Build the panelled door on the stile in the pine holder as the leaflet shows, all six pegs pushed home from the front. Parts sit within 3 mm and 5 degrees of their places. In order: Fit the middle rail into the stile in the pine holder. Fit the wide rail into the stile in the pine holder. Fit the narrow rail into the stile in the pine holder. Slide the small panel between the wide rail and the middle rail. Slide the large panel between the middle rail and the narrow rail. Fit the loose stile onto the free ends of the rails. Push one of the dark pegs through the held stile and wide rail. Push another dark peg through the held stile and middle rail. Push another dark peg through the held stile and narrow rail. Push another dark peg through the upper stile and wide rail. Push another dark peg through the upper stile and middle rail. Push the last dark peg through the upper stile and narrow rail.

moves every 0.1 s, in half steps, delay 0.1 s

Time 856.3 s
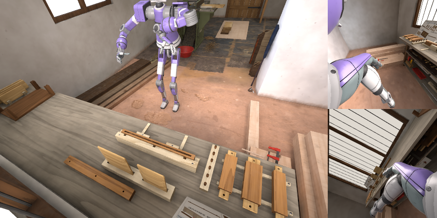C544 R390655601579488440441510420096t515488623i521606624m504606625r487607622e377628715 L493641569482588457408500538096t515512623i521394624m504394625r488393622e543579575

hold
R500510500 L500508500
R500528502502500498500e490510496 L500526500502500498500e494522490
R502544502e482520495 L500544500e491538482
R502552502502500500500e484532494 L500552502502500500500e489546480
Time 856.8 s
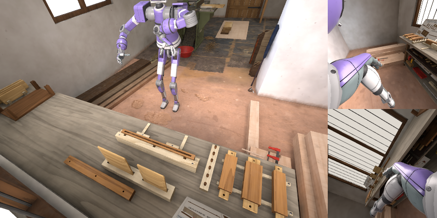C544 R391662602579488440441512420096t515488623i521606624m504606625r487607622e376631714 L494648569483589458408500538096t515512623i521394624m504394625r488393622e542584573

R500548500e488534492 L500548500e489538484
R500544500e490534492 L500544500e488536486
R498538498e490534496 L500540500e490536488
R498530498498500500500e490532496 L500534498498500500500e492532490
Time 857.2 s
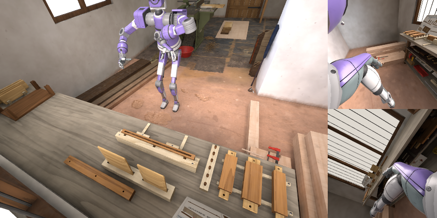C544 R390672601579489440441511420096t515488623i521606624m504606625r487607622e373639712 L494657569482589458408500538096t515512623i521394624m504394625r488393622e540593570

R500534500498500500500e490532496 L500534498e494534490
R498522498e488524498 L500522500498500500500e496528494
R500506498498500500500e490510498 L500506500
R500498500
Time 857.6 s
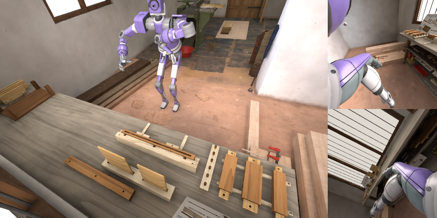C544 R390676601579488440441510420096t515488623i521606624m504606625r487607622e371644712 L494662569482589457408500538096t515512623i521394624m504394625r488393622e539598568

hold
L500504500500500500500
hold
hold
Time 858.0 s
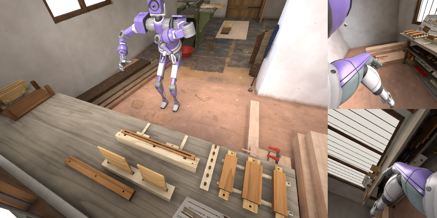C544 R390676601579488440441510420096t515488623i521606624m504606625r487607622e371643712 L493662569482588457408500538096t515512623i521394624m504394625r488393622e539598568

R500502500 B501501500
B502502500
B503504499
B504506499
B505508499
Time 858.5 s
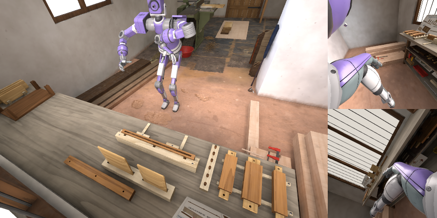C544 R391676600579488440440510420096t515488623i521606624m504606625r487607622e372643710 L494662567482588457408500538096t515512623i521394624m504394625r488393622e539598566

B506510499
B507512498
B509513498
B510515497
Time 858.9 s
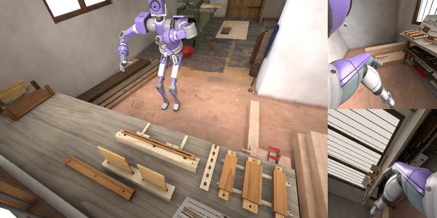C544 R394676596579488439440510421096t515488623i521606624m504606625r487607622e376643706 L497662563482588457408500539096t515512623i521394624m504394625r488393622e542598561

B511516497
B512518497
B513520497
B515521497
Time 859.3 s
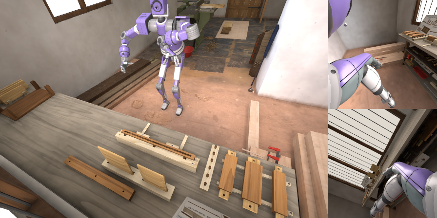C544 R398676589578488439439510421096t515488623i521606624m504606625r487607622e381643699 L500662555482588457408500540096t515512623i521394624m504394625r488393622e546598553

B516523497
B516524496
B517526496
B518528496
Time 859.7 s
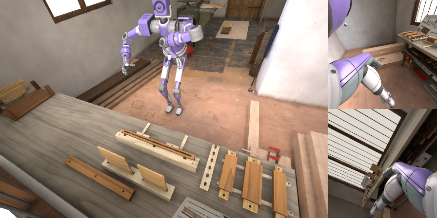C544 R403676579577488438439510422096t515488623i521606624m504606625r487607622e388643689 L505662544481589457409500541096t515512623i521394624m504394625r488393622e552598541

B520529495
B521530495
B521530495
B521532495
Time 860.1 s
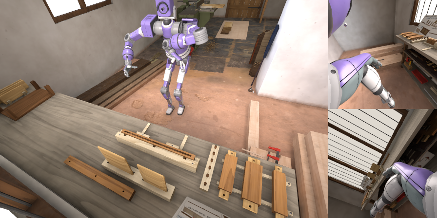C544 R410676567576488437437510423096t515488623i521606624m504606625r487607622e396643677 L512662531481589458409500542096t515512623i521394624m504394625r488393622e558598527

B522533495
B523534495
B524535494
B524536494
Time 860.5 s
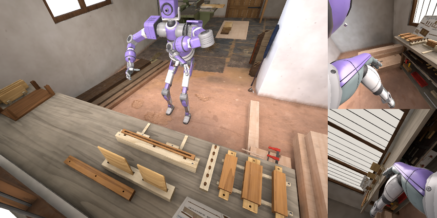C544 R418676554575488435436510424096t515488623i521606624m504606625r487607622e406643663 L519662515480588458410500543096t515512623i521394624m504394625r488393622e565598510

B525537494
B526538494
B526539494
B526538494
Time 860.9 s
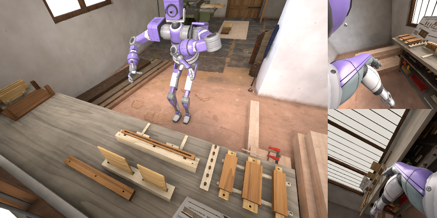C544 R426676538574488434435510425096t515488623i521606624m504606625r487607622e416643648 L526662498479589458411500545096t515512623i521394624m504394625r488393622e572598492

B527539494
B527540494
B527541494
B526539494
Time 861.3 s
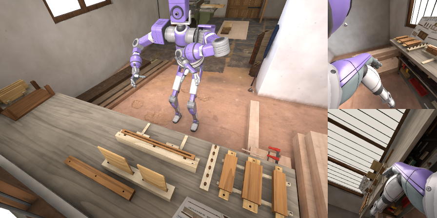C544 R434676521573488433433510426096t515488623i521606624m504606625r487607622e427643631 L534662479478589459412500547096t515512623i521394624m504394625r488393622e580598472

B527540494
B527540494
B528541493
B528540493
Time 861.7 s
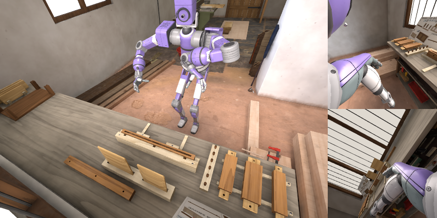C544 R442676504572488431432510427096t515488623i521606624m504606625r487607622e437643614 L541662461478589459412500548096t515512623i521394624m504394625r488393622e587598452

B527540494
B526540494
B527540494
B526538494
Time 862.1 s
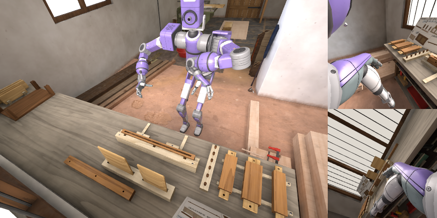C544 R450676487570488430431510429096t515488623i521606624m504606625r487607622e447643597 L549662441477589460413500550096t515512623i521394624m504394625r488393622e594598432

B526538494
B525537494
B525537494
B525536494
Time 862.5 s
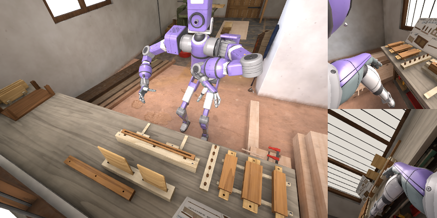C544 R458676471569488429429510430096t515488623i521606624m504606625r487607622e456643581 L555662423476589460414500552096t515512623i521394624m504394625r488393622e600598413

B524536494
B524535495
B522533495
B521532495
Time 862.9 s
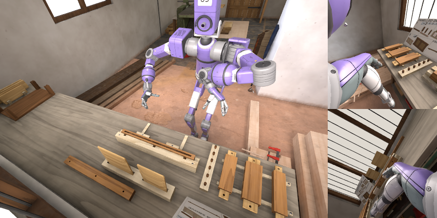C544 R464676455568488427428510431096t515488623i521606624m504606625r487607622e465643565 L561662405475589461415500553096t515512623i521394624m504394625r488393622e606598395

B521531495
B521531495
B520530495
B519528496
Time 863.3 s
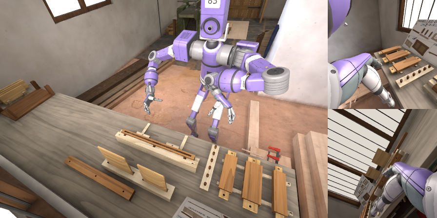C544 R469676441567488426427510432096t515488623i521606624m504606625r487607622e472643552 L565662390475589461416500554096t515512623i521394624m504394625r488393622e610598380

B518526496
B517525496
B516524496
B515522497
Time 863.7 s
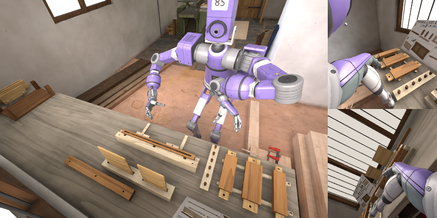C544 R474676430566488426426510433096t515488623i521606624m504606625r487607622e477643540 L569662378474589461417500556096t515512623i521394624m504394625r488393622e613598367

B514521497
B513520497
B511517497
B511516497
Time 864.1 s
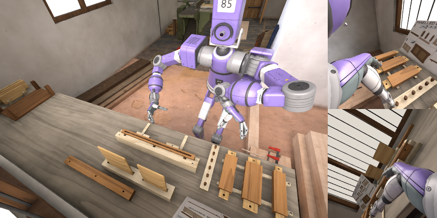C544 R477676420565488425426510434096t515488623i521606624m504606625r487607622e482643532 L572662367474589461417500556096t515512623i521394624m504394625r488393622e616598357

B510514498
B508512498
B507511498
B506509499
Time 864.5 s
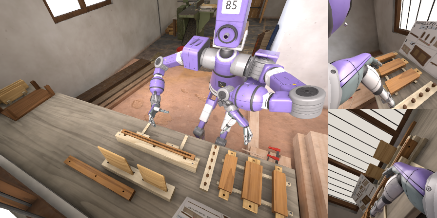C544 R479676414564488424425510434096t515488623i521606624m504606625r487607622e484643526 L573662361474589462418500557096t515512623i521394624m504394625r488393622e618598350

B505507499
B504505499
B502504499
hold
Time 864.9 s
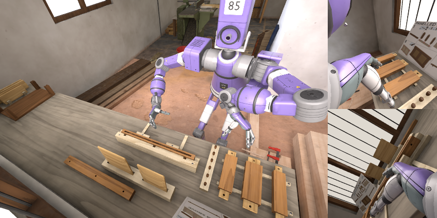C544 R480676411564488424425510435096t515488623i521606624m504606625r487607622e485643523 L574662357474589462418500557096t515512623i521394624m504394625r488393622e618598347

hold
hold
hold
hold
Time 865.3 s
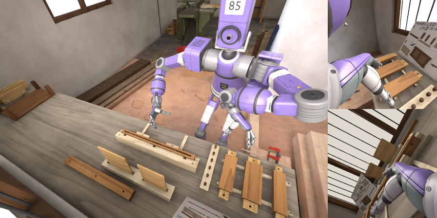C544 R481676411564488424425510435096t515488623i521606624m504606625r487607622e486643523 L574662358474589462418500557096t515512623i521394624m504394625r488393622e619598347

hold
R500500494502500504500t500503501i500497501m500497500r500497500 L501504480504494506500t500497501i500503501m500503500r500503500e524492501
R500498490504502506500t500508501i500492501m500491500r500491500 L499510458508488512500t500492501i500508501m500509500r500509500e546494501
R500496488504502508500t500512501i500489501m500488500r500488500 L498516438511482518500t500488501i500511501m500512500r500512500e562502502
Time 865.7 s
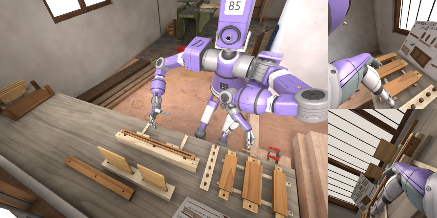C544 R480676411564490424425509435096t515490624i521604625m504604625r488604622e485643523 L574663354472588463416497554096t515510624i521396625m504396625r488395622e623598347

R500498486506502508500t500512500i500488500m500488500r500488500 L498520426515480520500t500494501i500504500m500502500r500507500
R498496484506502510500t500511500i500489500m500488500r500488500 L499522418517476523500t500482502i500511501m500505500r500504500
R499494482508502512500t500512500i500489500m500488500r500488500 L501520418515476524500t500499500i500501500m500501500
R499494480508502512500t500513500i500489500m500488500r500488500 L500518420515474524500t500488500i500506501m500505500
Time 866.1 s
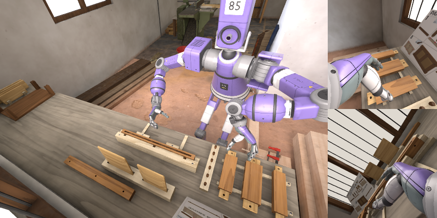C544 R480676407563497423423506437068t515505624i521588626m504588625r488588622e485643522 L574667338464588468410478538073t515495626i521409626m504404625r488405622e637601349

R499492478508504512500t500512500i500489500m500488500r500489500 L498518424515474524500t500508498i500497499m500501500
R497488476508504514500t500504500i500498500m500499500r500495500 L496518428515474522500t500499500i500502500m500502500
R497484476510502514500t501516498i500491499m500496499r500496500 L496516434515474520500t500507499i500497499m499500500
R495482476510502514500t500501500i500497500m500497500 L496514438513472520500m499500500
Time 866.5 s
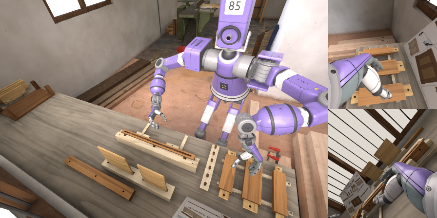C544 R480674402561509421421502439046t515517624i521578626m504578625r488577622e484643521 L573671322455584470410459516073t515496625i521409626m504407625r488406622e642605349

R493480476510502514500t500507499i500494499m500495499 L496512442513470520500m500499500
R493478478510500512500t499495500i500501500m500499500 L494510446513472520500m501500500
R491476476510500512500t500497500 L494510450515470520500e486504496
R491472476510500514500 L493508456513470518500
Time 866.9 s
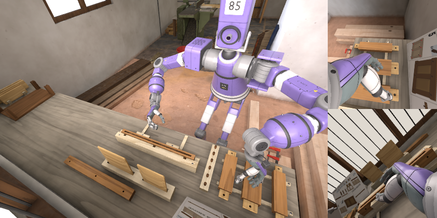C544 R478670397559521422421499439037t515522624i521573625m504574625r488575622e481640518 L572674309449580468417445492078t515500624i521407625m504407625r488406622e640607349

R489468476510500514500 L493506458513470516500
R489468478510500514500 L493506464514470514500
R487468478510500514500 L491506468513468516500
R485466478510500512500 L491502474514468514500
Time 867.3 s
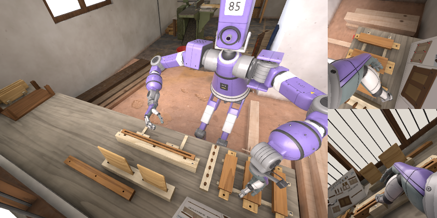C544 R476664392556533424421494439040t515520624i521574625m504574625r488575622e475633514 L570675300447577465430437467078t515500624i521407625m504407625r488406622e636609348

R485466480512500512500 L491500480514468514500
R485466484512498514500 L489500484512466512500
R483464483510498514500 L490498488512466512500
R481464483510498514500 L488496496512468512500
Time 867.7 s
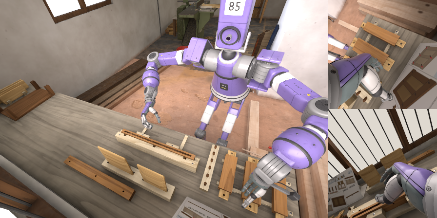C544 R472657387553544428422491438040t515520624i521574625m504574625r488575622e471622510 L568675295449576459448435444078t515500624i521407625m504407625r488406622e633611347

R480464485512498514500 L488494500512466510500
R480466487512498514500 L488496504512466510500
R482468487510496512500 L488494510510466510500
R482468487510496512500 L490492516510464510500
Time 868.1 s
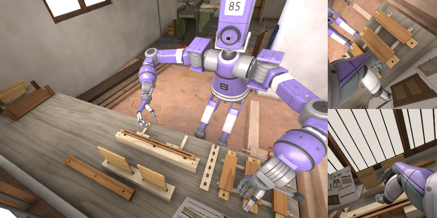C544 R468650385549555433424489436040t515520624i521574625m504575625r488575622e469616506 L565674295454576453471438428078t515500624i521407625m504407625r488406622e632611347

R482470489510496514500 L489492520510464508500
R482472491510496514500 L489492524510466508500
R480474491510498512500 L489490530510466510500
R480476493512498512500 L489490534510464510500e522490505
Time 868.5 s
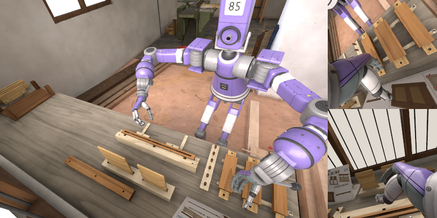C544 R464644382545565438428486432040t515520624i521574625m504575625r488575622e468613503 L563672300463576447496442419078t515500624i521407625m504407625r488406622e636611348

R482478495512496512500 L491492536510466510500
R480478495510496514500 L491492540510464510500
R480482495510496514500 L493494544510464510500
R480480497510498514500 L493492546508464510500
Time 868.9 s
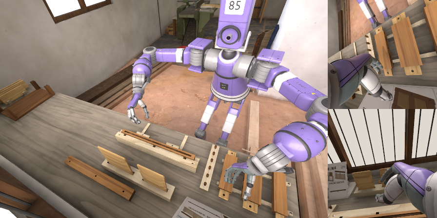C544 R459639382540574445431485429040t515520624i521574625m504575625r488575622e467611499 L561671308472578444523448418078t515500624i521407625m504407625r488406622e641609349

R480482499510498512500 L495496548508466512500
R482484499510496512500 L499500548508466514500
R482486499512496514500 L501502546510466514500
R484488500510496512500 L503504544509468516500
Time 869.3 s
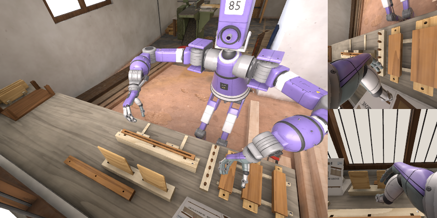C544 R455636382533581452435484426040t515520624i521574625m504575625r488575622e466609496 L561670319480579441550456425078t515500624i521407625m504407625r488406622e648610351

R484488500510496512500 L505510544509468518500
R482490501510498512500 L509514542509468520500
R484492503510498512500 L511516534509472522500
R486494502510496512500 L515524528511472524500
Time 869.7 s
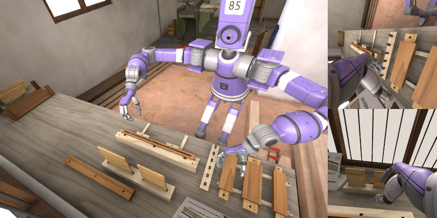C544 R451634382526587459438483423040t515520624i521574625m504575625r488575622e466607494 L562672328483580442572470437078t515500624i521407625m504407625r488406622e657612355

R486494502508498510500 L519528523511474524500
R488496502506498508500 L522532515511478526500
R490496502506498506500 L522534509511480524500
R492498502506498506500 L518528505509486520500
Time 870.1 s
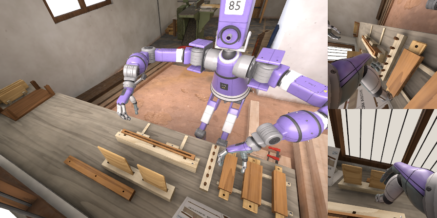C544 R448633383521591465441483421040t515520624i521574625m504575625r488575622e466606492 L566679332478581445586490451078t515500624i521407625m504407625r488406622e666616361

R494498502504498506500 L512520500506490514500
R496500500 L508512498502494508500
R498500500
hold
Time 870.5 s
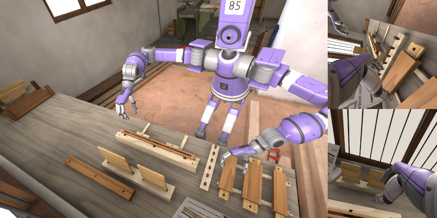C544 R447633383518593467442483420040t515520624i521574625m504575625r488575622e466606491 L568682333475581447590500457078t515500624i521407625m504407625r488406622e669617363

hold
L496508498508500496500
L490516494514500494500e475494481
L484522492518500491500e465494475
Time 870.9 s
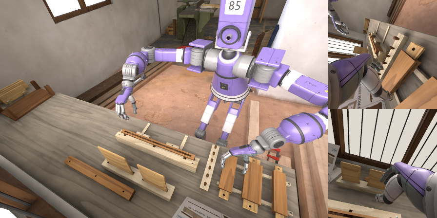C544 R447633383518593467442483420040t515520624i521574625m504575625r488575622e466606491 L568684332476583450590500457078t515500624i521407625m504407625r488406622e666616361

L484524490522500489500e461502475
L484526492520500491500
R500500500 L486528492516500493500
L490532490510500494500
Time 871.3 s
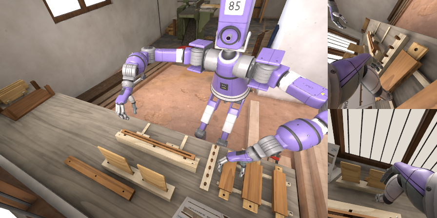C544 R447633383518593467442483420040t515520624i521574625m504575625r488575622e466606491 L564690331482591463590500457078t515500624i521407625m504407625r488406622e658617356

L492532488
L492532488
L494528490
L498516494
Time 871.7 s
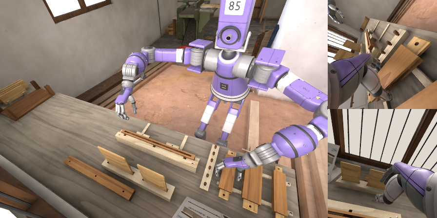C544 R446633383518593467442483420040t515520624i521574625m504575625r488575622e466606491 L563697328484593466590500456078t515500624i521407625m504407625r488406622e654620354

hold
hold
hold
Lt500495500i500505500m500505500r500505500
hold
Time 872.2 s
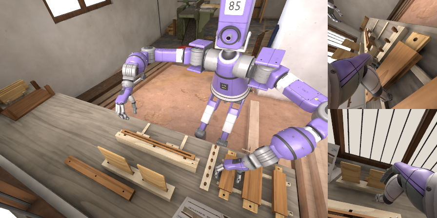C544 R446633383518593467442483420040t515520624i521574625m504575625r488575622e466606491 L563698328484593466590500457078t515499624i521407625m504407625r488406622e654621354

Lt500495500i500505500m500505500r500505500
Lt500495500i500505500m500505500r500505500
Lt500495500i500505500m500505500r500505500
Lt500495500i500505500m500505500r500505500
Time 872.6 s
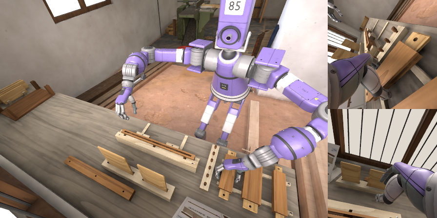C544 R446633383518593467442483420040t515520624i521574625m504575625r488575622e466606491 L563698328484593466590500457064t515493624i521414625m504414625r488413622e654621354

Lt500496500i500505500m500505500r500505500
Lt500496500i500505500m500505500r500505500
Lt500493500m500502500r500505500
Lt501476497i500511499m500505499r500503500
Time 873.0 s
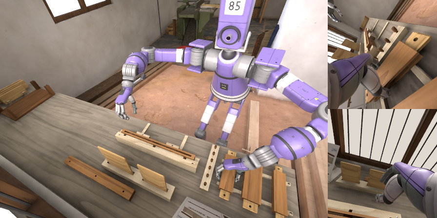C544 R446633383518593467442483420040t515520624i521574625m504575625r488575622e466606491 L563698328484593466590500457057t515490624i521418625m504418626r488419622e654621354

Lt502461491i500519497m500509498r500505499
Lt503458488i499522496m500511497r500506499
L500492500t503457487i499525495m500514497
L500474500
L498462500
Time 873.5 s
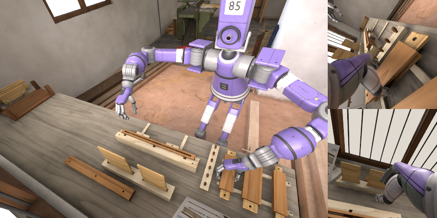C544 R446633383518593467442483420040t515520624i521574625m504575625r488575622e466606491 L563697328484593466590500457053t516487625i520419625m504419625r487419621e654620354

L498458500500502502500
L496456500496504508500
L494460500492510514500
L492460500487514520500
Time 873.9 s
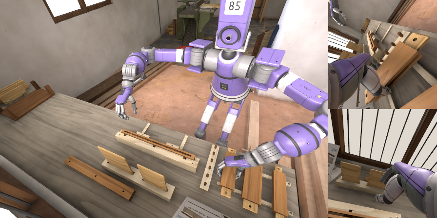C544 R446633383518593467442483420040t515520624i521574625m504575625r488575622e466606491 L562687328479591464589502454053t517487625i520419625m504419625r487419621e658618356

L488458502485516524500t500458487
L484454500483518525500
L482456501483518527500
L476454503481516529500
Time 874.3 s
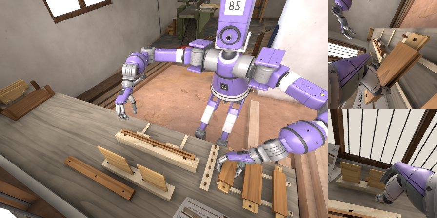C544 R446633383518593467442483420040t515520624i521574625m504575625r488575622e466606491 L558678327458580458581512442053t516487625i520419625m504419625r487419621e662619358

L472452507481516529500
L466452509479514529500
L460452513479512529500
L453452517479510529500
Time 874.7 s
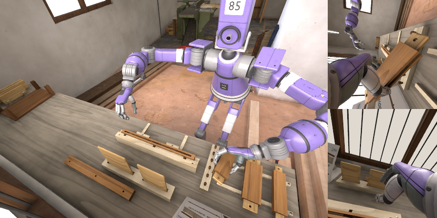C544 R446633383518593467442483420040t515520624i521574625m504575625r488575622e466606491 L550667329437562453571519432053t516487625i520419625m504419625r487419621e663623359

L445452520477506531500
L437452526477504531500
L431454530477500529500t499458487i500525495
L425456534477496529500
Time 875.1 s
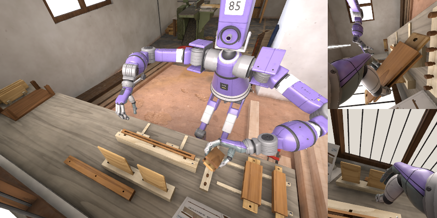C544 R446633383518593467442483420040t515520624i521574625m504575625r488575622e466606491 L537655333424538447563522425053t516487625i520419625m504419625r487419621e658632358

L417458539475492529500
L415462543475486525500
L408466551475484523500
L404474555475482519500
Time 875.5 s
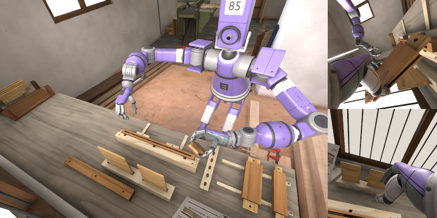C544 R447633383518593467442483420040t515520624i521574625m504575625r488575622e466606491 L519646342424511436564521426053t515487624i521419625m504419625r487419621e643641355

L404480559475478517500
L404486561476476513500
L408496563476474509500
L410502565474474507500
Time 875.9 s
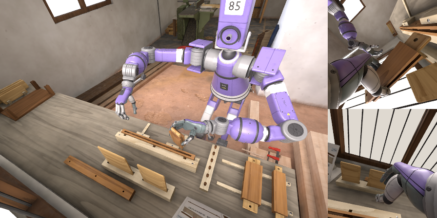C544 R446633383518593467442483420040t515520624i521574625m504575625r488575622e466606491 L498641353435490424574516435053t515487624i521419625m504419625r487419621e616649356

L412508567472474503500
L418512567472474501500e382528556
L426516566474476499500e394520561
L442516556478480499500e416514557
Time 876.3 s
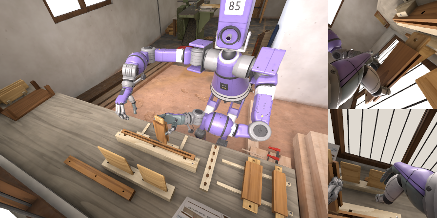C544 R446633383518593467442483420040t515520624i521574625m504575625r488575622e466606491 L480642367452472417586507449053t515487624i521419625m504419625r487419621e591656368

L457514543482486497500
L473510525488492498500
L488504512
L496502506498500500500
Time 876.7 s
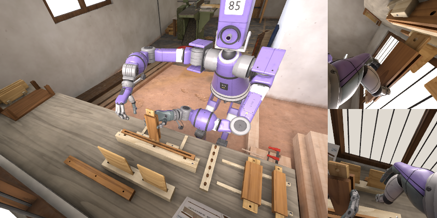C544 R446633383518593467442483420040t515520624i521574625m504575625r488575622e466606491 L472645375460463416590500457053t515487624i521419625m504419625r487419621e582657375

L498500502
hold
hold
hold
L498506500500500498500
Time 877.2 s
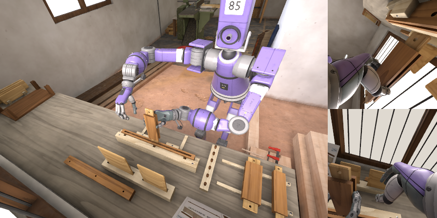C544 R446633383518593467442483420040t515520624i521574625m504575625r488575622e466606491 L472645375460462416590500457053t515487624i521419625m504419625r487419621e581657376

L496514500500500496500
L496516502
L498514500
L500514500
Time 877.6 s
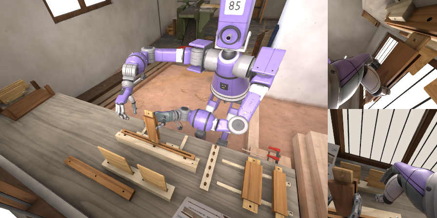C544 R446633383518593467442483420040t515520624i521574625m504575625r488575622e466606491 L471648375459463416590499457053t515487624i521419625m504419625r487419621e581658376

L500512500
hold
L500502500
hold
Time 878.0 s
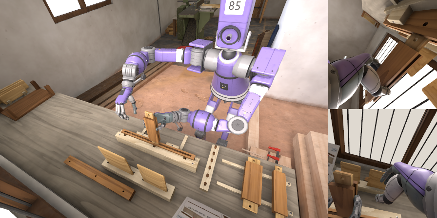C544 R446633383518593467442483420040t515520624i521574625m504575625r488575622e466606491 L471650375459463416590499457053t515487624i521419625m504419625r487419621e581659377

hold
L500512500
L502526500502500498500
L502528500
L500522498
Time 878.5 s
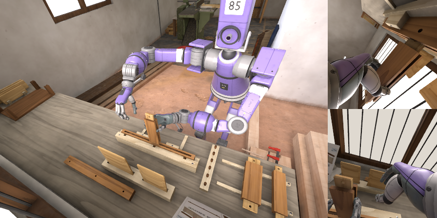C544 R446633383518593467442483420040t515520624i521574625m504575625r488575622e466606491 L471654375459464416590498457053t515487624i521419625m504419625r487419621e582660378

L500520500
L500516500
L500510500
hold
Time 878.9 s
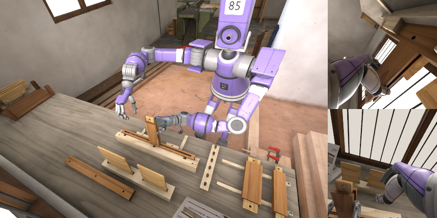C544 R446633383518593467442483420040t515520624i521574625m504575625r488575622e466606491 L471657375459464416590498457053t514487624i521419625m504419625r487419621e582661379

hold
Lt500478497i500513499m501507499r501503500
Lt501500500i501500500m500501500r500501500
Lt500501500i500499500m500499500r500499500
L502502500500500500500t500501500i500498500m500498500r500498500
Lt500501500i500498500m500498500r500497500
L500500500t500502500i500498500m500497500r500497500
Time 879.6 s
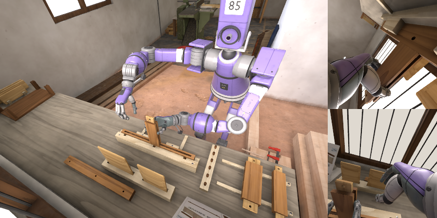C544 R446633383518593467442483420040t515520624i521574625m504575625r488575622e466606491 L472658375459464416590499457059t514490625i521416625m504417626r487416622e582661379

Lt500508500i500492500m500493500r500492500
Lt501511500i500488500m500488500r500488500
Lt501514500i500484500m500484500r500485500
Lt501511500i500491500
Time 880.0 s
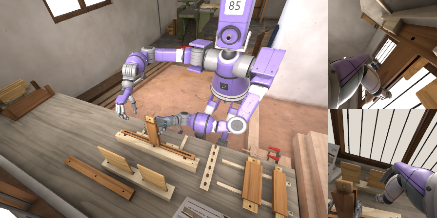C544 R446633383518593467442483420040t515520624i521574625m504575625r488575622e466606491 L471658375459464416590498457079t515500625i521405626m504406626r487406622e582661379

Li500496500m500495500
Lt500501500i500501500r500499500
Lm500501500
hold
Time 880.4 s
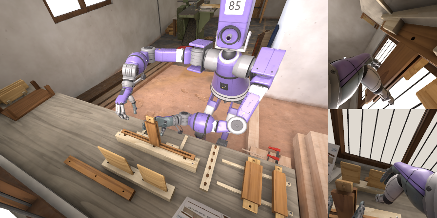C544 R446633383518593467442483420040t515520624i521574625m504575625r488575622e466606491 L471658375459464416590499457094t515508624i521399626m503398626r487398622e582661379

L500500502
hold
L506496512
L517488531e504502498
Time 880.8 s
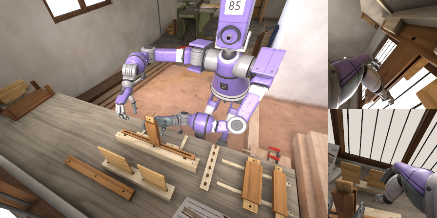C544 R446633383518593467442483420040t515520624i521574625m504575625r488575622e466606491 L472657376459464416590499457093t515507624i521399625m504399626r487398622e582662380

L529488541504502498500
L543494543510502496500
L555508528518502493500
L568520504526504489500
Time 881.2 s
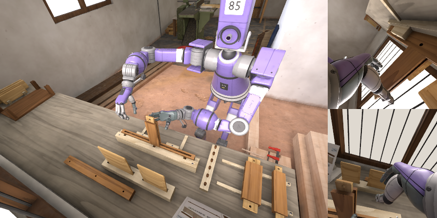C544 R446633383518593467442483420040t515520624i521574625m504575625r488575622e466606491 L481657385456472414589499455093t515507624i521399625m504399626r487398622e588665378

L577528478532504487500e573506464
L581530457534504485500e583496455
L580526442532502485500e590486453
L582526433532500485500e596476453
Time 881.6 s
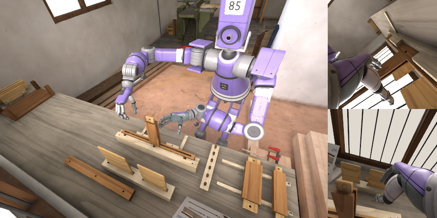C544 R446633383518593467442483420040t515520624i521574625m504575625r488575622e466606491 L498664376452500412588501452093t515507624i521399625m504399626r487398622e606664369

L578522428530500487500e593466455
L578522424528500487500e595458459
L576520424526498487500e595450465
L574518424524498487500e591442473
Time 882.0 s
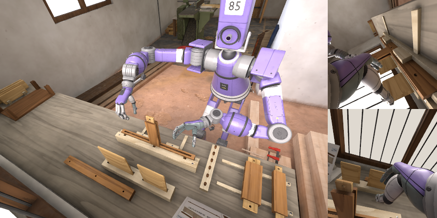C544 R447633383518593467442483420040t515520624i521574625m504575625r488575622e466606491 L516670361453524415588502452093t515507624i521399625m504399626r487398622e628655360

L576516424524498489500e591438479
L578516426524498489500
L580514428524498487500
L582516431524498487500
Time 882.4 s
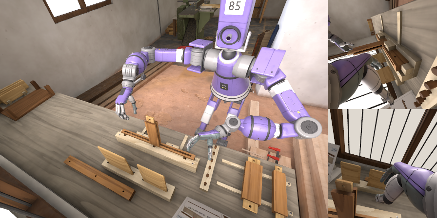C544 R446633383518593467442483420040t515520624i521574625m504575625r488575622e466606491 L534674345457543421589502454093t515507624i521399625m504399626r487398622e647641357

L586516433522498487500
L590514437522498487500
L590514447522498489500
L589514455522498489500
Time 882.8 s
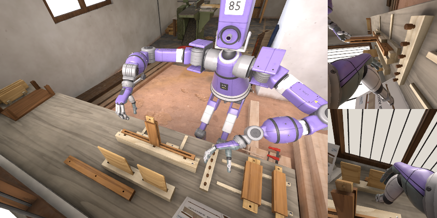C544 R446633383518593467442483420040t515520624i521574625m504575625r488575622e466606491 L553678332463560429589502455093t515507624i521399625m504399626r487398622e663626360

L587512463520498489500
L577508474516500491500
L569506482514500490500e531458519
L566506486514498490500
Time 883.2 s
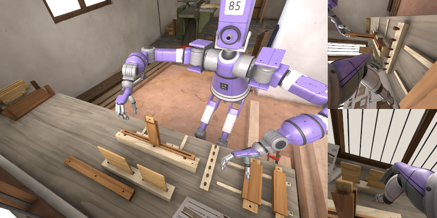C544 R447633383518593467442483420040t515520624i521574625m504575625r488575622e466606491 L571680326468571437590501456093t515507624i521399625m504399626r487398622e672615365

L576508490514498490500
L584510499516500491500
L570504504514500492500
L552502506510500494500
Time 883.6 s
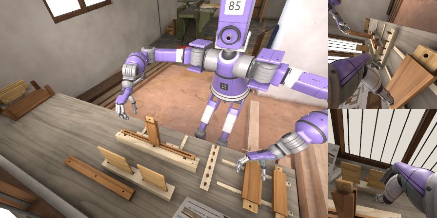C544 R447633383518593467442483420040t515520624i521574625m504575625r488575622e466606491 L588682325473579445590500457093t515507624i521399625m504399626r487398622e680614373

L530502503
L512502500502500498500
L504502500
hold
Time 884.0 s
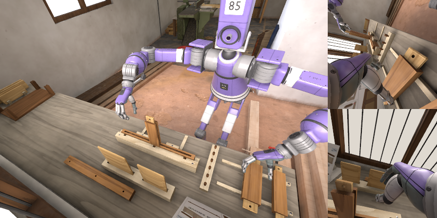C544 R446633383518593467442483420040t515520624i521574625m504575625r488575622e466606491 L592683326475581447590500457093t515507624i521399625m504399626r487398622e682614376

hold
L496508492508500496500
L493514484514500492500
L487520476520500491500
L485524472522500491500
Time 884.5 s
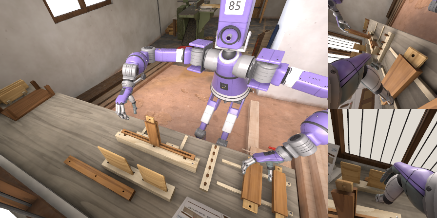C544 R446633383518593467442483420040t515520624i521574625m504575625r488575622e466606491 L591685324478585453590500457093t515507624i521399625m504399626r487398622e677614370

L487526474520500491500
L489526478514500492500
L491528482508500494500
L493532484504500496500e473502479
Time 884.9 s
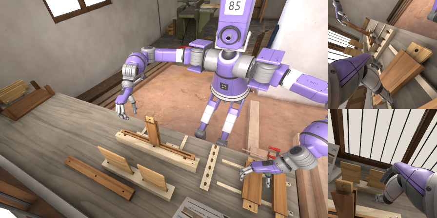C544 R446633383518593467442483420040t515520624i521574625m504575625r488575622e466606491 L589691318483592465590500457093t515507624i521399625m504399626r487398622e669615363

L494530486e477502483
L494526488
L498518496
hold
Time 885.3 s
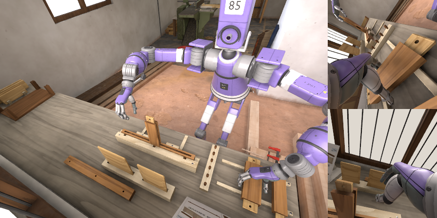C544 R446633383518593467442483420040t515520624i521574625m504575625r488575622e466606491 L587697316484593466590500457093t515507624i521399625m504399626r487398622e665616360

L500500500
hold
Lt500498500i500503500m500502500r500502500
Lt500496500i500505500m500504500r500504500
Lt500496500i500505500r500504500
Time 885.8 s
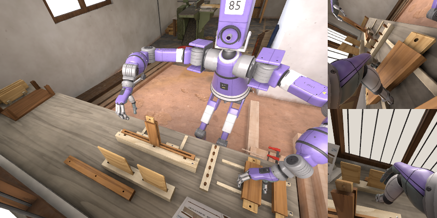C544 R446633383518593467442483420040t515520624i521574625m504575625r488575622e466606491 L587697316484593466590500457088t515505625i521403626m504401626r487400622e665616360

Lt500496500i500504500m500504500r500504500
Lt500496500i500505500m500504500r500504500
Lt500496500m500504500r500505500
Lt500496500i500504500m500505500r500505500
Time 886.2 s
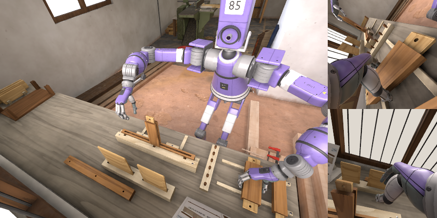C544 R446633383518593467442483420040t515520624i521574625m504575625r488575622e466606491 L587697316484593466590500457078t515500625i521408625m504406626r487406622e665616360

Lt500497500i501500500m500504500r500505500
Lt500497500i500499500m500505500r500505500
Lt500497500m500505500r500505500
Lt500501500m500501500r500499500
Lt500485500i500509500m500503499r500502500
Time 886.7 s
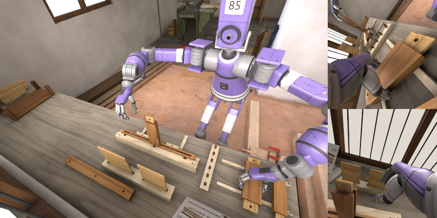C544 R446633383518593467442483420040t515520624i521574625m504575625r488575622e466606491 L587697316484593466590500457073t516498625i521408625m504411626r487411622e665616360

Lt501468497i500518500m501507499r501504500
Lt502456492i500524498m501512498r501506500
L500498500r501507500
L500484500t502457491i499526497m500513498r500507500
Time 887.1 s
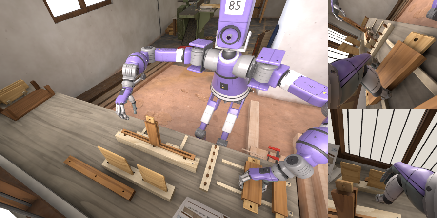C544 R446633383518593467442483420040t515520624i521574625m504575625r488575622e466606491 L588697316484593466590500457068t516494625i521410625m504412625r488410622e665616360

L500470500m500513499
L498460500500500502500
L498456498498500502500
L496452494492500504500
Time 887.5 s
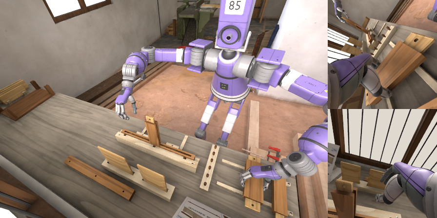C544 R446633383518593467442483420040t515520624i521574625m504575625r488575622e466606491 L587690316483592465590500457067t517494625i521411625m503413625r487410622e667614362

L492444492486502508500
L486430488480502513500
L482418485474502515500
L476414485469502517500
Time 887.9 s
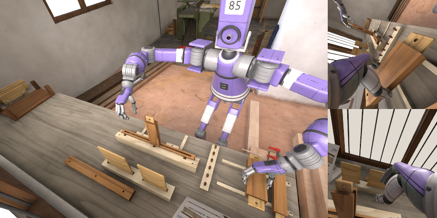C544 R446633383518593467442483420040t515520624i521574625m504575625r488575622e466606491 L584675312475584452590501456067t517494625i521411625m503413625r487411622e672612365

L468416487469504517500
L460424493468504515500
L454430497468504515500t499458491m501512499
L446436500468504515500
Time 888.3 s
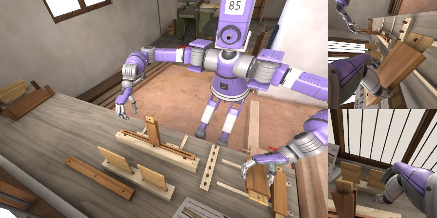C544 R446633383518593467442483420040t515520624i521574625m504575625r488575622e466606491 L576657310465566434588500453067t517494625i521411625m503413625r487411622e674611367

L440444504468504513500
L438454508470504513500e481488481
L436460514472504511500
L437468518474504509500
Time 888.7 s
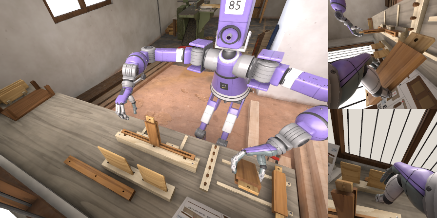C544 R446633383518593467442483420040t515520624i521574625m504575625r488575622e466605491 L562646311457546422587497451067t516494625i521411625m504413625r487411622e670609363

L439478520476504509500e471522479
L437480520476504509500e471540479
L429484526472504511500e461552477
L417484533468504513500e447560474
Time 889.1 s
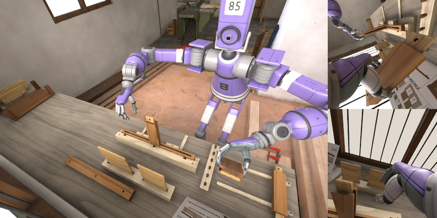C544 R447632383518593467442483420040t515520624i521574625m504575625r488575622e466606491 L547641315452527416586494449067t516494625i521411625m504413625r487411622e662617358

L409488543468504515500e437572476
L410494549468504515500e429578482
L414502555468502515500e424584492
L418508563469500517500e420592504
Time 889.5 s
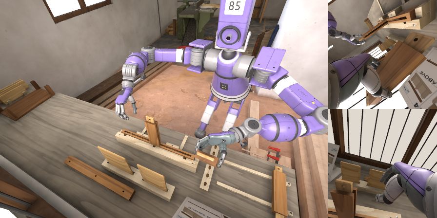C544 R446633383518593467442483420040t515520624i521574625m504575625r488575622e466606491 L527639326448500414585491448067t517494625i521411625m504413625r487411622e646634354

L428514570471500519500e425598520
L437520580471498519500e431604536
L459522587473494521500t498457491e444602550
L483520586477492523500e464592561
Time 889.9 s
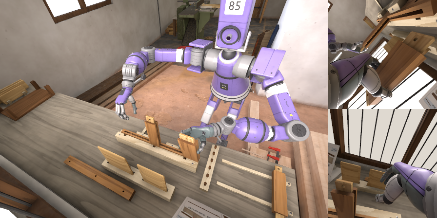C544 R446633383518593467442483420040t515520624i521574625m504575625r488575622e466606491 L514642343452476416588494452067t516494625i521411625m504413625r487411622e631656361

L498514570483492519500
L504508550490494514500
L505504530494496508500
L502504514496498504500
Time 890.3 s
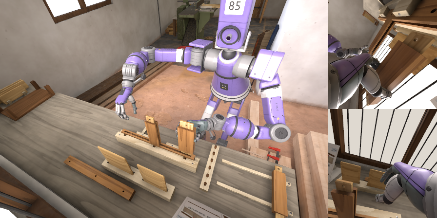C544 R446633383518593467442483420040t515520624i521574625m504575625r488575622e466606491 L514644354460464416590500457067t515494625i521411625m504413625r487410622e628667371

L500502506
L500500502
hold
hold
L500508500
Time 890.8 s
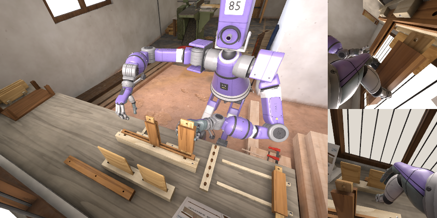C544 R446633383518593467442483420040t515520624i521574625m504575625r488575622e466606491 L514644355460463416590500457067t515494625i521411625m504413625r487410622e628668372

L500516502498502498500
L500516502
L500514500
L500514500
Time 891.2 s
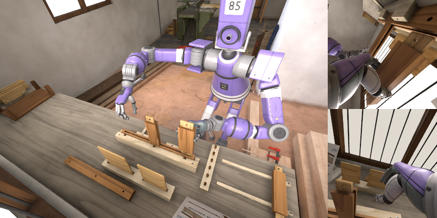C544 R446633383518593467442483420040t515520624i521574625m504575625r488575622e466606491 L514648355459462417590499456067t515494625i521411625m504413625r487410622e629669373

L500512500
L500508500
L500502500
hold
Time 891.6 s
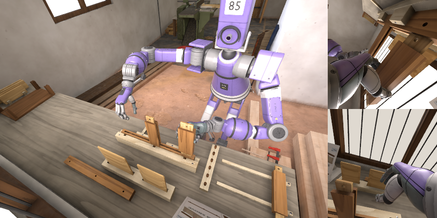C544 R446633383518593467442483420040t515520624i521574625m504575625r488575622e466606491 L514650355459462417590499456067t515494625i521411625m504413625r487410622e629670374

hold
L500512500
L500526500t500458491i499525498
L500528500
L500522500
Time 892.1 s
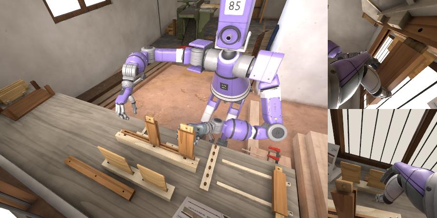C544 R446633383518593467442483420040t515520624i521574625m504575625r488575622e466606491 L514654355459462417590499456067t515494625i521411625m504413625r487410622e630671375

L500518500
L500516500
L500510500
hold
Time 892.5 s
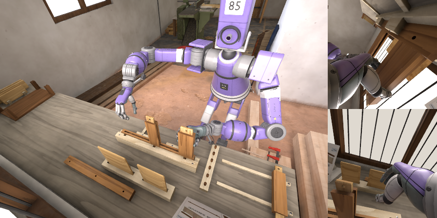C544 R446633383518593467442483420040t515520624i521574625m504575625r488575622e466606491 L514657355459462417590499456067t515494625i521411625m504413625r487410622e630672377

hold
Lt500478498i500513500m501506500r500503500
Lt501500500i501500500m500501500r501500500
Lt500501500i500499500m500499500r500499500
Lt500501500i500498500m500498500r500498500
Lt500501500i500498500m500498500r500498500
L502500500t500501500i500498500m500497500r500497500
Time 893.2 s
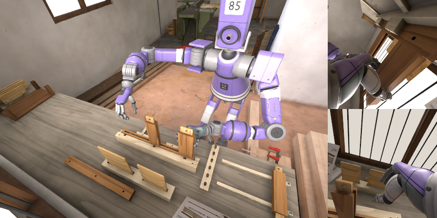C544 R446633383518593467442483420040t515520624i521574625m504575625r488575622e466606491 L514658355459462417590499456074t515498624i521408625m503410625r487408622e630672377

Lt500508500i500493500m500491500r500492500
Lt500510500i500490500m501488500r500490500
Lt500507500i500493500m501492500
Lt500502500i500499500m500498500r500499500
Lt500499500i500502500m500501500
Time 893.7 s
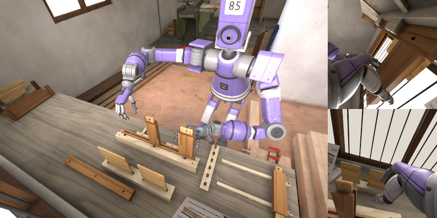C544 R446633383518593467442483420040t515520624i521574625m504575625r488575622e466606491 L514658355459462417590499456092t515507624i521400626m504400625r487399622e630672377

hold
L500500502
hold
L506496512
L515490528e510500500
L529494539502502498500
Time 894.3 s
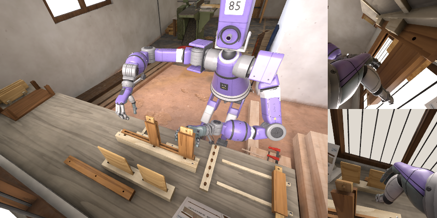C544 R446633383518593467442483420040t515520624i521574625m504575625r488575622e466606491 L515657357459462417590499456091t515506624i521400625m504400625r487399622e631672377

L541504537506506494500
L553520524510508486500
L562538502517512481500
L567546484523514479500
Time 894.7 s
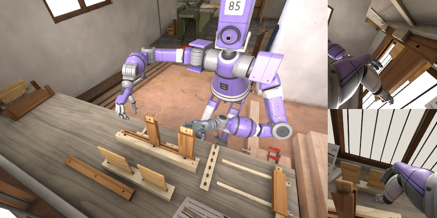C544 R446633383518593467442483420040t515520624i521574625m504575625r488575622e466606491 L525660364452471417587495452091t515506624i521400625m504400625r487399622e644668376

L569548470525512477500
L567544460527510477500e575422474
L567538454529508479500e567418476
L568532448529504479500e561418484
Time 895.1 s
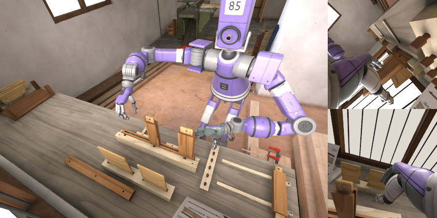C544 R446632383518593467442483420040t515520624i521574625m504575625r488575622e466606491 L540671357442497419581491442091t515506624i521400625m504400625r487399622e661652371

L568528444531502479500e552420490
L570522438531500481500e548418494
L574518436531498481500
L576514434533494481500
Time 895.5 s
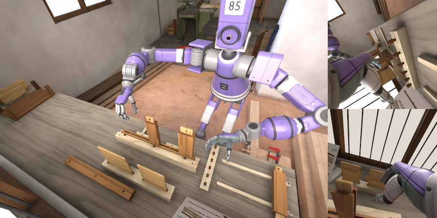C544 R446633383518593467442483420040t515520624i521574625m504575625r488575622e466606491 L555678345442524422579493439091t515506624i521400625m504400625r487399622e672634370

L580512434533492481500
L584508439531492483500
L588504439530492485500
L590502445528490487500
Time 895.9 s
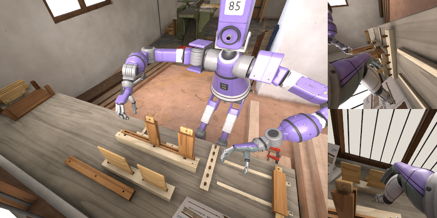C544 R446633383518593467442483420040t515520624i521574625m504575625r488575622e466606491 L573681331451550428582496442091t515506624i521400625m504400625r487399622e679618372

L592502449528488487500
L594502453526488487500
L597502459524488487500
L595502465522488487500
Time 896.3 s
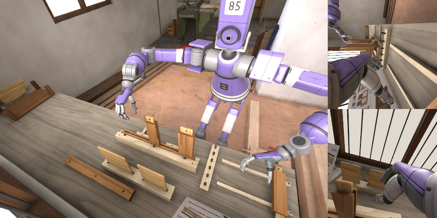C544 R446633383518593467442483420040t515520624i521574625m504575625r488575622e466606491 L594682320462568437586500449091t515506624i521400625m504400625r487399622e682609376

L593502469520490489500e511476516
L581502475518492491500e510486514
L559500482512492492500
L536502491508494494500
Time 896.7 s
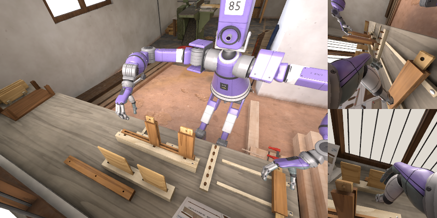C544 R447633383518593467442483420040t515520624i521574625m504575625r488575622e466606491 L613682315472579446589501455091t515506624i521400625m504400625r487399622e684605379

L518500497
hold
hold
hold
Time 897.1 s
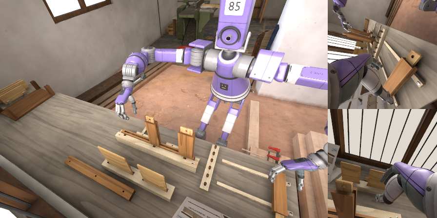C544 R446633383518593467442483420040t515520624i521574625m504575625r488575622e466606491 L617682314475581447590500457091t515506624i521400625m504400625r487399622e684604379

L494506490506500496500t500494500i500506500m500506500r500505500
L491514482514500494500t500489500i500511500m500511500r500510500
L489522476520500491500t500491500i500508500m500506500r500506500
L489524472522500489500t500490501i500505501m500503500r500506500
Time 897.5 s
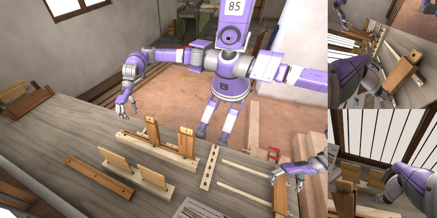C544 R446633383518593467442483420040t515520624i521574625m504575625r488575622e466606491 L616685311478586455590500457073t515497625i521410625m504409625r487407622e681610375

L489528472520500489500t500499500i500501500m500502500r500501500
L489528476516500493500t500495500i500503500r500504500
L491528482508500496500t501481499i500511500m500506500
L492530486502498498500t500502500i500500499m500502500r500501500
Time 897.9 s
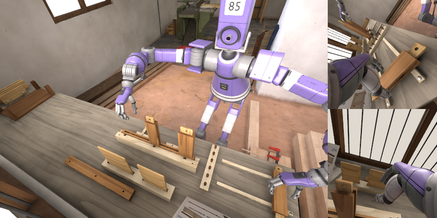C544 R446633383518593467442483420040t515520624i521574625m504575625r488575622e466606491 L614692306483592466590501456060t515488625i521415626m504411625r487411622e675622369

L494532488t500506499i500498499m500501500r500501500
L494530490500500498500
L498518494i500499500
L500506498500500500500t500501500
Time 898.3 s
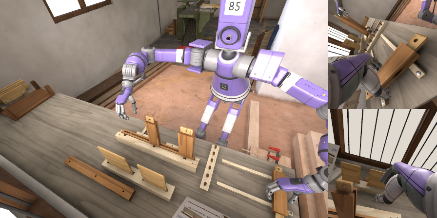C544 R446633383518593467442483420040t515520624i521574625m504575625r488575622e466606491 L613698304484593466590500457066t515493624i521413625m504413625r487412622e672627367

L500500500
hold
Lt500496500i500504500m500503500r500502500
Lt500494500i500506500m500505500r500505500
Li500506500m500505500
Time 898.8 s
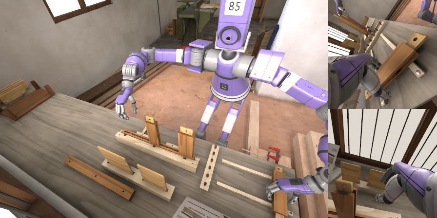C544 R446633383518593467442483420040t515520624i521574625m504575625r488575622e466606491 L613698304484593466590500457062t515492624i521415625m504414625r487413622e672627367

Lt500495500i500505500m500505500r500505500
Lt500496500i500505500m500505500r500505500
Lt500496500i500501500m500505500r500505500
Lt500496500i500499500m500505500r500505500
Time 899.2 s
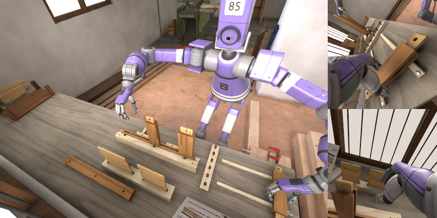C544 R446633383518593467442483420040t515520624i521574625m504575625r488575622e466606491 L613698304484593466590500457050t515486624i521421625m504421625r487420622e672627367

Lt500496500m500505500r500505500
Lt500496500m500499500r500505500
Lt500493499i500505500m500502499
Lt502477495i500514498m500507498r500504499
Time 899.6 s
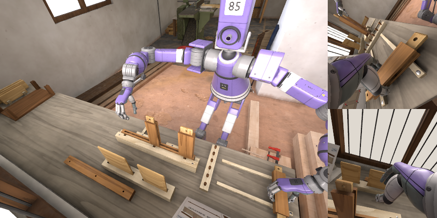C544 R446633383518593467442483420040t515520624i521574625m504575625r488575622e466606491 L613698304484593466590500457047t515484624i521420625m504423626r487424622e672627367

Lt503464489i499521496m500512497r500507498
L500496500t503461487i499521496m500512497r501508498
L500482500t503460486i499522495m500514497
L500468500r501506499
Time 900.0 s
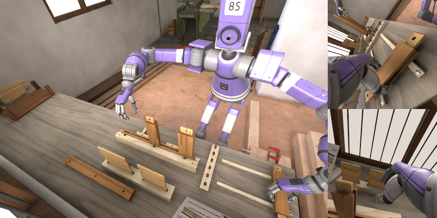C544 R446633383518593467442483420040t515520624i521574625m504575625r488575622e466606491 L613697304484593466590500457042t516481624i520424625m504424625r487425622e672626367

L500460502
L500458508m501513496
L503456526500502504500
L507454544500504506500
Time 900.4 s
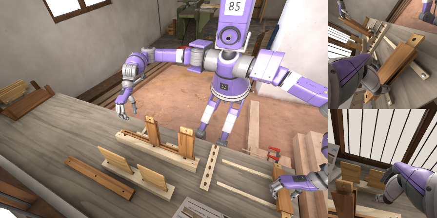C544 R446633383518593467442483420040t515520624i521574625m504575625r488575622e466606491 L613689305483593466590500457041t517481624i520424625m503425625r488426621e676620369

L510450560500506506500
L510450566500506508500t500460485
L508456560500506508500
L505468544500504506500
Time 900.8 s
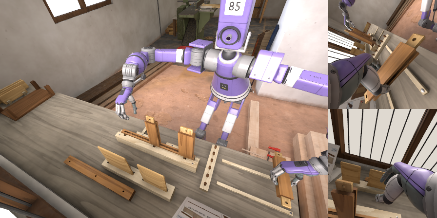C544 R447633383518593467442483420040t515520624i521574625m504575625r488575622e466606491 L614678318477591466588504453041t517481624i520424625m504425625r488426621e683605377

L503484524
L502494506
hold
hold
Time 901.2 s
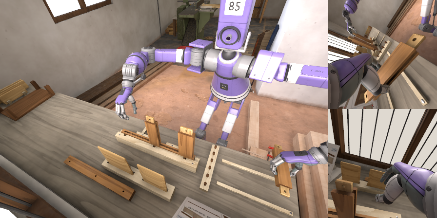C544 R446633383518593467442483420040t515520624i521574625m504575625r488575622e466606491 L615675322475591466588506452041t517481624i520424625m504425625r488426622e684602379

hold
Lt499460485i501523494 B500498501
B501495501
B502491502
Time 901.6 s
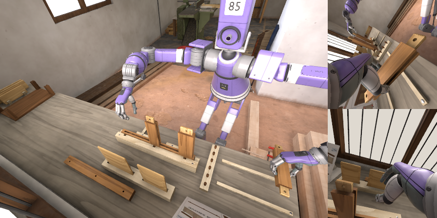C544 R446633383518593467442483420040t515520624i521574625m504575625r488575622e465606491 L614675323475591466588506452042t515481624i522424625m504425625r488425622e683602380

B503488504
B503484505
B504481505
B505478506
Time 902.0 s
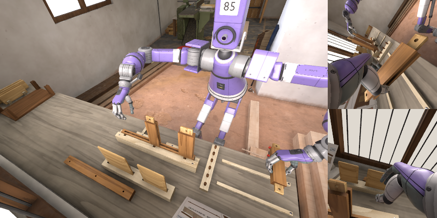C544 R441633384519593467443483419040t515520624i521574625m504575625r488575622e458606493 L610675326476591466588506453042t515481624i522424625m504425625r488425622e678602384

B505476508
B505473509
B506471509
B507468509
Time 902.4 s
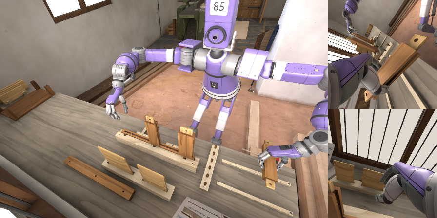C544 R432632385519593468445483418040t515520624i521574625m504575625r488575622e447606494 L603675331477591465589506456042t515481624i522424625m504425625r488425622e670602391

B507466510
B508465510
B508464511
B508463511
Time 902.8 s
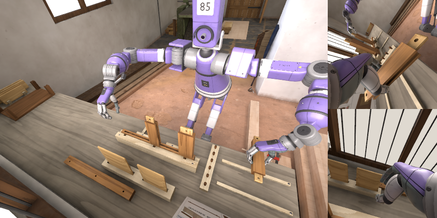C544 R420633386521593468448483416040t515520624i521574625m504575625r488575622e431606496 L592675338478591464591506459042t515481624i522424625m504425625r488425622e657602400

B508463511
B508462511
B508462511
B508463511
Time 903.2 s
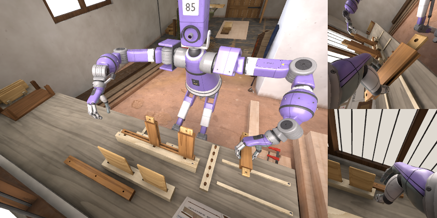C544 R407633387522593469451483415040t515520624i521574625m504575625r488575622e415606497 L581675345479591464592506462042t515481624i522424625m504425625r488425622e644602409

B508463511
B508463511
B508465511
B507467510
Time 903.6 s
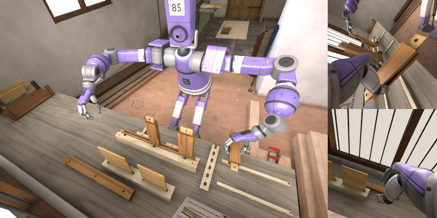C544 R395633388523593470454483413040t515520624i521574625m504575625r488575622e399606498 L570675351480591463593506465042t515481624i522424625m504425625r488425622e631602417

Lt502460486m501514496r500506499 B507469509
B506470509
B505473508
B505475508
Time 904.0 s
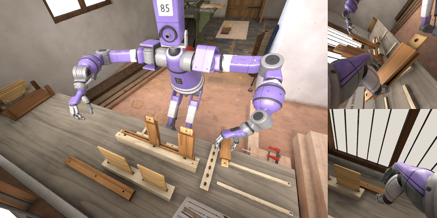C544 R385633388524593471456483412040t515520624i521574625m504575625r488575622e386606498 L561675356481591462594506468042t515481624i522424625m505425625r488425622e620602424

B505478507
B504482506
B503485504
B503488503
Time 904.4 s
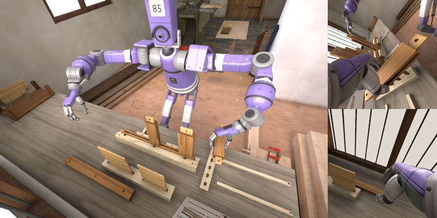C544 R378633388524593471458483411040t515520624i521574625m504575625r488575622e377606498 L555675359482591462595506469042t515481624i522425625m505425625r488425622e613602428

B502491502
B501495502
hold
hold
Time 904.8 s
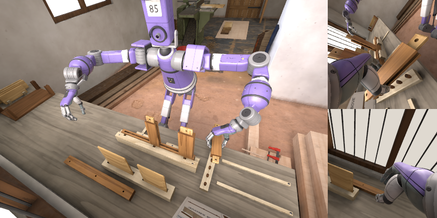C544 R376633388524593471458483411040t515520624i521574625m504575625r488575622e375606497 L553675360482591462595506470042t515481624i522425625m505425625r488425622e610602429

hold
Lt503460485i498522494
hold
hold
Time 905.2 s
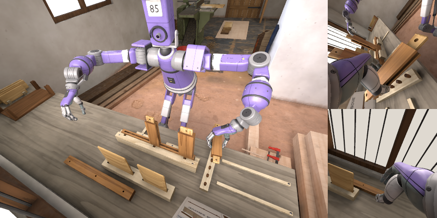C544 R377633388524593471458483411040t515520624i521574625m504575625r488575622e375606497 L553675360482591462595506470042t515481624i521424625m505425625r488425622e611602429

hold
L493502518500506506500
L485506538498512514500
L476508555495516520500
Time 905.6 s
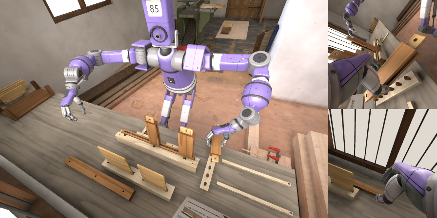C544 R377633388524593471458483411040t515520624i521574625m504575625r488575622e375606497 L551676364476589462593511465042t516481624i520424625m504425625r487425622e611601430

L472508567495520522500
L466508569493522526500
L462506567493524528500
L458500563493524528500
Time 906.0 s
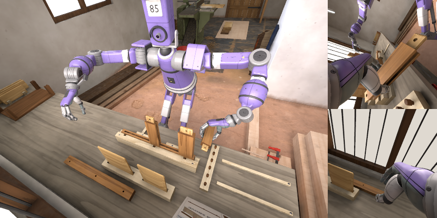C544 R377633388524593471458483411040t515520624i521574625m504575625r488575622e375606497 L543677379453581464583525450042t516481624i520424625m504425625r487425622e612600433

L456496559491522528500
L450492556491520530500
L446488550491520530500
L443486546489518530500
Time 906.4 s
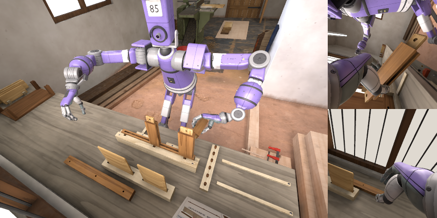C544 R377633388524593471458483411040t515520624i521574625m504575625r488575622e375606497 L531675391432565467567538436042t516481624i520424625m504425625r487425622e612603433

L439482542489518530500
L437476538491516532500
L433472536491514534500
L429470528489512532500
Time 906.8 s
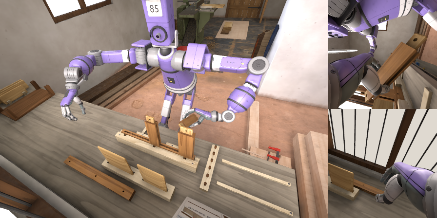C544 R377633388524593471458483411040t515520624i521574625m504575625r488575622e375606497 L516669400415544472548546425042t516481624i520424625m504425625r487425622e611610428

L423466526489510534500
L417462521491508534500
L415460517493504534500
L412456511493500534500
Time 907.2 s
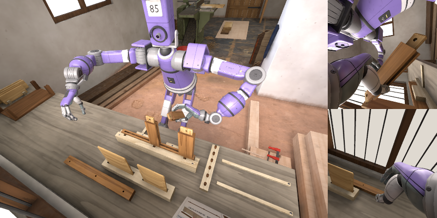C544 R377633388524593471458483411040t515520624i521574625m504575625r488575622e375606497 L498660405405518475531550419042t516481624i520424625m504425625r487425622e606620420

L410456505493498532500e457556455
L406456499493494530500
L404456495495490528500t501460485
L406460493497486524500
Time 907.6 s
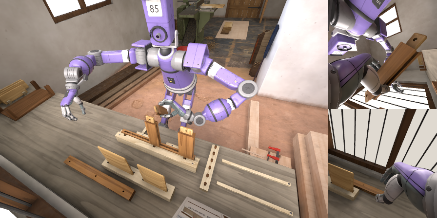C544 R377633388524593471458483411040t515520624i521574625m504575625r488575622e375606497 L477649405405495471522553418042t516481624i520424625m504425625r487425622e595634411

L404462489495484520500
L404464485496480516500
L400466483496476512500e418574485
L398468483494472508500e412578495
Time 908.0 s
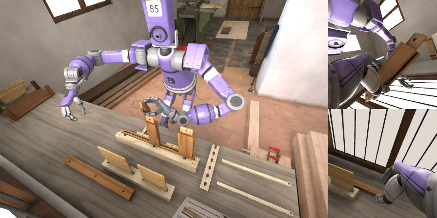C544 R377633388524593471458483411040t515520624i521574625m504575625r488575622e375606497 L455640401411481458527553420042t515481624i520424625m504425625r487425622e578650405

L402474483492470504500
L406482483490468500500
L414488485486466496500
L424494490484466492500
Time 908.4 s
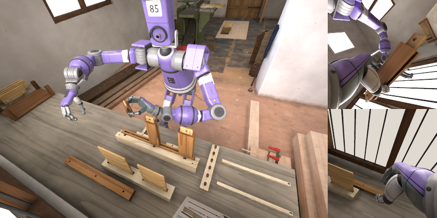C544 R377633388524593471458483411040t515520624i521574625m504575625r488575622e375606497 L435635397424476440545546424042t515481624i520424625m504425625r487425622e556669411

L438500492484468488500
L452506497484468486500
L462512499482468485500
L472518501480470485500
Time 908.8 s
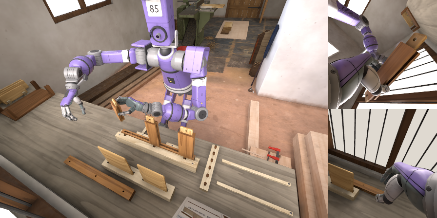C544 R377633388524593471458483411040t515520624i521574625m504575625r488575622e375606497 L424636396437474427566532432042t515481624i520424625m504425625r487425622e537683430

L480520503480472485500
L488522508481472483500
L496522512480472485500
L504522514482474485500
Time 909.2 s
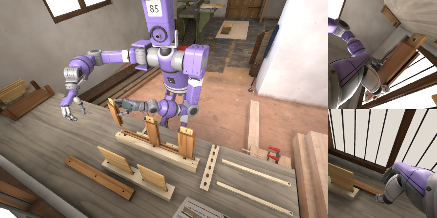C544 R377633388524593471458483411040t515520624i521574625m504575625r488575622e375606497 L421640397450468420582514444042t515481624i520424625m504425625r487425622e528687447

L506522514482476485500
L504516510486482492500
L502512506492488494500e497500524
L502506504496494496500e502500508
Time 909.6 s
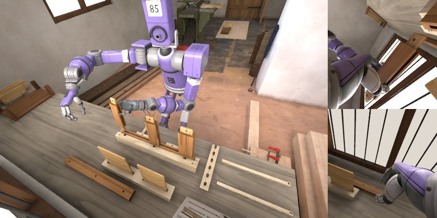C544 R377633388524593471458483411040t515520624i521574625m504575625r488575622e375606497 L422644399459463417590501455042t515481624i520424625m504425625r487425622e526688458

L502502502498498498500
hold
L500500500
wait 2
L504506494498498496500e506500494
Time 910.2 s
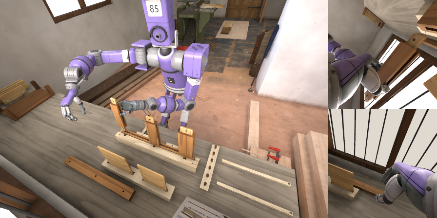C544 R377633388524593471458483411040t515520624i521574625m504575625r488575622e375606497 L423644400459463417590500456042t515481624i520424625m504425625r487425622e526688458

L508512490498496492500e510502492
L506514492500496494500e510502494
L502514498500498496500t500460485i501522494r500505500
L500516500
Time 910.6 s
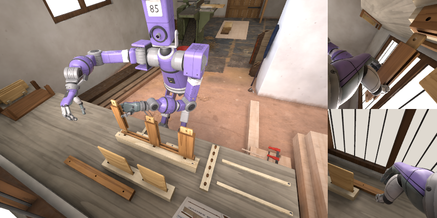C544 R377633388524593471458483411040t515520624i521574625m504575625r488575622e375606497 L424647398460464416591496458042t515481624i521424625m504425625r487425622e528689457

L500516500
L500512498r500507499
hold
hold
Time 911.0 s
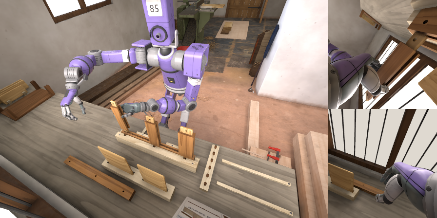C544 R377633388524593471458483411040t515520624i521574625m504575625r488575622e375606497 L424648398460463416591496458042t513481624i522425625m504424626r487424623e529689457

L500510500
L500508500t504460485m500515495r501508498
L500502500
L500496500e502500490
L500492500e502500488
L500488500e500500488
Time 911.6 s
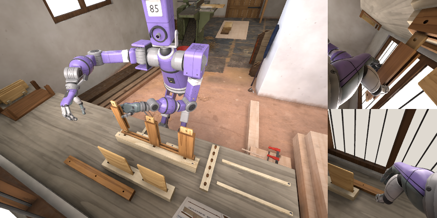C544 R377633388524593471458483411040t515520624i521574625m504575625r488575622e375606497 L424648398460464416591495458042t514482624i522425625m504425625r487425622e529689456

L500490500e500500490
Le502500494
hold
hold
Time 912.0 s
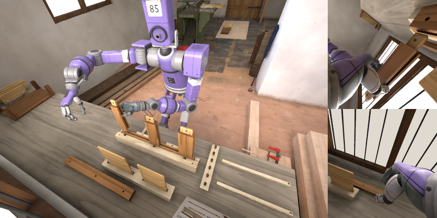C544 R377633388524593471458483411040t515520624i521574625m504575625r488575622e375606497 L424647398460464416591495458042t514482624i522425625m504425625r487425622e529689455

Lt504459485i498521495m500514496r500506499
hold
L500498500
hold
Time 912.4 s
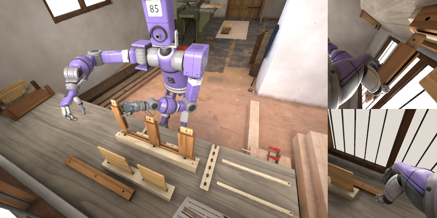C544 R377633388524593471458483411040t515520624i521574625m504575625r488575622e375606497 L424647398460464416591495458042t516481624i521424625m503425625r487426622e529689455

hold
L500504502
L500510502500502502500
L500514500
L500514498
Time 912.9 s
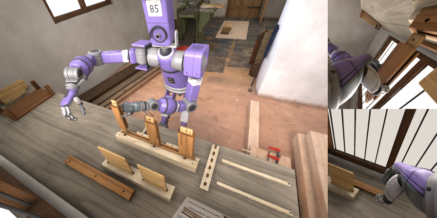C544 R377633388524593471458483411040t515520624i521574625m504575625r488575622e375606497 L424648398459464416590496458042t516481624i521424625m503425625r487426622e530689455

L500510500
hold
hold
hold
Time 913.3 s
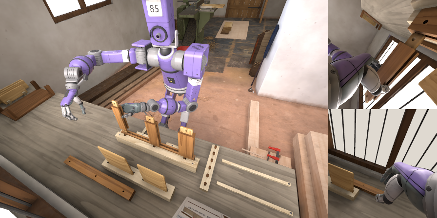C544 R377633388524593471458483411040t515520624i521574625m504575625r488575622e375606497 L424648398459463416591497458042t515481624i521424625m503425625r487426622e530689455

L498502500
L498496500
L500490500500500498500
L500486500t501460485i500522494r501506499
L500490500
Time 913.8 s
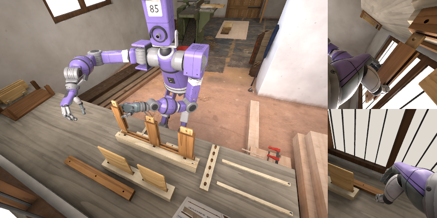C544 R377633388524593471458483411040t515520624i521574625m504575625r488575622e375606497 L424647398459464416590496458042t516481624i521424625m503425625r487426622e529689454

hold
hold
hold
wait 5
L500506500
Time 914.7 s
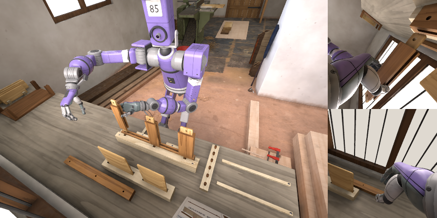C544 R377633388524593471458483411040t515520624i521574625m504575625r488575622e375606497 L424646398459464416590496458042t515481624i521425625m503425625r487425622e529689454

L502512500
L502514500
L500514498
L500510500
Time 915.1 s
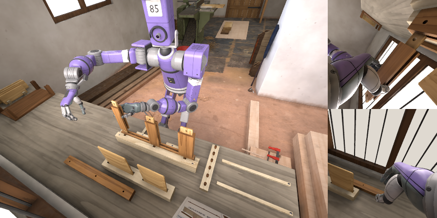C544 R377633388524593471458483411040t515520624i521574625m504575625r488575622e375606497 L424649398459464416590496458042t515481624i521425625m503425625r487425622e530689455

hold
L500500500
hold
L500502500
L500512500
L500524500
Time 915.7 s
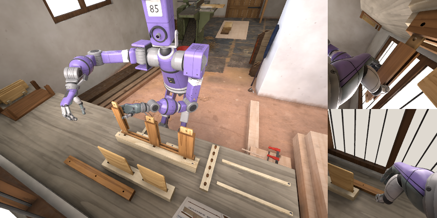C544 R377633388524593471458483411040t515520624i521574625m504575625r488575622e375606497 L424650398459464416590496458042t515481624i521425625m503425625r487425622e531689455

L500528500
L500524500500498498500
L500518500
L500516500500500500500
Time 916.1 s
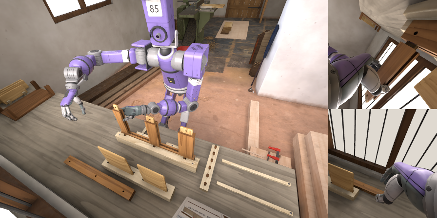C544 R377633388524593471458483411040t515520624i521574625m504575625r488575622e375606497 L424656398459464416591495458042t515481624i521425625m503425625r487425622e531689458

L500510500
hold
hold
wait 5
R502504496500498500500 Lt500476494i499512498m501508498r500503500
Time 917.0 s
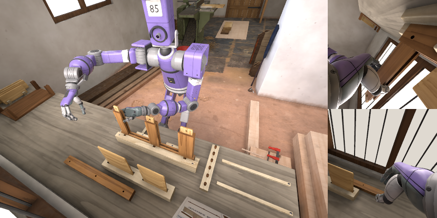C544 R377633388524593471458483411040t515520624i521574625m504575625r488575622e375606497 L424657398459464416591495458042t515481624i521425625m503425625r487425622e532689458

R506506492500496498500 Lt500498500i500501500m500501500r500501500
R506508492500496498500 Lt500501500i500499500m500499500r500499500
R506508492500496498500 Lt500501500i501499500m500499500r500498500
R506508492500496498500 L502500502t500501500i500498500m500498500r500498500
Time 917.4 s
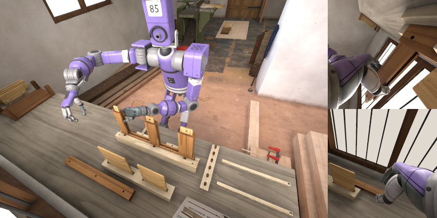C544 R378634386526592472461484409040t515520624i521574625m504575625r488575622e375607496 L424657398459464416591495458046t514484624i521423625m503423625r487424622e532689458

R506508490500496498500 L504498504t500502500i500498500m500497500r500497500
R508508490500496498500 L509492520t500508500i500492500m500492500r500493500
R508508492500496498500 L519484535t500510500i500489500m500490500r500490499
R508508490500496498500 L527474541504506502500t501507500i500492500m500494500
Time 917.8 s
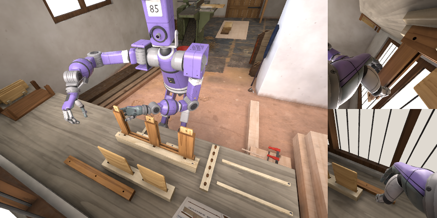C544 R380636384528592473463484408040t515520624i521574625m504575625r488575622e375607494 L426656402459464416591495458061t514491625i521415625m503415626r487417622e534689461

R510508486500496498500 L533466535506514504500t501502500i500498500
R513510482502494498500 L536458515508524506500i500502500m501500500
R513510480502494496500 L534452497512530508500r501500500
R511510480502494496500 L536448487514532508500
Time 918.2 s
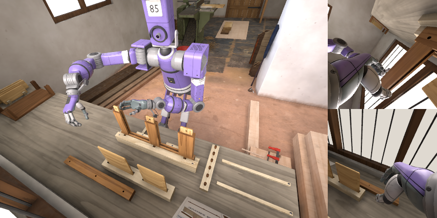C544 R382638381532592475467486407040t515520624i521574625m504575625r488575622e376608490 L433647407447468421583502444065t515493624i521413625m504413626r487413621e546688448

R510510484502494498500 L537448483514532506500
R510510484502496498500 L541442475516534502500
R513508482502496496500 L541442467518532499500
R513506482502496496500 L539440455522528493500
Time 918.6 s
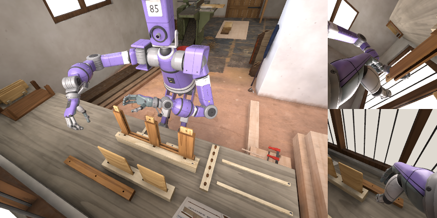C544 R385640377535591478470488405040t515520624i521574625m504575625r488575622e376609485 L441636402430476433567512426065t515493624i521414625m504413626r488413621e560675421

R515504480502496496500 L540438443524524489500
R515502480504498498500 L538444435525516483500
R515502478504498498500 L536448427527510479500
R513502478504498496500 L532454423529502477500e548350447
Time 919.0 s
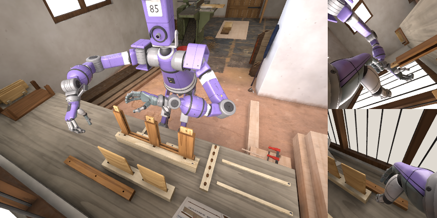C544 R388641373537591481472492404040t515520624i521574625m504575625r488575622e378609479 L449624389420498440558520421065t515493624i521414625m504413626r488413621e574644399

R513504480 L528460421529496477500e533370469
R515502480502498498500 L522468429529490479500e521402483
R513502478504498498500 L520470429529486481500
R515500478504500498500 L518476435529484481500
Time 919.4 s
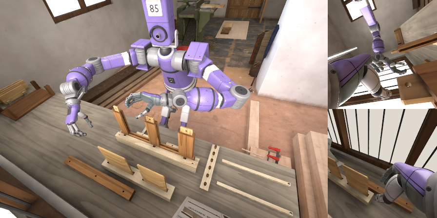C544 R391641368539591484474495404040t515520624i521574625m504575625r488575622e380609474 L455618372426523437567526431065t515493624i521414625m504413626r488413621e579622394

R517500481504502498500 L516480436527482483500
R515500480504502498500 L512486440526480485500
R515500480 L512488440526478485500
R515500480504502500500 L512490442526478487500
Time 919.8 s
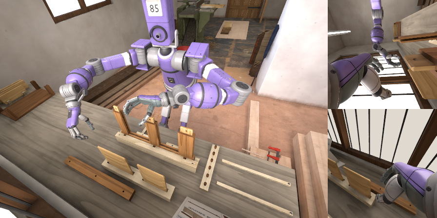C544 R395641364541590487473498404040t515520624i521574625m504575625r488575622e382608468 L459615358440545434580530447065t515493624i521414625m504413626r488413621e576617392

R517498481504502498500e513488474 L510492446526476489500
R517498481504500498500 L510498448524476491500
R517500481504500500500 L510498448524474491500
R517502483504502500500 L509500452526474493500
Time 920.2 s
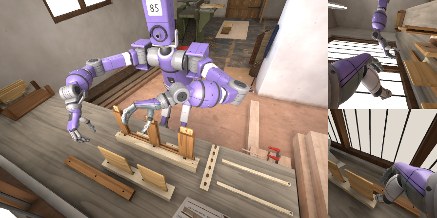C544 R398641360541591490472502404040t515520624i521574625m504575625r488575622e386607463 L462615347456563436590531469065t515493624i521414625m504413626r488413621e571613390

R517498483502504502500 L507502454526474493500
R519500483502504502500 L507504454524474495500
R518500485502504502500 L507504458524474497500
R518500485502504502500 L507506460524472497500
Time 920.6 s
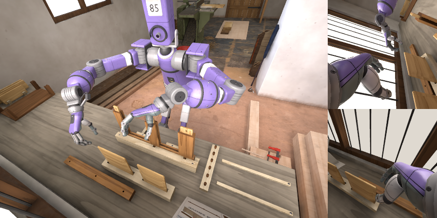C544 R402641356540591490469503405040t515520624i521574625m504575625r488575622e388606459 L464616337471576443595532494065t515493624i521414625m504413626r488413621e566610388

R521500483502504502500 L509510462524472497500
R519500483 L509512464524472497500e476484493
R518500485502504502500 L509512464524472499500e476484493
R518502487502504502500 L507514466524472501500e474492493
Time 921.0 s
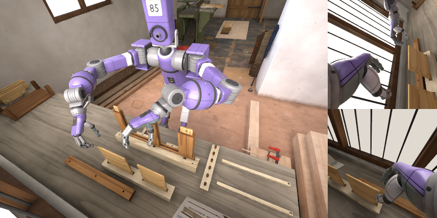C544 R406641353538592490467504406040t515520624i521574625m504575625r488575622e391605455 L466619329483587453594529520065t515493624i521414625m504413626r488413621e560607386

R520502489500504504500 L509516468524472501500e478494495
R518502489500504504500e508490492 L509518472522472501500
R518504491500504504500e508488492 L509520476522472503500
R518500489500504504500 L511520476522472505500
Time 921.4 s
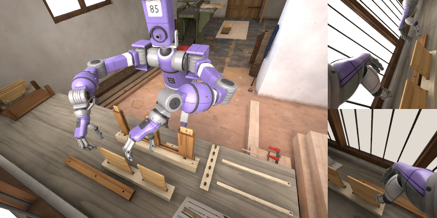C544 R410642350536593489464503407040t515520624i521574625m504575625r488575622e393603453 L469623323491594467586524544065t515493624i521414625m504413626r488413621e555606385

R518504489500504504500 L511524476522472505500
R518504489500504504500 L511528480524472505500
R518502491500504504500 L511528482524472507500
R514502492500504504500 L512528486522472507500
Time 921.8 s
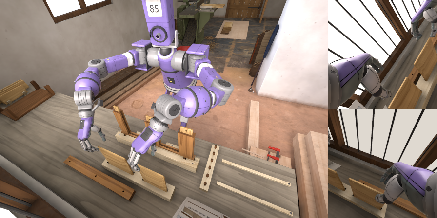C544 R414643348532594488461502408040t515520624i521574625m504575625r488575622e395602450 L471629320492598483574517566065t515493624i521414625m504413626r488413621e552607384

R510502494 L514532488522472507500
R510502494500502502500 L514534490522474509500
R510502494500502504500 L514534492522474509500
R512502496500502504500 L514534494522474509500
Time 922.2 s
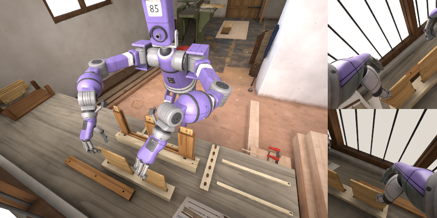C544 R417643346530595488459501409040t515520624i521574625m504575625r488575622e397601449 L474637318488599498557508582065t515493624i521414625m504413626r488413621e551609384

R510502496500504502500 L512534498520476509500
R508502496 L510526498516482506500
R508502496500502502500 L508516498510488504500
R506502496 L504510500506494502500
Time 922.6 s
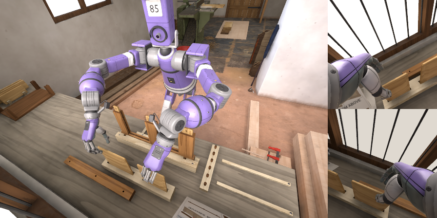C544 R419643346528595487457501410040t515520624i521574625m504575625r488575622e398601448 L476643318482598508544501590065t515493624i521414625m504413626r488413621e551612384

hold
hold
hold
Le506486502
Le508472502
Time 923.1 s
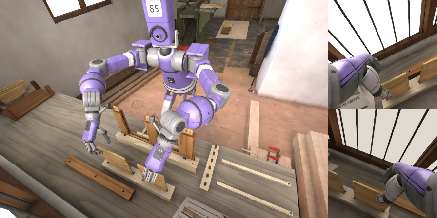C544 R419644345528595487457500410040t515520624i521574625m504575625r488575622e398601447 L476643318481598509544500590065t515493624i521414625m504413626r488413621e551611384

Le504466500
Le504466502
Le502466502
Le502464504
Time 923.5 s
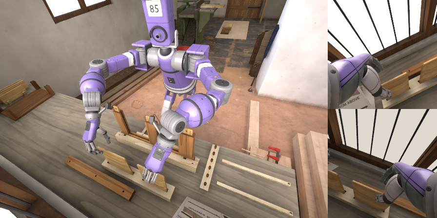C544 R419643345528595487457500410040t515520624i521574625m504575625r488575622e398601447 L476643318482598509544500590065t515493624i521414625m504413626r488413621e553603385

Le500466504
Le500468504
hold
hold
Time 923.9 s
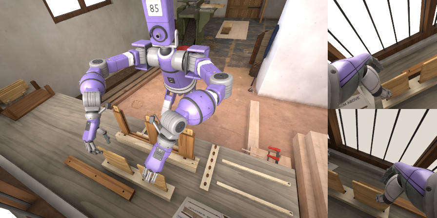C544 R419643345528595487457500410040t515520624i521574625m504575625r488575622e398601447 L476643318481598509544500590065t515493624i521414625m504413626r488413621e552597385

L500502498500498500500
hold
L500500500500500500500
R502504500t500503500i500497500m500497500r500497500 L500504502t500497500i500503500m500503500r500504500
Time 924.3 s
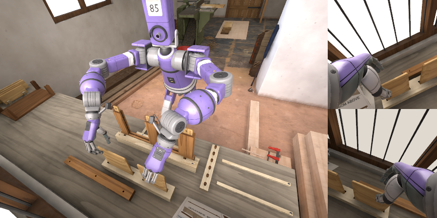C544 R419644345528595487457500410040t515520624i521574625m504575625r488575622e398601447 L476643318481598509543500590065t515493624i521414625m504413626r488413621e552598385

R506520496t500504500i500498500m500499500 L496520502t500491500i500509500m500509500r500509500
R512536494t501514498i500493499m500497500 L494538504t500489500i500512500m500512500r500512500
R512544492t500501500i500499500m500499500 L492546504t500489500i500511500m500512500r500511500
R512542494t500508498i500494499m500496499 L494542504t500496500i500505500m500506500r500505500e498510498
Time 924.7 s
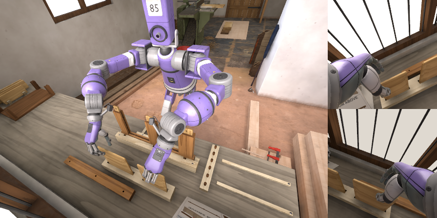C544 R421649344528595487457500410027t516528623i521569625m504572625r488572622e399604446 L475649318481598509543500590045t515484625i521424625m504424626r488423621e552601385

R510538494t499494501i500502500m500500501e506512492 L492538504t500497500i500503500m500503500r500503500
R510534494i500503501m500500501 L492534504t500501500i500501500
R510532494i500504501 L494534504t500494499i500504499m500503499
R508530496 L496532504t499497500i500501500m500501500
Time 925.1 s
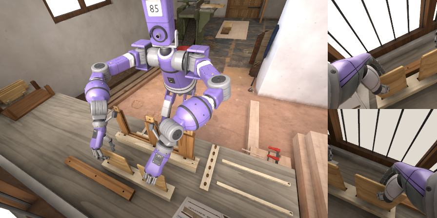C544 R423657343528595487457501410032t515524624i521571625m504571626r488572622e400607444 L474657319481598509543500590037t516480625i521428625m504428626r488428621e551603384

R504516498 L496518502t500494499i500503499m500502499
Lt500501500i500499500m500499500
L500498500
Li500498501
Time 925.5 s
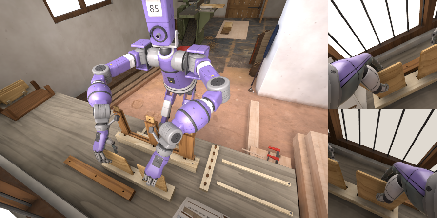C544 R424660343528595487457500410033t515523624i521571625m504571626r488572622e401608444 L473660320481598509543500590031t515476624i521430625m504430625r488428621e551604384

hold
Li500501500m500501500r500502500
Lt501484501i501508501m499508502r499509501
Lt502479498i500514497r499509501
Lt503476496i500515496m500509501r500510500
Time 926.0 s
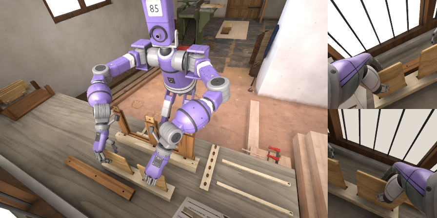C544 R424660343528595487457500410033t515523624i521571625m504571626r488572622e401608444 L473660320481598509543500590022t516470625i522433626m504433627r487433622e551604384

Lt502484495i499516494m500510498
Lt504475491i499515494m501512497r501507498
Lt504468486i498515494m501512496r501507498
Lt503467486
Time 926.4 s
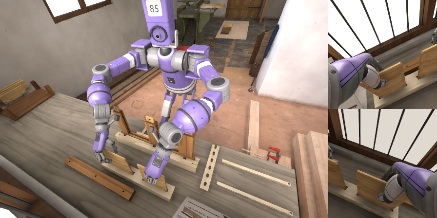C544 R424660343528595487457500410033t515523624i521571625m504571626r488572622e401608444 L473660319481598509543500590010t517465625i522439624m504439627r487439622e551604384

hold
Li499515494
L500500500500498500500
hold
hold
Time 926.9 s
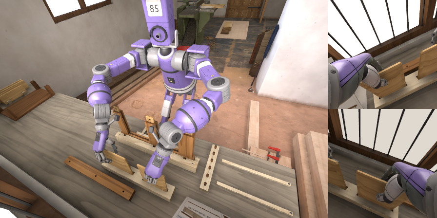C544 R424660343528595487457500410033t515523624i521571625m504571626r488572622e401608444 L473660320481598509543500590010t517464625i521439624m504439628r488439623e551604384

Rt501508501i500491500m500491500r500491500
Rt503521498i501486497m500492501
Rt503522497i500485496m500491501r500490500
Rt502517496i499485495m500491499r500494500
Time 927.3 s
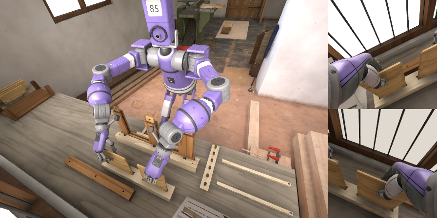C544 R424660343528595487457500410012t517535624i522562624m504563627r488563622e401608444 L473660320481598509543500590010t517464625i521439624m504439628r488439623e551604384

Rt503526492i499485495m500490498r500495500
Rt503529489i499485494m500488496r500492498
Rt503532487m500487496r500491497
Rt503533486m501486495r501489496
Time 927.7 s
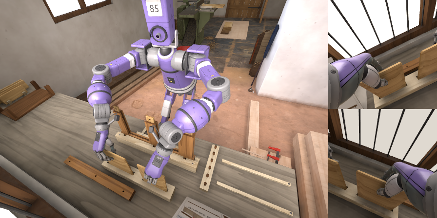C544 R424660343528595487457500410010t516535625i522560624m503560628r487560623e401608444 L473660320481598509543500590010t517464625i521439624m504439628r488439623e551604384

Ri499486494r502488495
Rt503534485m501487494r502488494
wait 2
R500486500 L500484500
R500468500 L500466500
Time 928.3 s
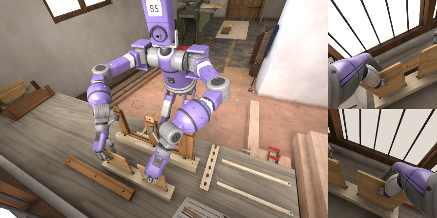C544 R424660343528595488458501409010t516535626i521560624m503560628r487559622e401608444 L473660320482598509543499590010t517464625i521439624m504439628r488439623e551604384

R500446498 L500446498
R502434502 L502434502
R506422512500500500500e498456508 L504420510504500504500
R511410522502500500500 L505414520508502506500
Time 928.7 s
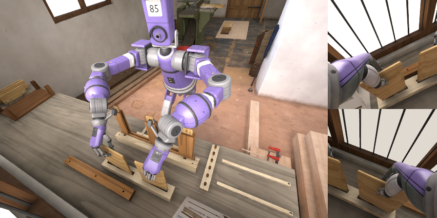C544 R424647344528595487458501409010t518535626i521561624m503558627r487556620e400602445 L473646320480598510543499590010t518463625i521438625m504439628r488441622e552599385

R523404537506498500500 L511406534516506512500e522466511
R534414551508496498500r500510504 L519408547522510515500r500503499e532474513
R536416557502496498500t499533485r500514505 L524410551514514510500e534472513
R534410555496496498500r500516505 L528408551504514504500t500469486
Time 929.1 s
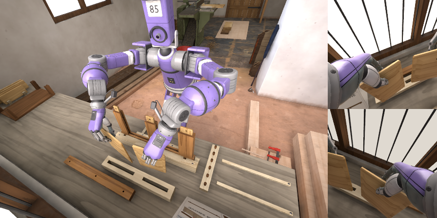C544 R431628353529595490459503409009t519536626i521562624m503558627r488561623e398591451 L477626329473594522550494587009t519463625i521437625m504440628r488442622e558592388

R530412557494494498500r500503501 L532414557498510498500
R528410559494494498500r500494498e485460540 L532414563496506496500
R528410561r500491497e491456538 L530416567494504494500
R528414563500496500500e497456534 L528420569494502494500
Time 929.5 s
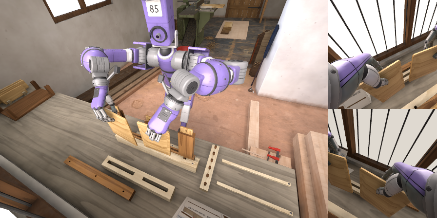C544 R437608366530594487462500407009t518536626i521562624m503559627r488561622e395582459 L483608343477595520554495584009t519463625i521438625m504440628r488442622e567585393

R528418563e499460532 L528420569494498494500
R526420563502496498500e501462530 L528422569496498494500e521480521
R526422561e505462526 L524426567496498496500e512494510
R524428555504498500500e509466522 L524432561496498496500e506494506
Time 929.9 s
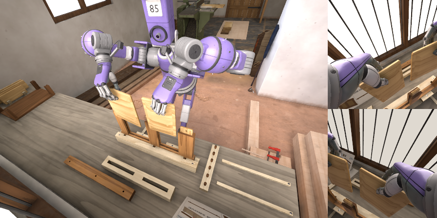C544 R443591380531594489465500406009t518536625i521562624m503559627r488559621e395574466 L489591358480597516553497585009t519463625i521437625m504440628r488442622e573580397

R519444543504498500500e510474514 L519446547498498496500e500494502
R513462528e506482510 L511462532498498496500
R507478516e502494504 L505480518
R502490508e500504496 L502490508
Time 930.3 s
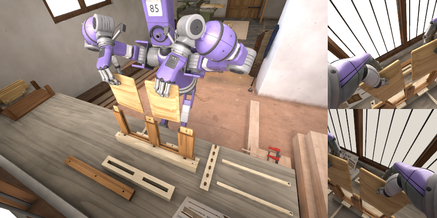C544 R446583387531595490465502406009t518536625i521562624m503559627r488559621e396570468 L492582365482597514552497586009t519463625i521437625m504440628r488442622e573578398

Re498508494
R500496500
L502498500
hold
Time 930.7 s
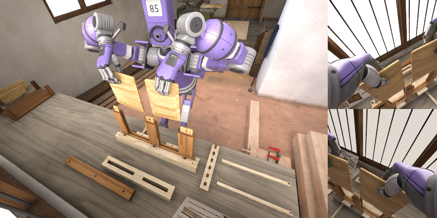C544 R446582387531595491465502406009t518536625i521562624m503559627r488559621e396571467 L493582366482597514552497586009t519463625i521437625m504440628r488442622e573578398

hold
hold
R500508502496492500500 L502510502498506502500
R502520504492488502500 L504522502494510504500
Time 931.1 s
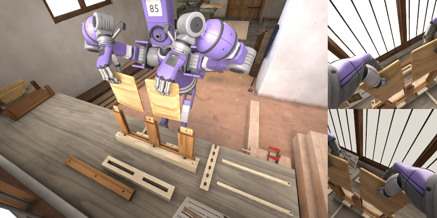C544 R447583387531594490468501405009t518536625i521562624m503559627r488559621e395571467 L493583366482597514553498585009t519463625i521438625m504440628r488442622e573579398

R500532504492488502500 L504534500494510504500
R502536502494492500500 L502538502496506504500
R500538500498496500500 L500538502
R500534502 L500530500
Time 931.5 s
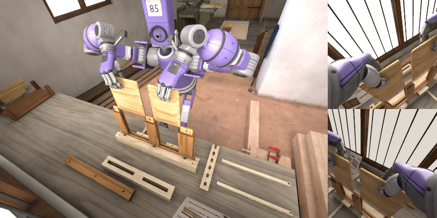C544 R447591388531594488474496404009t518536625i521562624m503559627r488559621e391577469 L493591366481597511557502582009t519463625i521437625m504440628r488442622e578585398

R500522502 L502518500
R500506502 L502506500
L500500502
hold
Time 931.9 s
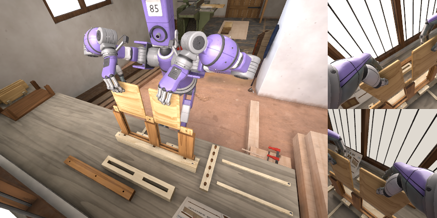C544 R447594388531594488474497404009t518536625i521562624m503559627r488559621e390578469 L493594366480597511557502582009t519463625i521437625m504440628r488442622e579586398

hold
L500498500
R500498500
R500502500 L500504500500502500500
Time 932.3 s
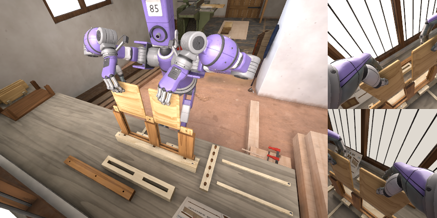C544 R447594388531594488474497404009t518536625i521562624m503559627r488559621e390579469 L493594366481597511557502582009t519463625i521437625m504440628r488442622e579586398

R500508500498500500500 L500510500
R500512500 L500512500
R500512500 L500512500
R500506502
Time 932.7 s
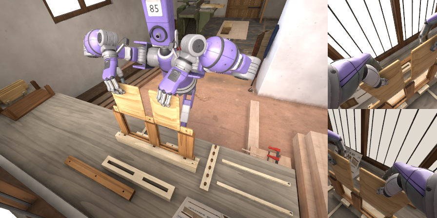C544 R447597387531594487474496404009t518536625i521562624m503559627r488559621e389580469 L493597366481597512558502582009t519463625i521437625m504440628r488442622e580588398

hold
hold
R500520502 L500522502
R500546500 L500546502
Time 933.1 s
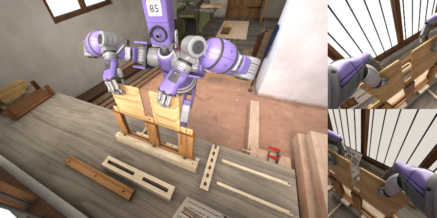C544 R447599388531594487474496404009t518536625i521562624m503559627r488559621e389581469 L493599366481597511558502582009t519463625i521437625m504440628r488442622e580589398

R500566500 L500566500
R500574500e486528506 L502574500e522528507
R500580502e486530506 L502580502e520526509
R500580502e488534502 L500580502e518530507
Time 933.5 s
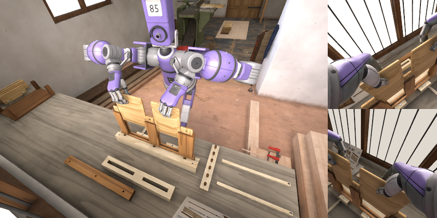C544 R447616388531594487474496404009t518536625i521562624m503559627r488559621e385588470 L493616366481597512558502582009t519463625i521437625m504440628r488442622e585595399

R500580502e490536500 L500582500e516530504
R500580500e490536500 L500580500e514530504
R500576500e492536498 L502576500e510526504
R500574502e494536498 L502574502e510526502
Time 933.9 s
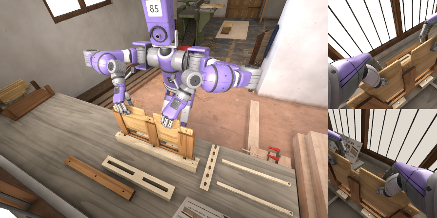C544 R447634388531594488474496404009t518536625i521562624m503559627r488559621e383596470 L493634365481597512558502582009t519463625i521437625m504440628r488442622e588602400

R498554502e496526498 L500556500e506516502
R498542502e498520498 L500542500e504506500
R500526500 L500526502e504506500
R500520502 L500520502e502508500
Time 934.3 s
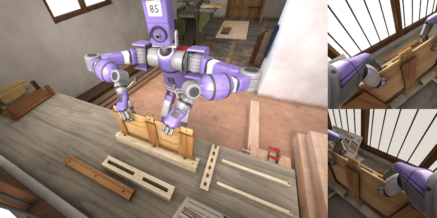C544 R447644387531594487474496404009t518536625i521562624m503559627r488559621e382601470 L493644366481597512558502582009t519463625i521437625m504440628r488442622e589604401

R500510502 L502510500
L502500500
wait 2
R500502500t500517494i500492497m501494497 L500502500t500484494i500509497m500505498r500501500
Rt499500500i500499500m500499500 Lt499500500i500501500m500501500r500501500
Rt500499500i500501500m500501500r500501500 Lt500501500i500499500m500499500r500499500
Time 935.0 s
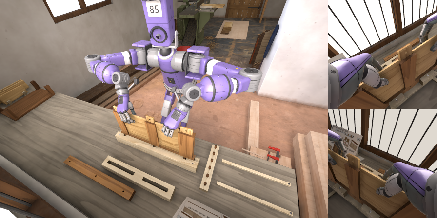C544 R446646388531594487474496404011t519535626i522563624m503560627r488559621e382602470 L493646366481597511558502582011t519464625i522437625m504439628r487442622e589605401

Rt500499500i500501500m500501500r500502500 Lt500501500i500498500m500498500r500498500
Rt500499500i500502500m500502500r500503500 Lt500501500i500498500m500497500r500497500
Rt500498500i500503500m500503500r500504500 Lt499502500i500497500m500497500r500496500
Rt498490499i500510501m500509499r500508500 Lt498510499i500491500m500492499r500492500
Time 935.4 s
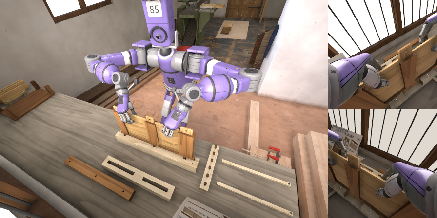C544 R446646388531594487474496404016t519533626i522565624m503562628r488562621e382603470 L493646366481597512558502582016t519466626i522434625m504436628r487439622e589605401

Rt497487499i500515501m501512498r500511500 Lt497514499i500486500m500489498r500488500
Rt497484498i500518500m501514498r500515500 Lt497512499r500489500
Rt498484499i500518500m501515499r500517500 Lm500495499
Rt499484500i499517500m501515500r500516500 Li499500500
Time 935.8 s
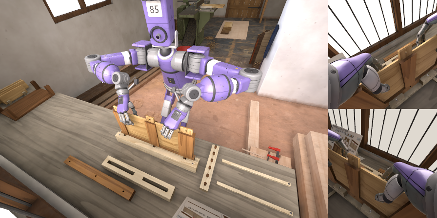C544 R447646388531594487474496404052t515516624i522586625m504579625r488579622e382603470 L493646366481597512558502582042t516480625i522421625m504426626r487426622e589605401

Ri499509500 Li499503501
Rt500495500i500502500r500504500 Li500504501
Ri500498500 Li500504500
R500498500i500497500
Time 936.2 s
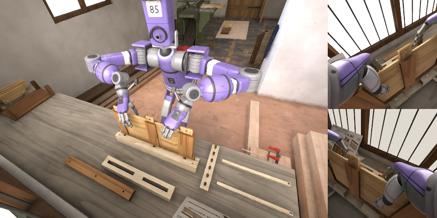C544 R447646388531594487474496404071t515506625i521594626m504588626r488589622e382603470 L493646366481597512558502582041t516481624i521424626m504425626r487425622e589605401

Ri500496500
Ri500495500 L500498500
hold
R498488502 L502490498
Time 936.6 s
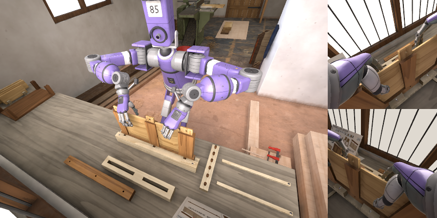C544 R447645388531594487474496404068t515506625i521589625m504588626r488589622e382602470 L493646366481597512558502582040t516481624i521426625m504425626r487425622e589605401

R492470504 L504478498
R486456506 L506468498
R482448503500502502500e500472514 L506462496
R472446497e499470518 L506458496
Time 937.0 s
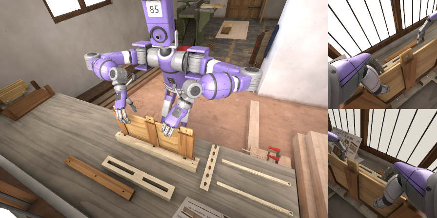C544 R444636389530594487473495404068t515506625i521588625m504588626r488589622e382598472 L494639365481597511558502582040t516481624i521426625m504425626r487425622e590603401

R456456489502500502500 L504458500
R437470482504502504500 L502456508504502500500
R417478477504508506500 L496446514504504502500
R408500483506516506500 L491450520506504504500
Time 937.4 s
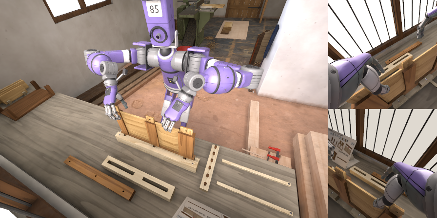C544 R430629385527595488471497404068t515506625i521588625m504588626r488589622e381596476 L494629366480597513559501581040t516481624i521426625m504425626r487425622e589601401

R404516493506522504500 L489450526508506504500
R408524503506524502500e489508528 L489450528508506504500
R412524509506522500500e489506532 L489454528508506504500
R426520508504518498500 L489460526506506504500
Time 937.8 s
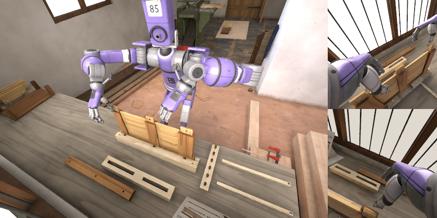C544 R410633385524596489456501410068t515506625i521588625m504588626r488589622e379598481 L492618372477595520562499578040t516481624i521426625m504425626r487425622e587597401

R442516504504512498500 L491470522506504502500
R464506503 L494480514504502502500
R484502502502502500500 L498490504
hold
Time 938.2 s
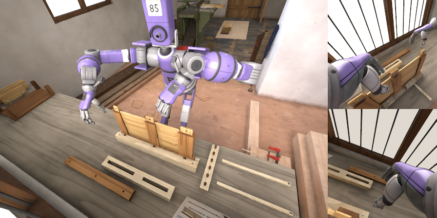C544 R401635386525596489451503413068t515506625i521588625m504588626r488589622e378599484 L491613376476594523564498577040t516481624i521426625m504425626r487425622e586595400

hold
hold
B500500504
B501499515
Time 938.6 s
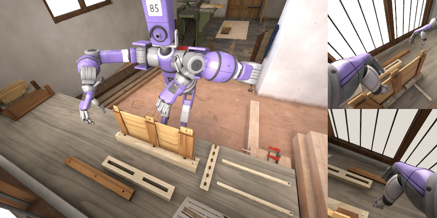C544 R402635385525596490451503413068t515506625i521588625m504588626r488589622e378599483 L491613376476594523563498577040t516481624i521426625m504425626r487425622e587595401

B502498530
B503498545
B504498557
R502500500 B504497565
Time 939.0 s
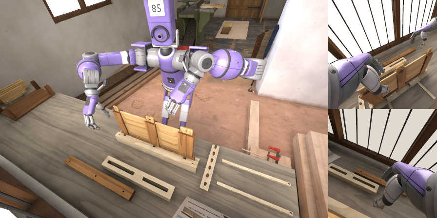C544 R416635372526596493462503407068t515506625i521588625m504588626r488589622e379599466 L505613374473594519553498585040t516481624i521426625m504425626r487425622e597595411

B504496568
B504496568
B504497563
B504498553
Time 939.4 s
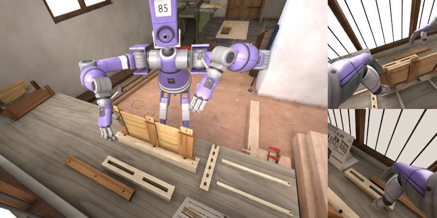C544 R441635356527596498482503402068t515506625i521588625m504588626r488589622e386599441 L528613376470594513535498594040t516481624i521426625m504425626r487425622e611595431

B503498542
B502499528
L498500502 B501499512
hold
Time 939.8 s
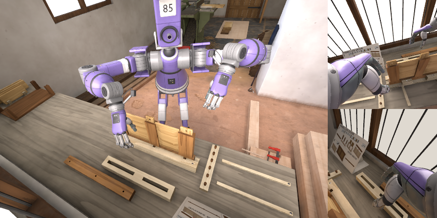C544 R454635350527596501491503400068t515506625i521588625m504588626r488589622e391599429 L539613378469594511526498597040t516481624i521426625m504425626r487425622e615595440

hold
hold
hold
hold
Lt499503501i500496501m500499500
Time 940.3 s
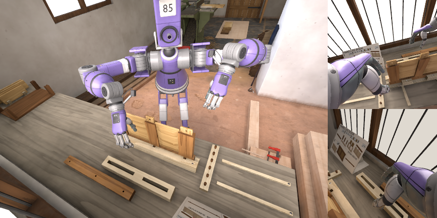C544 R453635350527596501491503400068t515506625i521588625m504588626r488589622e391599430 L538613378469594511526498597041t516481624i521425625m504425626r487425622e615595440

Lt499512501i501487502m501492501r500510496
Lt499522500i502476500m501481501r501528479
Lt500526498i502476498m502474500r502532459
Lt501520497i502486498m502478498r503520455
Li501492498m501487498r501507471
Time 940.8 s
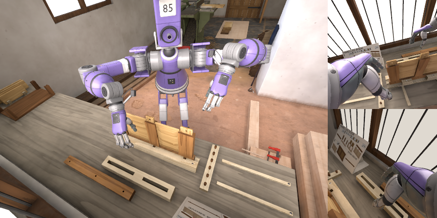C544 R453635350527596501491503400068t515506625i521588625m504588626r488589622e391599430 L538613378469594511526498597091t515506624i523399625m505402627r489458589e615595440

hold
Lt500501500r500500494
hold
hold
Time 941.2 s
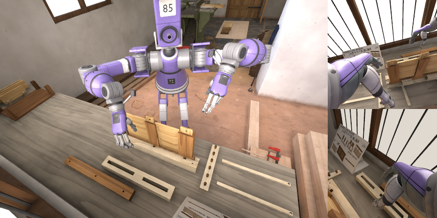C544 R453635350527596501491503400068t515506625i521588625m504588626r488589622e391599430 L538613378469594511526498597096t515513623i524394624m506394625r490460568e615595440

hold
R482512497500502500500 Lt500496501i500508501m500505500
R460526493500506500500 Lt500491501i500513501m500510500
R440540490500508500500 Lt500489501i500514501m500513500
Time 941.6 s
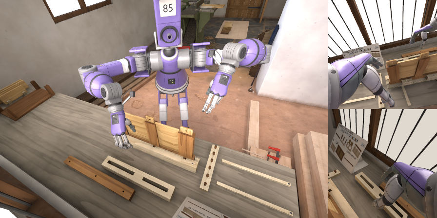C544 R449638350527596500489503401068t515506625i521588625m504588626r488589622e389601431 L538613378469594511526498597092t515508624i524403625m506399625r490460566e615595440

R428548490498510500500 Lt500487500i500512500m500513500
R422550488498512500500 Lt500488500i500512500m500512500
R418554487500512502500 Lt500488500i500512500m500512500
R418556487500512502500e485518522 Lt500488500i500505500m500511500
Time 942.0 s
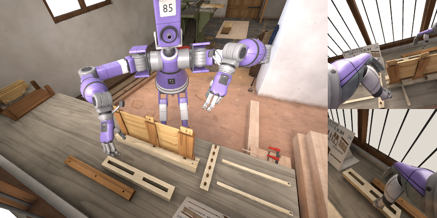C544 R432649347526597498481503402068t515506625i521588625m504588626r488589622e385606437 L538613378469594511526498597060t515492624i524419625m506415625r490460566e615595440

R416556485498512500500e487514520 Lt500495500i500504500m500505500
R416554485498512500500 Lt500497500m500504500
R418552487498512500500 Lt500499500m500501500
R418554487498514502500 Lt500489499i500506499m500506499r500500498
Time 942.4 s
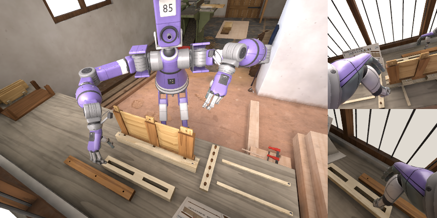C544 R414661344526596494472502404068t515506625i521588625m504588626r488589622e382610441 L538613378469594511526498597049t515486624i524422625m506422625r490460566e615595440

R418556487498514502500 Lt500499500i500501500m500501500r500500499
R418556487498512502500 Lt500501500i500499500r500500501
R420552488498512500500 Lr500500501
R424550488500512500500e506512490 Lt500501500
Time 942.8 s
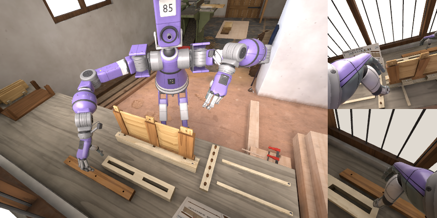C544 R396673341525596491463501407068t515506625i521588625m504588626r488589622e382615442 L538613378469594511526498597045t515484624i524423625m506423625r490460566e615595440

R430548488500510502500e508512486
R446536488498508502500e508510488
R460526495498506502500e504514492
R478512497e502508496
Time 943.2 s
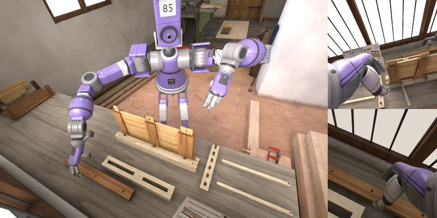C544 R383682338523597489458500409068t515506625i521588625m504588626r488589622e384617439 L538613378469594511526498597046t515484624i524423625m506423625r490460566e615595440

R492506498500502500500
hold
hold
hold
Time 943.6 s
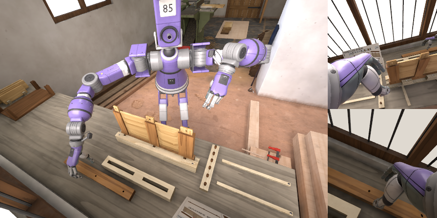C544 R383682338523597489457500410068t515506625i521588625m504588626r488589622e384618438 L538613378469594511526498597046t515484624i524423625m506423625r490460566e615595440

R504520498
R508542494
R512550492
R512546492
R508540496
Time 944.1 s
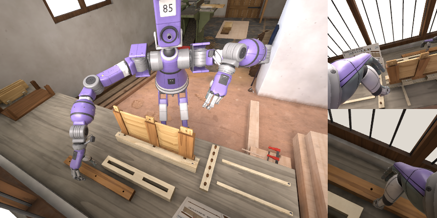C544 R384691337523597489457500410068t515506625i521588625m504588626r488589622e387622435 L538613378469594511526498597046t515484624i524423625m506423625r490460566e615595440

R508538496
R508534496
R508530496
R504518498
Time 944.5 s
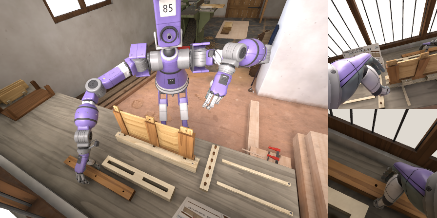C544 R386699336524597489457500410068t515506625i521588625m504588626r488589622e389626433 L538613378469594511526498597046t515484624i524423625m506423625r490460566e615595440

hold
hold
hold
Rt500502500i500498500m500497500r500497500
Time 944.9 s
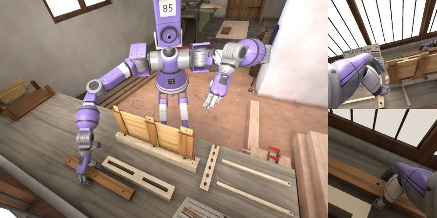C544 R387700336523597489457500410068t515506625i521588625m504589626r488589622e389626433 L538613378469594511526498597046t515484624i524423625m506423625r490460566e615595440

R500502500t500504500i500495500m500495500r500495500
Rt500504500r500495500
Rt500504500i500495500m500495500r500495500
Rt500504500i500495500m500495500r500495500
Rt500499500i500495500m500495500r500495500
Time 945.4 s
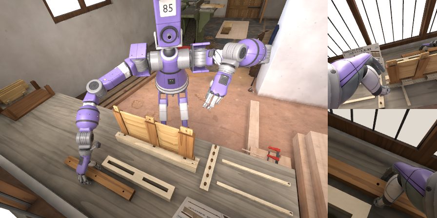C544 R387700336523597489457500410058t515509625i521582625m504583626r488584621e389626433 L538613378469594511526498597046t515484624i524423625m506423625r490460566e615595440

Ri500495500m500495500r500495500
Ri500495500m500495500r500495500
Ri500495500m500495500r500495500
Ri500495500m500495500r500495500
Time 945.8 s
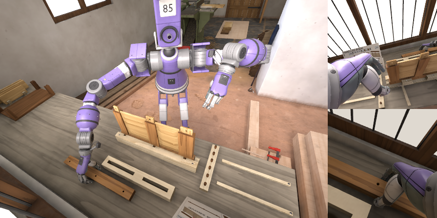C544 R387700336523597489457500410053t515508625i521576626m504577626r488579621e389626433 L538613378469594511526498597046t515484624i524423625m506423625r490460566e615595440

Ri500495500m500495500r500495500
Ri500495500m500495500r500495500
Ri500494500m500495500r499495500
Rt500504500i500497500m500499500r499494500
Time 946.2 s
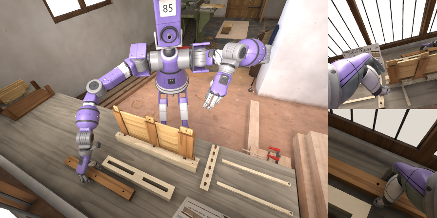C544 R386700336523597489457500410048t515508625i521570626m504572626r488573621e389626433 L538613378469594511526498597046t515484624i524423625m506423625r490460566e615595440

Rt501518498i500491497m500496498r500494500
Rt502534494i499484495m500492497
R502500500t503543489i499479492m500488496r501494499
R502486500 L494494498496504500500
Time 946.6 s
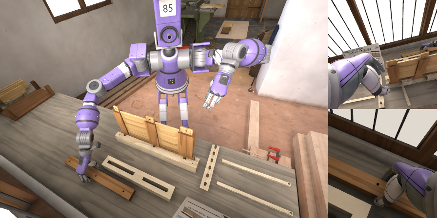C544 R387700336523597489457500410043t515511624i520568625m504571625r487571622e389626433 L538613378469594511526498597046t515484624i524423625m506423625r490460566e615595440

R500468500t503543488i500476492m500485496r500493498 L490488496492506502500
R500454498e490474508 L488482496492508502500
R502450500t502544487e490472508 L486480496490510502500
R508454502502500498500 L484478494488510502500
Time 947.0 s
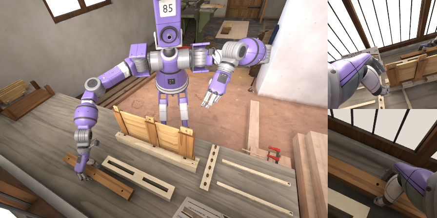C544 R387693336523597489457500410042t516511625i521566625m504569625r487569621e387621434 L536610377469595506532504595046t515484624i524423625m506423625r490460566e614595439

R516454500502500496500 L482478493486510502500
R530450503504502492500 L480476493486512504500
R548442505506502490500 L478474493484514503500
R566436508508500488500 L476476493484512505500
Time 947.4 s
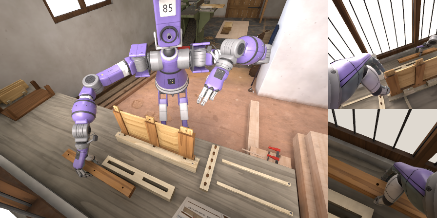C544 R394682337528596492456505410042t516511625i521567625m504569626r487569621e385617436 L531604375467594499541515590046t515484624i524423625m506423625r490460566e613594437

R576430510510502486500 L476476493484512505500
R578426510510502484500e502468492 L476476495484512505500
R580424508511502482500 L474476495484512505500
R580426510510502484500 L474478495484512505500
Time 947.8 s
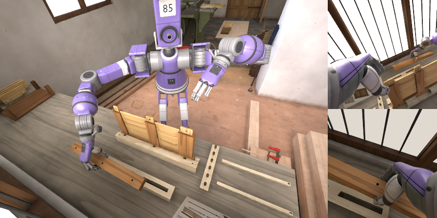C544 R411666339538592498456517412042t516511625i521567625m504569626r487569621e386611435 L525599373463592491548528583046t515484624i524423625m506423625r490460566e612594435

R582428511512502484500 L474478495484512507500
R580428508512502484500 L474478495484510507500
R580426508510500484500 L474480493484510505500
R582426511510500484500e519470479 L472480493484510507500
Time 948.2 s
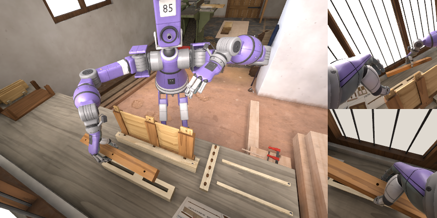C544 R429650342548587505457529414042t516511625i521567625m504569626r487569621e389606431 L519594372458589483553540575046t515484624i524423625m506423625r490460566e610594433

R580428510510502484500e523466477 L474480491482510507500e494496494
R580428510510502484500e525468475 L474482491482510507500
R582424511511502482500e529470473 L474480489482510507500
R580430510512502484500e533470471 L474486485484510505500
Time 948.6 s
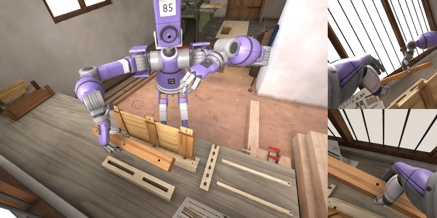C544 R447634345558580511460541418042t516511625i521567625m504569626r487569621e394599426 L513590369452584475556552564046t515484624i524423625m506423625r490460566e609594431

R578428508510502484500 L475484483482510505500
R580426510510502484500 L477486481482510505500
R580428510510502484500 L479488479484510505500
R582428511510502484500t501544487r501494498 L481488475484510505500
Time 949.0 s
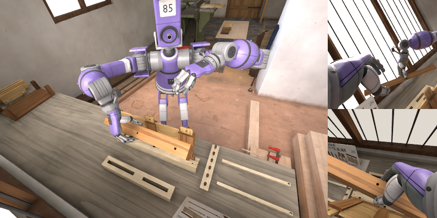C544 R466618347568572516464552422042t516511625i521567625m504569626r487569621e402593420 L507586364446578468559562552046t515484624i524423625m506423625r490460566e606595427

R578430510510502484500 L483490473486510504500
R576432510510502484500e545468479 L487492476486508504500
R570436510510502486500e545466483 L489494478488506504500
R558448508508502488500 L491496480490506502500
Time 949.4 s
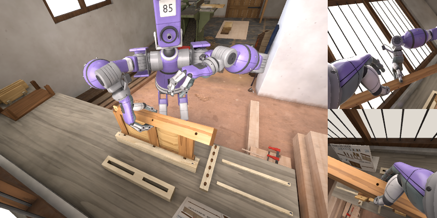C544 R482604349575563520468562428042t515511625i521567625m504570626r488570621e412586415 L504584359442573464560568542046t515484624i524423625m506423625r490460566e603598423

R540462505504500492500 L491496484492506502500
R520480503502500496500 L494498490
hold
hold
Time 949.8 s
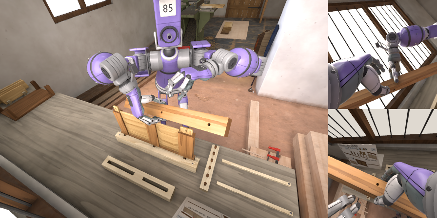C544 R488599350577560522470564429042t515511625i521567625m504570626r488570621e416584413 L503584356441571463561570538046t515484624i524423625m506423625r490460566e601599421

hold
hold
B500500499
B497504492
B492511479
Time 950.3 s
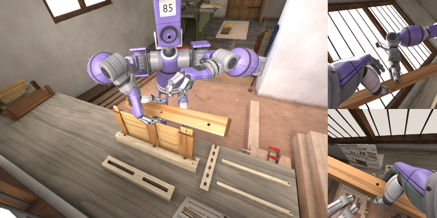C544 R487599350578559521470564430042t515511625i521567625m504570626r488570621e416584415 L502584356441572463561570538046t515484624i524423625m506423625r490460566e601599420

B486518464
B481525451
B478530443
B477533437
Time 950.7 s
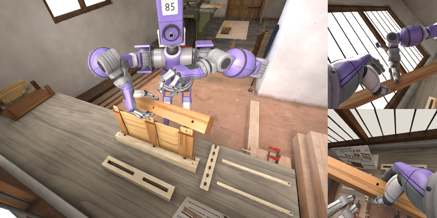C544 R478599361580559510460564435042t515511625i521567625m504570626r488570621e416584434 L493584365436572472566570529046t515484624i524423625m506423625r490460566e600599414

B477533435
B477532437
B479529442
B482525450
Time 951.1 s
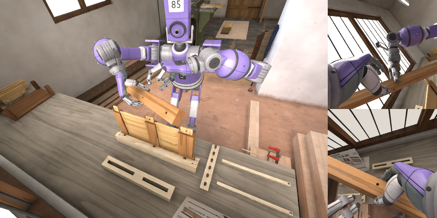C544 R467598378580560494448564443042t515511625i521567625m504570626r488570621e421584461 L484584378432571485570570515046t515484624i524423625m506423625r490460566e598599406

L498500498 B485520461
B490513475
B496505489
hold
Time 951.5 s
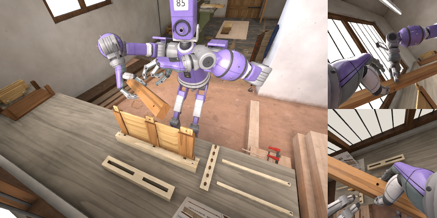C544 R464598385579560487443564448042t515511625i521567625m504570626r488570621e425584473 L480583385431571491571570509046t515484624i524423625m506423625r490460566e596599402

hold
hold
hold
hold
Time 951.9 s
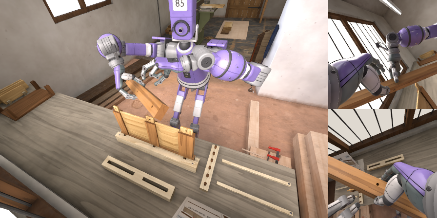C544 R464599385579560488444564448042t515511625i521567625m504570626r488570621e424584472 L480584384431571491571570509046t515484624i524423625m506423625r490460566e596599402

hold
hold
L488516500502500502500
Rt500544487i498478493m501486495r501495499 L476530497
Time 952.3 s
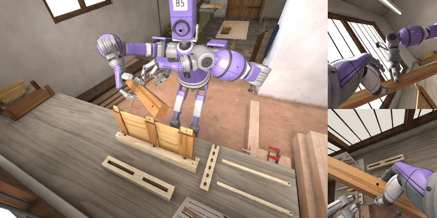C544 R464599385579560488444564448042t515511625i521567625m504570626r488570621e424584472 L479585384430571491570570510046t515484624i524423625m506423625r490460566e595599402

L470534495502500502500
L472532495502500502500
L474528497
L476526499
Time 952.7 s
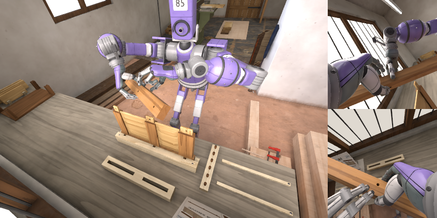C544 R464599385579560488444564448042t514511625i519567625m504570626r488570621e424584472 L472592383429570492570571511046t515484624i524423625m506423625r490460566e591602400

L478522497
L480520497
L488512500
hold
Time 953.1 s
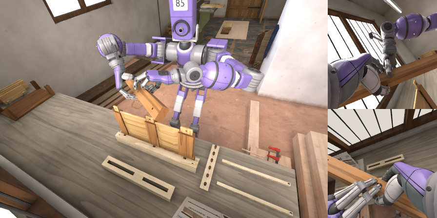C544 R463599385579560488443564449042t515512624i518568626m504570626r488570621e424584472 L468595383429570492569571511046t515484624i524423625m506423625r490460566e589604399

hold
hold
L498504500t500495500i500505500m500504500
Rt502542487i502476491m501485494r500494498
Lt500495500i500505500m500504500
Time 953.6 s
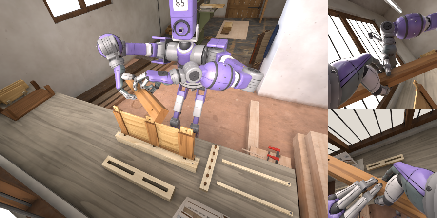C544 R463599385579560488443565449042t515512624i519568626m504570626r488570621e424584472 L468595383429570491569571511041t515481624i524426625m506425625r490460566e589604399

Lt500496500i500504500m500504500
Lt500496500i500504500m500504500
Lt500496500i500504500m500504500
Lt500496500i500504500m500504500
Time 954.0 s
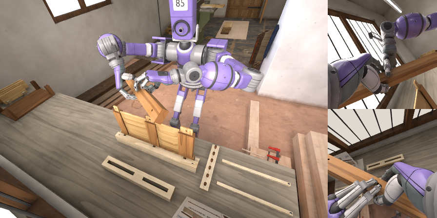C544 R463599385579560488443565449042t517512624i521568626m505570625r488570621e424584472 L468595383429570491569571511031t515476624i524431625m506430625r490460566e589604399

Lt500499500i500504500m500504500
Rt499542488r500495499 Lt500501500i500504500m500504500
Li501500500m500504500
Li500499500m500505500
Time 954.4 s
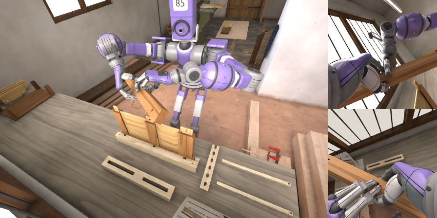C544 R463599385579560488443565449042t517512625i521568626m505570625r488570621e424584472 L468595383429570491569571511027t515476625i524435626m506435625r490460566e589604399

Lt501485497i499507498m500506498r500500499
Lt503470490i498515495m500512494r500500497
Lt504460483i497520493m499518491
Lm499517491r500500497
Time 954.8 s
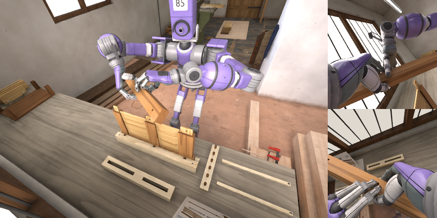C544 R464599385579560488443565449042t516512625i521568626m505570625r488570621e424584472 L468595383429570491569571510022t516474624i524436625m506437625r490460563e588604399

Lt504461483i497520493m499517492r500500497
hold
Lr500499497
hold
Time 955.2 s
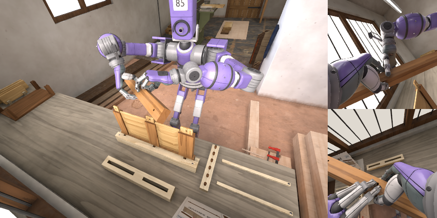C544 R464599385579560488443564448042t516512624i521568626m505571625r488570621e424584472 L468595383429570492569571510022t516473624i523437625m505437625r490458559e588604399

Lt506461483
hold
Lt505461483
Rt499542488
hold
Lt504461482r500501500
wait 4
R502498500t498522497i499487497m500492498r500497499
Rt501500500i500499500m500499500r500499500
Rt500499500i500501500m500501500r500501500
R500498502t500499500i501501500m500501500r500502500
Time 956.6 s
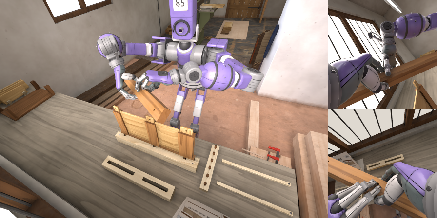C544 R464599385579560488444564448045t516511625i521570626m505572626r488571621e424584472 L468596383429570492569571510021t516473624i523436625m505437625r490459559e589604399

R500498502t500498500i500500499m500501500r500502500 Lt506462483
Rt500497499i500500499m500501499r500502500
Rt500496499i500508499m500507499r500508500
Rt500494500i500515499m500514499r500512500 Lt504461482
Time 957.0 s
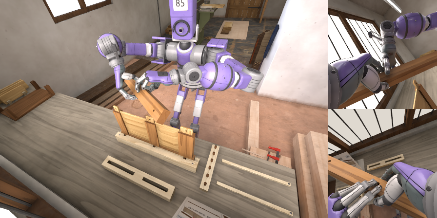C544 R464599385580559488444564448052t516508624i521575626m505576626r488575621e424584472 L468596383429570492570571511022t517473624i523436625m505437625r490459559e588604399

Rt499498500i500515499m499513499r500513500 Lt503461482
Ri500507500m499506500r500506500 Lt502461482
Rt500502500i500499500m499500500
Rt500502500
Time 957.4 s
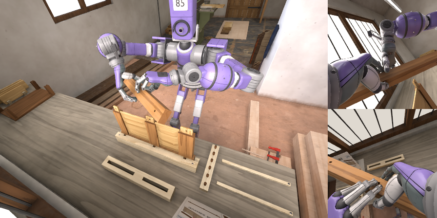C544 R464598385580559488444564448069t515506624i521590625m504588625r488588622e424584472 L468596383430571492570571511022t516473624i523436625m505437625r490459559e588604399

Ri500497500m500498500
hold
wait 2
R490492502
R472478505
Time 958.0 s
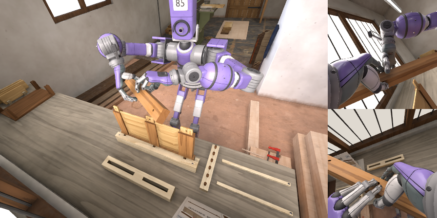C544 R463598385579559488444564448064t515507624i521586625m504586625r488587622e424584472 L468596383430570492570571511022t515473624i523436625m505437625r490459559e588604399

R458468509
R452464512498498502500
R449466522494496506500
R449468540490492510500
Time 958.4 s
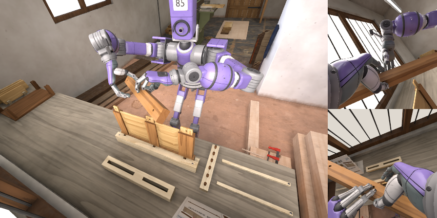C544 R454592387579560488444563447064t515507624i521586625m504586625r488587622e424582475 L468596383429570492570571511022t515473624i523436625m505437625r490459559e588604399

R446474558484486513500
R444482572477484519500e453510581
R443494580475486523500e451516593 L500500500502498500500
R447504584477486525500e455528599 L502504498508494498500
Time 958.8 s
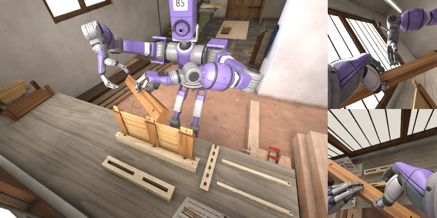C544 R441587400572568486442547433064t515507624i521586625m504586625r488587622e414584491 L468596383429570492570571511022t515473624i523436625m505437625r490459559e588604399

R449514584477488525500e463532599 L502510496514488494500
R447522582477488525500 L504512494518482491500e504476504
R447530580479490527500 L504516494522480489500t506461483
R450536576479492527500 L504514494524478489500
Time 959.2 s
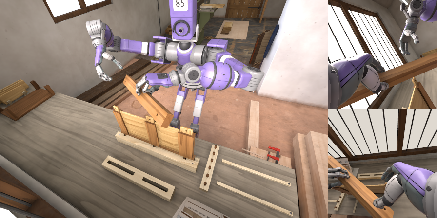C544 R429591418559578478442522422064t515507624i521586625m504586625r488587622e407592514 L469599382434575493571565526022t515473624i523436625m505437625r490459559e589600400

R448544574479492529500 L502520492524478489500
R446546570481490529500 L502514490524478489500t505461482
R446548566481490529500 L504518492524478489500
R444552560481492529500 L504518492524478489500t504461482
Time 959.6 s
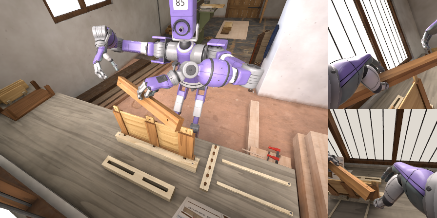C544 R417601434543585469445497417064t515507624i521586625m504586625r488587622e408603536 L470604380442581498570552549022t516473624i523436625m505437625r490459558e587598400

R442558558481492529500 L504518492524478489500
R442560554481490529500e535540587 L502516492524478489500
R442560548481490529500e538538573 L502518490524478487500e482480499
R445556540483490527500 L504516490524478487500
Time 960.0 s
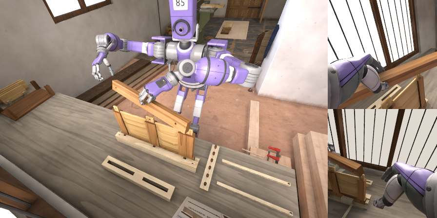C544 R403614446525587458454472415064t515507624i521586625m504586625r488587622e415612555 L471609378449586505564534569022t516473624i523436625m505437625r490459559e583596399

R453546533485492522500 L504514492522478489500
R465536523490494516500 L504520490522480489500
R478522513494496512500 L502518492524480489500
R488512508498498506500 L502516492522480491500
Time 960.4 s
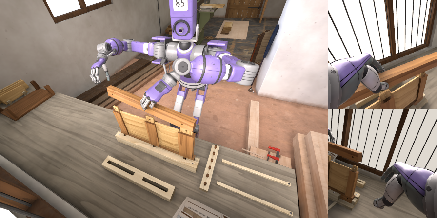C544 R394623452514585450465457417064t515507624i521586625m504586625r488587622e420615563 L472613376455588513554515583022t516473624i523436625m505437625r490459559e579594399

L502512492518484493500
L504510494512488492500
R500500500 L502504498508492496500
L500500500504496498500
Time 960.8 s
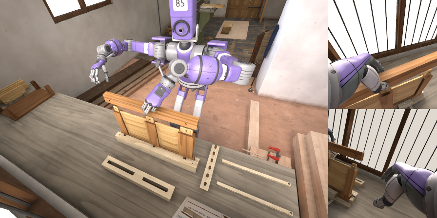C544 R393624452513585450466456417064t515507624i521586625m504586625r488587622e420615563 L472616375459589519544502590022t516473624i523436625m505437625r490459558e576593399

Lt506461482
L502498498
Lt505461482
L500498500
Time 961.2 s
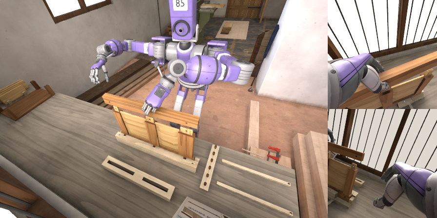C544 R393624452513585450466457417064t515507624i521586625m504586625r488587622e420615563 L472616375459589520543500590021t517473624i523436626m505437625r490459558e576593399

Lt503461482
hold
hold
L502498500
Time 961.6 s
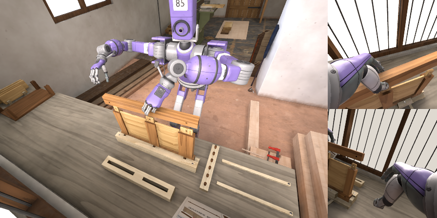C544 R393624452513585450466457417064t515507624i521586625m504586625r488587622e420615563 L472616375459589519543500590022t516473624i523436626m505437625r490459559e575593399

hold
L502496500
hold
L502496500
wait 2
L500500498498504498500
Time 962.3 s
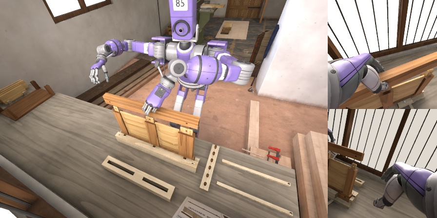C544 R393624452513585450466457417064t515507624i521586625m504586625r488587622e420615563 L472616375459589519544500590022t516473624i523436626m505437625r490459559e576593399

L498504498494506496500
L498510498494506498500t506461482
L500514500496506498500
L500510500
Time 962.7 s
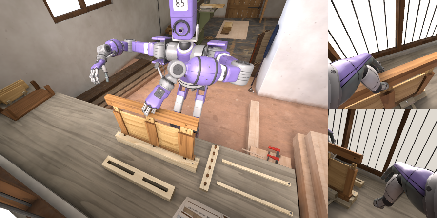C544 R393624452513585450466457417064t515507624i521586625m504586625r488587622e420615563 L472619375462591518548502588022t516473624i523436626m505437625r490459559e575594399

L500502500t504461482
hold
Lt503461482
L500498500
hold
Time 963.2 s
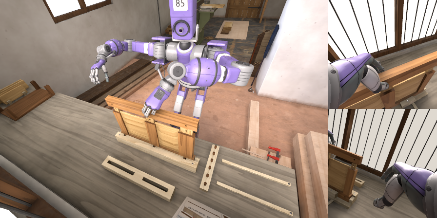C544 R393624452513585450466457417064t515507624i521586625m504586625r488587622e420615563 L472619375462591518548502588022t516473624i523436626m505437625r490459559e575594399

hold
hold
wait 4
L500502500
L500506500
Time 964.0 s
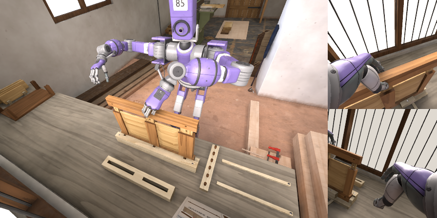C544 R393624452513585450466457417064t515507624i521586625m504586625r488587622e420615563 L472620375462591518548503588022t516473624i523436626m505437625r490459559e575594399

L500508500
L502506500e502500500
L502506500e502498500
L500504500e502500500
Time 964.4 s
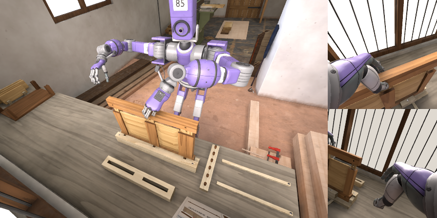C544 R393624452513585450466456417064t515507624i521586625m504586625r488587622e420615563 L472622375462591518548502588022t516473624i523436626m505437625r490459559e576595399

L500502500e500500500
Le502502500
hold
hold
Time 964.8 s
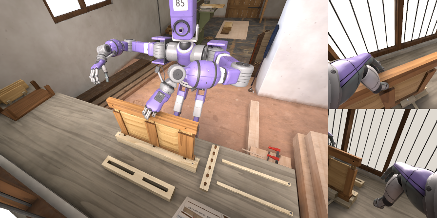C544 R393624452513585450466457417064t515507624i521586625m504586625r488587622e420615563 L472622375462591518548502588022t516473624i523436626m505437625r490459559e576595399

hold
hold
L500512500
L500526500
L500528500
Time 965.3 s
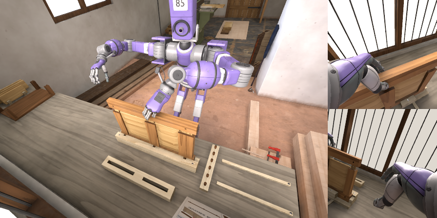C544 R393624452513585450466457417064t515507624i521586625m504586625r488587622e420615563 L472625374462591518548502588022t516473624i523436626m505437625r490459559e576597398

L500522500t506461482
L502518500
L502516502
L500508500t505461482
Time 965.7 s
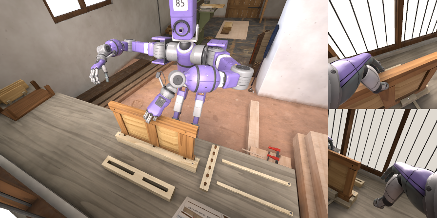C544 R393624452513585450466457417064t515507624i521586625m504586625r488587622e420615563 L472630375462591518548502588022t516473624i523436626m505437625r490459558e577599398

Lt504461482
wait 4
L500504500
hold
hold
Lt503479494i499511497m500509497
Lt500501500i500501500m500501500
Li500499500m500499500
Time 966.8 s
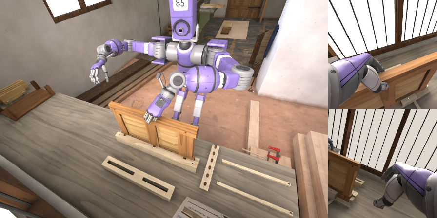C544 R393624452513585450466456417064t515507624i521586625m504586625r488587622e420615563 L472630374462591518548503588022t516474624i524436626m505437625r490459558e577599398

Lt500501500i500498500m500498500
Lt500500499i500498500m500498500
Lt500501500i500497500m500497500
Lt500506500i500492500m500492500r500500502
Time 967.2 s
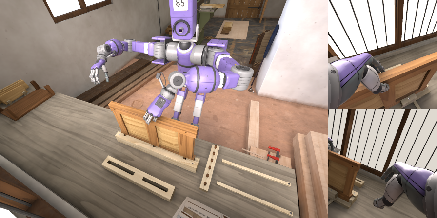C544 R393624452513585450466457417064t515507624i521586625m504586625r488587622e420615563 L472630374462591518548503588028t516477624i524433626m505434625r490459558e577599398

Lt499510500i500490500m501489500r501502504
Lt499507500r500501508
Lt499502500r500500507
Lr500499507
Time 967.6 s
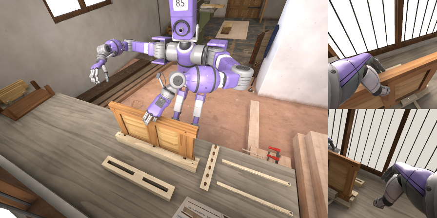C544 R393624452513585450466456417064t515507624i521586625m504586625r488587622e420615563 L472630374462591518548503588047t515485624i524423626m506423625r490461564e577599398

Lt500499500r500499505
Lr500499504
L500506500
Lr500499502
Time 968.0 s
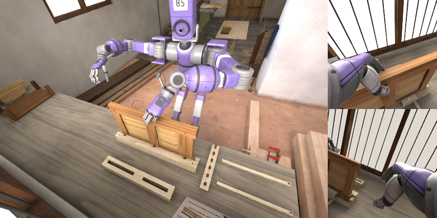C544 R393624452513585450466456417064t515507624i521586625m504586625r488587622e420615563 L472630374462591517548503588046t515484624i524423626m506423625r490460568e577599398

Lr500499501
L502496498
L508480494r500499500e508486502
L514462492r500500498
L518452495
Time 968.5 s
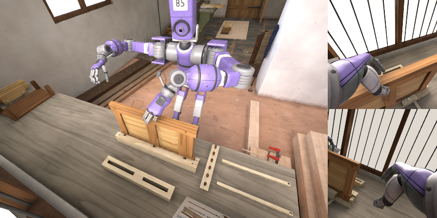C544 R393624452513585450466457417064t515507624i521586625m504586625r488587622e420615563 L474625374462591518548503588046t515484624i524423626m506423625r490459568e578596399

L522450503r500501498
L523456517
L523464527
L521478533
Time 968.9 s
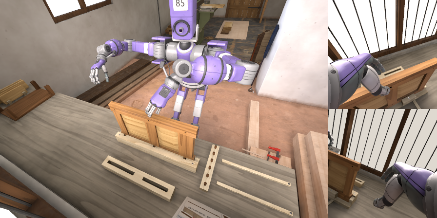C544 R393624452513585450466456417064t515507624i521586625m504586625r488587622e420615563 L479616377462591518548503588046t515484624i524423626m506423625r490460566e582593400

L513490526
L506498512
hold
hold
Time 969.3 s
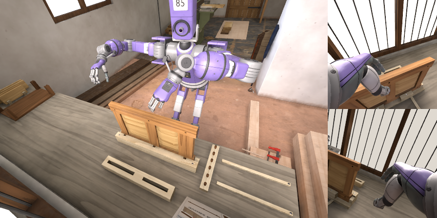C544 R393624452513585450466457417064t515507624i521586625m504586625r488587622e420615563 L481614380462591518548503588046t515484624i524423626m506423625r490460566e584592400

hold
L522508505498504494500t500494500i500506500m500506500e516494504
L548518511496506488500t500489500m500511500
L570528516497510482500i500507500m500505500
L586538515497514478500t500496500i500506500m500505500
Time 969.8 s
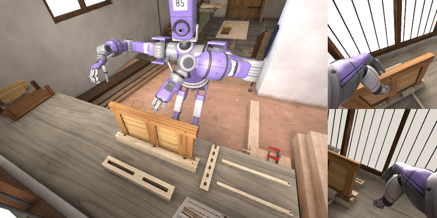C544 R393624452513585450466456417064t515507624i521586625m504586625r488587622e420615563 L488617382468593517551501586032t515477624i524428626m506431626r490460566e591592402

L590544509497516478500t500499499i500503499m500502499
L592552501497518478500t501491498i499506498m500507498r500500498
L588558493497520478500t500499500i500502500m500501500r500500499e561522522
L586562487497522480500t500493498i500505499m500503499r500500499e561522526
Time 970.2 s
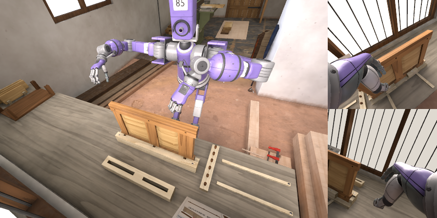C544 R393624452513585450466456417064t515507624i521586625m504586625r488587622e420615563 L508628383486598517561495579020t516470623i523435625m506436624r490460565e604597406

L585564483496524486500t499503501i500498501m500498501r500500501
L581566479496524488500
L577568474496522492500i500497501
L575572472496520494500
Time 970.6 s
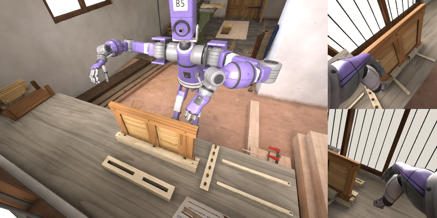C544 R393624452513585450466456417064t515507624i521586625m504586625r488587622e420615563 L527642379500599515573490567022t515472624i523434626m506434625r490460566e617605413

L575574472496520496500
L573576474496522500500
L573578474496522504500
L571576476496520506500
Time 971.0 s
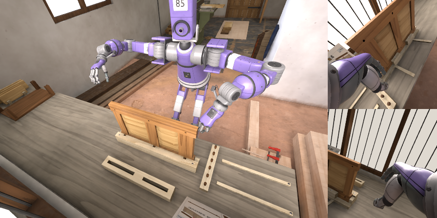C544 R393624452513585450466456417064t515507624i521586625m504586625r488587622e420615563 L544659373503599512583491555023t515472624i523434626m506434625r490460566e626611420

L569576478496518508500
L563572480496516508500
L550558486496512508500
L534538491496508506500
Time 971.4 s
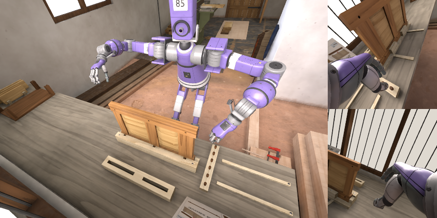C544 R393624452513585450466456417064t515507624i521586625m504586625r488587622e420615563 L558675368498600509590497544023t515472624i523434626m506434625r490460566e631614426

L520522495
L508508498
L502502500500500500500
L500500500
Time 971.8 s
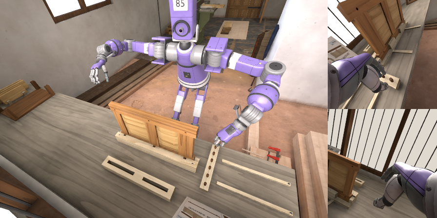C544 R393624452513585450466456417064t515507624i521586625m504586625r488587622e420615563 L562679367497600508591500542023t515472624i523434626m506434625r490460566e632615427

hold
hold
L488520504
L478538507e488502486
L480542507
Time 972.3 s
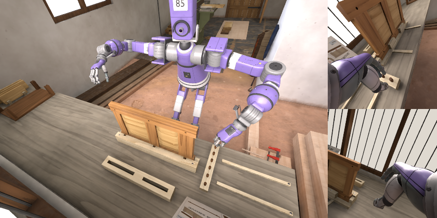C544 R393624452513585450466456417064t515507624i521586625m504586625r488587622e420615563 L560682368497600508591500541023t515472624i523434626m506434625r490460566e630615425

L486536506
L494534504
L498530502
L500518500
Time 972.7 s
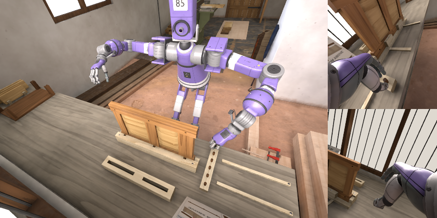C544 R393624452513585450466457417064t515507624i521586625m504586625r488587622e420615563 L557690369497600508591500541023t515472624i523434626m506434625r490460566e629617423

hold
hold
hold
Lt500495500i500506500m500505500
hold
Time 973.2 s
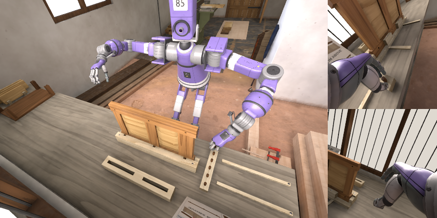C544 R393624452513585450466457417064t515507624i521586625m504586625r488587622e420615563 L557692369497600508591500541021t515471624i523435626m506435625r490460566e629617423

Lt500495500i500506500m500505500
Lt500496500i500506500m500505500
Lt500496500i500506500m500505500
Lt500496500i500507499m500505500
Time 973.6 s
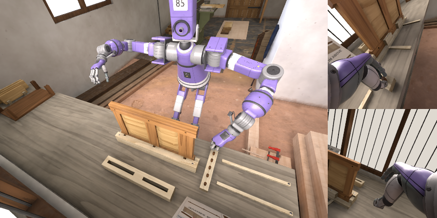C544 R393624452513585450466457417064t515507624i521586625m504586625r488587622e420615563 L557692369497600508591500541008t515466624i524443626m506442625r490460566e629617423

Lt500501500i500507499m500505500
Lt501496499i500502499m500501499
Lt501490497i499502499m500502498r500500498
Lt502486495i499503498m500503497r500500497
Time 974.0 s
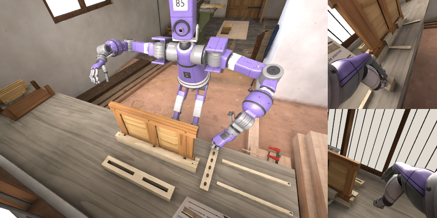C544 R393624452513585450466457417064t515507624i521586625m504586625r488587622e420615563 L557692369497600508591500541005t515465624i524446626m506443625r490460565e629617423

L500494500t501488496m500505497r500500497
L500484500i498506498m500507497r500500497
L500474500t500491497r500500497
L500468500r500500497
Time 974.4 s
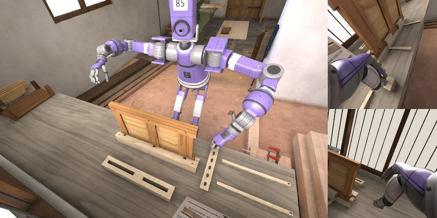C544 R393624452513585450466457417064t515507624i521586625m504586625r488587622e420615563 L558689369497600508591500541004t515463624i524445626m507443625r490460561e629617424

L500464500
L500460500r500499497
L500470500
L500486500
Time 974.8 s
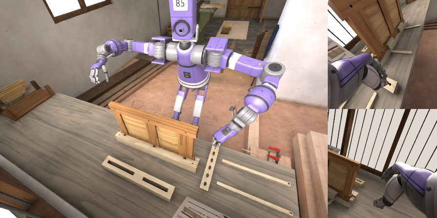C544 R393624452513585450466456417064t515507624i521586625m504586625r488587622e420615563 L558681369497600508591500542004t515463624i523446626m507443625r490459558e631615425

Lr500499498
hold
hold
L496498502494508502500
L494494504486514502500
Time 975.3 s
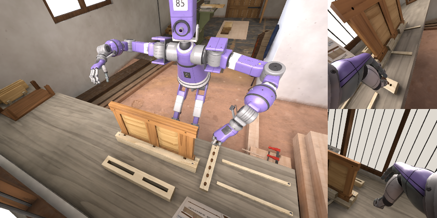C544 R393624452513585450466457417064t515507624i521586625m504586625r488587622e420615563 L557681369496600507591500541004t515463624i523446626m507443625r490458556e631615425

L490492506482520501500
L488492508478524501500
L486494508476526503500
L482494507474526503500
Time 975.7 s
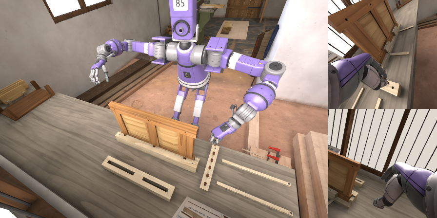C544 R393624452513585450466457417064t515507624i521586625m504586625r488587622e420615563 L555679369495600493597506525004t515463624i523446626m507443625r490458556e632615427

L480496507474526503500
L478500507472526503500
L476502507472526503500
L476504507472526503500
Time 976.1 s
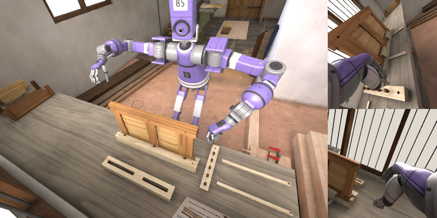C544 R393624452513585450466457417064t515507624i521586625m504586625r488587622e420615563 L550678370490596474599511503004t515463624i523446626m507443625r490458556e633615428

L472506507472524503500
L472508505470524503500
L472510505470522503500
L470512505470522503500
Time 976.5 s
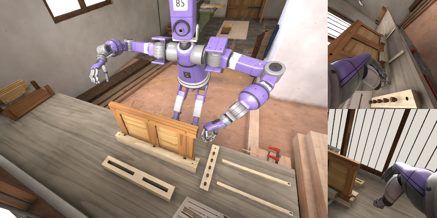C544 R393624452513585450466457417064t515507624i521586625m504586625r488587622e420615563 L544679371481588456598512482004t515463624i523446626m507443625r490458556e632617427

L470514505470520501500
L468516507468520501500
L468518507466520503500e488506488
L470518505466518503500
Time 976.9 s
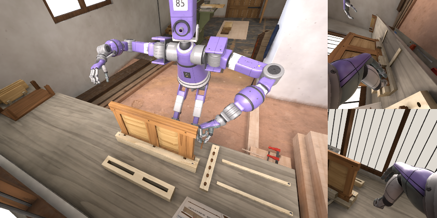C544 R393624452513585450466457417064t515507624i521586625m504586625r488587622e420615563 L536682372472575440593506465004t515463624i523446626m507443625r490458556e630619425

L474516503468514503500
L476520503470512501500
L476518505470512501500e492534500
L480514505472508501500
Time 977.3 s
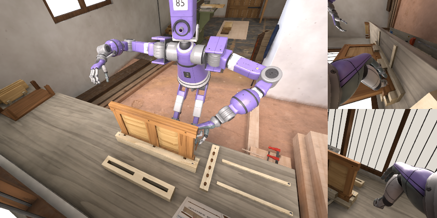C544 R393624452513586450466457417064t515507624i521586625m504586625r488587622e420615563 L530685372463558427589498454004t515463624i523446626m507443625r490458556e628623423

Re500504500 L484514505474506499500e501556518
L482516503470506499500e501568522
L482516503462506499500e501580532
L486510500460504499500
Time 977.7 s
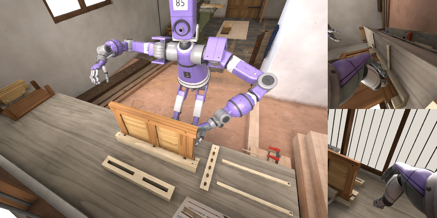C544 R393624452513585450466456417064t515507624i521586625m504586625r488587622e420616563 L526688372458541419586487450004t515463624i523446626m507443625r490458556e627636428

L488520502462504499500
L490516502462504499500
L492514502466502497500
L496512502472500497500
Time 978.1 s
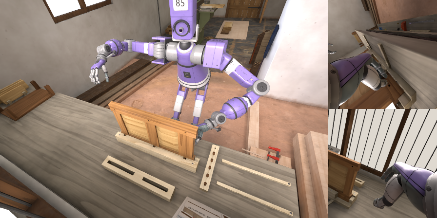C544 R393624452513585450466456417064t515507624i521586625m504586625r488587622e420615563 L523691373456517412584473453004t515463624i523446626m507443625r490458556e625651437

L498510502480500499500
L498506502490500500500
L498502500496500500500
hold
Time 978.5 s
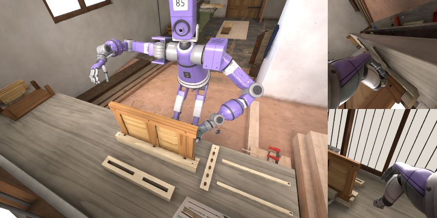C544 R393624452513585450466456417064t515507624i521586625m504586625r488587622e420615563 L522692373456507410583466456004t515463624i523446626m507443625r490458556e624656441

hold
L494498492
L491496484
L491498484t499490497i499505498r500499500
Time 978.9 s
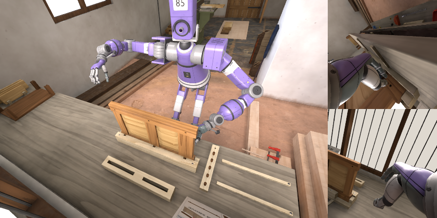C544 R393624452513585450466456417064t515507624i521586625m504586625r488587622e420615563 L522692372456507410583466456004t515463624i523446626m507443625r490458556e623656439

L492500486
L494500486
L494500488
L496500492500498498500
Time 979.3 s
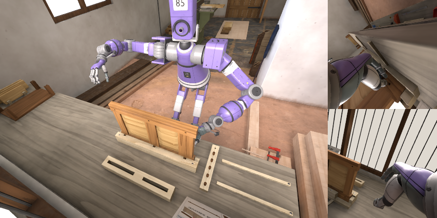C544 R393624452513585450466457417064t515507624i521586625m504586625r488587622e420615563 L520692369456507410583466456004t515464624i524446625m507444625r490457556e622656436

hold
L498498496500500500500
hold
L500500500
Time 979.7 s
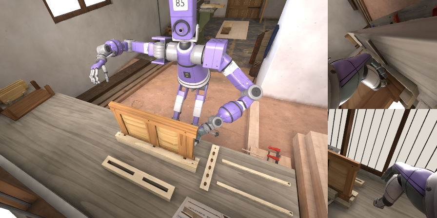C544 R393624452513585450466457417064t515507624i521586625m504586625r488587622e420615563 L520692368457507410584466457004t514464624i524447625m507443625r490457556e621656436

L496500492
L493500484
L491500482
L491500482
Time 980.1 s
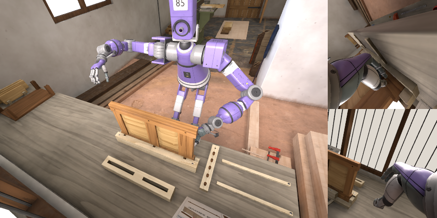C544 R393624452513585450466457417064t515507624i521586625m504586625r488587622e420615563 L519692365457507410584466457004t514464624i524447625m507443625r490457556e619655433

L491500482
L491500482t502489497i499503499
L494498488
hold
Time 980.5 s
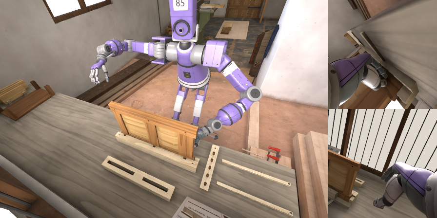C544 R393624452513586450466457417064t515507624i521586625m504586625r488587622e420615563 L517692361457507410584466457004t515464624i524446625m507444625r490457556e617655431

hold
L498500500t500495498i500502499m499503498
Lt499500500i500501500m500501500
Lt500501500i500499500m500499500
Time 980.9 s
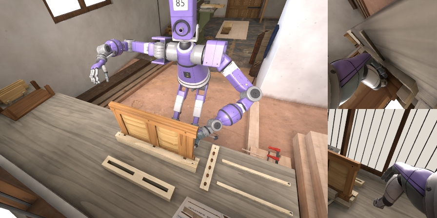C544 R393624452513585450466457417064t515507624i521586625m504586625r488587622e420615563 L517692361457507410584466457005t515464624i524446625m506444625r490457556e617655430

Lt500501500i500498500m501498500
L500500500t500502500i500497500m500497500
Lt500502500i500497500m500497500
Lt500508500i500490500m500492500r500502504
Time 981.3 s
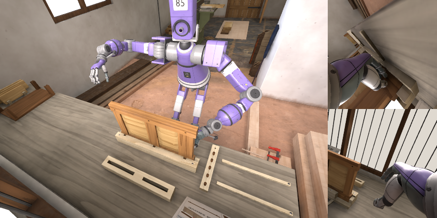C544 R393624452513585450466457417064t515507624i521586625m504586625r488587622e420615563 L517692361456507410584466457010t515467624i524443625m507441625r490457556e617655430

Lr500501505
Lt500504500r500501505
Lr500501505
Lr500501505
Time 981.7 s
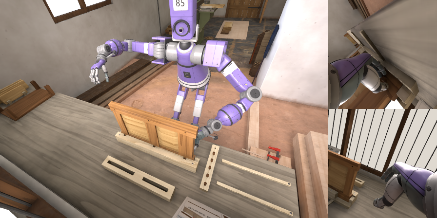C544 R393624452513585450466457417064t515507624i521586625m504586625r488587622e420615563 L517692361456507410584466457024t515473624i524434625m507434625r490459561e617655430

Lr500501504
L506500510
L513500528
L521498535506500498500
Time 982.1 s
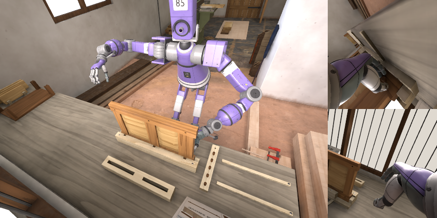C544 R393624452513585450466457417064t515507624i521586625m504586625r488587622e420615563 L518692363456507410583466457024t515473624i524434625m507434625r490460566e619655433

L523496529514498494500
L521494519522498493500
L522492511528498491500
L528490503532496489500
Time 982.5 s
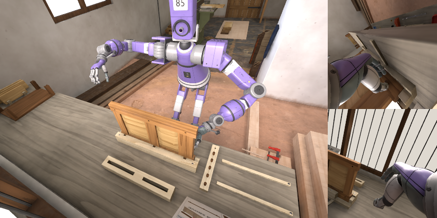C544 R393624452513585450466456417064t515507624i521586625m504586625r488587622e420615563 L522691369458520411583468454024t515473624i524434625m507434625r490460566e625645430

L534490499534494489500
L536490495534492489500e511422472
L538488491536490489500e507428478
L540488489536492491500e504442486
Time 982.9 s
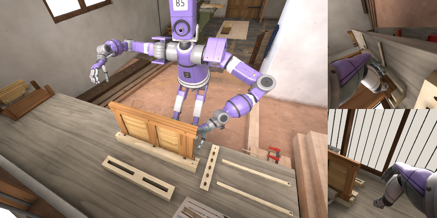C544 R393624452513586450466457417064t515507624i521586625m504586625r488587622e420615563 L530690369465545418583474451024t515473624i524434625m507434625r490460566e627628424

L542486485536490493500e506456494
L540484485536490495500
L537484483536492495500
L535484481536492493500
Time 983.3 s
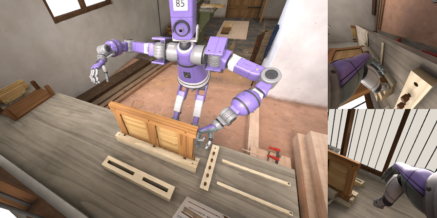C544 R393624452513585450466457417064t515507624i521586625m504586625r488587622e420616563 L540687366474567431585482451024t515473624i524434625m507434625r490460566e628621423

L533482479536492493500
L531484479536492493500
L531484477536492491500
L525484475534494491500
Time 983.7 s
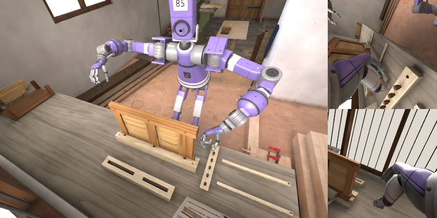C544 R393624452513585450466456417064t515507624i521586625m504586625r488587622e420616563 L547684362481585450587491452024t515473624i524434625m507434625r490460566e626620421

L521486475534494491500
L517486477536494489500
L513486478534494487500
L509486478532496487500
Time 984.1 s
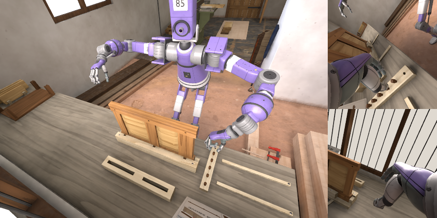C544 R393624452513585450466457417064t515507624i521586625m504586625r488587622e420616563 L552682358489596475589498454024t515473624i524434625m507434625r490460566e618621414

L507488480530496487500e445494462
L504492484526496489500
L502494488520498491500
L502498494512500492500
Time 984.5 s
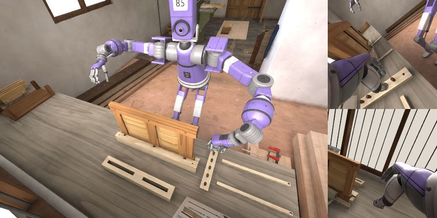C544 R393624452513586450466457417064t515507624i521586625m504586625r488587622e420615563 L554679355498600496590500456024t515473624i524434625m507434625r490460566e607620406

L500498496506500496500
L500498498
hold
hold
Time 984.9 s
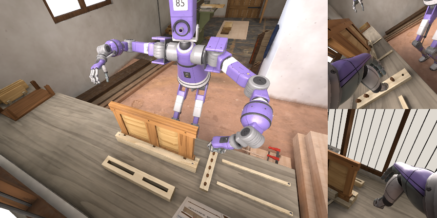C544 R393624452513585450466457417064t515507624i521586625m504586625r488587622e420615563 L554679355500600500590500456024t515473624i524434625m507434625r490460566e605620405

hold
L496520512
L493540520
L495544520
L498538512
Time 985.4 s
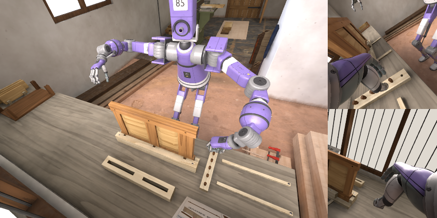C544 R393624452513585450466457417064t515507624i521586625m504586625r488587622e420616563 L553684357500600500590500456024t515473624i524434625m507434625r490460566e606623407

L498536506
L498532502
L500518500
hold
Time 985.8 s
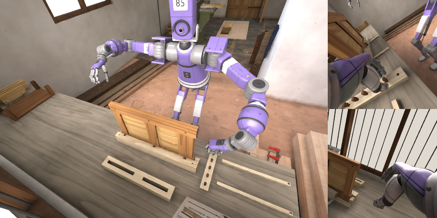C544 R393624452513585450466457417064t515507624i521586625m504586625r488587622e420616563 L553692359500600500590500456024t515473624i524434625m507434625r490460566e605626407

hold
hold
L500500500t500494500i500505500m500504500
hold
Lt500495500i500506500m500505500
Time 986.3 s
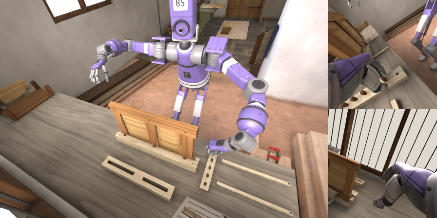C544 R393624452513585450466457417064t515507624i521586625m504586625r488587622e420615563 L553692359500600500590500456019t515470625i524436626m507436625r490460566e605626407

Lt500495500i500506500m500505500
Lt500495500i500506500m500505500
Lt500495500i500506500m500505500
Lt500499500i500506500m500505500
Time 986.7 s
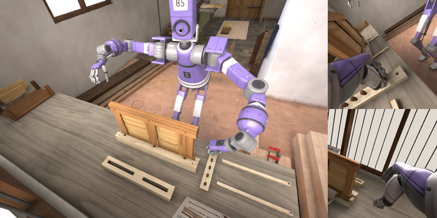C544 R393624452513585450466457417064t515507624i521586625m504586625r488587622e420615563 L553692359500600500590500456007t515465625i524443626m507441625r490460566e606626407

Lt501496499i499502499m499501500
Lt501491497i498503498m499502498r500500498
Lt502486495i498504497m499503497r500500497
L500494500m500504498r500500497
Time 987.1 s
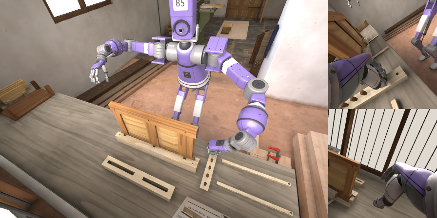C544 R393624452513585450466457417064t515507624i521586625m504586625r488587622e420615563 L553692359500600500590500456005t515464624i524444626m506443625r490460565e606626407

L500484500t501491497r500500497
L500474500t501494498m500504498r500500497
L500466500m500504498r500500497e508480500
L500464500r500500497e506478498
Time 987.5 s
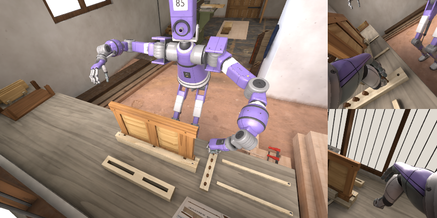C544 R393624452513585450466457417064t515507624i521586625m504586625r488587622e420616563 L553688359500600500590500456005t515463624i524444625m506442625r490460561e607623407

L500462502i499504499m500503499r500499497
L500470502
L500486500
Lr500499499
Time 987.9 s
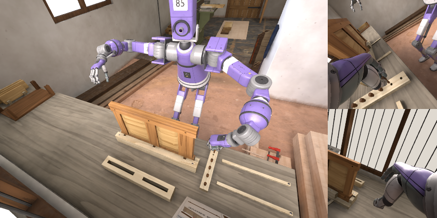C544 R393624452513585450466456417064t515507624i521586625m504586625r488587622e420616563 L553681359500600500590500456005t515463624i524444626m506442625r490459557e608621407

hold
hold
L494496502492502502500
L488490506484506503500
L482486511478510505500
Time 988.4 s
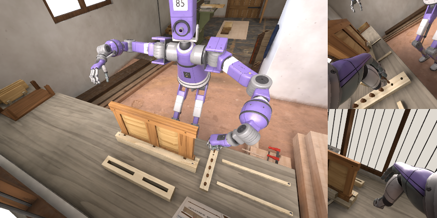C544 R393624452513585450466457417064t515507624i521586625m504586625r488587622e420616563 L552680359499600496589499455005t515463624i524444626m506442625r490458557e610620408

L478486515474514505500
L471490523472516507500
L465496529472516511500
L459502535472518513500
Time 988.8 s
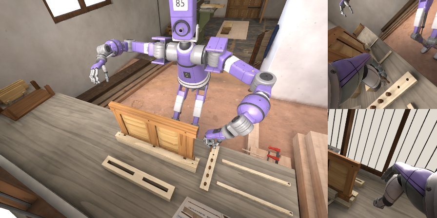C544 R393624452513585450466457417064t515507624i521586625m504586625r488587622e420616563 L546677362493597476584493447005t515463624i524444626m506442625r490458557e616619412

L455506539472518515500t500492498i499505498m500504498r500499499
L449512544473518517500i499506498
L447516546473518517500t500491497e514504512
L444520548473516517500t501490497m499505498e506504506
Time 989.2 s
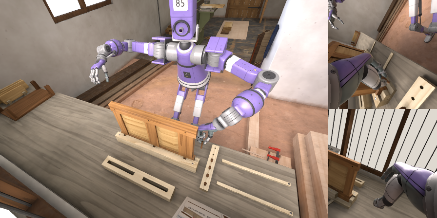C544 R393624452513585450466457417064t515507624i521586625m504586625r488587622e420615563 L535679371478588459577490438004t514463624i524445625m507442625r490457556e620620416

L442522550473516517500
L440524550473514519500
L438526548473512519500t502490497
L437528546471510517500
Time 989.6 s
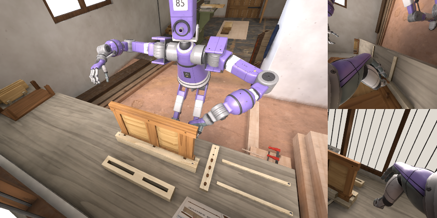C544 R393624452513585450466457417064t515507624i521586625m504586625r488587622e420616563 L521683381462574445572486432004t514463624i524445625m506442625r490457556e620624416

L435526544469508517500
L437524542469508517500
L439522538468506515500e476580511
L439522530466502513500
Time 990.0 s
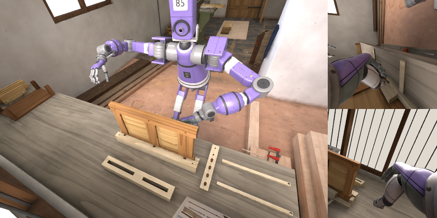C544 R393624452513586450466457417064t515507624i521586625m504586625r488587622e420616563 L506688390450554433569479431004t514462624i524445625m506442625r490457556e615636416

L441520522466498511500
L446516514466496509500
L450514508464494507500
L454514505464494505500
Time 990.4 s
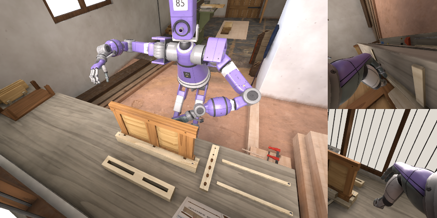C544 R393624452513586450466457417064t515507624i521586625m504586625r488587622e420616563 L493691394447531421572467438004t514462624i524445625m506442625r490457556e607656422

L458512503464492505500
L460508499466492503500
L466506495468492499500
L474504493476492499500
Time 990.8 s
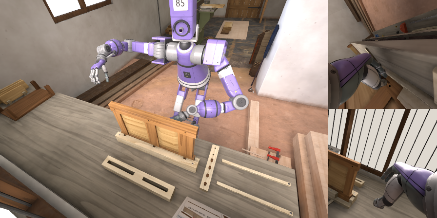C544 R393624452513586450466457417064t515507624i521586625m504586625r488587622e420615563 L484691394450508414575455452004t514462624i524445625m506442625r490457556e598669430

L482504495484494500500
L492502498490496500500
L496500498
hold
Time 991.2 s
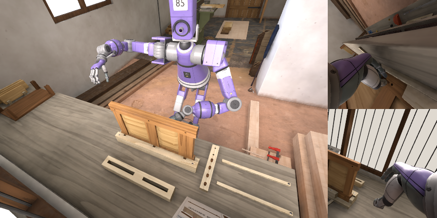C544 R393624452513585450466457417064t515507624i521586625m504586625r488587622e420616563 L481692393453499412577450460004t514462624i524445625m506442625r490457556e594673433

hold
hold
L496500492
L493500482502498498500
L491500480
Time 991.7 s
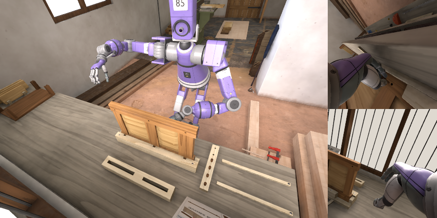C544 R393624452513585450466456417064t515507624i521586625m504586625r488587622e420616563 L480692392453499412577450460004t514462624i524445625m506442625r490457556e593672432

L493500484
L492500486
L494500488
L496500494
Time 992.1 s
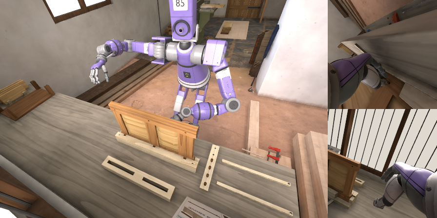C544 R393624452513585450466457417064t515507624i521586625m504586625r488587622e420616563 L478692388454500411577450460004t514462624i524445625m506442625r490457556e591671430

hold
hold
Lt501494498i499504498m501504498
L500500498
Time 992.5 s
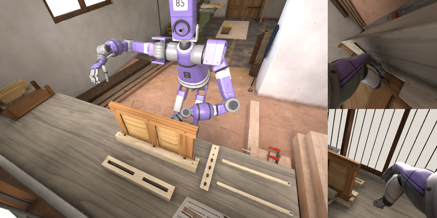C544 R393624452513585450466457417064t515507624i521586625m504586625r488587622e420616563 L478692388454500411577450460004t514462624i524445625m506442625r490457556e591671430

L496500490i499504499
L493500484i499503499
L491500480
L491500480
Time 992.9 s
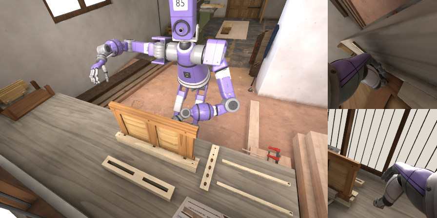C544 R393624452513585450466457417064t515507624i521586625m504586625r488587622e420616563 L477692385454500411577450460004t514463624i524445625m507442625r490457556e589671428

L491500482
L491500484
L494500490
Lt502492498i499504499m499505498
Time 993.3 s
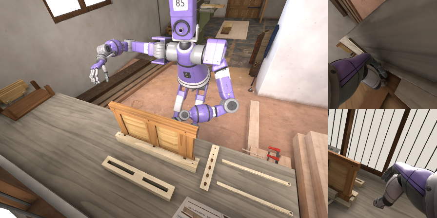C544 R393624452513585450466457417064t515507624i521586625m504586625r488587622e420616563 L475692382454500411577450460004t514463624i524446625m507442624r490457556e587670427

Lt502491497
Lt502490497i499505499
Lt502492498i499504499
Lt500498499i500501499m500501499
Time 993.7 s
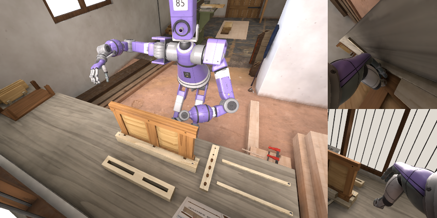C544 R393624452513585450466456417064t515507624i521586625m504586625r488587622e420616563 L475692382454500411577450460004t514463624i524446625m506443624r490457556e587670427

Lt500501500i500499500m500499500
Lt500501500i500498500m500498500
Lt500502500i500498500m500498500
Lt500503500i500497500m500498500
Lt500507500i500492500m500494500r500501502
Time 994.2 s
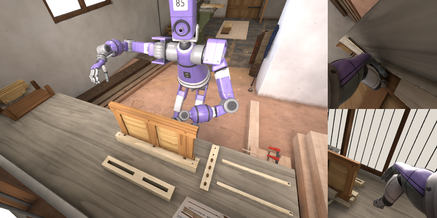C544 R393624452513585450466456417064t515507624i521586625m504586625r488587622e420616563 L475692381454500411577450460009t514465624i524443625m506440624r490457556e587670426

Lt500510500i500491500m500493500r500501505
Lt501510500m500495500r500503506
Lt501508500r500502506
Li500497501m500500501r500501505
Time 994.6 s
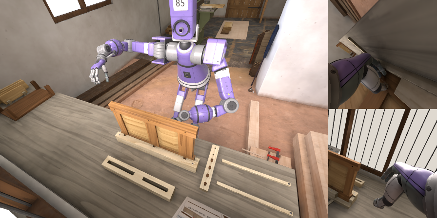C544 R393624452513585450466456417064t515507624i521586625m504586625r488587622e420616563 L475692381454500411577450460025t515475624i524436625m506433625r490460562e587670426

Lt501502501
L502502504r500500502
L509500518t500500501i500498500
L517500535504498500500t500497500
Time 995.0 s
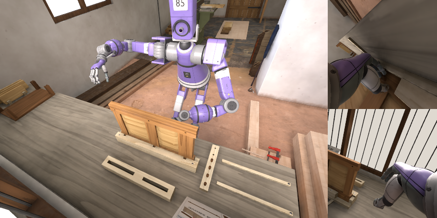C544 R393624452513585450466457417064t515507624i521586625m504586625r488587622e420616563 L476692383454500411577450460028t516477625i524433626m506434625r490460566e588670427

L519496535512496502500t500496500
L515492522520494503500i500501500
L512492512528492505500
L510490506532490505500
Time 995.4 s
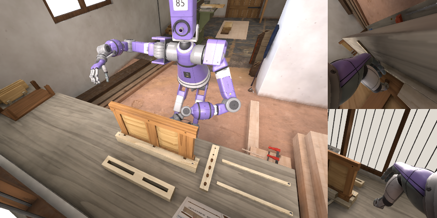C544 R393624452513585450466456417064t515507624i521586625m504586625r488587622e420616563 L480691389458512410580457457024t516473625i524433626m506434625r490460566e591670428

L514488502534488505500t499500500
L518490501534488505500
L524492497534486503500
L528492495534486503500
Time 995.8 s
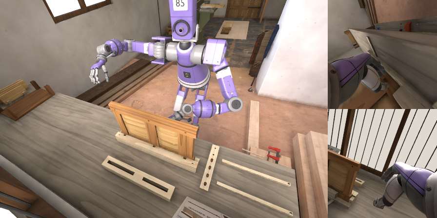C544 R393624452513585450466456417064t515507624i521586625m504586625r488587622e420616563 L484690389466534412585472456024t515473625i524434626m506434625r490460566e593667426

L534492493534484503500
L542494489534482503500
L549496484532482501500
L555496480532482501500
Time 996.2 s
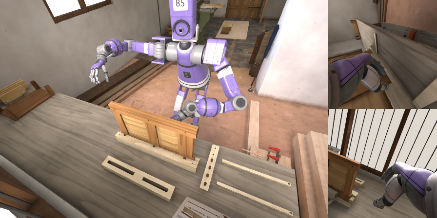C544 R393624452513585450466456417064t515507624i521586625m504586625r488587622e420616563 L494689387476555420591484462024t515473625i524434626m506434625r490460566e599663424

L561496476532480501500
L567496472530478501500
L573498468530478501500
L579498464530478501500
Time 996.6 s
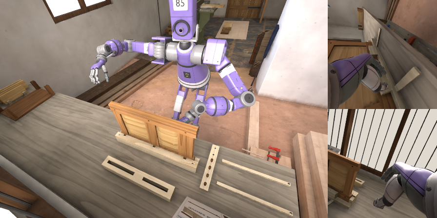C544 R393624452513585450466456417064t515507624i521586625m504586625r488587622e420616563 L509689381487572432596493474024t515473625i524434626m506434625r490460566e609655424

L583496457530478501500
L586496451530478501500
L586494447528478501500
L586490443530478501500
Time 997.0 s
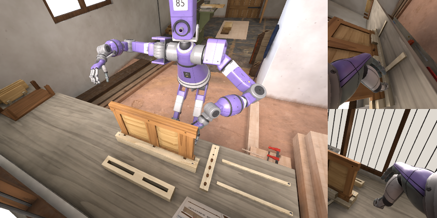C544 R393624452513585450466456417064t515507624i521586625m504586625r488587622e420616563 L528689372496586449599498490024t515473625i524434626m506434625r490460566e620644424

L580488438532480501500
L574484432534482501500
L560480436534486501500
L550474436534488501500
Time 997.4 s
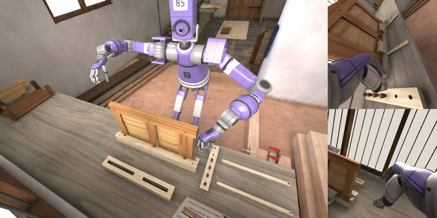C544 R393624452513585450466456417064t515507624i521586625m504586625r488587622e420616563 L545685358501596472600500503024t515473625i524434626m506434625r490460566e621638422

L536474441534492501500
L522474447532496501500
L513478458526498501500
L509484472518498501500
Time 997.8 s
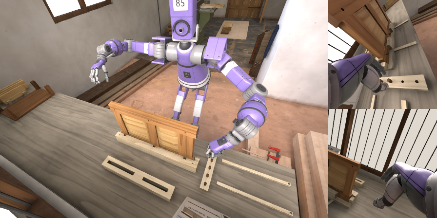C544 R393624452513586450466457417064t515507624i521586625m504586625r488587622e420616563 L551680348500600496600501507024t515473625i524434626m506434625r490460566e609638413

L504492486510500498500
hold
hold
hold
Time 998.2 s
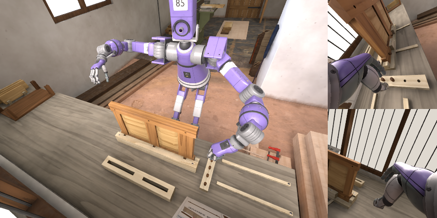C544 R393624452513586450466457417064t515507624i521586625m504586625r488587622e420616563 L551679346500600500600500507024t515473625i524434626m506434625r490460566e606637410

L492520506
L486538514
L486544514
L490538508
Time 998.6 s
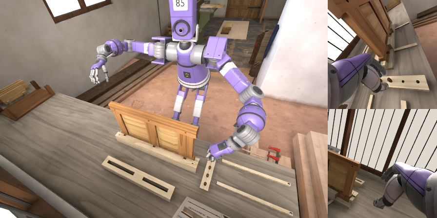C544 R393624452513585450466457417064t515507624i521586625m504586625r488587622e420616563 L549685348500600500600500507024t515473625i524434626m506434625r490460566e606640412

L496534504
L498532502
L500518500
L500506500
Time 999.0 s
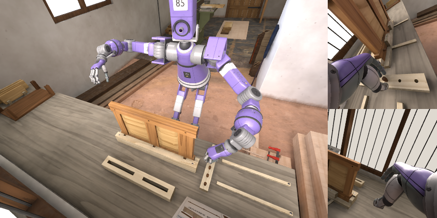C544 R393624452513585450466457417064t515507624i521586625m504586625r488587622e420616563 L548692349500600500600500507024t515473625i524434626m506434625r490460566e605642412

hold
hold
Lt500496500i500504500m500503500
Lt500494500i500506500m500505500
Lt500494500i500506500m500505500
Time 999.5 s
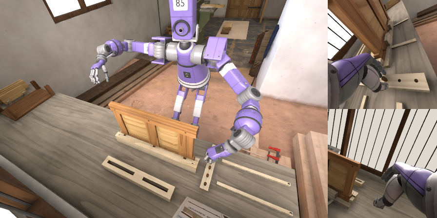C544 R393624452513585450466457417064t515507624i521586625m504586625r488587622e420616563 L548692349500600500600500507018t515470625i524437626m506436626r490460566e605642412

Lt500495500i500506500m500505500
Lt500495500i500506500m500505500
Lt500495500i500506500m500505500
Lt500494500i500507500m500506500
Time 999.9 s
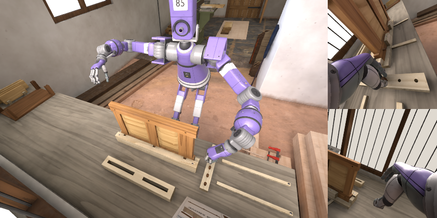C544 R393624452513585450466457417064t515507624i521586625m504586625r488587622e420616563 L548692349500600500600500507007t515465625i524444626m506442626r490460566e605642412

Lt500496499i499503499m500502499
Lt501492497i498504498m500503498r500500499
Lt501488495i498505496m500505496r500500497
Li499503498
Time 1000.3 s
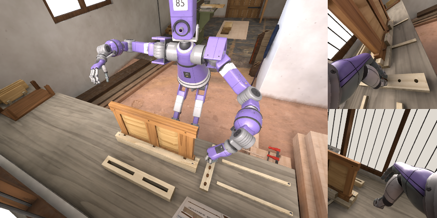C544 R393624452513585450466457417064t515507624i521586625m504586625r488587622e420616563 L548692349500600500600500507004t515464625i524446627m506443626r490460565e605642412

L500490500t502491497i499503497m500504498r500500497
L500476500t501493498r500500497
L500468500
L500466500r500500497
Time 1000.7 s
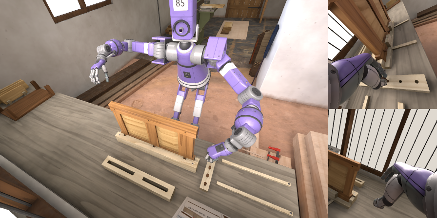C544 R393624452513585450466456417064t515507624i521586625m504586625r488587622e420616563 L548687349500600500600500507004t515463624i524445625m506442625r490460561e606641412

L500462500t501492498
L500464500r500499497
L500478500t501491497m500505498
hold
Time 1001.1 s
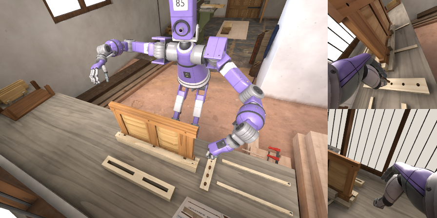C544 R393624452513585450466456417064t515507624i521586625m504586625r488587622e420616563 L548680349500600500600500507004t515463624i524445625m506442625r490459557e606639411

Lr500499499
L500500500i499505498
L498500504t502491497m499506497r500499499
L487500520492500502500t502490497r500499499e526496513
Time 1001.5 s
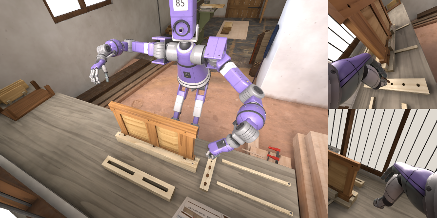C544 R393624452513585450466457417064t515507624i521586625m504586625r488587622e420616563 L548680349500600500600500507004t515463624i524445625m506442625r490458556e607639412

L475500539484502503500
L458500563476506505500
L446500574472508505500
L435500580470508503500
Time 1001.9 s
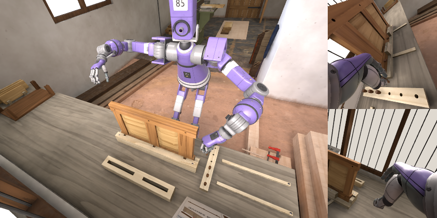C544 R393624452513585450466456417064t515507624i521586625m504586625r488587622e420616563 L539680361497598483600503503003t515462624i524445625m505443625r490457556e617639418

L427500580470508501500
L424500578472510501500
L420500574472512499500
L418502569474512497500
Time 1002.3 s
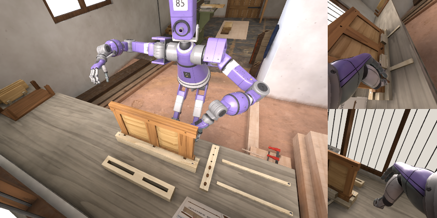C544 R393624452513585450466457417064t515507624i521586625m504586625r488587622e420616563 L523680377496592461600503495003t516462624i524446625m505443625r490457556e616642420

L416502567474510497500t500490497
L416502561474510495500
L412502561472512495500
L412502557472512495500
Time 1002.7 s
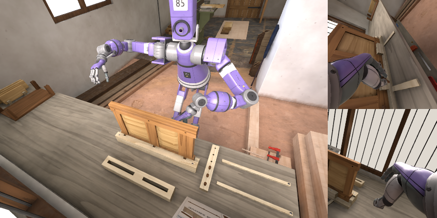C544 R393624452513586450466457417064t515507624i521586625m504586625r488587622e420616563 L504680390495583444599498487003t515462624i524446625m505442625r490457556e602654418

L410504555474514493500
L408506555474516493500
L408508553472516493500
L408508549470516493500
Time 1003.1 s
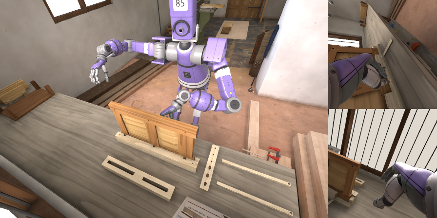C544 R393624452513586450466457417064t515507624i521586625m504586625r488587622e420616563 L484681402492570429597489478003t515462624i524446625m505442625r490457556e580663418

L408510547470518493500e404514507
L411512543470518493500e412506509
L415512539468518493500
L421512536468518495500
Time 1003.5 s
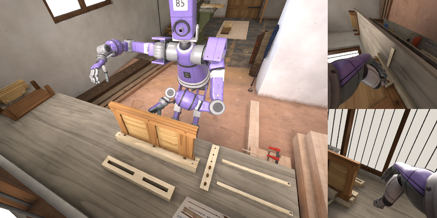C544 R393624452513586450466457417064t515507624i521586625m504586625r488587622e420615563 L464683410485552416592477470003t515462624i524446625m505442625r490457556e560666420

L425516530470520497500
L433516524470520497500
L439518518468520497500
L446520514468518497500
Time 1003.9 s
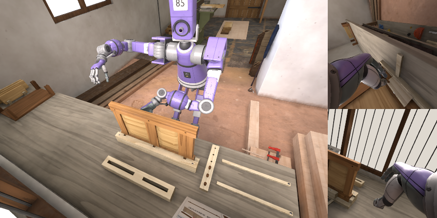C544 R393624452513586450466457417064t515507624i521586625m504586625r488587622e420615563 L448685416474531409587466464003t515462624i524446625m505442625r490457556e548666424

L454520511470518499500
L458520505470518499500e476494503
L464522501470516499500t499490496i499504499m501506497e480492503
L470520497470516501500
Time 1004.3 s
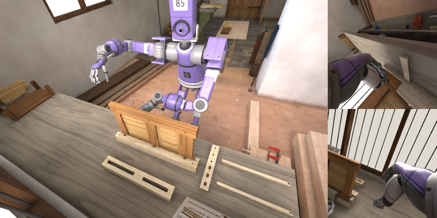C544 R393624452513586450466457417064t515507624i521586625m504586625r488587622e420616563 L438689417463510408582456463003t515462624i524446625m506442625r490457556e542665426

L478520497472516501500
L486518498478512501500
L490512496486508502500
L494506496492504500500
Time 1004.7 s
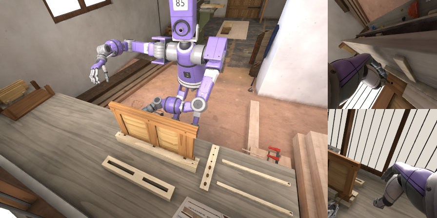C544 R393624452513586450466457417064t515507624i521586625m504586625r488587622e420615563 L433692417455494411579451463003t514462624i524446625m507442625r490457556e541665427

L498502498
hold
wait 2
L498498492502500500500
L494496486504500498500t501490497m499507497
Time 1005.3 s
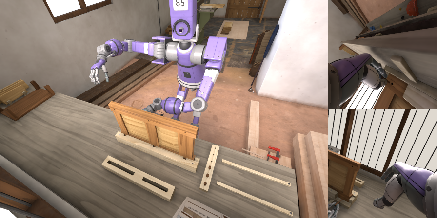C544 R393624452513585450466457417064t515507624i521586625m504586625r488587622e420615563 L433692416454493411579450463003t514462624i524446625m507442625r490457556e541665427

L492498486504500498500
L492498486504500498500
L494500488
L494500488
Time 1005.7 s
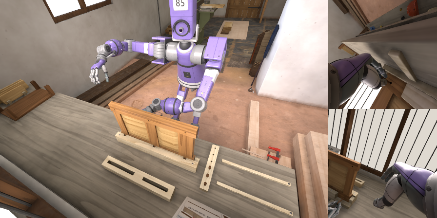C544 R393624452513585450466456417064t515507624i521586625m504586625r488587622e420615563 L432692413454496411578450462003t514462624i524446625m506442625r490457556e540663426

L494500488
L494498490
L496500494
hold
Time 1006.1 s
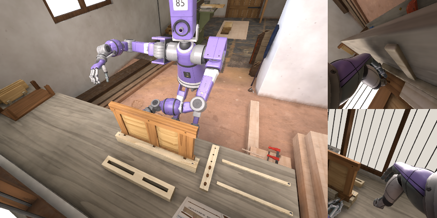C544 R393624452513585450466457417064t515507624i521586625m504586625r488587622e420615563 L430692411454496411578450462003t514462624i524446625m506442625r490457556e540663425

hold
hold
L496500492t502491497m500508497
L493500484
L491500482
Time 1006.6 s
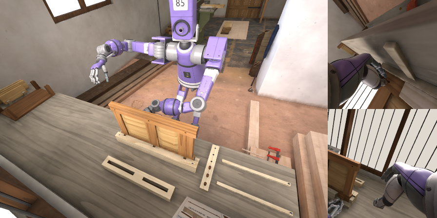C544 R393624452513585450466456417064t515507624i521586625m504586625r488587622e420615563 L430692409454496411578450462003t515462624i524446625m506442625r490457556e539662425

L491500482
L491498480
L491500482
L494500490
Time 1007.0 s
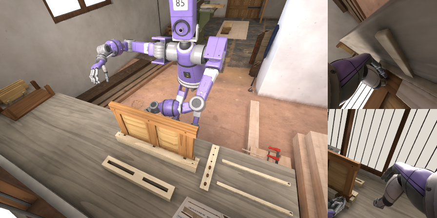C544 R393624452513585450466457417064t515507624i521586625m504586625r488587622e420615563 L428692405454496411578450462003t515462624i524446625m506442625r490457556e538661425

hold
hold
Lt500492498i499502499m500505498
Lt500497499i500501500m500502499
Lt500501500i500499500m500499500
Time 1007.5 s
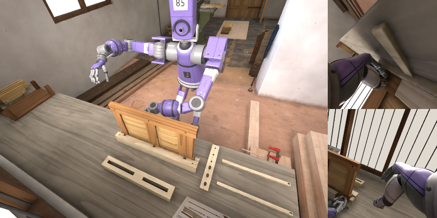C544 R393624452513585450466456417064t515507624i521586625m504586625r488587622e420615563 L427692405454496411578450462003t516463624i524446625m506443625r490457556e538661425

Lt500501500i500499500
Lt500502500i500498500m500498500
Lt500502500i500498500m500497500
Lt500506500i500493500m500494500r500501502
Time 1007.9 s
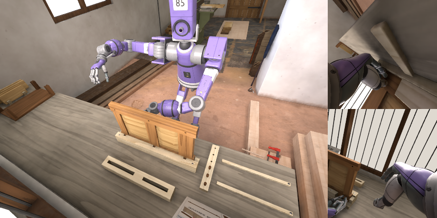C544 R393624452513585450466456417064t515507624i521586625m504586625r488587622e420615563 L427692404454496411578450462007t516465624i524444625m506441625r490457556e537661425

Lt500510500i500488500m500492500r500501505
Lt499510500i500488500m500495500r500501505
Lt499509500i499490500r500501506
Lr500501505
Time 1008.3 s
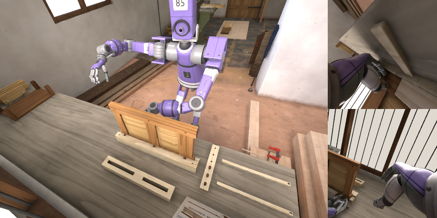C544 R393624452513585450466456417064t515507624i521586625m504586625r488587622e420615563 L427691404454496411578450462025t515474624i524434625m506434625r490459561e537661425

L500502500i500495500r500501504
L502502504t500499500
L509502518t501493499i501500500m500502499
L519502533502498500500t501488498i500503500m500504499r500500498e512508498
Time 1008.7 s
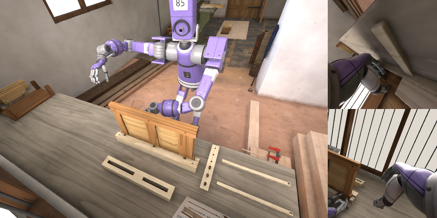C544 R393624452513585450466457417064t515507624i521586625m504586625r488587622e420615563 L428691405454496411578450462030t515477624i523430625m506434625r490460565e538661425

L531498531506494502500t501488498i500506500m500505499r500500497
L543494521512490506500m500503499r500500497
L554490508520484511500t499506502i501500501m500496501r500500503
L562490500524480513500
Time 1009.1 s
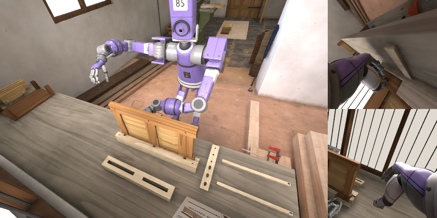C544 R393624452513585450466456417064t515507624i521586625m504586625r488587622e420616563 L436691411459502409582455463013t516464622i523435625m506438624r490460562e545665424

L568488492524480513500r500500503
L574488488526480513500e560512494
L581488483528480513500e566508490
L587488477528480513500e574506490
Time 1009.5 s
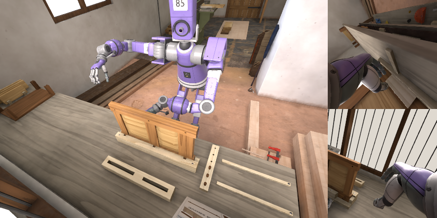C544 R393624452513585450466456417064t515507624i521586625m504586625r488587622e420616563 L452689409473517405590471469024t515473624i524433626m506434625r490460566e559668423

L591488471528482511500e580500489
L595488465528482509500e588490487
L595490461528484509500e590482487
L593490457528486509500e594472487
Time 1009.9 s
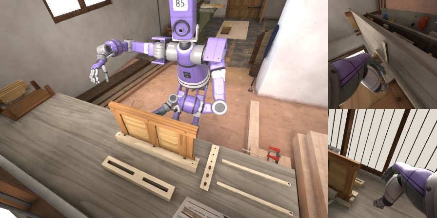C544 R393624452513585450466456417064t515507624i521586625m504586625r488587622e420616563 L473687402483536408596484476024t515473624i524433626m506434625r490460566e578666420

L591490455526488507500
L592490451526488505500
L592492449526490505500
L588490449524492505500
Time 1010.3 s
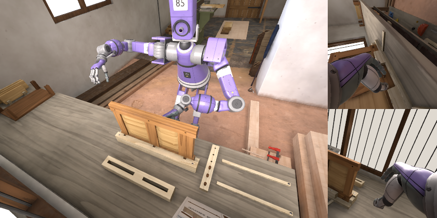C544 R393624452513585450466456417064t515507624i521586625m504586625r488587622e420616563 L494685392489553416598494483024t515473624i524433626m506434625r490460566e600656418

L586490445524492503500
L586490441524492503500e576422502
L586492439524492503500e570420506
L586492437524492501500
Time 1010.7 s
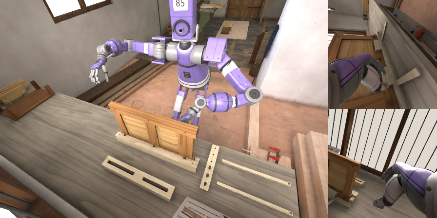C544 R393624452513585450466456417064t515507624i521586625m504586625r488587622e420615563 L514684381491567427599499488024t515473624i524433626m506434625r490460566e617640419

L584492435526492501500
L582492431526492501500
L578492426526492499500
L572490424528492499500
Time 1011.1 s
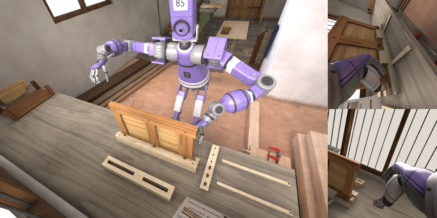C544 R393624452513585450466456417064t515507624i521586625m504586625r488587622e420616563 L532683366495580440600501494024t515473624i524433626m506433625r490460566e625627421

L567488418528492499500
L559488414530492499500
L537486417530490499500
L516486420528490499500
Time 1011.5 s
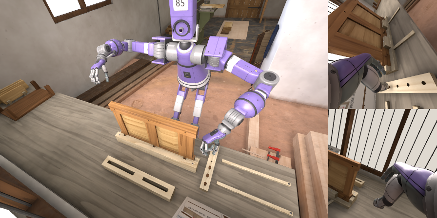C544 R393624452513585450466456417064t515507624i521586625m504586625r488587622e420616563 L547680348499591459600501501024t515473624i524433626m506434625r490460566e620626417

L500488440522490499500
L489490460516492498500
L491496480508496498500
L496498492
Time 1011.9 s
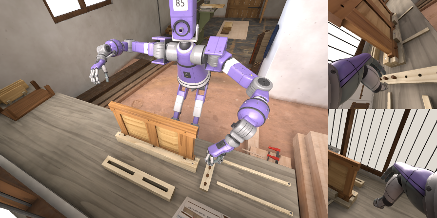C544 R393624452513586450466457417064t515507624i521586625m504586625r488587622e420615563 L546678337501597474600501506024t515473624i524433626m506433625r490460566e610627409

hold
L500500500500498500500
hold
hold
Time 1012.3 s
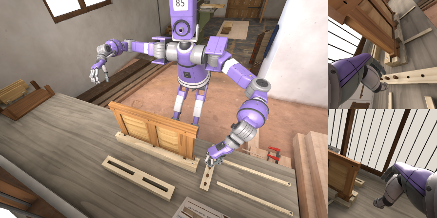C544 R393624452513585450466457417064t515507624i521586625m504586625r488587622e420615563 L546678337502597474600500507024t515473624i524433626m506433625r490460566e609627409

L492522508
L486544514
L486548512
L488542510e496508500
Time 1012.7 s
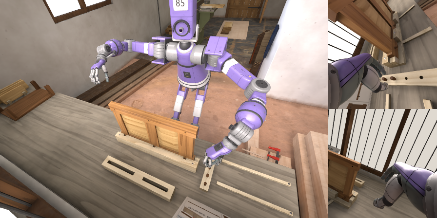C544 R393624452513585450466457417064t515507624i521586625m504586625r488587622e420616563 L544684339502597474600500508024t515473624i524433626m506433625r490460566e609630410

L494536506
L498532502
L500520500
hold
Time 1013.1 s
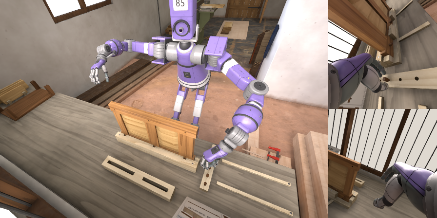C544 R393624452513585450466457417064t515507624i521586625m504586625r488587622e420615563 L543692340502597474600500507024t515473624i524433626m506433625r490460566e608632410

L500500500
hold
Lt500496500i500504500m500502500
Lt500494500i500506500m500505500
Li500506500
Lt500495500i500506500m500505500
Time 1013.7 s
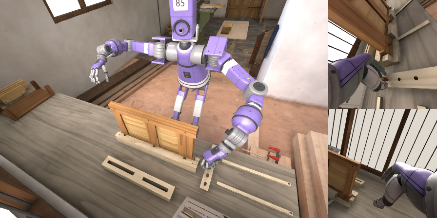C544 R393624452513585450466457417064t515507624i521586625m504586625r488587622e420615563 L543692339502597474600500508015t515468624i524439626m506438625r490460566e608632410

Lt500495500i500506500m500505500
Lt500495500i500507500m500505500
Lt500495500i500507500m500505500
Lt500497499i499502499m500501499
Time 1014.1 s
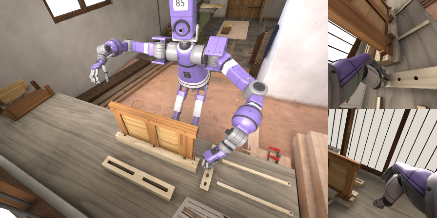C544 R393624452513585450466457417064t515507624i521586625m504586625r488587622e420615563 L543692339502597474600500508006t515465625i525445627m506442626r490460566e608632410

Lt501492497i498503498m500502498r500500499
Lt502488495i498504497m500504497r500500497
L500498500t502488496i499505498m500505498
L500488500i499506498r500500497
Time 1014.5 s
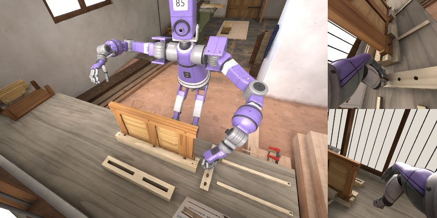C544 R393624452513585450466457417064t515507624i521586625m504586625r488587622e420615563 L543692340502597474600500508004t515463624i524445626m506442625r490460564e608632410

L500478500t501490497r500500497
L500470500r500500497
L500464500r500500497
L500462500
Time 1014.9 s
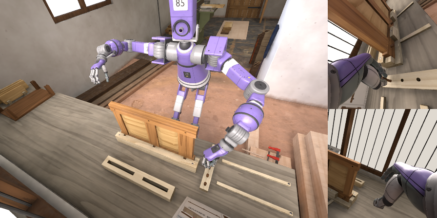C544 R393624452513585450466456417064t515507624i521586625m504586625r488587622e420615563 L543686340502597474600500507004t515463624i524445626m506442625r490460560e609629410

L500464500r500499497
L500478500
hold
Lt502490497r500499499
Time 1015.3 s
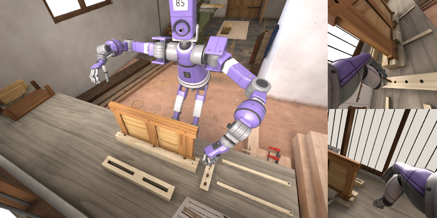C544 R393624452513585450466457417064t515507624i521586625m504586625r488587622e420615563 L543681340502597474600500508004t515463624i524445626m506442625r490459557e610627410

hold
L500500500498500500500
L500500504492500504500m499506498r499499499
L500502510486500508500
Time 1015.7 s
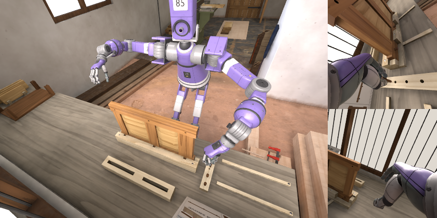C544 R393624452513585450466457417064t515507624i521586625m504586625r488587622e420615563 L543681340501596472600502508004t515463624i524445626m506442625r490458556e611628411

L500502514478498509500
L499500518472498513500
L501500522468498515500t501490497m500507497
L503500522466496515500
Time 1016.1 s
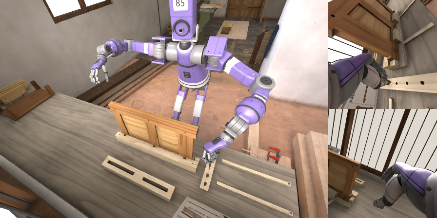C544 R393624452513585450466456417064t515507624i521586625m504586625r488587622e420615563 L543681343493588453599512508003t515462624i524446625m505442625r489457556e620628417

L503498522468496515500
L503496526470496513500
L503494526472496513500
L501492524474498511500
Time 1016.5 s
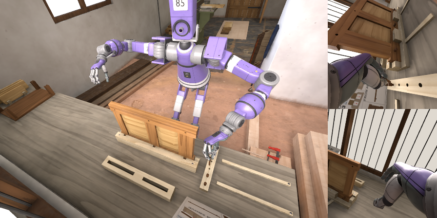C544 R393624452513585450466456417064t515507624i521586625m504586625r488587622e420615563 L543679347487573433597524507003t516462624i524447625m505442625r489457556e628628425

L501494522476498509500
L501490522476496509500e517546543
L503490522476496509500
L503486524474496511500
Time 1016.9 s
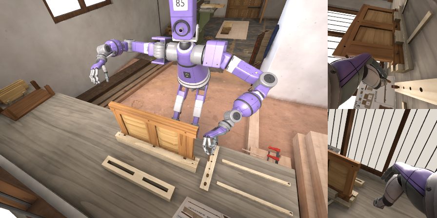C544 R393624452513585450466457417064t515507624i521586625m504586625r488587622e420616563 L543676352483559421595532503003t516462624i524446625m505442625r489457556e632637434

L507480528470494513500t499490497
L507474532468492513500
L503468534466492513500
L497462534466494513500
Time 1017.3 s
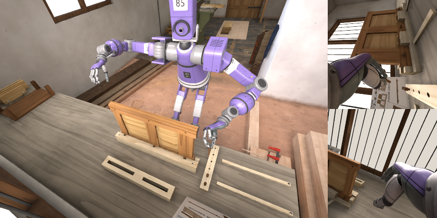C544 R393624452513585450466456417064t515507624i521586625m504586625r488587622e420616563 L544669359482537409591542498002t515462624i524447625m505442625r489457556e630656452

L491458534466496515500
L483450533467498517500
L473442533469500519500
L463438531469504519500
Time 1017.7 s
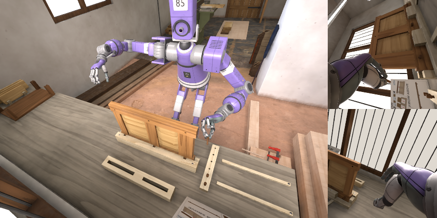C544 R393624452513585450466456417064t515507624i521586625m504586625r488587622e420616563 L540657366480511403585551488002t515462624i524447625m505442625r489457556e619671466

L453434527471508521500
L445434522473512523500
L443438516477514523500
L448446512483512519500
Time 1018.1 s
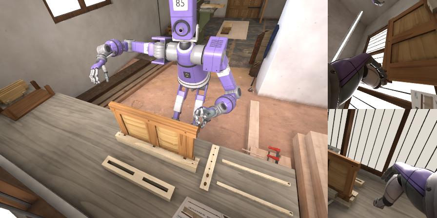C544 R393624452513586450466457417064t515507624i521586625m504586625r488587622e420616563 L529642371473488405574561471002t515462624i524447625m505442625r489457556e605681466

L460458509488510516500
L474474507492508510500
L488488504496504506500
L496496500
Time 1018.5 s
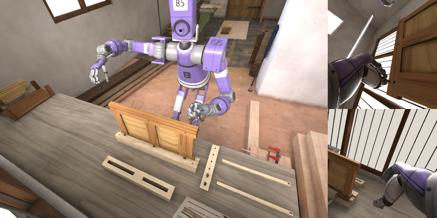C544 R393624452513586450466457417064t515507624i521586625m504586625r488587622e420616563 L522635373469479407567564463002t515462624i524447625m505442625r489457556e598683463

hold
L500500500
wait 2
L498500496502502498500t499490496i499503499m500508496
L498500492504504496500
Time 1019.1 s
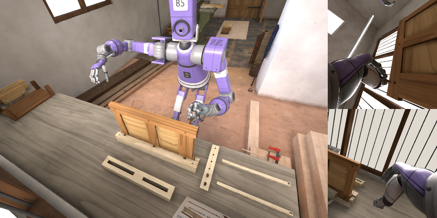C544 R393624452513585450466457417064t515507624i521586625m504586625r488587622e420616563 L522635373469479407567565463002t515462624i524447625m505442625r489457556e598683462

L498500492506504496500
L496500492506504498500
L496498492506504498500t499491497i499502499m501507497
L496498490506504496500t499493498i500501500m501506497
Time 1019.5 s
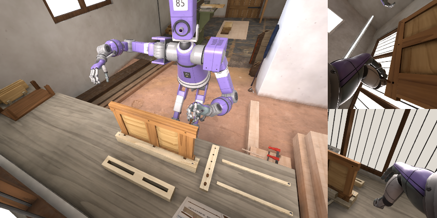C544 R393624452513585450466456417064t515507624i521586625m504586625r488587622e420616563 L521635371466484408567565464003t515462624i524447625m505442625r489457556e602681458

L494498490m500505498
L494500488
L494500488m500506497
L494500488
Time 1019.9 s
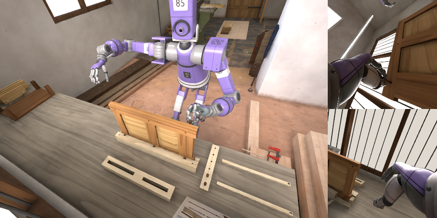C544 R393624452513585450466457417064t515507624i521586625m504586625r488587622e420616563 L520635369464486408568564464003t514463624i524447626m506442625r489457556e602679455

L496500492
hold
hold
L494500492
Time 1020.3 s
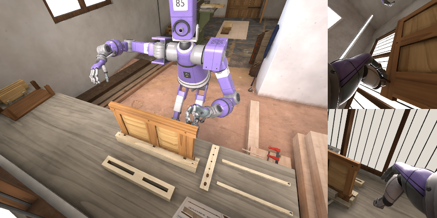C544 R393624452513585450466457417064t515507624i521586625m504586625r488587622e420616563 L519635367464486408568564464003t514463624i524447626m507442625r489457556e602679454

L491500482
L489500478
L491500478
L491500480
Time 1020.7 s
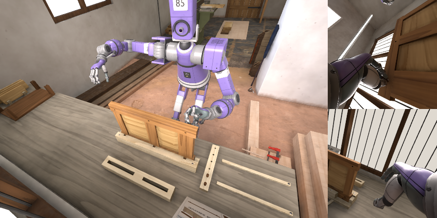C544 R393624452513585450466457417064t515507624i521586625m504586625r488587622e420616563 L518635363464486408568564464003t514463624i524447626m507442625r489457556e599679450

L491500482
L494500488
hold
hold
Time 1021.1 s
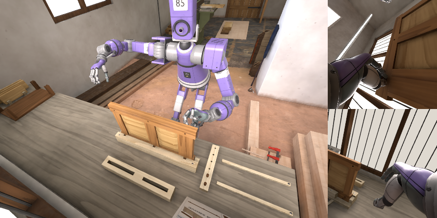C544 R393624452513585450466456417064t515507624i521586625m504586625r488587622e420616563 L516635360464486408568564464003t514463624i524447625m507442625r489457556e598679448

Lt500494499m499505498
Lt500498499i499500500m500502499
Lt500501500i500499500m500499500
Lt500501500i500498500
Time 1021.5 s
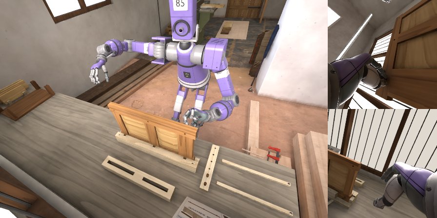C544 R393624452513585450466456417064t515507624i521586625m504586625r488587622e420616563 L516635360464486408568564464005t514464624i524447626m506441625r489457556e598679448

Lt500502500i500498500m500498500
Lt500502500i500497500m500498500
Lt500506500i500492500m500494500r500501502
Lt501507500i501485500m500492500r500501505
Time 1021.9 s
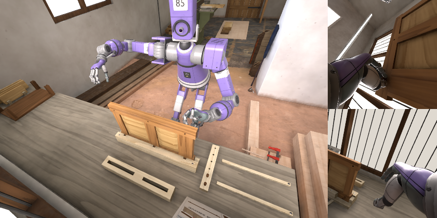C544 R393624452513585450466456417064t515507624i521586625m504586625r488587622e420616563 L516635360464486408568564464011t514467624i524443625m507437625r489457556e598679447

Lt501506500i500485500m500495500r501503506
Lt501505500i500489499m500499500r501502506
Li499500500r500501505
Lt501503500i500504501m500501500
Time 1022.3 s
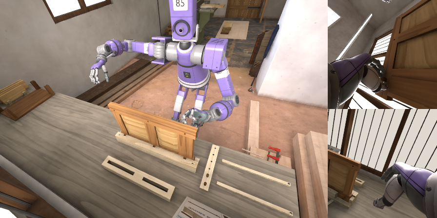C544 R393624452513585450466456417064t515507624i521586625m504586625r488587622e420616563 L516635360464486408568564464026t515472624i524429625m506433625r490460564e598679447

L502500504i500505501r500500502
L509502518
L519506533502500500500t500500501
L531524531506504496500t500499500
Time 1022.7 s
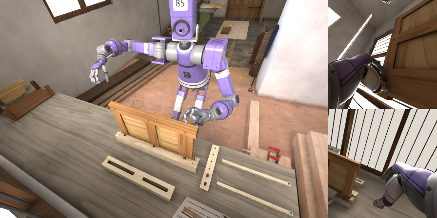C544 R393624452513585450466457417064t515507624i521586625m504586625r488587622e420616563 L518635364464487408568564465026t515474624i524434626m506433625r490460566e601679451

L541544517512506494500
L550564502518510491500
L556576492522512487500
L560580486526512485500
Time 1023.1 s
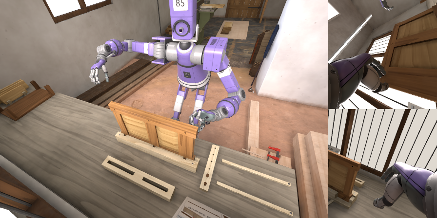C544 R393624452513585450466456417064t515507624i521586625m504586625r488587622e420616563 L529649366457502410570564468024t515473624i524434626m506433625r490460566e614673456

L561576480529510483500
L555562476529510479500
L545548471529510477500
L537536467531508475500
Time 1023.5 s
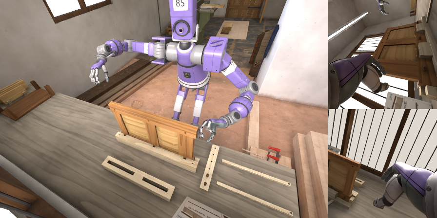C544 R393624452513585450466456417064t515507624i521586625m504586625r488587622e420616563 L540664361452527416577559475024t515473624i524434626m506433625r490460566e628657451

L531524465531506475500
L523512463529504475500
L517506461527504475500
L513500462525502477500e498418444
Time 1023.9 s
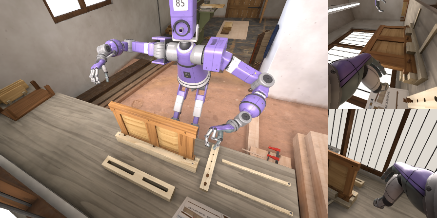C544 R393624452513585450466456417064t515507624i521586625m504586625r488587622e420616563 L546669353457553427586548484024t515473624i524434626m507433625r490460566e634635437

L509496466521500479500e491442458
L503496468521500481500e485460462
L499494464523500479500e477474459
L495494462525498477500e469490459
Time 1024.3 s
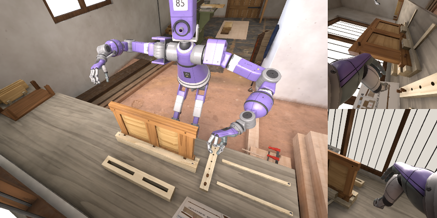C544 R393624452513586450466457417064t515507624i521586625m504586625r488587622e420616563 L547669346466570437593536490024t515473624i524434626m507433625r490460566e631626428

L491498458527496475500
L489502454529494475500
L486508452529494475500
L481514453529494475500
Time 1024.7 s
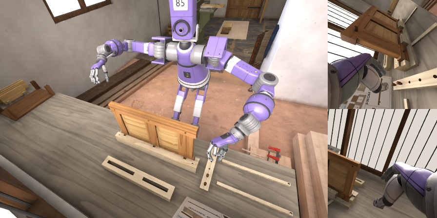C544 R393624452513586450466457417064t515507624i521586625m504586625r488587622e420615563 L546670336483587453598519499024t515473624i524434626m507433625r490460566e620627416

L479524455527492477500
L479530459525492481500
L481528467520494485500
L487522480514496488500
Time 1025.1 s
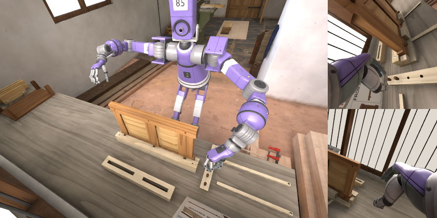C544 R393624452513586450466457417064t515507624i521586625m504586625r488587622e420615563 L542676328498595470600504506024t515473624i524434626m507433625r490460566e602627405

L492514488508498492500
hold
hold
L500500500
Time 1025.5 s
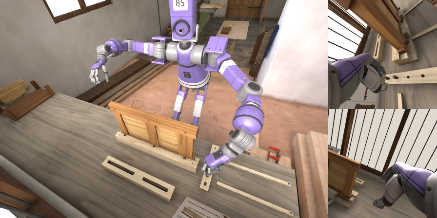C544 R393624452513585450466457417064t515507624i521586625m504586625r488587622e420615563 L541678327502596474600500507024t515473624i524434626m507433625r490460566e597627403

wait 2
L492522506
L486544514
L486548514
L490540510
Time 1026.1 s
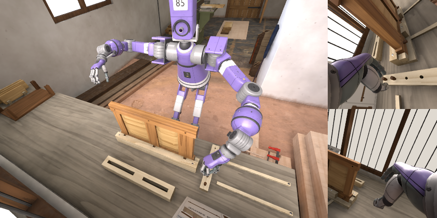C544 R393624452513585450466457417064t515507624i521586625m504586625r488587622e420615563 L540684329502596474600500507024t515473624i524434626m507433625r490460566e597630404

L494536506500500500500
L498534502
L498520500
hold
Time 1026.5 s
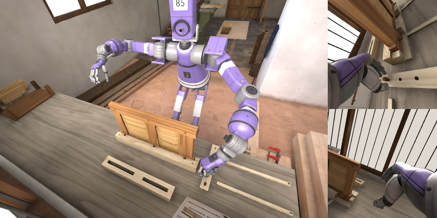C544 R393624452513585450466457417064t515507624i521586625m504586625r488587622e420615563 L538692330502597474600500507024t515473624i524434626m507433625r490460566e596633405

hold
hold
Lt500496500i500506500m500505500
hold
Lt500496500i500507500m500506500
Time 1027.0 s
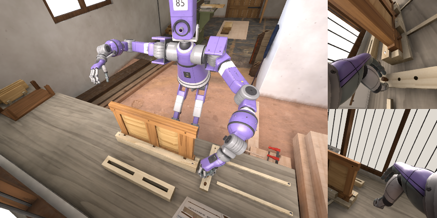C544 R393624452513585450466457417064t515507624i521586625m504586625r488587622e420615563 L538692330502597474600500507020t516471624i524437626m507436626r490460566e596633405

Lt499496500i500507500m500506500
Li500507500m500506500
Lt500496500i500507499m500506499
Lt500496500i500506499m500506499
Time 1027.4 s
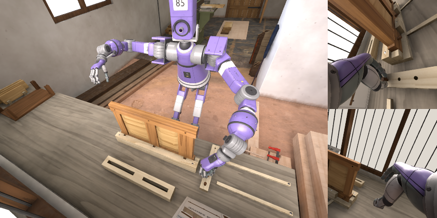C544 R393624452513585450466457417064t515507624i521586625m504586625r488587622e420615563 L538692330502597474600500507008t515467624i524445626m507443626r490460566e596633405

Lt500498499i499503499m500501499
Lt501493498i498504499m499502499r500499499
Lt501489497i498505498m499504498r500500497
L502494498t501488496i498506497
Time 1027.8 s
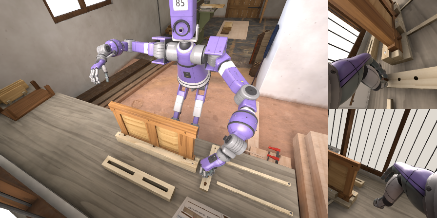C544 R393624452513585450466457417064t515507624i521586625m504586625r488587622e420615563 L538692330502597474600500507006t515466624i524446626m506444625r490460565e596633405

L502484500i498508497m500506497r500500497
L500474500r500500497
L500468500
L500462500r500500497
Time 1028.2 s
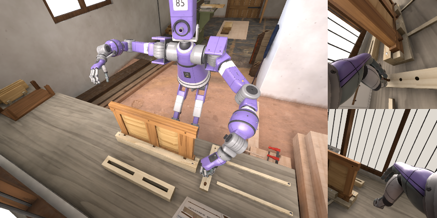C544 R393624452513585450466457417064t515507624i521586625m504586625r488587622e420615563 L538688330502597474600500507004t515465624i524447626m506445625r490460561e597631404

L500462500
L498470500r500499497
Lt501492498i499505498m500504498
L500498500
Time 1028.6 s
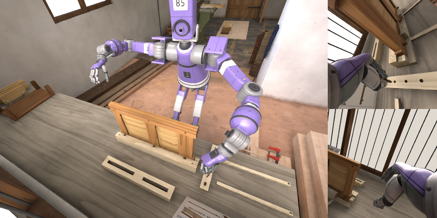C544 R393624452513585450466456417064t515507624i521586625m504586625r488587622e420615563 L538681330502596474600500507004t514465624i524448626m506445625r490459558e598628404

Lr500499499
Lt502491498i499504499m499504499
L506498506498502504500
L515494518494506508500
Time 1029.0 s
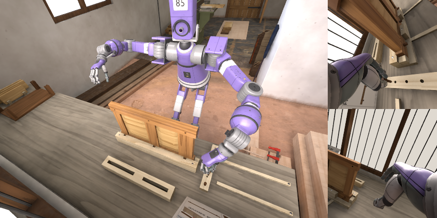C544 R393624452513585450466457417064t515507624i521586625m504586625r488587622e420615563 L538681330502596474600500507004t515465624i524447626m506445626r490458556e599629405

L525488533490512514500
L535484543485516520500
L538482549483518523500
L534482553481520525500t501491497i498506497m500506497r500499500
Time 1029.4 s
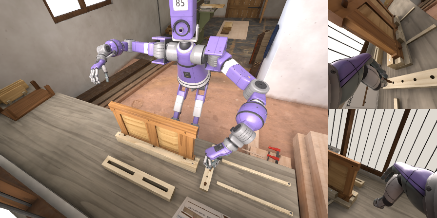C544 R393624452513585450466456417064t515507624i521586625m504586625r488587622e420615563 L544678337488593465599512497004t515465624i524447626m506445626r490458556e615629413

L530484555479520525500t501489497r500499499
L522486555479518525500i498506498
L514486558477516525500m500506497
L508488560477516525500t502489496
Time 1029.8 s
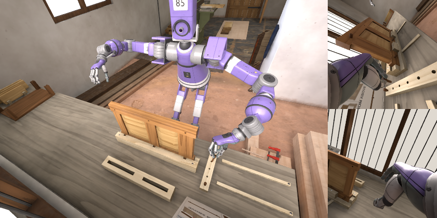C544 R393624452513585450466456417064t515507624i521586625m504586625r488587622e420615563 L549674349466582454594528480003t515465624i524448626m506445626r490457556e629628426

L500490560477516525500
L492492558475514525500
L484492560475512525500
L478494563475512525500
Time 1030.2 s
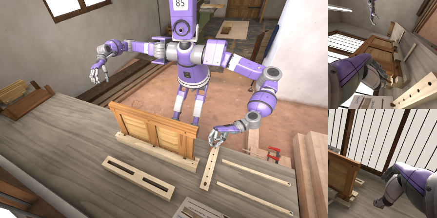C544 R393624452513585450466456417064t515507624i521586625m504586625r488587622e420615563 L548671362447564445585540464003t515465624i524448626m506445626r490457556e635624434

L470494563473510525500e511494516
L462492563473508525500
L454490565473506525500
L446490564473504525500t501493498i499504498m500505498
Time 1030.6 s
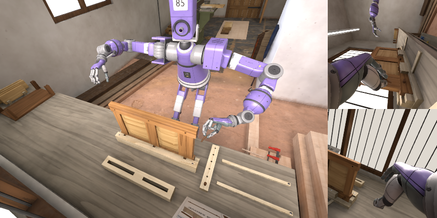C544 R393624452513585450466457417064t515507624i521586625m504586625r488587622e420615563 L540668376433542439574546451003t515465624i524448626m506445626r490457556e637626437

L438490564471502525500
L428488564471502525500t501492498
L420484562473498525500t501490497i498505498
L414480559475496525500t501491498i499504499
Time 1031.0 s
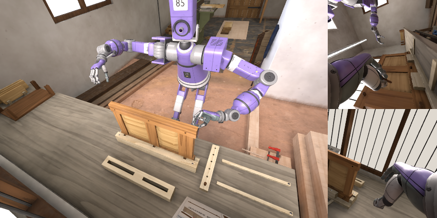C544 R393624452513586450466457417064t515507624i521586625m504586625r488587622e420615563 L525664390427514434564548440004t515466624i524448625m507445626r490457555e633645443

L412476551477492523500t501490497
L407472545479488521500t501489497i498506498m499506497
L405466533483484517500
L403460523486478516500
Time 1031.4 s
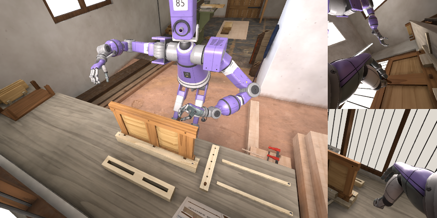C544 R393624452513586450466457417064t515507624i521586625m504586625r488587622e420615563 L505658400432491427561548437003t515465624i524448626m506445626r490457555e617669451

L408450511490474514500
L416442495494470510500
L429438482498466506500
L447440472500466500500
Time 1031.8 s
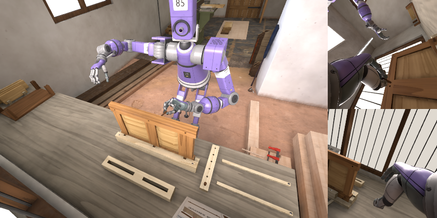C544 R393624452513586450466457417064t515507624i521586625m504586625r488587622e420615563 L486645400451479416569550447003t515465624i524448626m506445626r490457555e588686461

L463448473502472498500
L477462475502478498500
L489476482502486498500
L496490492t501491497i499505498
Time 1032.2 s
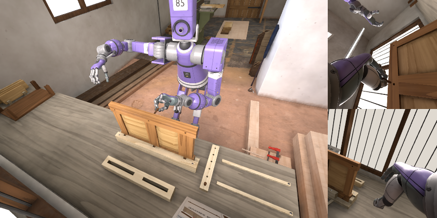C544 R393624452513586450466457417064t515507624i521586625m504586625r488587622e420615563 L480635394468480407578550462003t515465624i524448626m506445626r490457555e570689466

Lt501492498i499504499m500505498
L500500500
Lr500500501
Li499504498
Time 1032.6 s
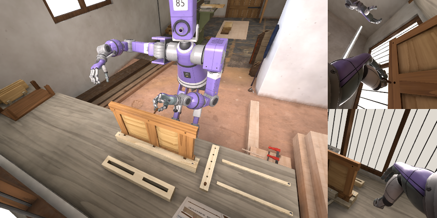C544 R393624452513585450466457417064t515507624i521586625m504586625r488587622e420615563 L480634394469481407579550463004t515465624i524448626m506445626r490457556e569689466

L500500500500498500500
hold
hold
L498500496502504500500
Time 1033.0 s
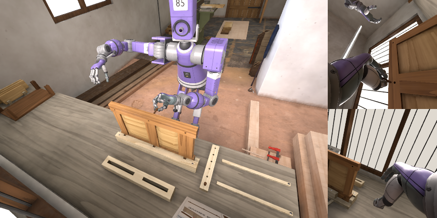C544 R393624452513585450466456417064t515507624i521586625m504586625r488587622e420615563 L480634394470481407579550464004t515465624i524448626m506445626r490457556e569689467

L496500492504506498500
L496500490504506498500
L496500492504504498500
L496500492504504498500
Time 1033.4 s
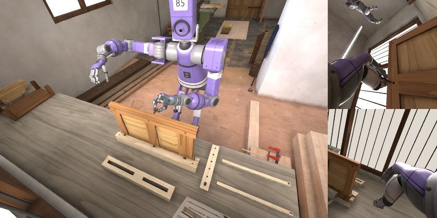C544 R393624452513585450466457417064t515507624i521586625m504586625r488587622e420615563 L479635392466483407578550462004t515465624i524448626m506445626r490457556e570688462

L496500490
L494500488502502500500
L494500488
L494500490
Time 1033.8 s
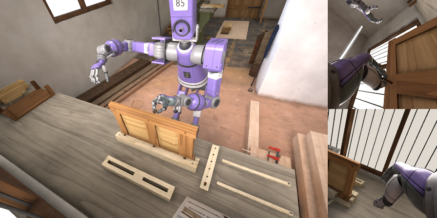C544 R393624452513585450466457417064t515507624i521586625m504586625r488587622e420615563 L478635390464485408578550462004t515465624i524448626m506445626r490457556e570687458

L496500490
L496500494
hold
hold
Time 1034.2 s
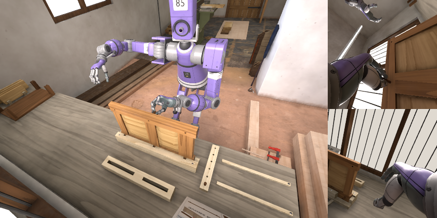C544 R393624452513585450466457417064t515507624i521586625m504586625r488587622e420615563 L477635388464485408578550462004t515465624i524448626m506445626r490457556e569687457

L500500500
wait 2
L496500490
L491500482
L489500478
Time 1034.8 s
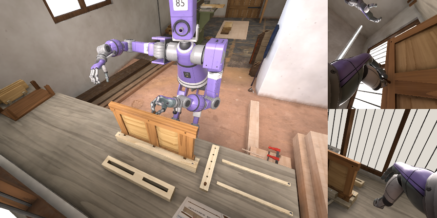C544 R393624452513585450466456417064t515507624i521586625m504586625r488587622e420615563 L476635387464485408578550462004t515465624i524448626m506445626r490457556e569687455

L491500478
L491498480
L491500482
L494500488
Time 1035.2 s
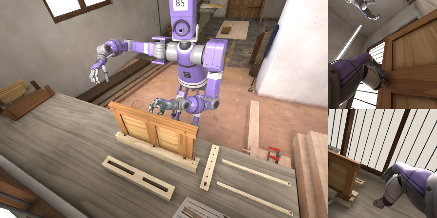C544 R393624452513585450466457417064t515507624i521586625m504586625r488587622e420615563 L474635382464485408578550462004t515465624i524448625m506445626r490457556e567685451

hold
hold
Lt501493498i499502499m500504498
Lt500498499i500501499m500502499
Lt500501500i500499500m500499500
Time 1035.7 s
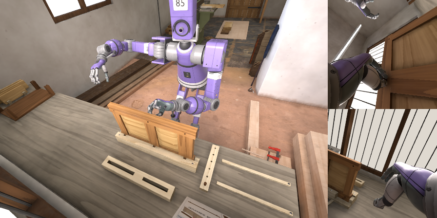C544 R393624452513585450466456417064t515507624i521586625m504586625r488587622e420615563 L474635381464485408578550462004t515465624i524448625m506445626r490457556e567685451

Lt500501500i500499500m500499500
Lt500502500i500498500m500498500
L500500500t500502500i500497500m500498500
Lt500505500i500492500m500493500r500501501
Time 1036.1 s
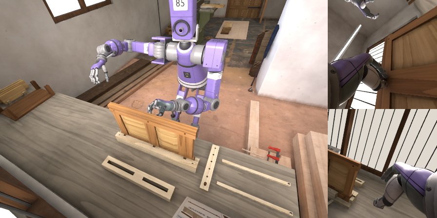C544 R393624452513585450466457417064t515507624i521586625m504586625r488587622e420615563 L474635381464485408578550462009t514468624i524446625m506442626r490457556e567685451

Lt501507500i501484500m500491499r500501505
Lt501504500i501484500r500501505
Li499487500r500501506
Lm500499500r500501505
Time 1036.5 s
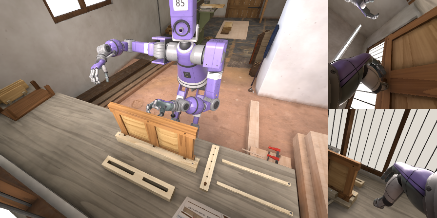C544 R393624452513585450466456417064t515507624i521586625m504586625r488587622e420615563 L474635381464485408578550462026t515473624i525430625m506433625r490459562e567685451

Li498497500r500501504
L502500504i499500500
L509500518t500496499i500498500m500501500
L521504533t500492498i500502500m500503499r500500498
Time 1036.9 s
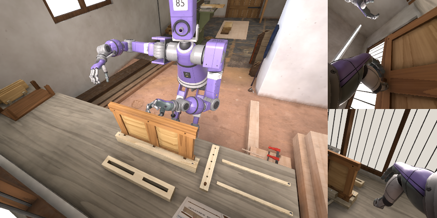C544 R393624452513585450466457417064t515507624i521586625m504586625r488587622e420615563 L474635383464485408578550462027t515472624i523427625m506433625r490460566e567686453

L537518523504500498500t501488497i500504500m500505498r500500497
L552536504510498496500t500503501i501503501m500499501r500500501
L565552484514496494500i501503501m500497501
L573562474516496495500i501504500m500497501
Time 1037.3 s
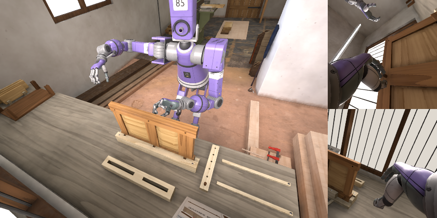C544 R393624452513585450466456417064t515507624i521586625m504586625r488587622e420615563 L485642384465492407580550466022t515470624i524430626m506434625r490460566e578687458

L579564468518496495500
L579564466518494493500i500502500
L579562466520494493500
L581560467520492493500
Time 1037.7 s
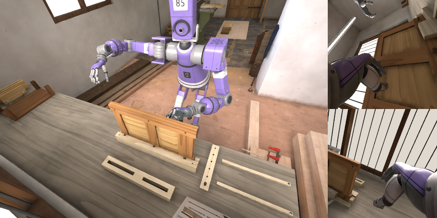C544 R393624452513585450466456417064t515507624i521586625m504586625r488587622e420616563 L503657377468508405583550476024t515472624i524434626m506434625r490460566e595684460

L583556463522490493500
L585552461524490493500
L585546457526488491500
L583538455528486491500e538478497
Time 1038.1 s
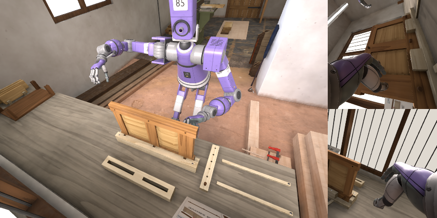C544 R393624452513585450466456417064t515507624i521586625m504586625r488587622e420616563 L522669369476526406587548491024t515472624i524434626m506434625r490460566e609678461

L580528450532482491500e528482489
L572514450532482491500e521482477
L558500450532482493500e509484464
L546494449532482493500
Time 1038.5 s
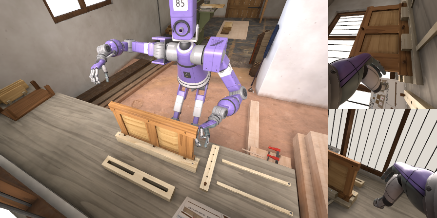C544 R393624452513585450466456417064t515507624i521586625m504586625r488587622e420616563 L538674358490549414590542514024t515472625i524434626m506434625r490460566e614673456

L534486445532480493500
L522482445534482495500
L510482444534484495500
L502484442534484495500
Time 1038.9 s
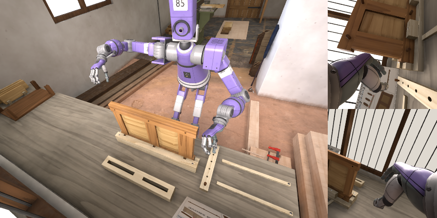C544 R393624452513585450466456417064t515507624i521586625m504586625r488587622e420616563 L544671346503570429588532536024t515472625i524434626m506434625r490460566e610669441

L494490440536486497500
L488496438536488497500
L484504435536492497500
L480514435536494497500
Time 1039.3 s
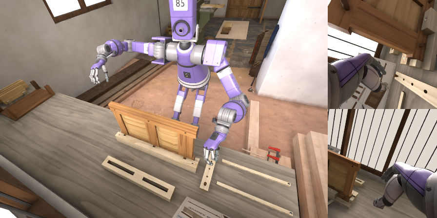C544 R393624452513586450466457417064t515507624i521586625m504586625r488587622e420616563 L542671333511587451585518550024t515472625i524434626m506434625r490460566e598661422

L480520433534494497500
L480524439532494497500
L482522451524498499500
L485518468516500498500
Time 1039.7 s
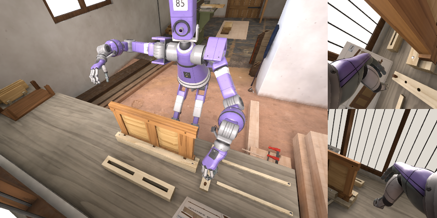C544 R393624452513586450466457417064t515507624i521586625m504586625r488587622e420616563 L538676321514596475583503556024t515472625i524434626m506434625r490460566e583651409

L493512482508500498500
L498506492
L500502498500498500500
hold
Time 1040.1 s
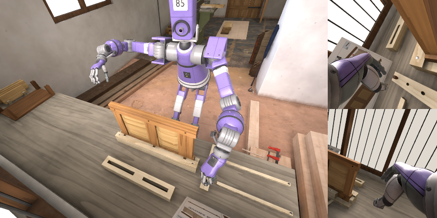C544 R393624452513586450466457417064t515507624i521586625m504586625r488587622e420616563 L537678319515597479583500556024t515472625i524434626m506434625r490460566e579648407

hold
hold
L490522502
L482542501
L482548503
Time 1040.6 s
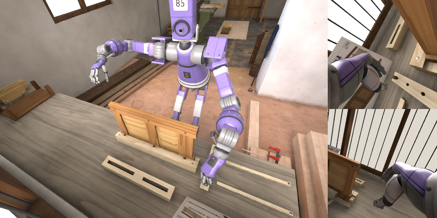C544 R393624452513585450466456417064t515507624i521586625m504586625r488587622e420616563 L536681319515597479582500557024t515472625i524434626m506434625r490460566e578649407

L486540502
L492538502
L498532500
L500518500
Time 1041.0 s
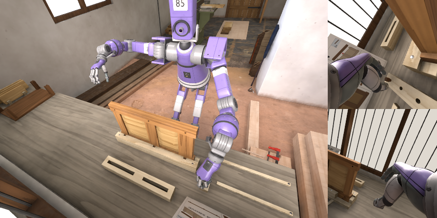C544 R393624452513585450466457417064t515507624i521586625m504586625r488587622e420616563 L533690320515597479582500557024t515472625i524434626m506434625r490460566e576652409

L500506500
hold
hold
Lt500495500i500506500m500505500
hold
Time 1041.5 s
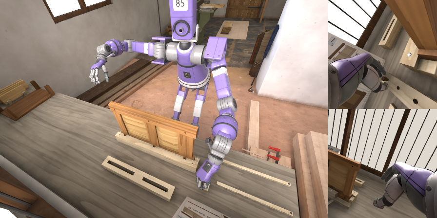C544 R393624452513585450466457417064t515507624i521586625m504586625r488587622e420616563 L533692320515597479582500557022t515471625i524435626m506435625r490460566e576652409

Lt500495500i500506500m500505500
Lt500495500i500506500m500505500
Lt500495500i500506500m500505500
Lt500495500i500507500m500505500
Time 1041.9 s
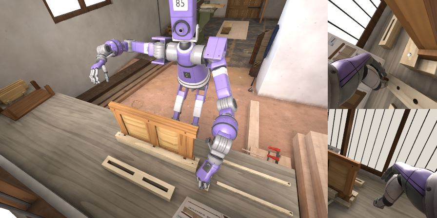C544 R393624452513585450466457417064t515507624i521586625m504586625r488587622e420616563 L533692320515597479582500557008t515465625i524443626m506441625r490460566e576652409

Lt500500499i500504500m500505500
Lt500496499i499503499m500501499r500500499
Lt501490497i498504498m500502498r500500498
Lt501485495i498505497m500503497r500500497
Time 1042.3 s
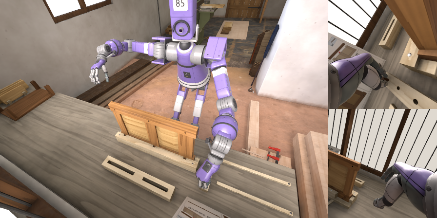C544 R393624452513585450466457417064t515507624i521586625m504586625r488587622e420616563 L533692320515597479582500557005t515465625i524445626m506443625r490460565e576652409

L500494500t501487496m500505498r500500497
L500482500t501489496r500500497
L500472500i499507498r500500497
L500468500m499506497r500500497
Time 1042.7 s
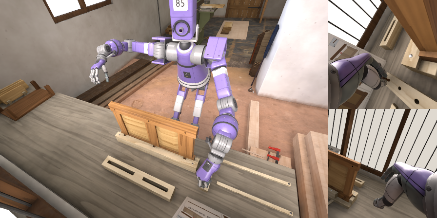C544 R393624452513585450466457417064t515507624i521586625m504586625r488587622e420616563 L533688320515597479582500557004t515463624i524445626m507442626r490459561e576651408

L500464500
L500462500t502490497i498505498r500499497
L500470500
hold
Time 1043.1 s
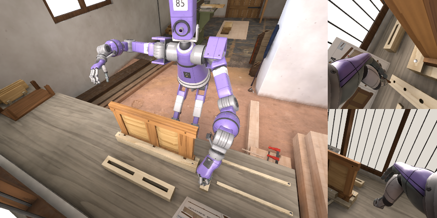C544 R393624452513585450466456417064t515507624i521586625m504586625r488587622e420616563 L533681320515597479582500557003t515462624i524447625m506442625r490459558e577649407

Lm500506497r500499498
hold
L500500500
L506500512496502502500
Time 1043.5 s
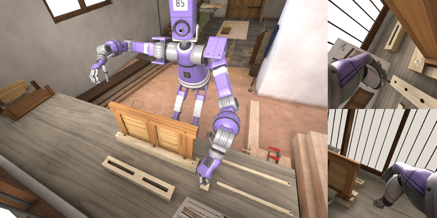C544 R393624452513585450466457417064t515507624i521586625m504586625r488587622e420616563 L533681320515597479582500557003t516462624i524447625m505443625r490458556e577649407

L517498533490506506500
L530496557482510509500
L538496575474514511500
L535498587470516511500
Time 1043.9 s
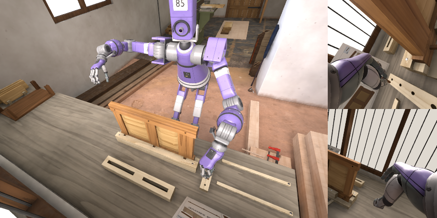C544 R393624452513585450466457417064t515507624i521586625m504586625r488587622e420616563 L539680330507593465586512550003t516462624i524447625m505443625r490458556e592660418

L523498589470516509500t500491497r500499500e583548591
L511498586468516507500e565538590
L499500582466516503500
L490500580466514501500
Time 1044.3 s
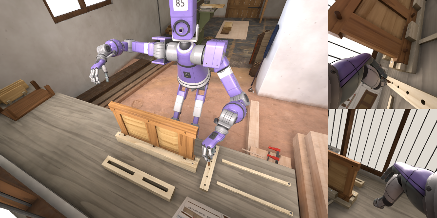C544 R393624452513585450466456417064t515507624i521586625m504586625r488587622e420615563 L541679349497581442590527534003t515462624i524447625m505443625r490457556e608668438

L480502575466514501500
L468500573466516499500
L458500571466514497500
L450500568466514495500
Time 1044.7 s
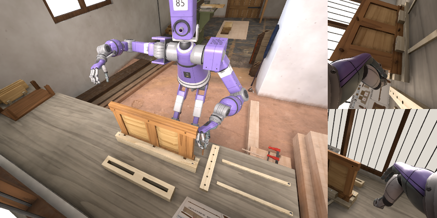C544 R393624452513585450466456417064t515507624i521586625m504586625r488587622e420615563 L534678364491564423593533516003t515462624i524447625m505443625r490457556e612674454

L442498566466514493500
L434496562466514493500e464532551
L426494562464514493500
L418492559464514491500
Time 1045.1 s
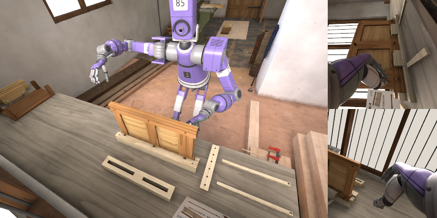C544 R393624452513586450466457417064t515507624i521586625m504586625r488587622e420615563 L520676378485542411596529498003t515462624i524447625m505443625r490457556e605681466

L414488557466514489500
L410484553468514489500t499491497m500507497
L408482551472516491500
L408480547474516489500
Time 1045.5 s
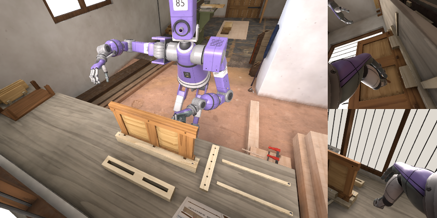C544 R393624452513586450466457417064t515507624i521586625m504586625r488587622e420615563 L500672390477521405596519481003t515462624i524447625m505443625r490457556e593686470

L407476545474514489500
L409472543476514491500e436512492
L409468541476514491500
L411464537478512489500
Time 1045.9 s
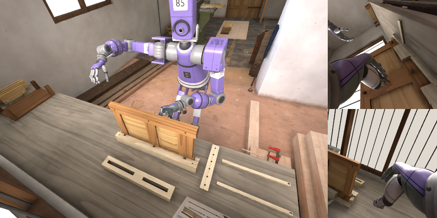C544 R393624452513586450466457417064t515507624i521586625m504586625r488587622e420615563 L478665400469504405595506469003t515462624i524447625m505443625r490457556e578688468

L411460535482512489500
L409454535484514492500
L411452535484512492500
L413446533486512492500
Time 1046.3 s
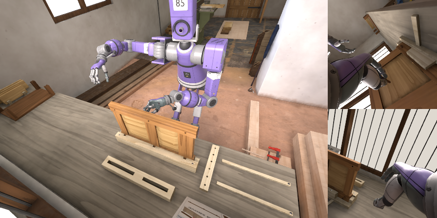C544 R393624452513586450466457417064t515507624i521586625m504586625r488587622e420615563 L458655407461494408592495461003t515462624i524447625m505443625r490457556e562687461

L417442531488512492500e426474442
L421438528488510492500e430460420
L427436524490508494500e433448410
L439444520494506496500e442446422
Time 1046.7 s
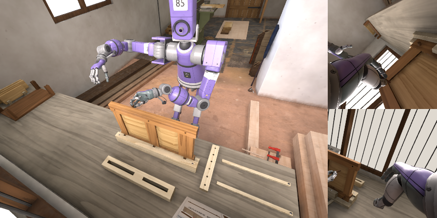C544 R393624452513586450466457417064t515507624i521586625m504586625r488587622e420616563 L440641414454488412589486456003t515462624i524447625m505443625r490457556e546679446

L456460515496504496500e458452443
L472472511t499493498i500502499m500506497e473464459
L488488506500502498500t499495498i500501499e489478472
L496496500e498490484
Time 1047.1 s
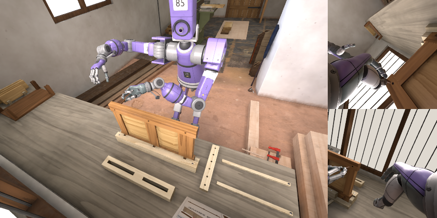C544 R393624452513586450466457417064t515507624i521586625m504586625r488587622e420616563 L433635416453488413588483455003t515463624i524447625m505443625r490457556e539671437

L500498498500502500500m500505498
L500500500i499501500
hold
hold
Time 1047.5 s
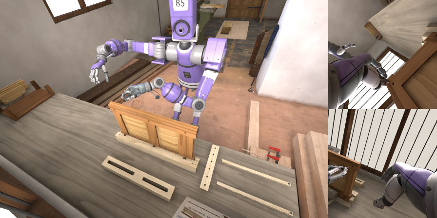C544 R393624452513585450466457417064t515507624i521586625m504586625r488587622e420616563 L433635416452488413587483454004t515463624i524446625m505443625r490457556e539671436

L496500494500498500500e498494494
L492500486e496488486
L493500484500498500500e497486484
L492502486500498500500e497486484
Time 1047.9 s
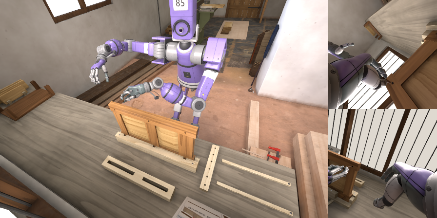C544 R393624452513585450466457417064t515507624i521586625m504586625r488587622e420615563 L432635414453488413588483455004t515463624i524446625m505443625r490457556e539669433

L492500488e499486482
L494500488e499486480
L496500490e501486480
L496502490e500486484
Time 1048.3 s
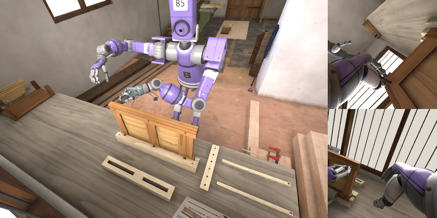C544 R393624452513586450466457417064t515507624i521586625m504586625r488587622e420616563 L431635411453488412588483456004t515463624i524446625m505443625r490457556e539666429

Le500490490
L498500498
hold
hold
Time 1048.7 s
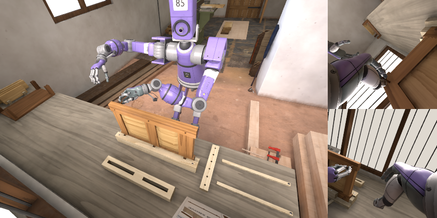C544 R393624452513585450466457417064t515507624i521586625m504586625r488587622e420616563 L430635410453488412588483456004t515463624i524446625m505443625r490457556e539665428

L496500492
L491500482
L489500478
L491500478
L491498480
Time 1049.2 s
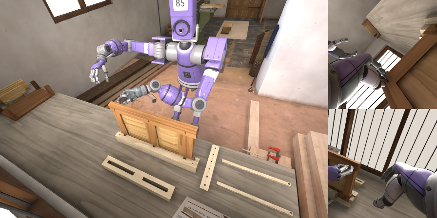C544 R393624452513585450466457417064t515507624i521586625m504586625r488587622e420616563 L428635407453488412588483456004t515463624i524446625m505443625r490457556e538663427

L491500480
L494500488
hold
hold
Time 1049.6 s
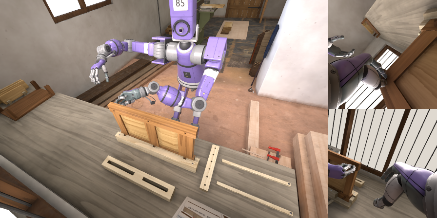C544 R393624452513585450466457417064t515507624i521586625m504586625r488587622e420616563 L427635403453488412588483456004t515463624i524446625m505443625r490457556e538662426

Lt499496499m500504498
Lt500499500i500501500m500502499
L500500500t500501500i500499500m500499500
Lt500501500i500498500
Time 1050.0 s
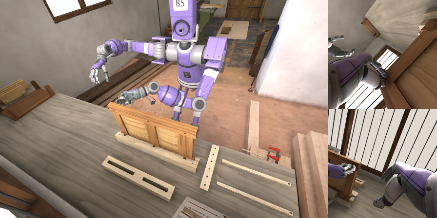C544 R393624452513585450466456417064t515507624i521586625m504586625r488587622e420616563 L427635403453488412588483456004t515464624i524446625m505442625r490457556e538662426

Lt500502500i500497500m500498500
Lt500502500i500497500m500498500
Lt500506500i500492500m500494500r500501501
Lt500511500i500483500m500489500r500501505
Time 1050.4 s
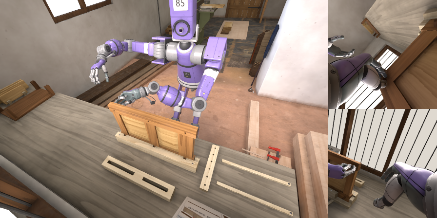C544 R393624452513585450466456417064t515507624i521586625m504586625r488587622e420616563 L427635403453488412588483456010t514466624i523444625m505440625r490457556e538662426

Lt500516500i500479499m501485500r500503507
Lt501518500i500473498m501483500r500502507
Lt501520500i500483500m501486500r500501505
Lt501517499i500494501m500492500
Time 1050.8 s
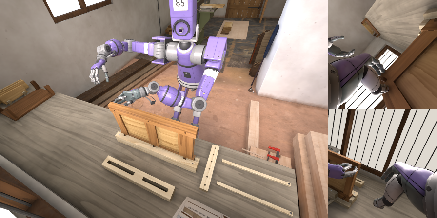C544 R393624452513585450466457417064t515507624i521586625m504586625r488587622e420616563 L427635404453488412588483456051t515484624i524416624m506421625r490460564e538662426

Lt501512499i500502501
Li500503501
Lt500502500
Lt500500501
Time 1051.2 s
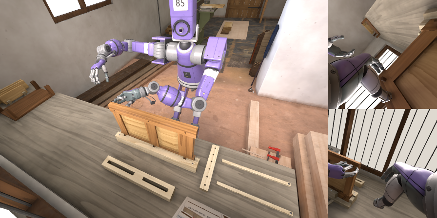C544 R393624452513585450466457417064t515507624i521586625m504586625r488587622e420616563 L427635403453488412588483456068t516499623i524415625m506416625r490460565e538662426

L502500504t499498501
L507500516t499496501
L515502532t500495500
L521510541t500494500
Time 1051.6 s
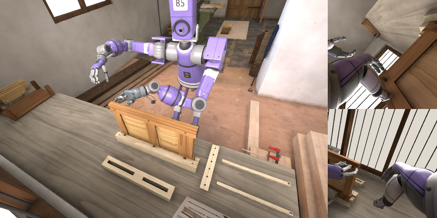C544 R393624452513585450466457417064t515507624i521586625m504586625r488587622e420616563 L429635407453488412588483456065t515495624i524415626m506416625r490460566e538663427

L523518545
L524530549
L524540551
L521536543
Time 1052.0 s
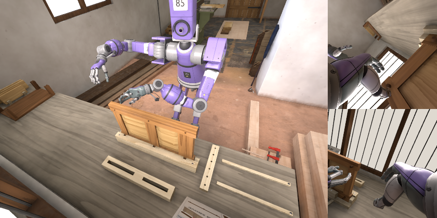C544 R393624452513585450466457417064t515507624i521586625m504586625r488587622e420616563 L434641418453488412588483456061t515491624i524415626m506416625r490460566e542671433

L515526532
L507514518
hold
hold
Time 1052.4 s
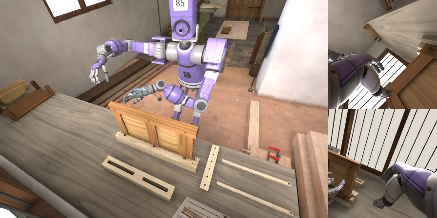C544 R393624452513585450466456417064t515507624i521586625m504586625r488587622e420616563 L436645423453488412588483456061t515491624i524415626m506416625r490460566e544674437

L500500500
hold
hold
hold
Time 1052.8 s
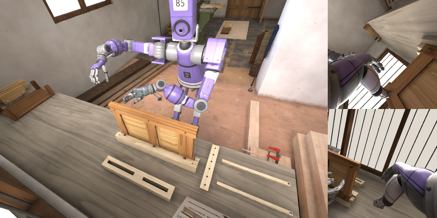C544 R393624452513585450466457417064t515507624i521586625m504586625r488587622e420616563 L436645423453488412588483456061t515491624i524415626m506416625r490460566e544674437

hold
hold
hold
hold
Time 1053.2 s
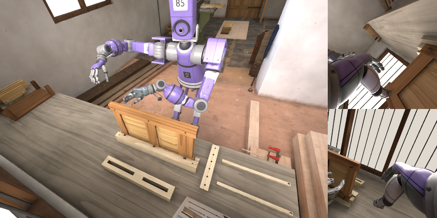C544 R393624452513585450466457417064t515507624i521586625m504586625r488587622e420616563 L436645423453488412588483456061t515491624i524415626m506416625r490460566e544674437

done
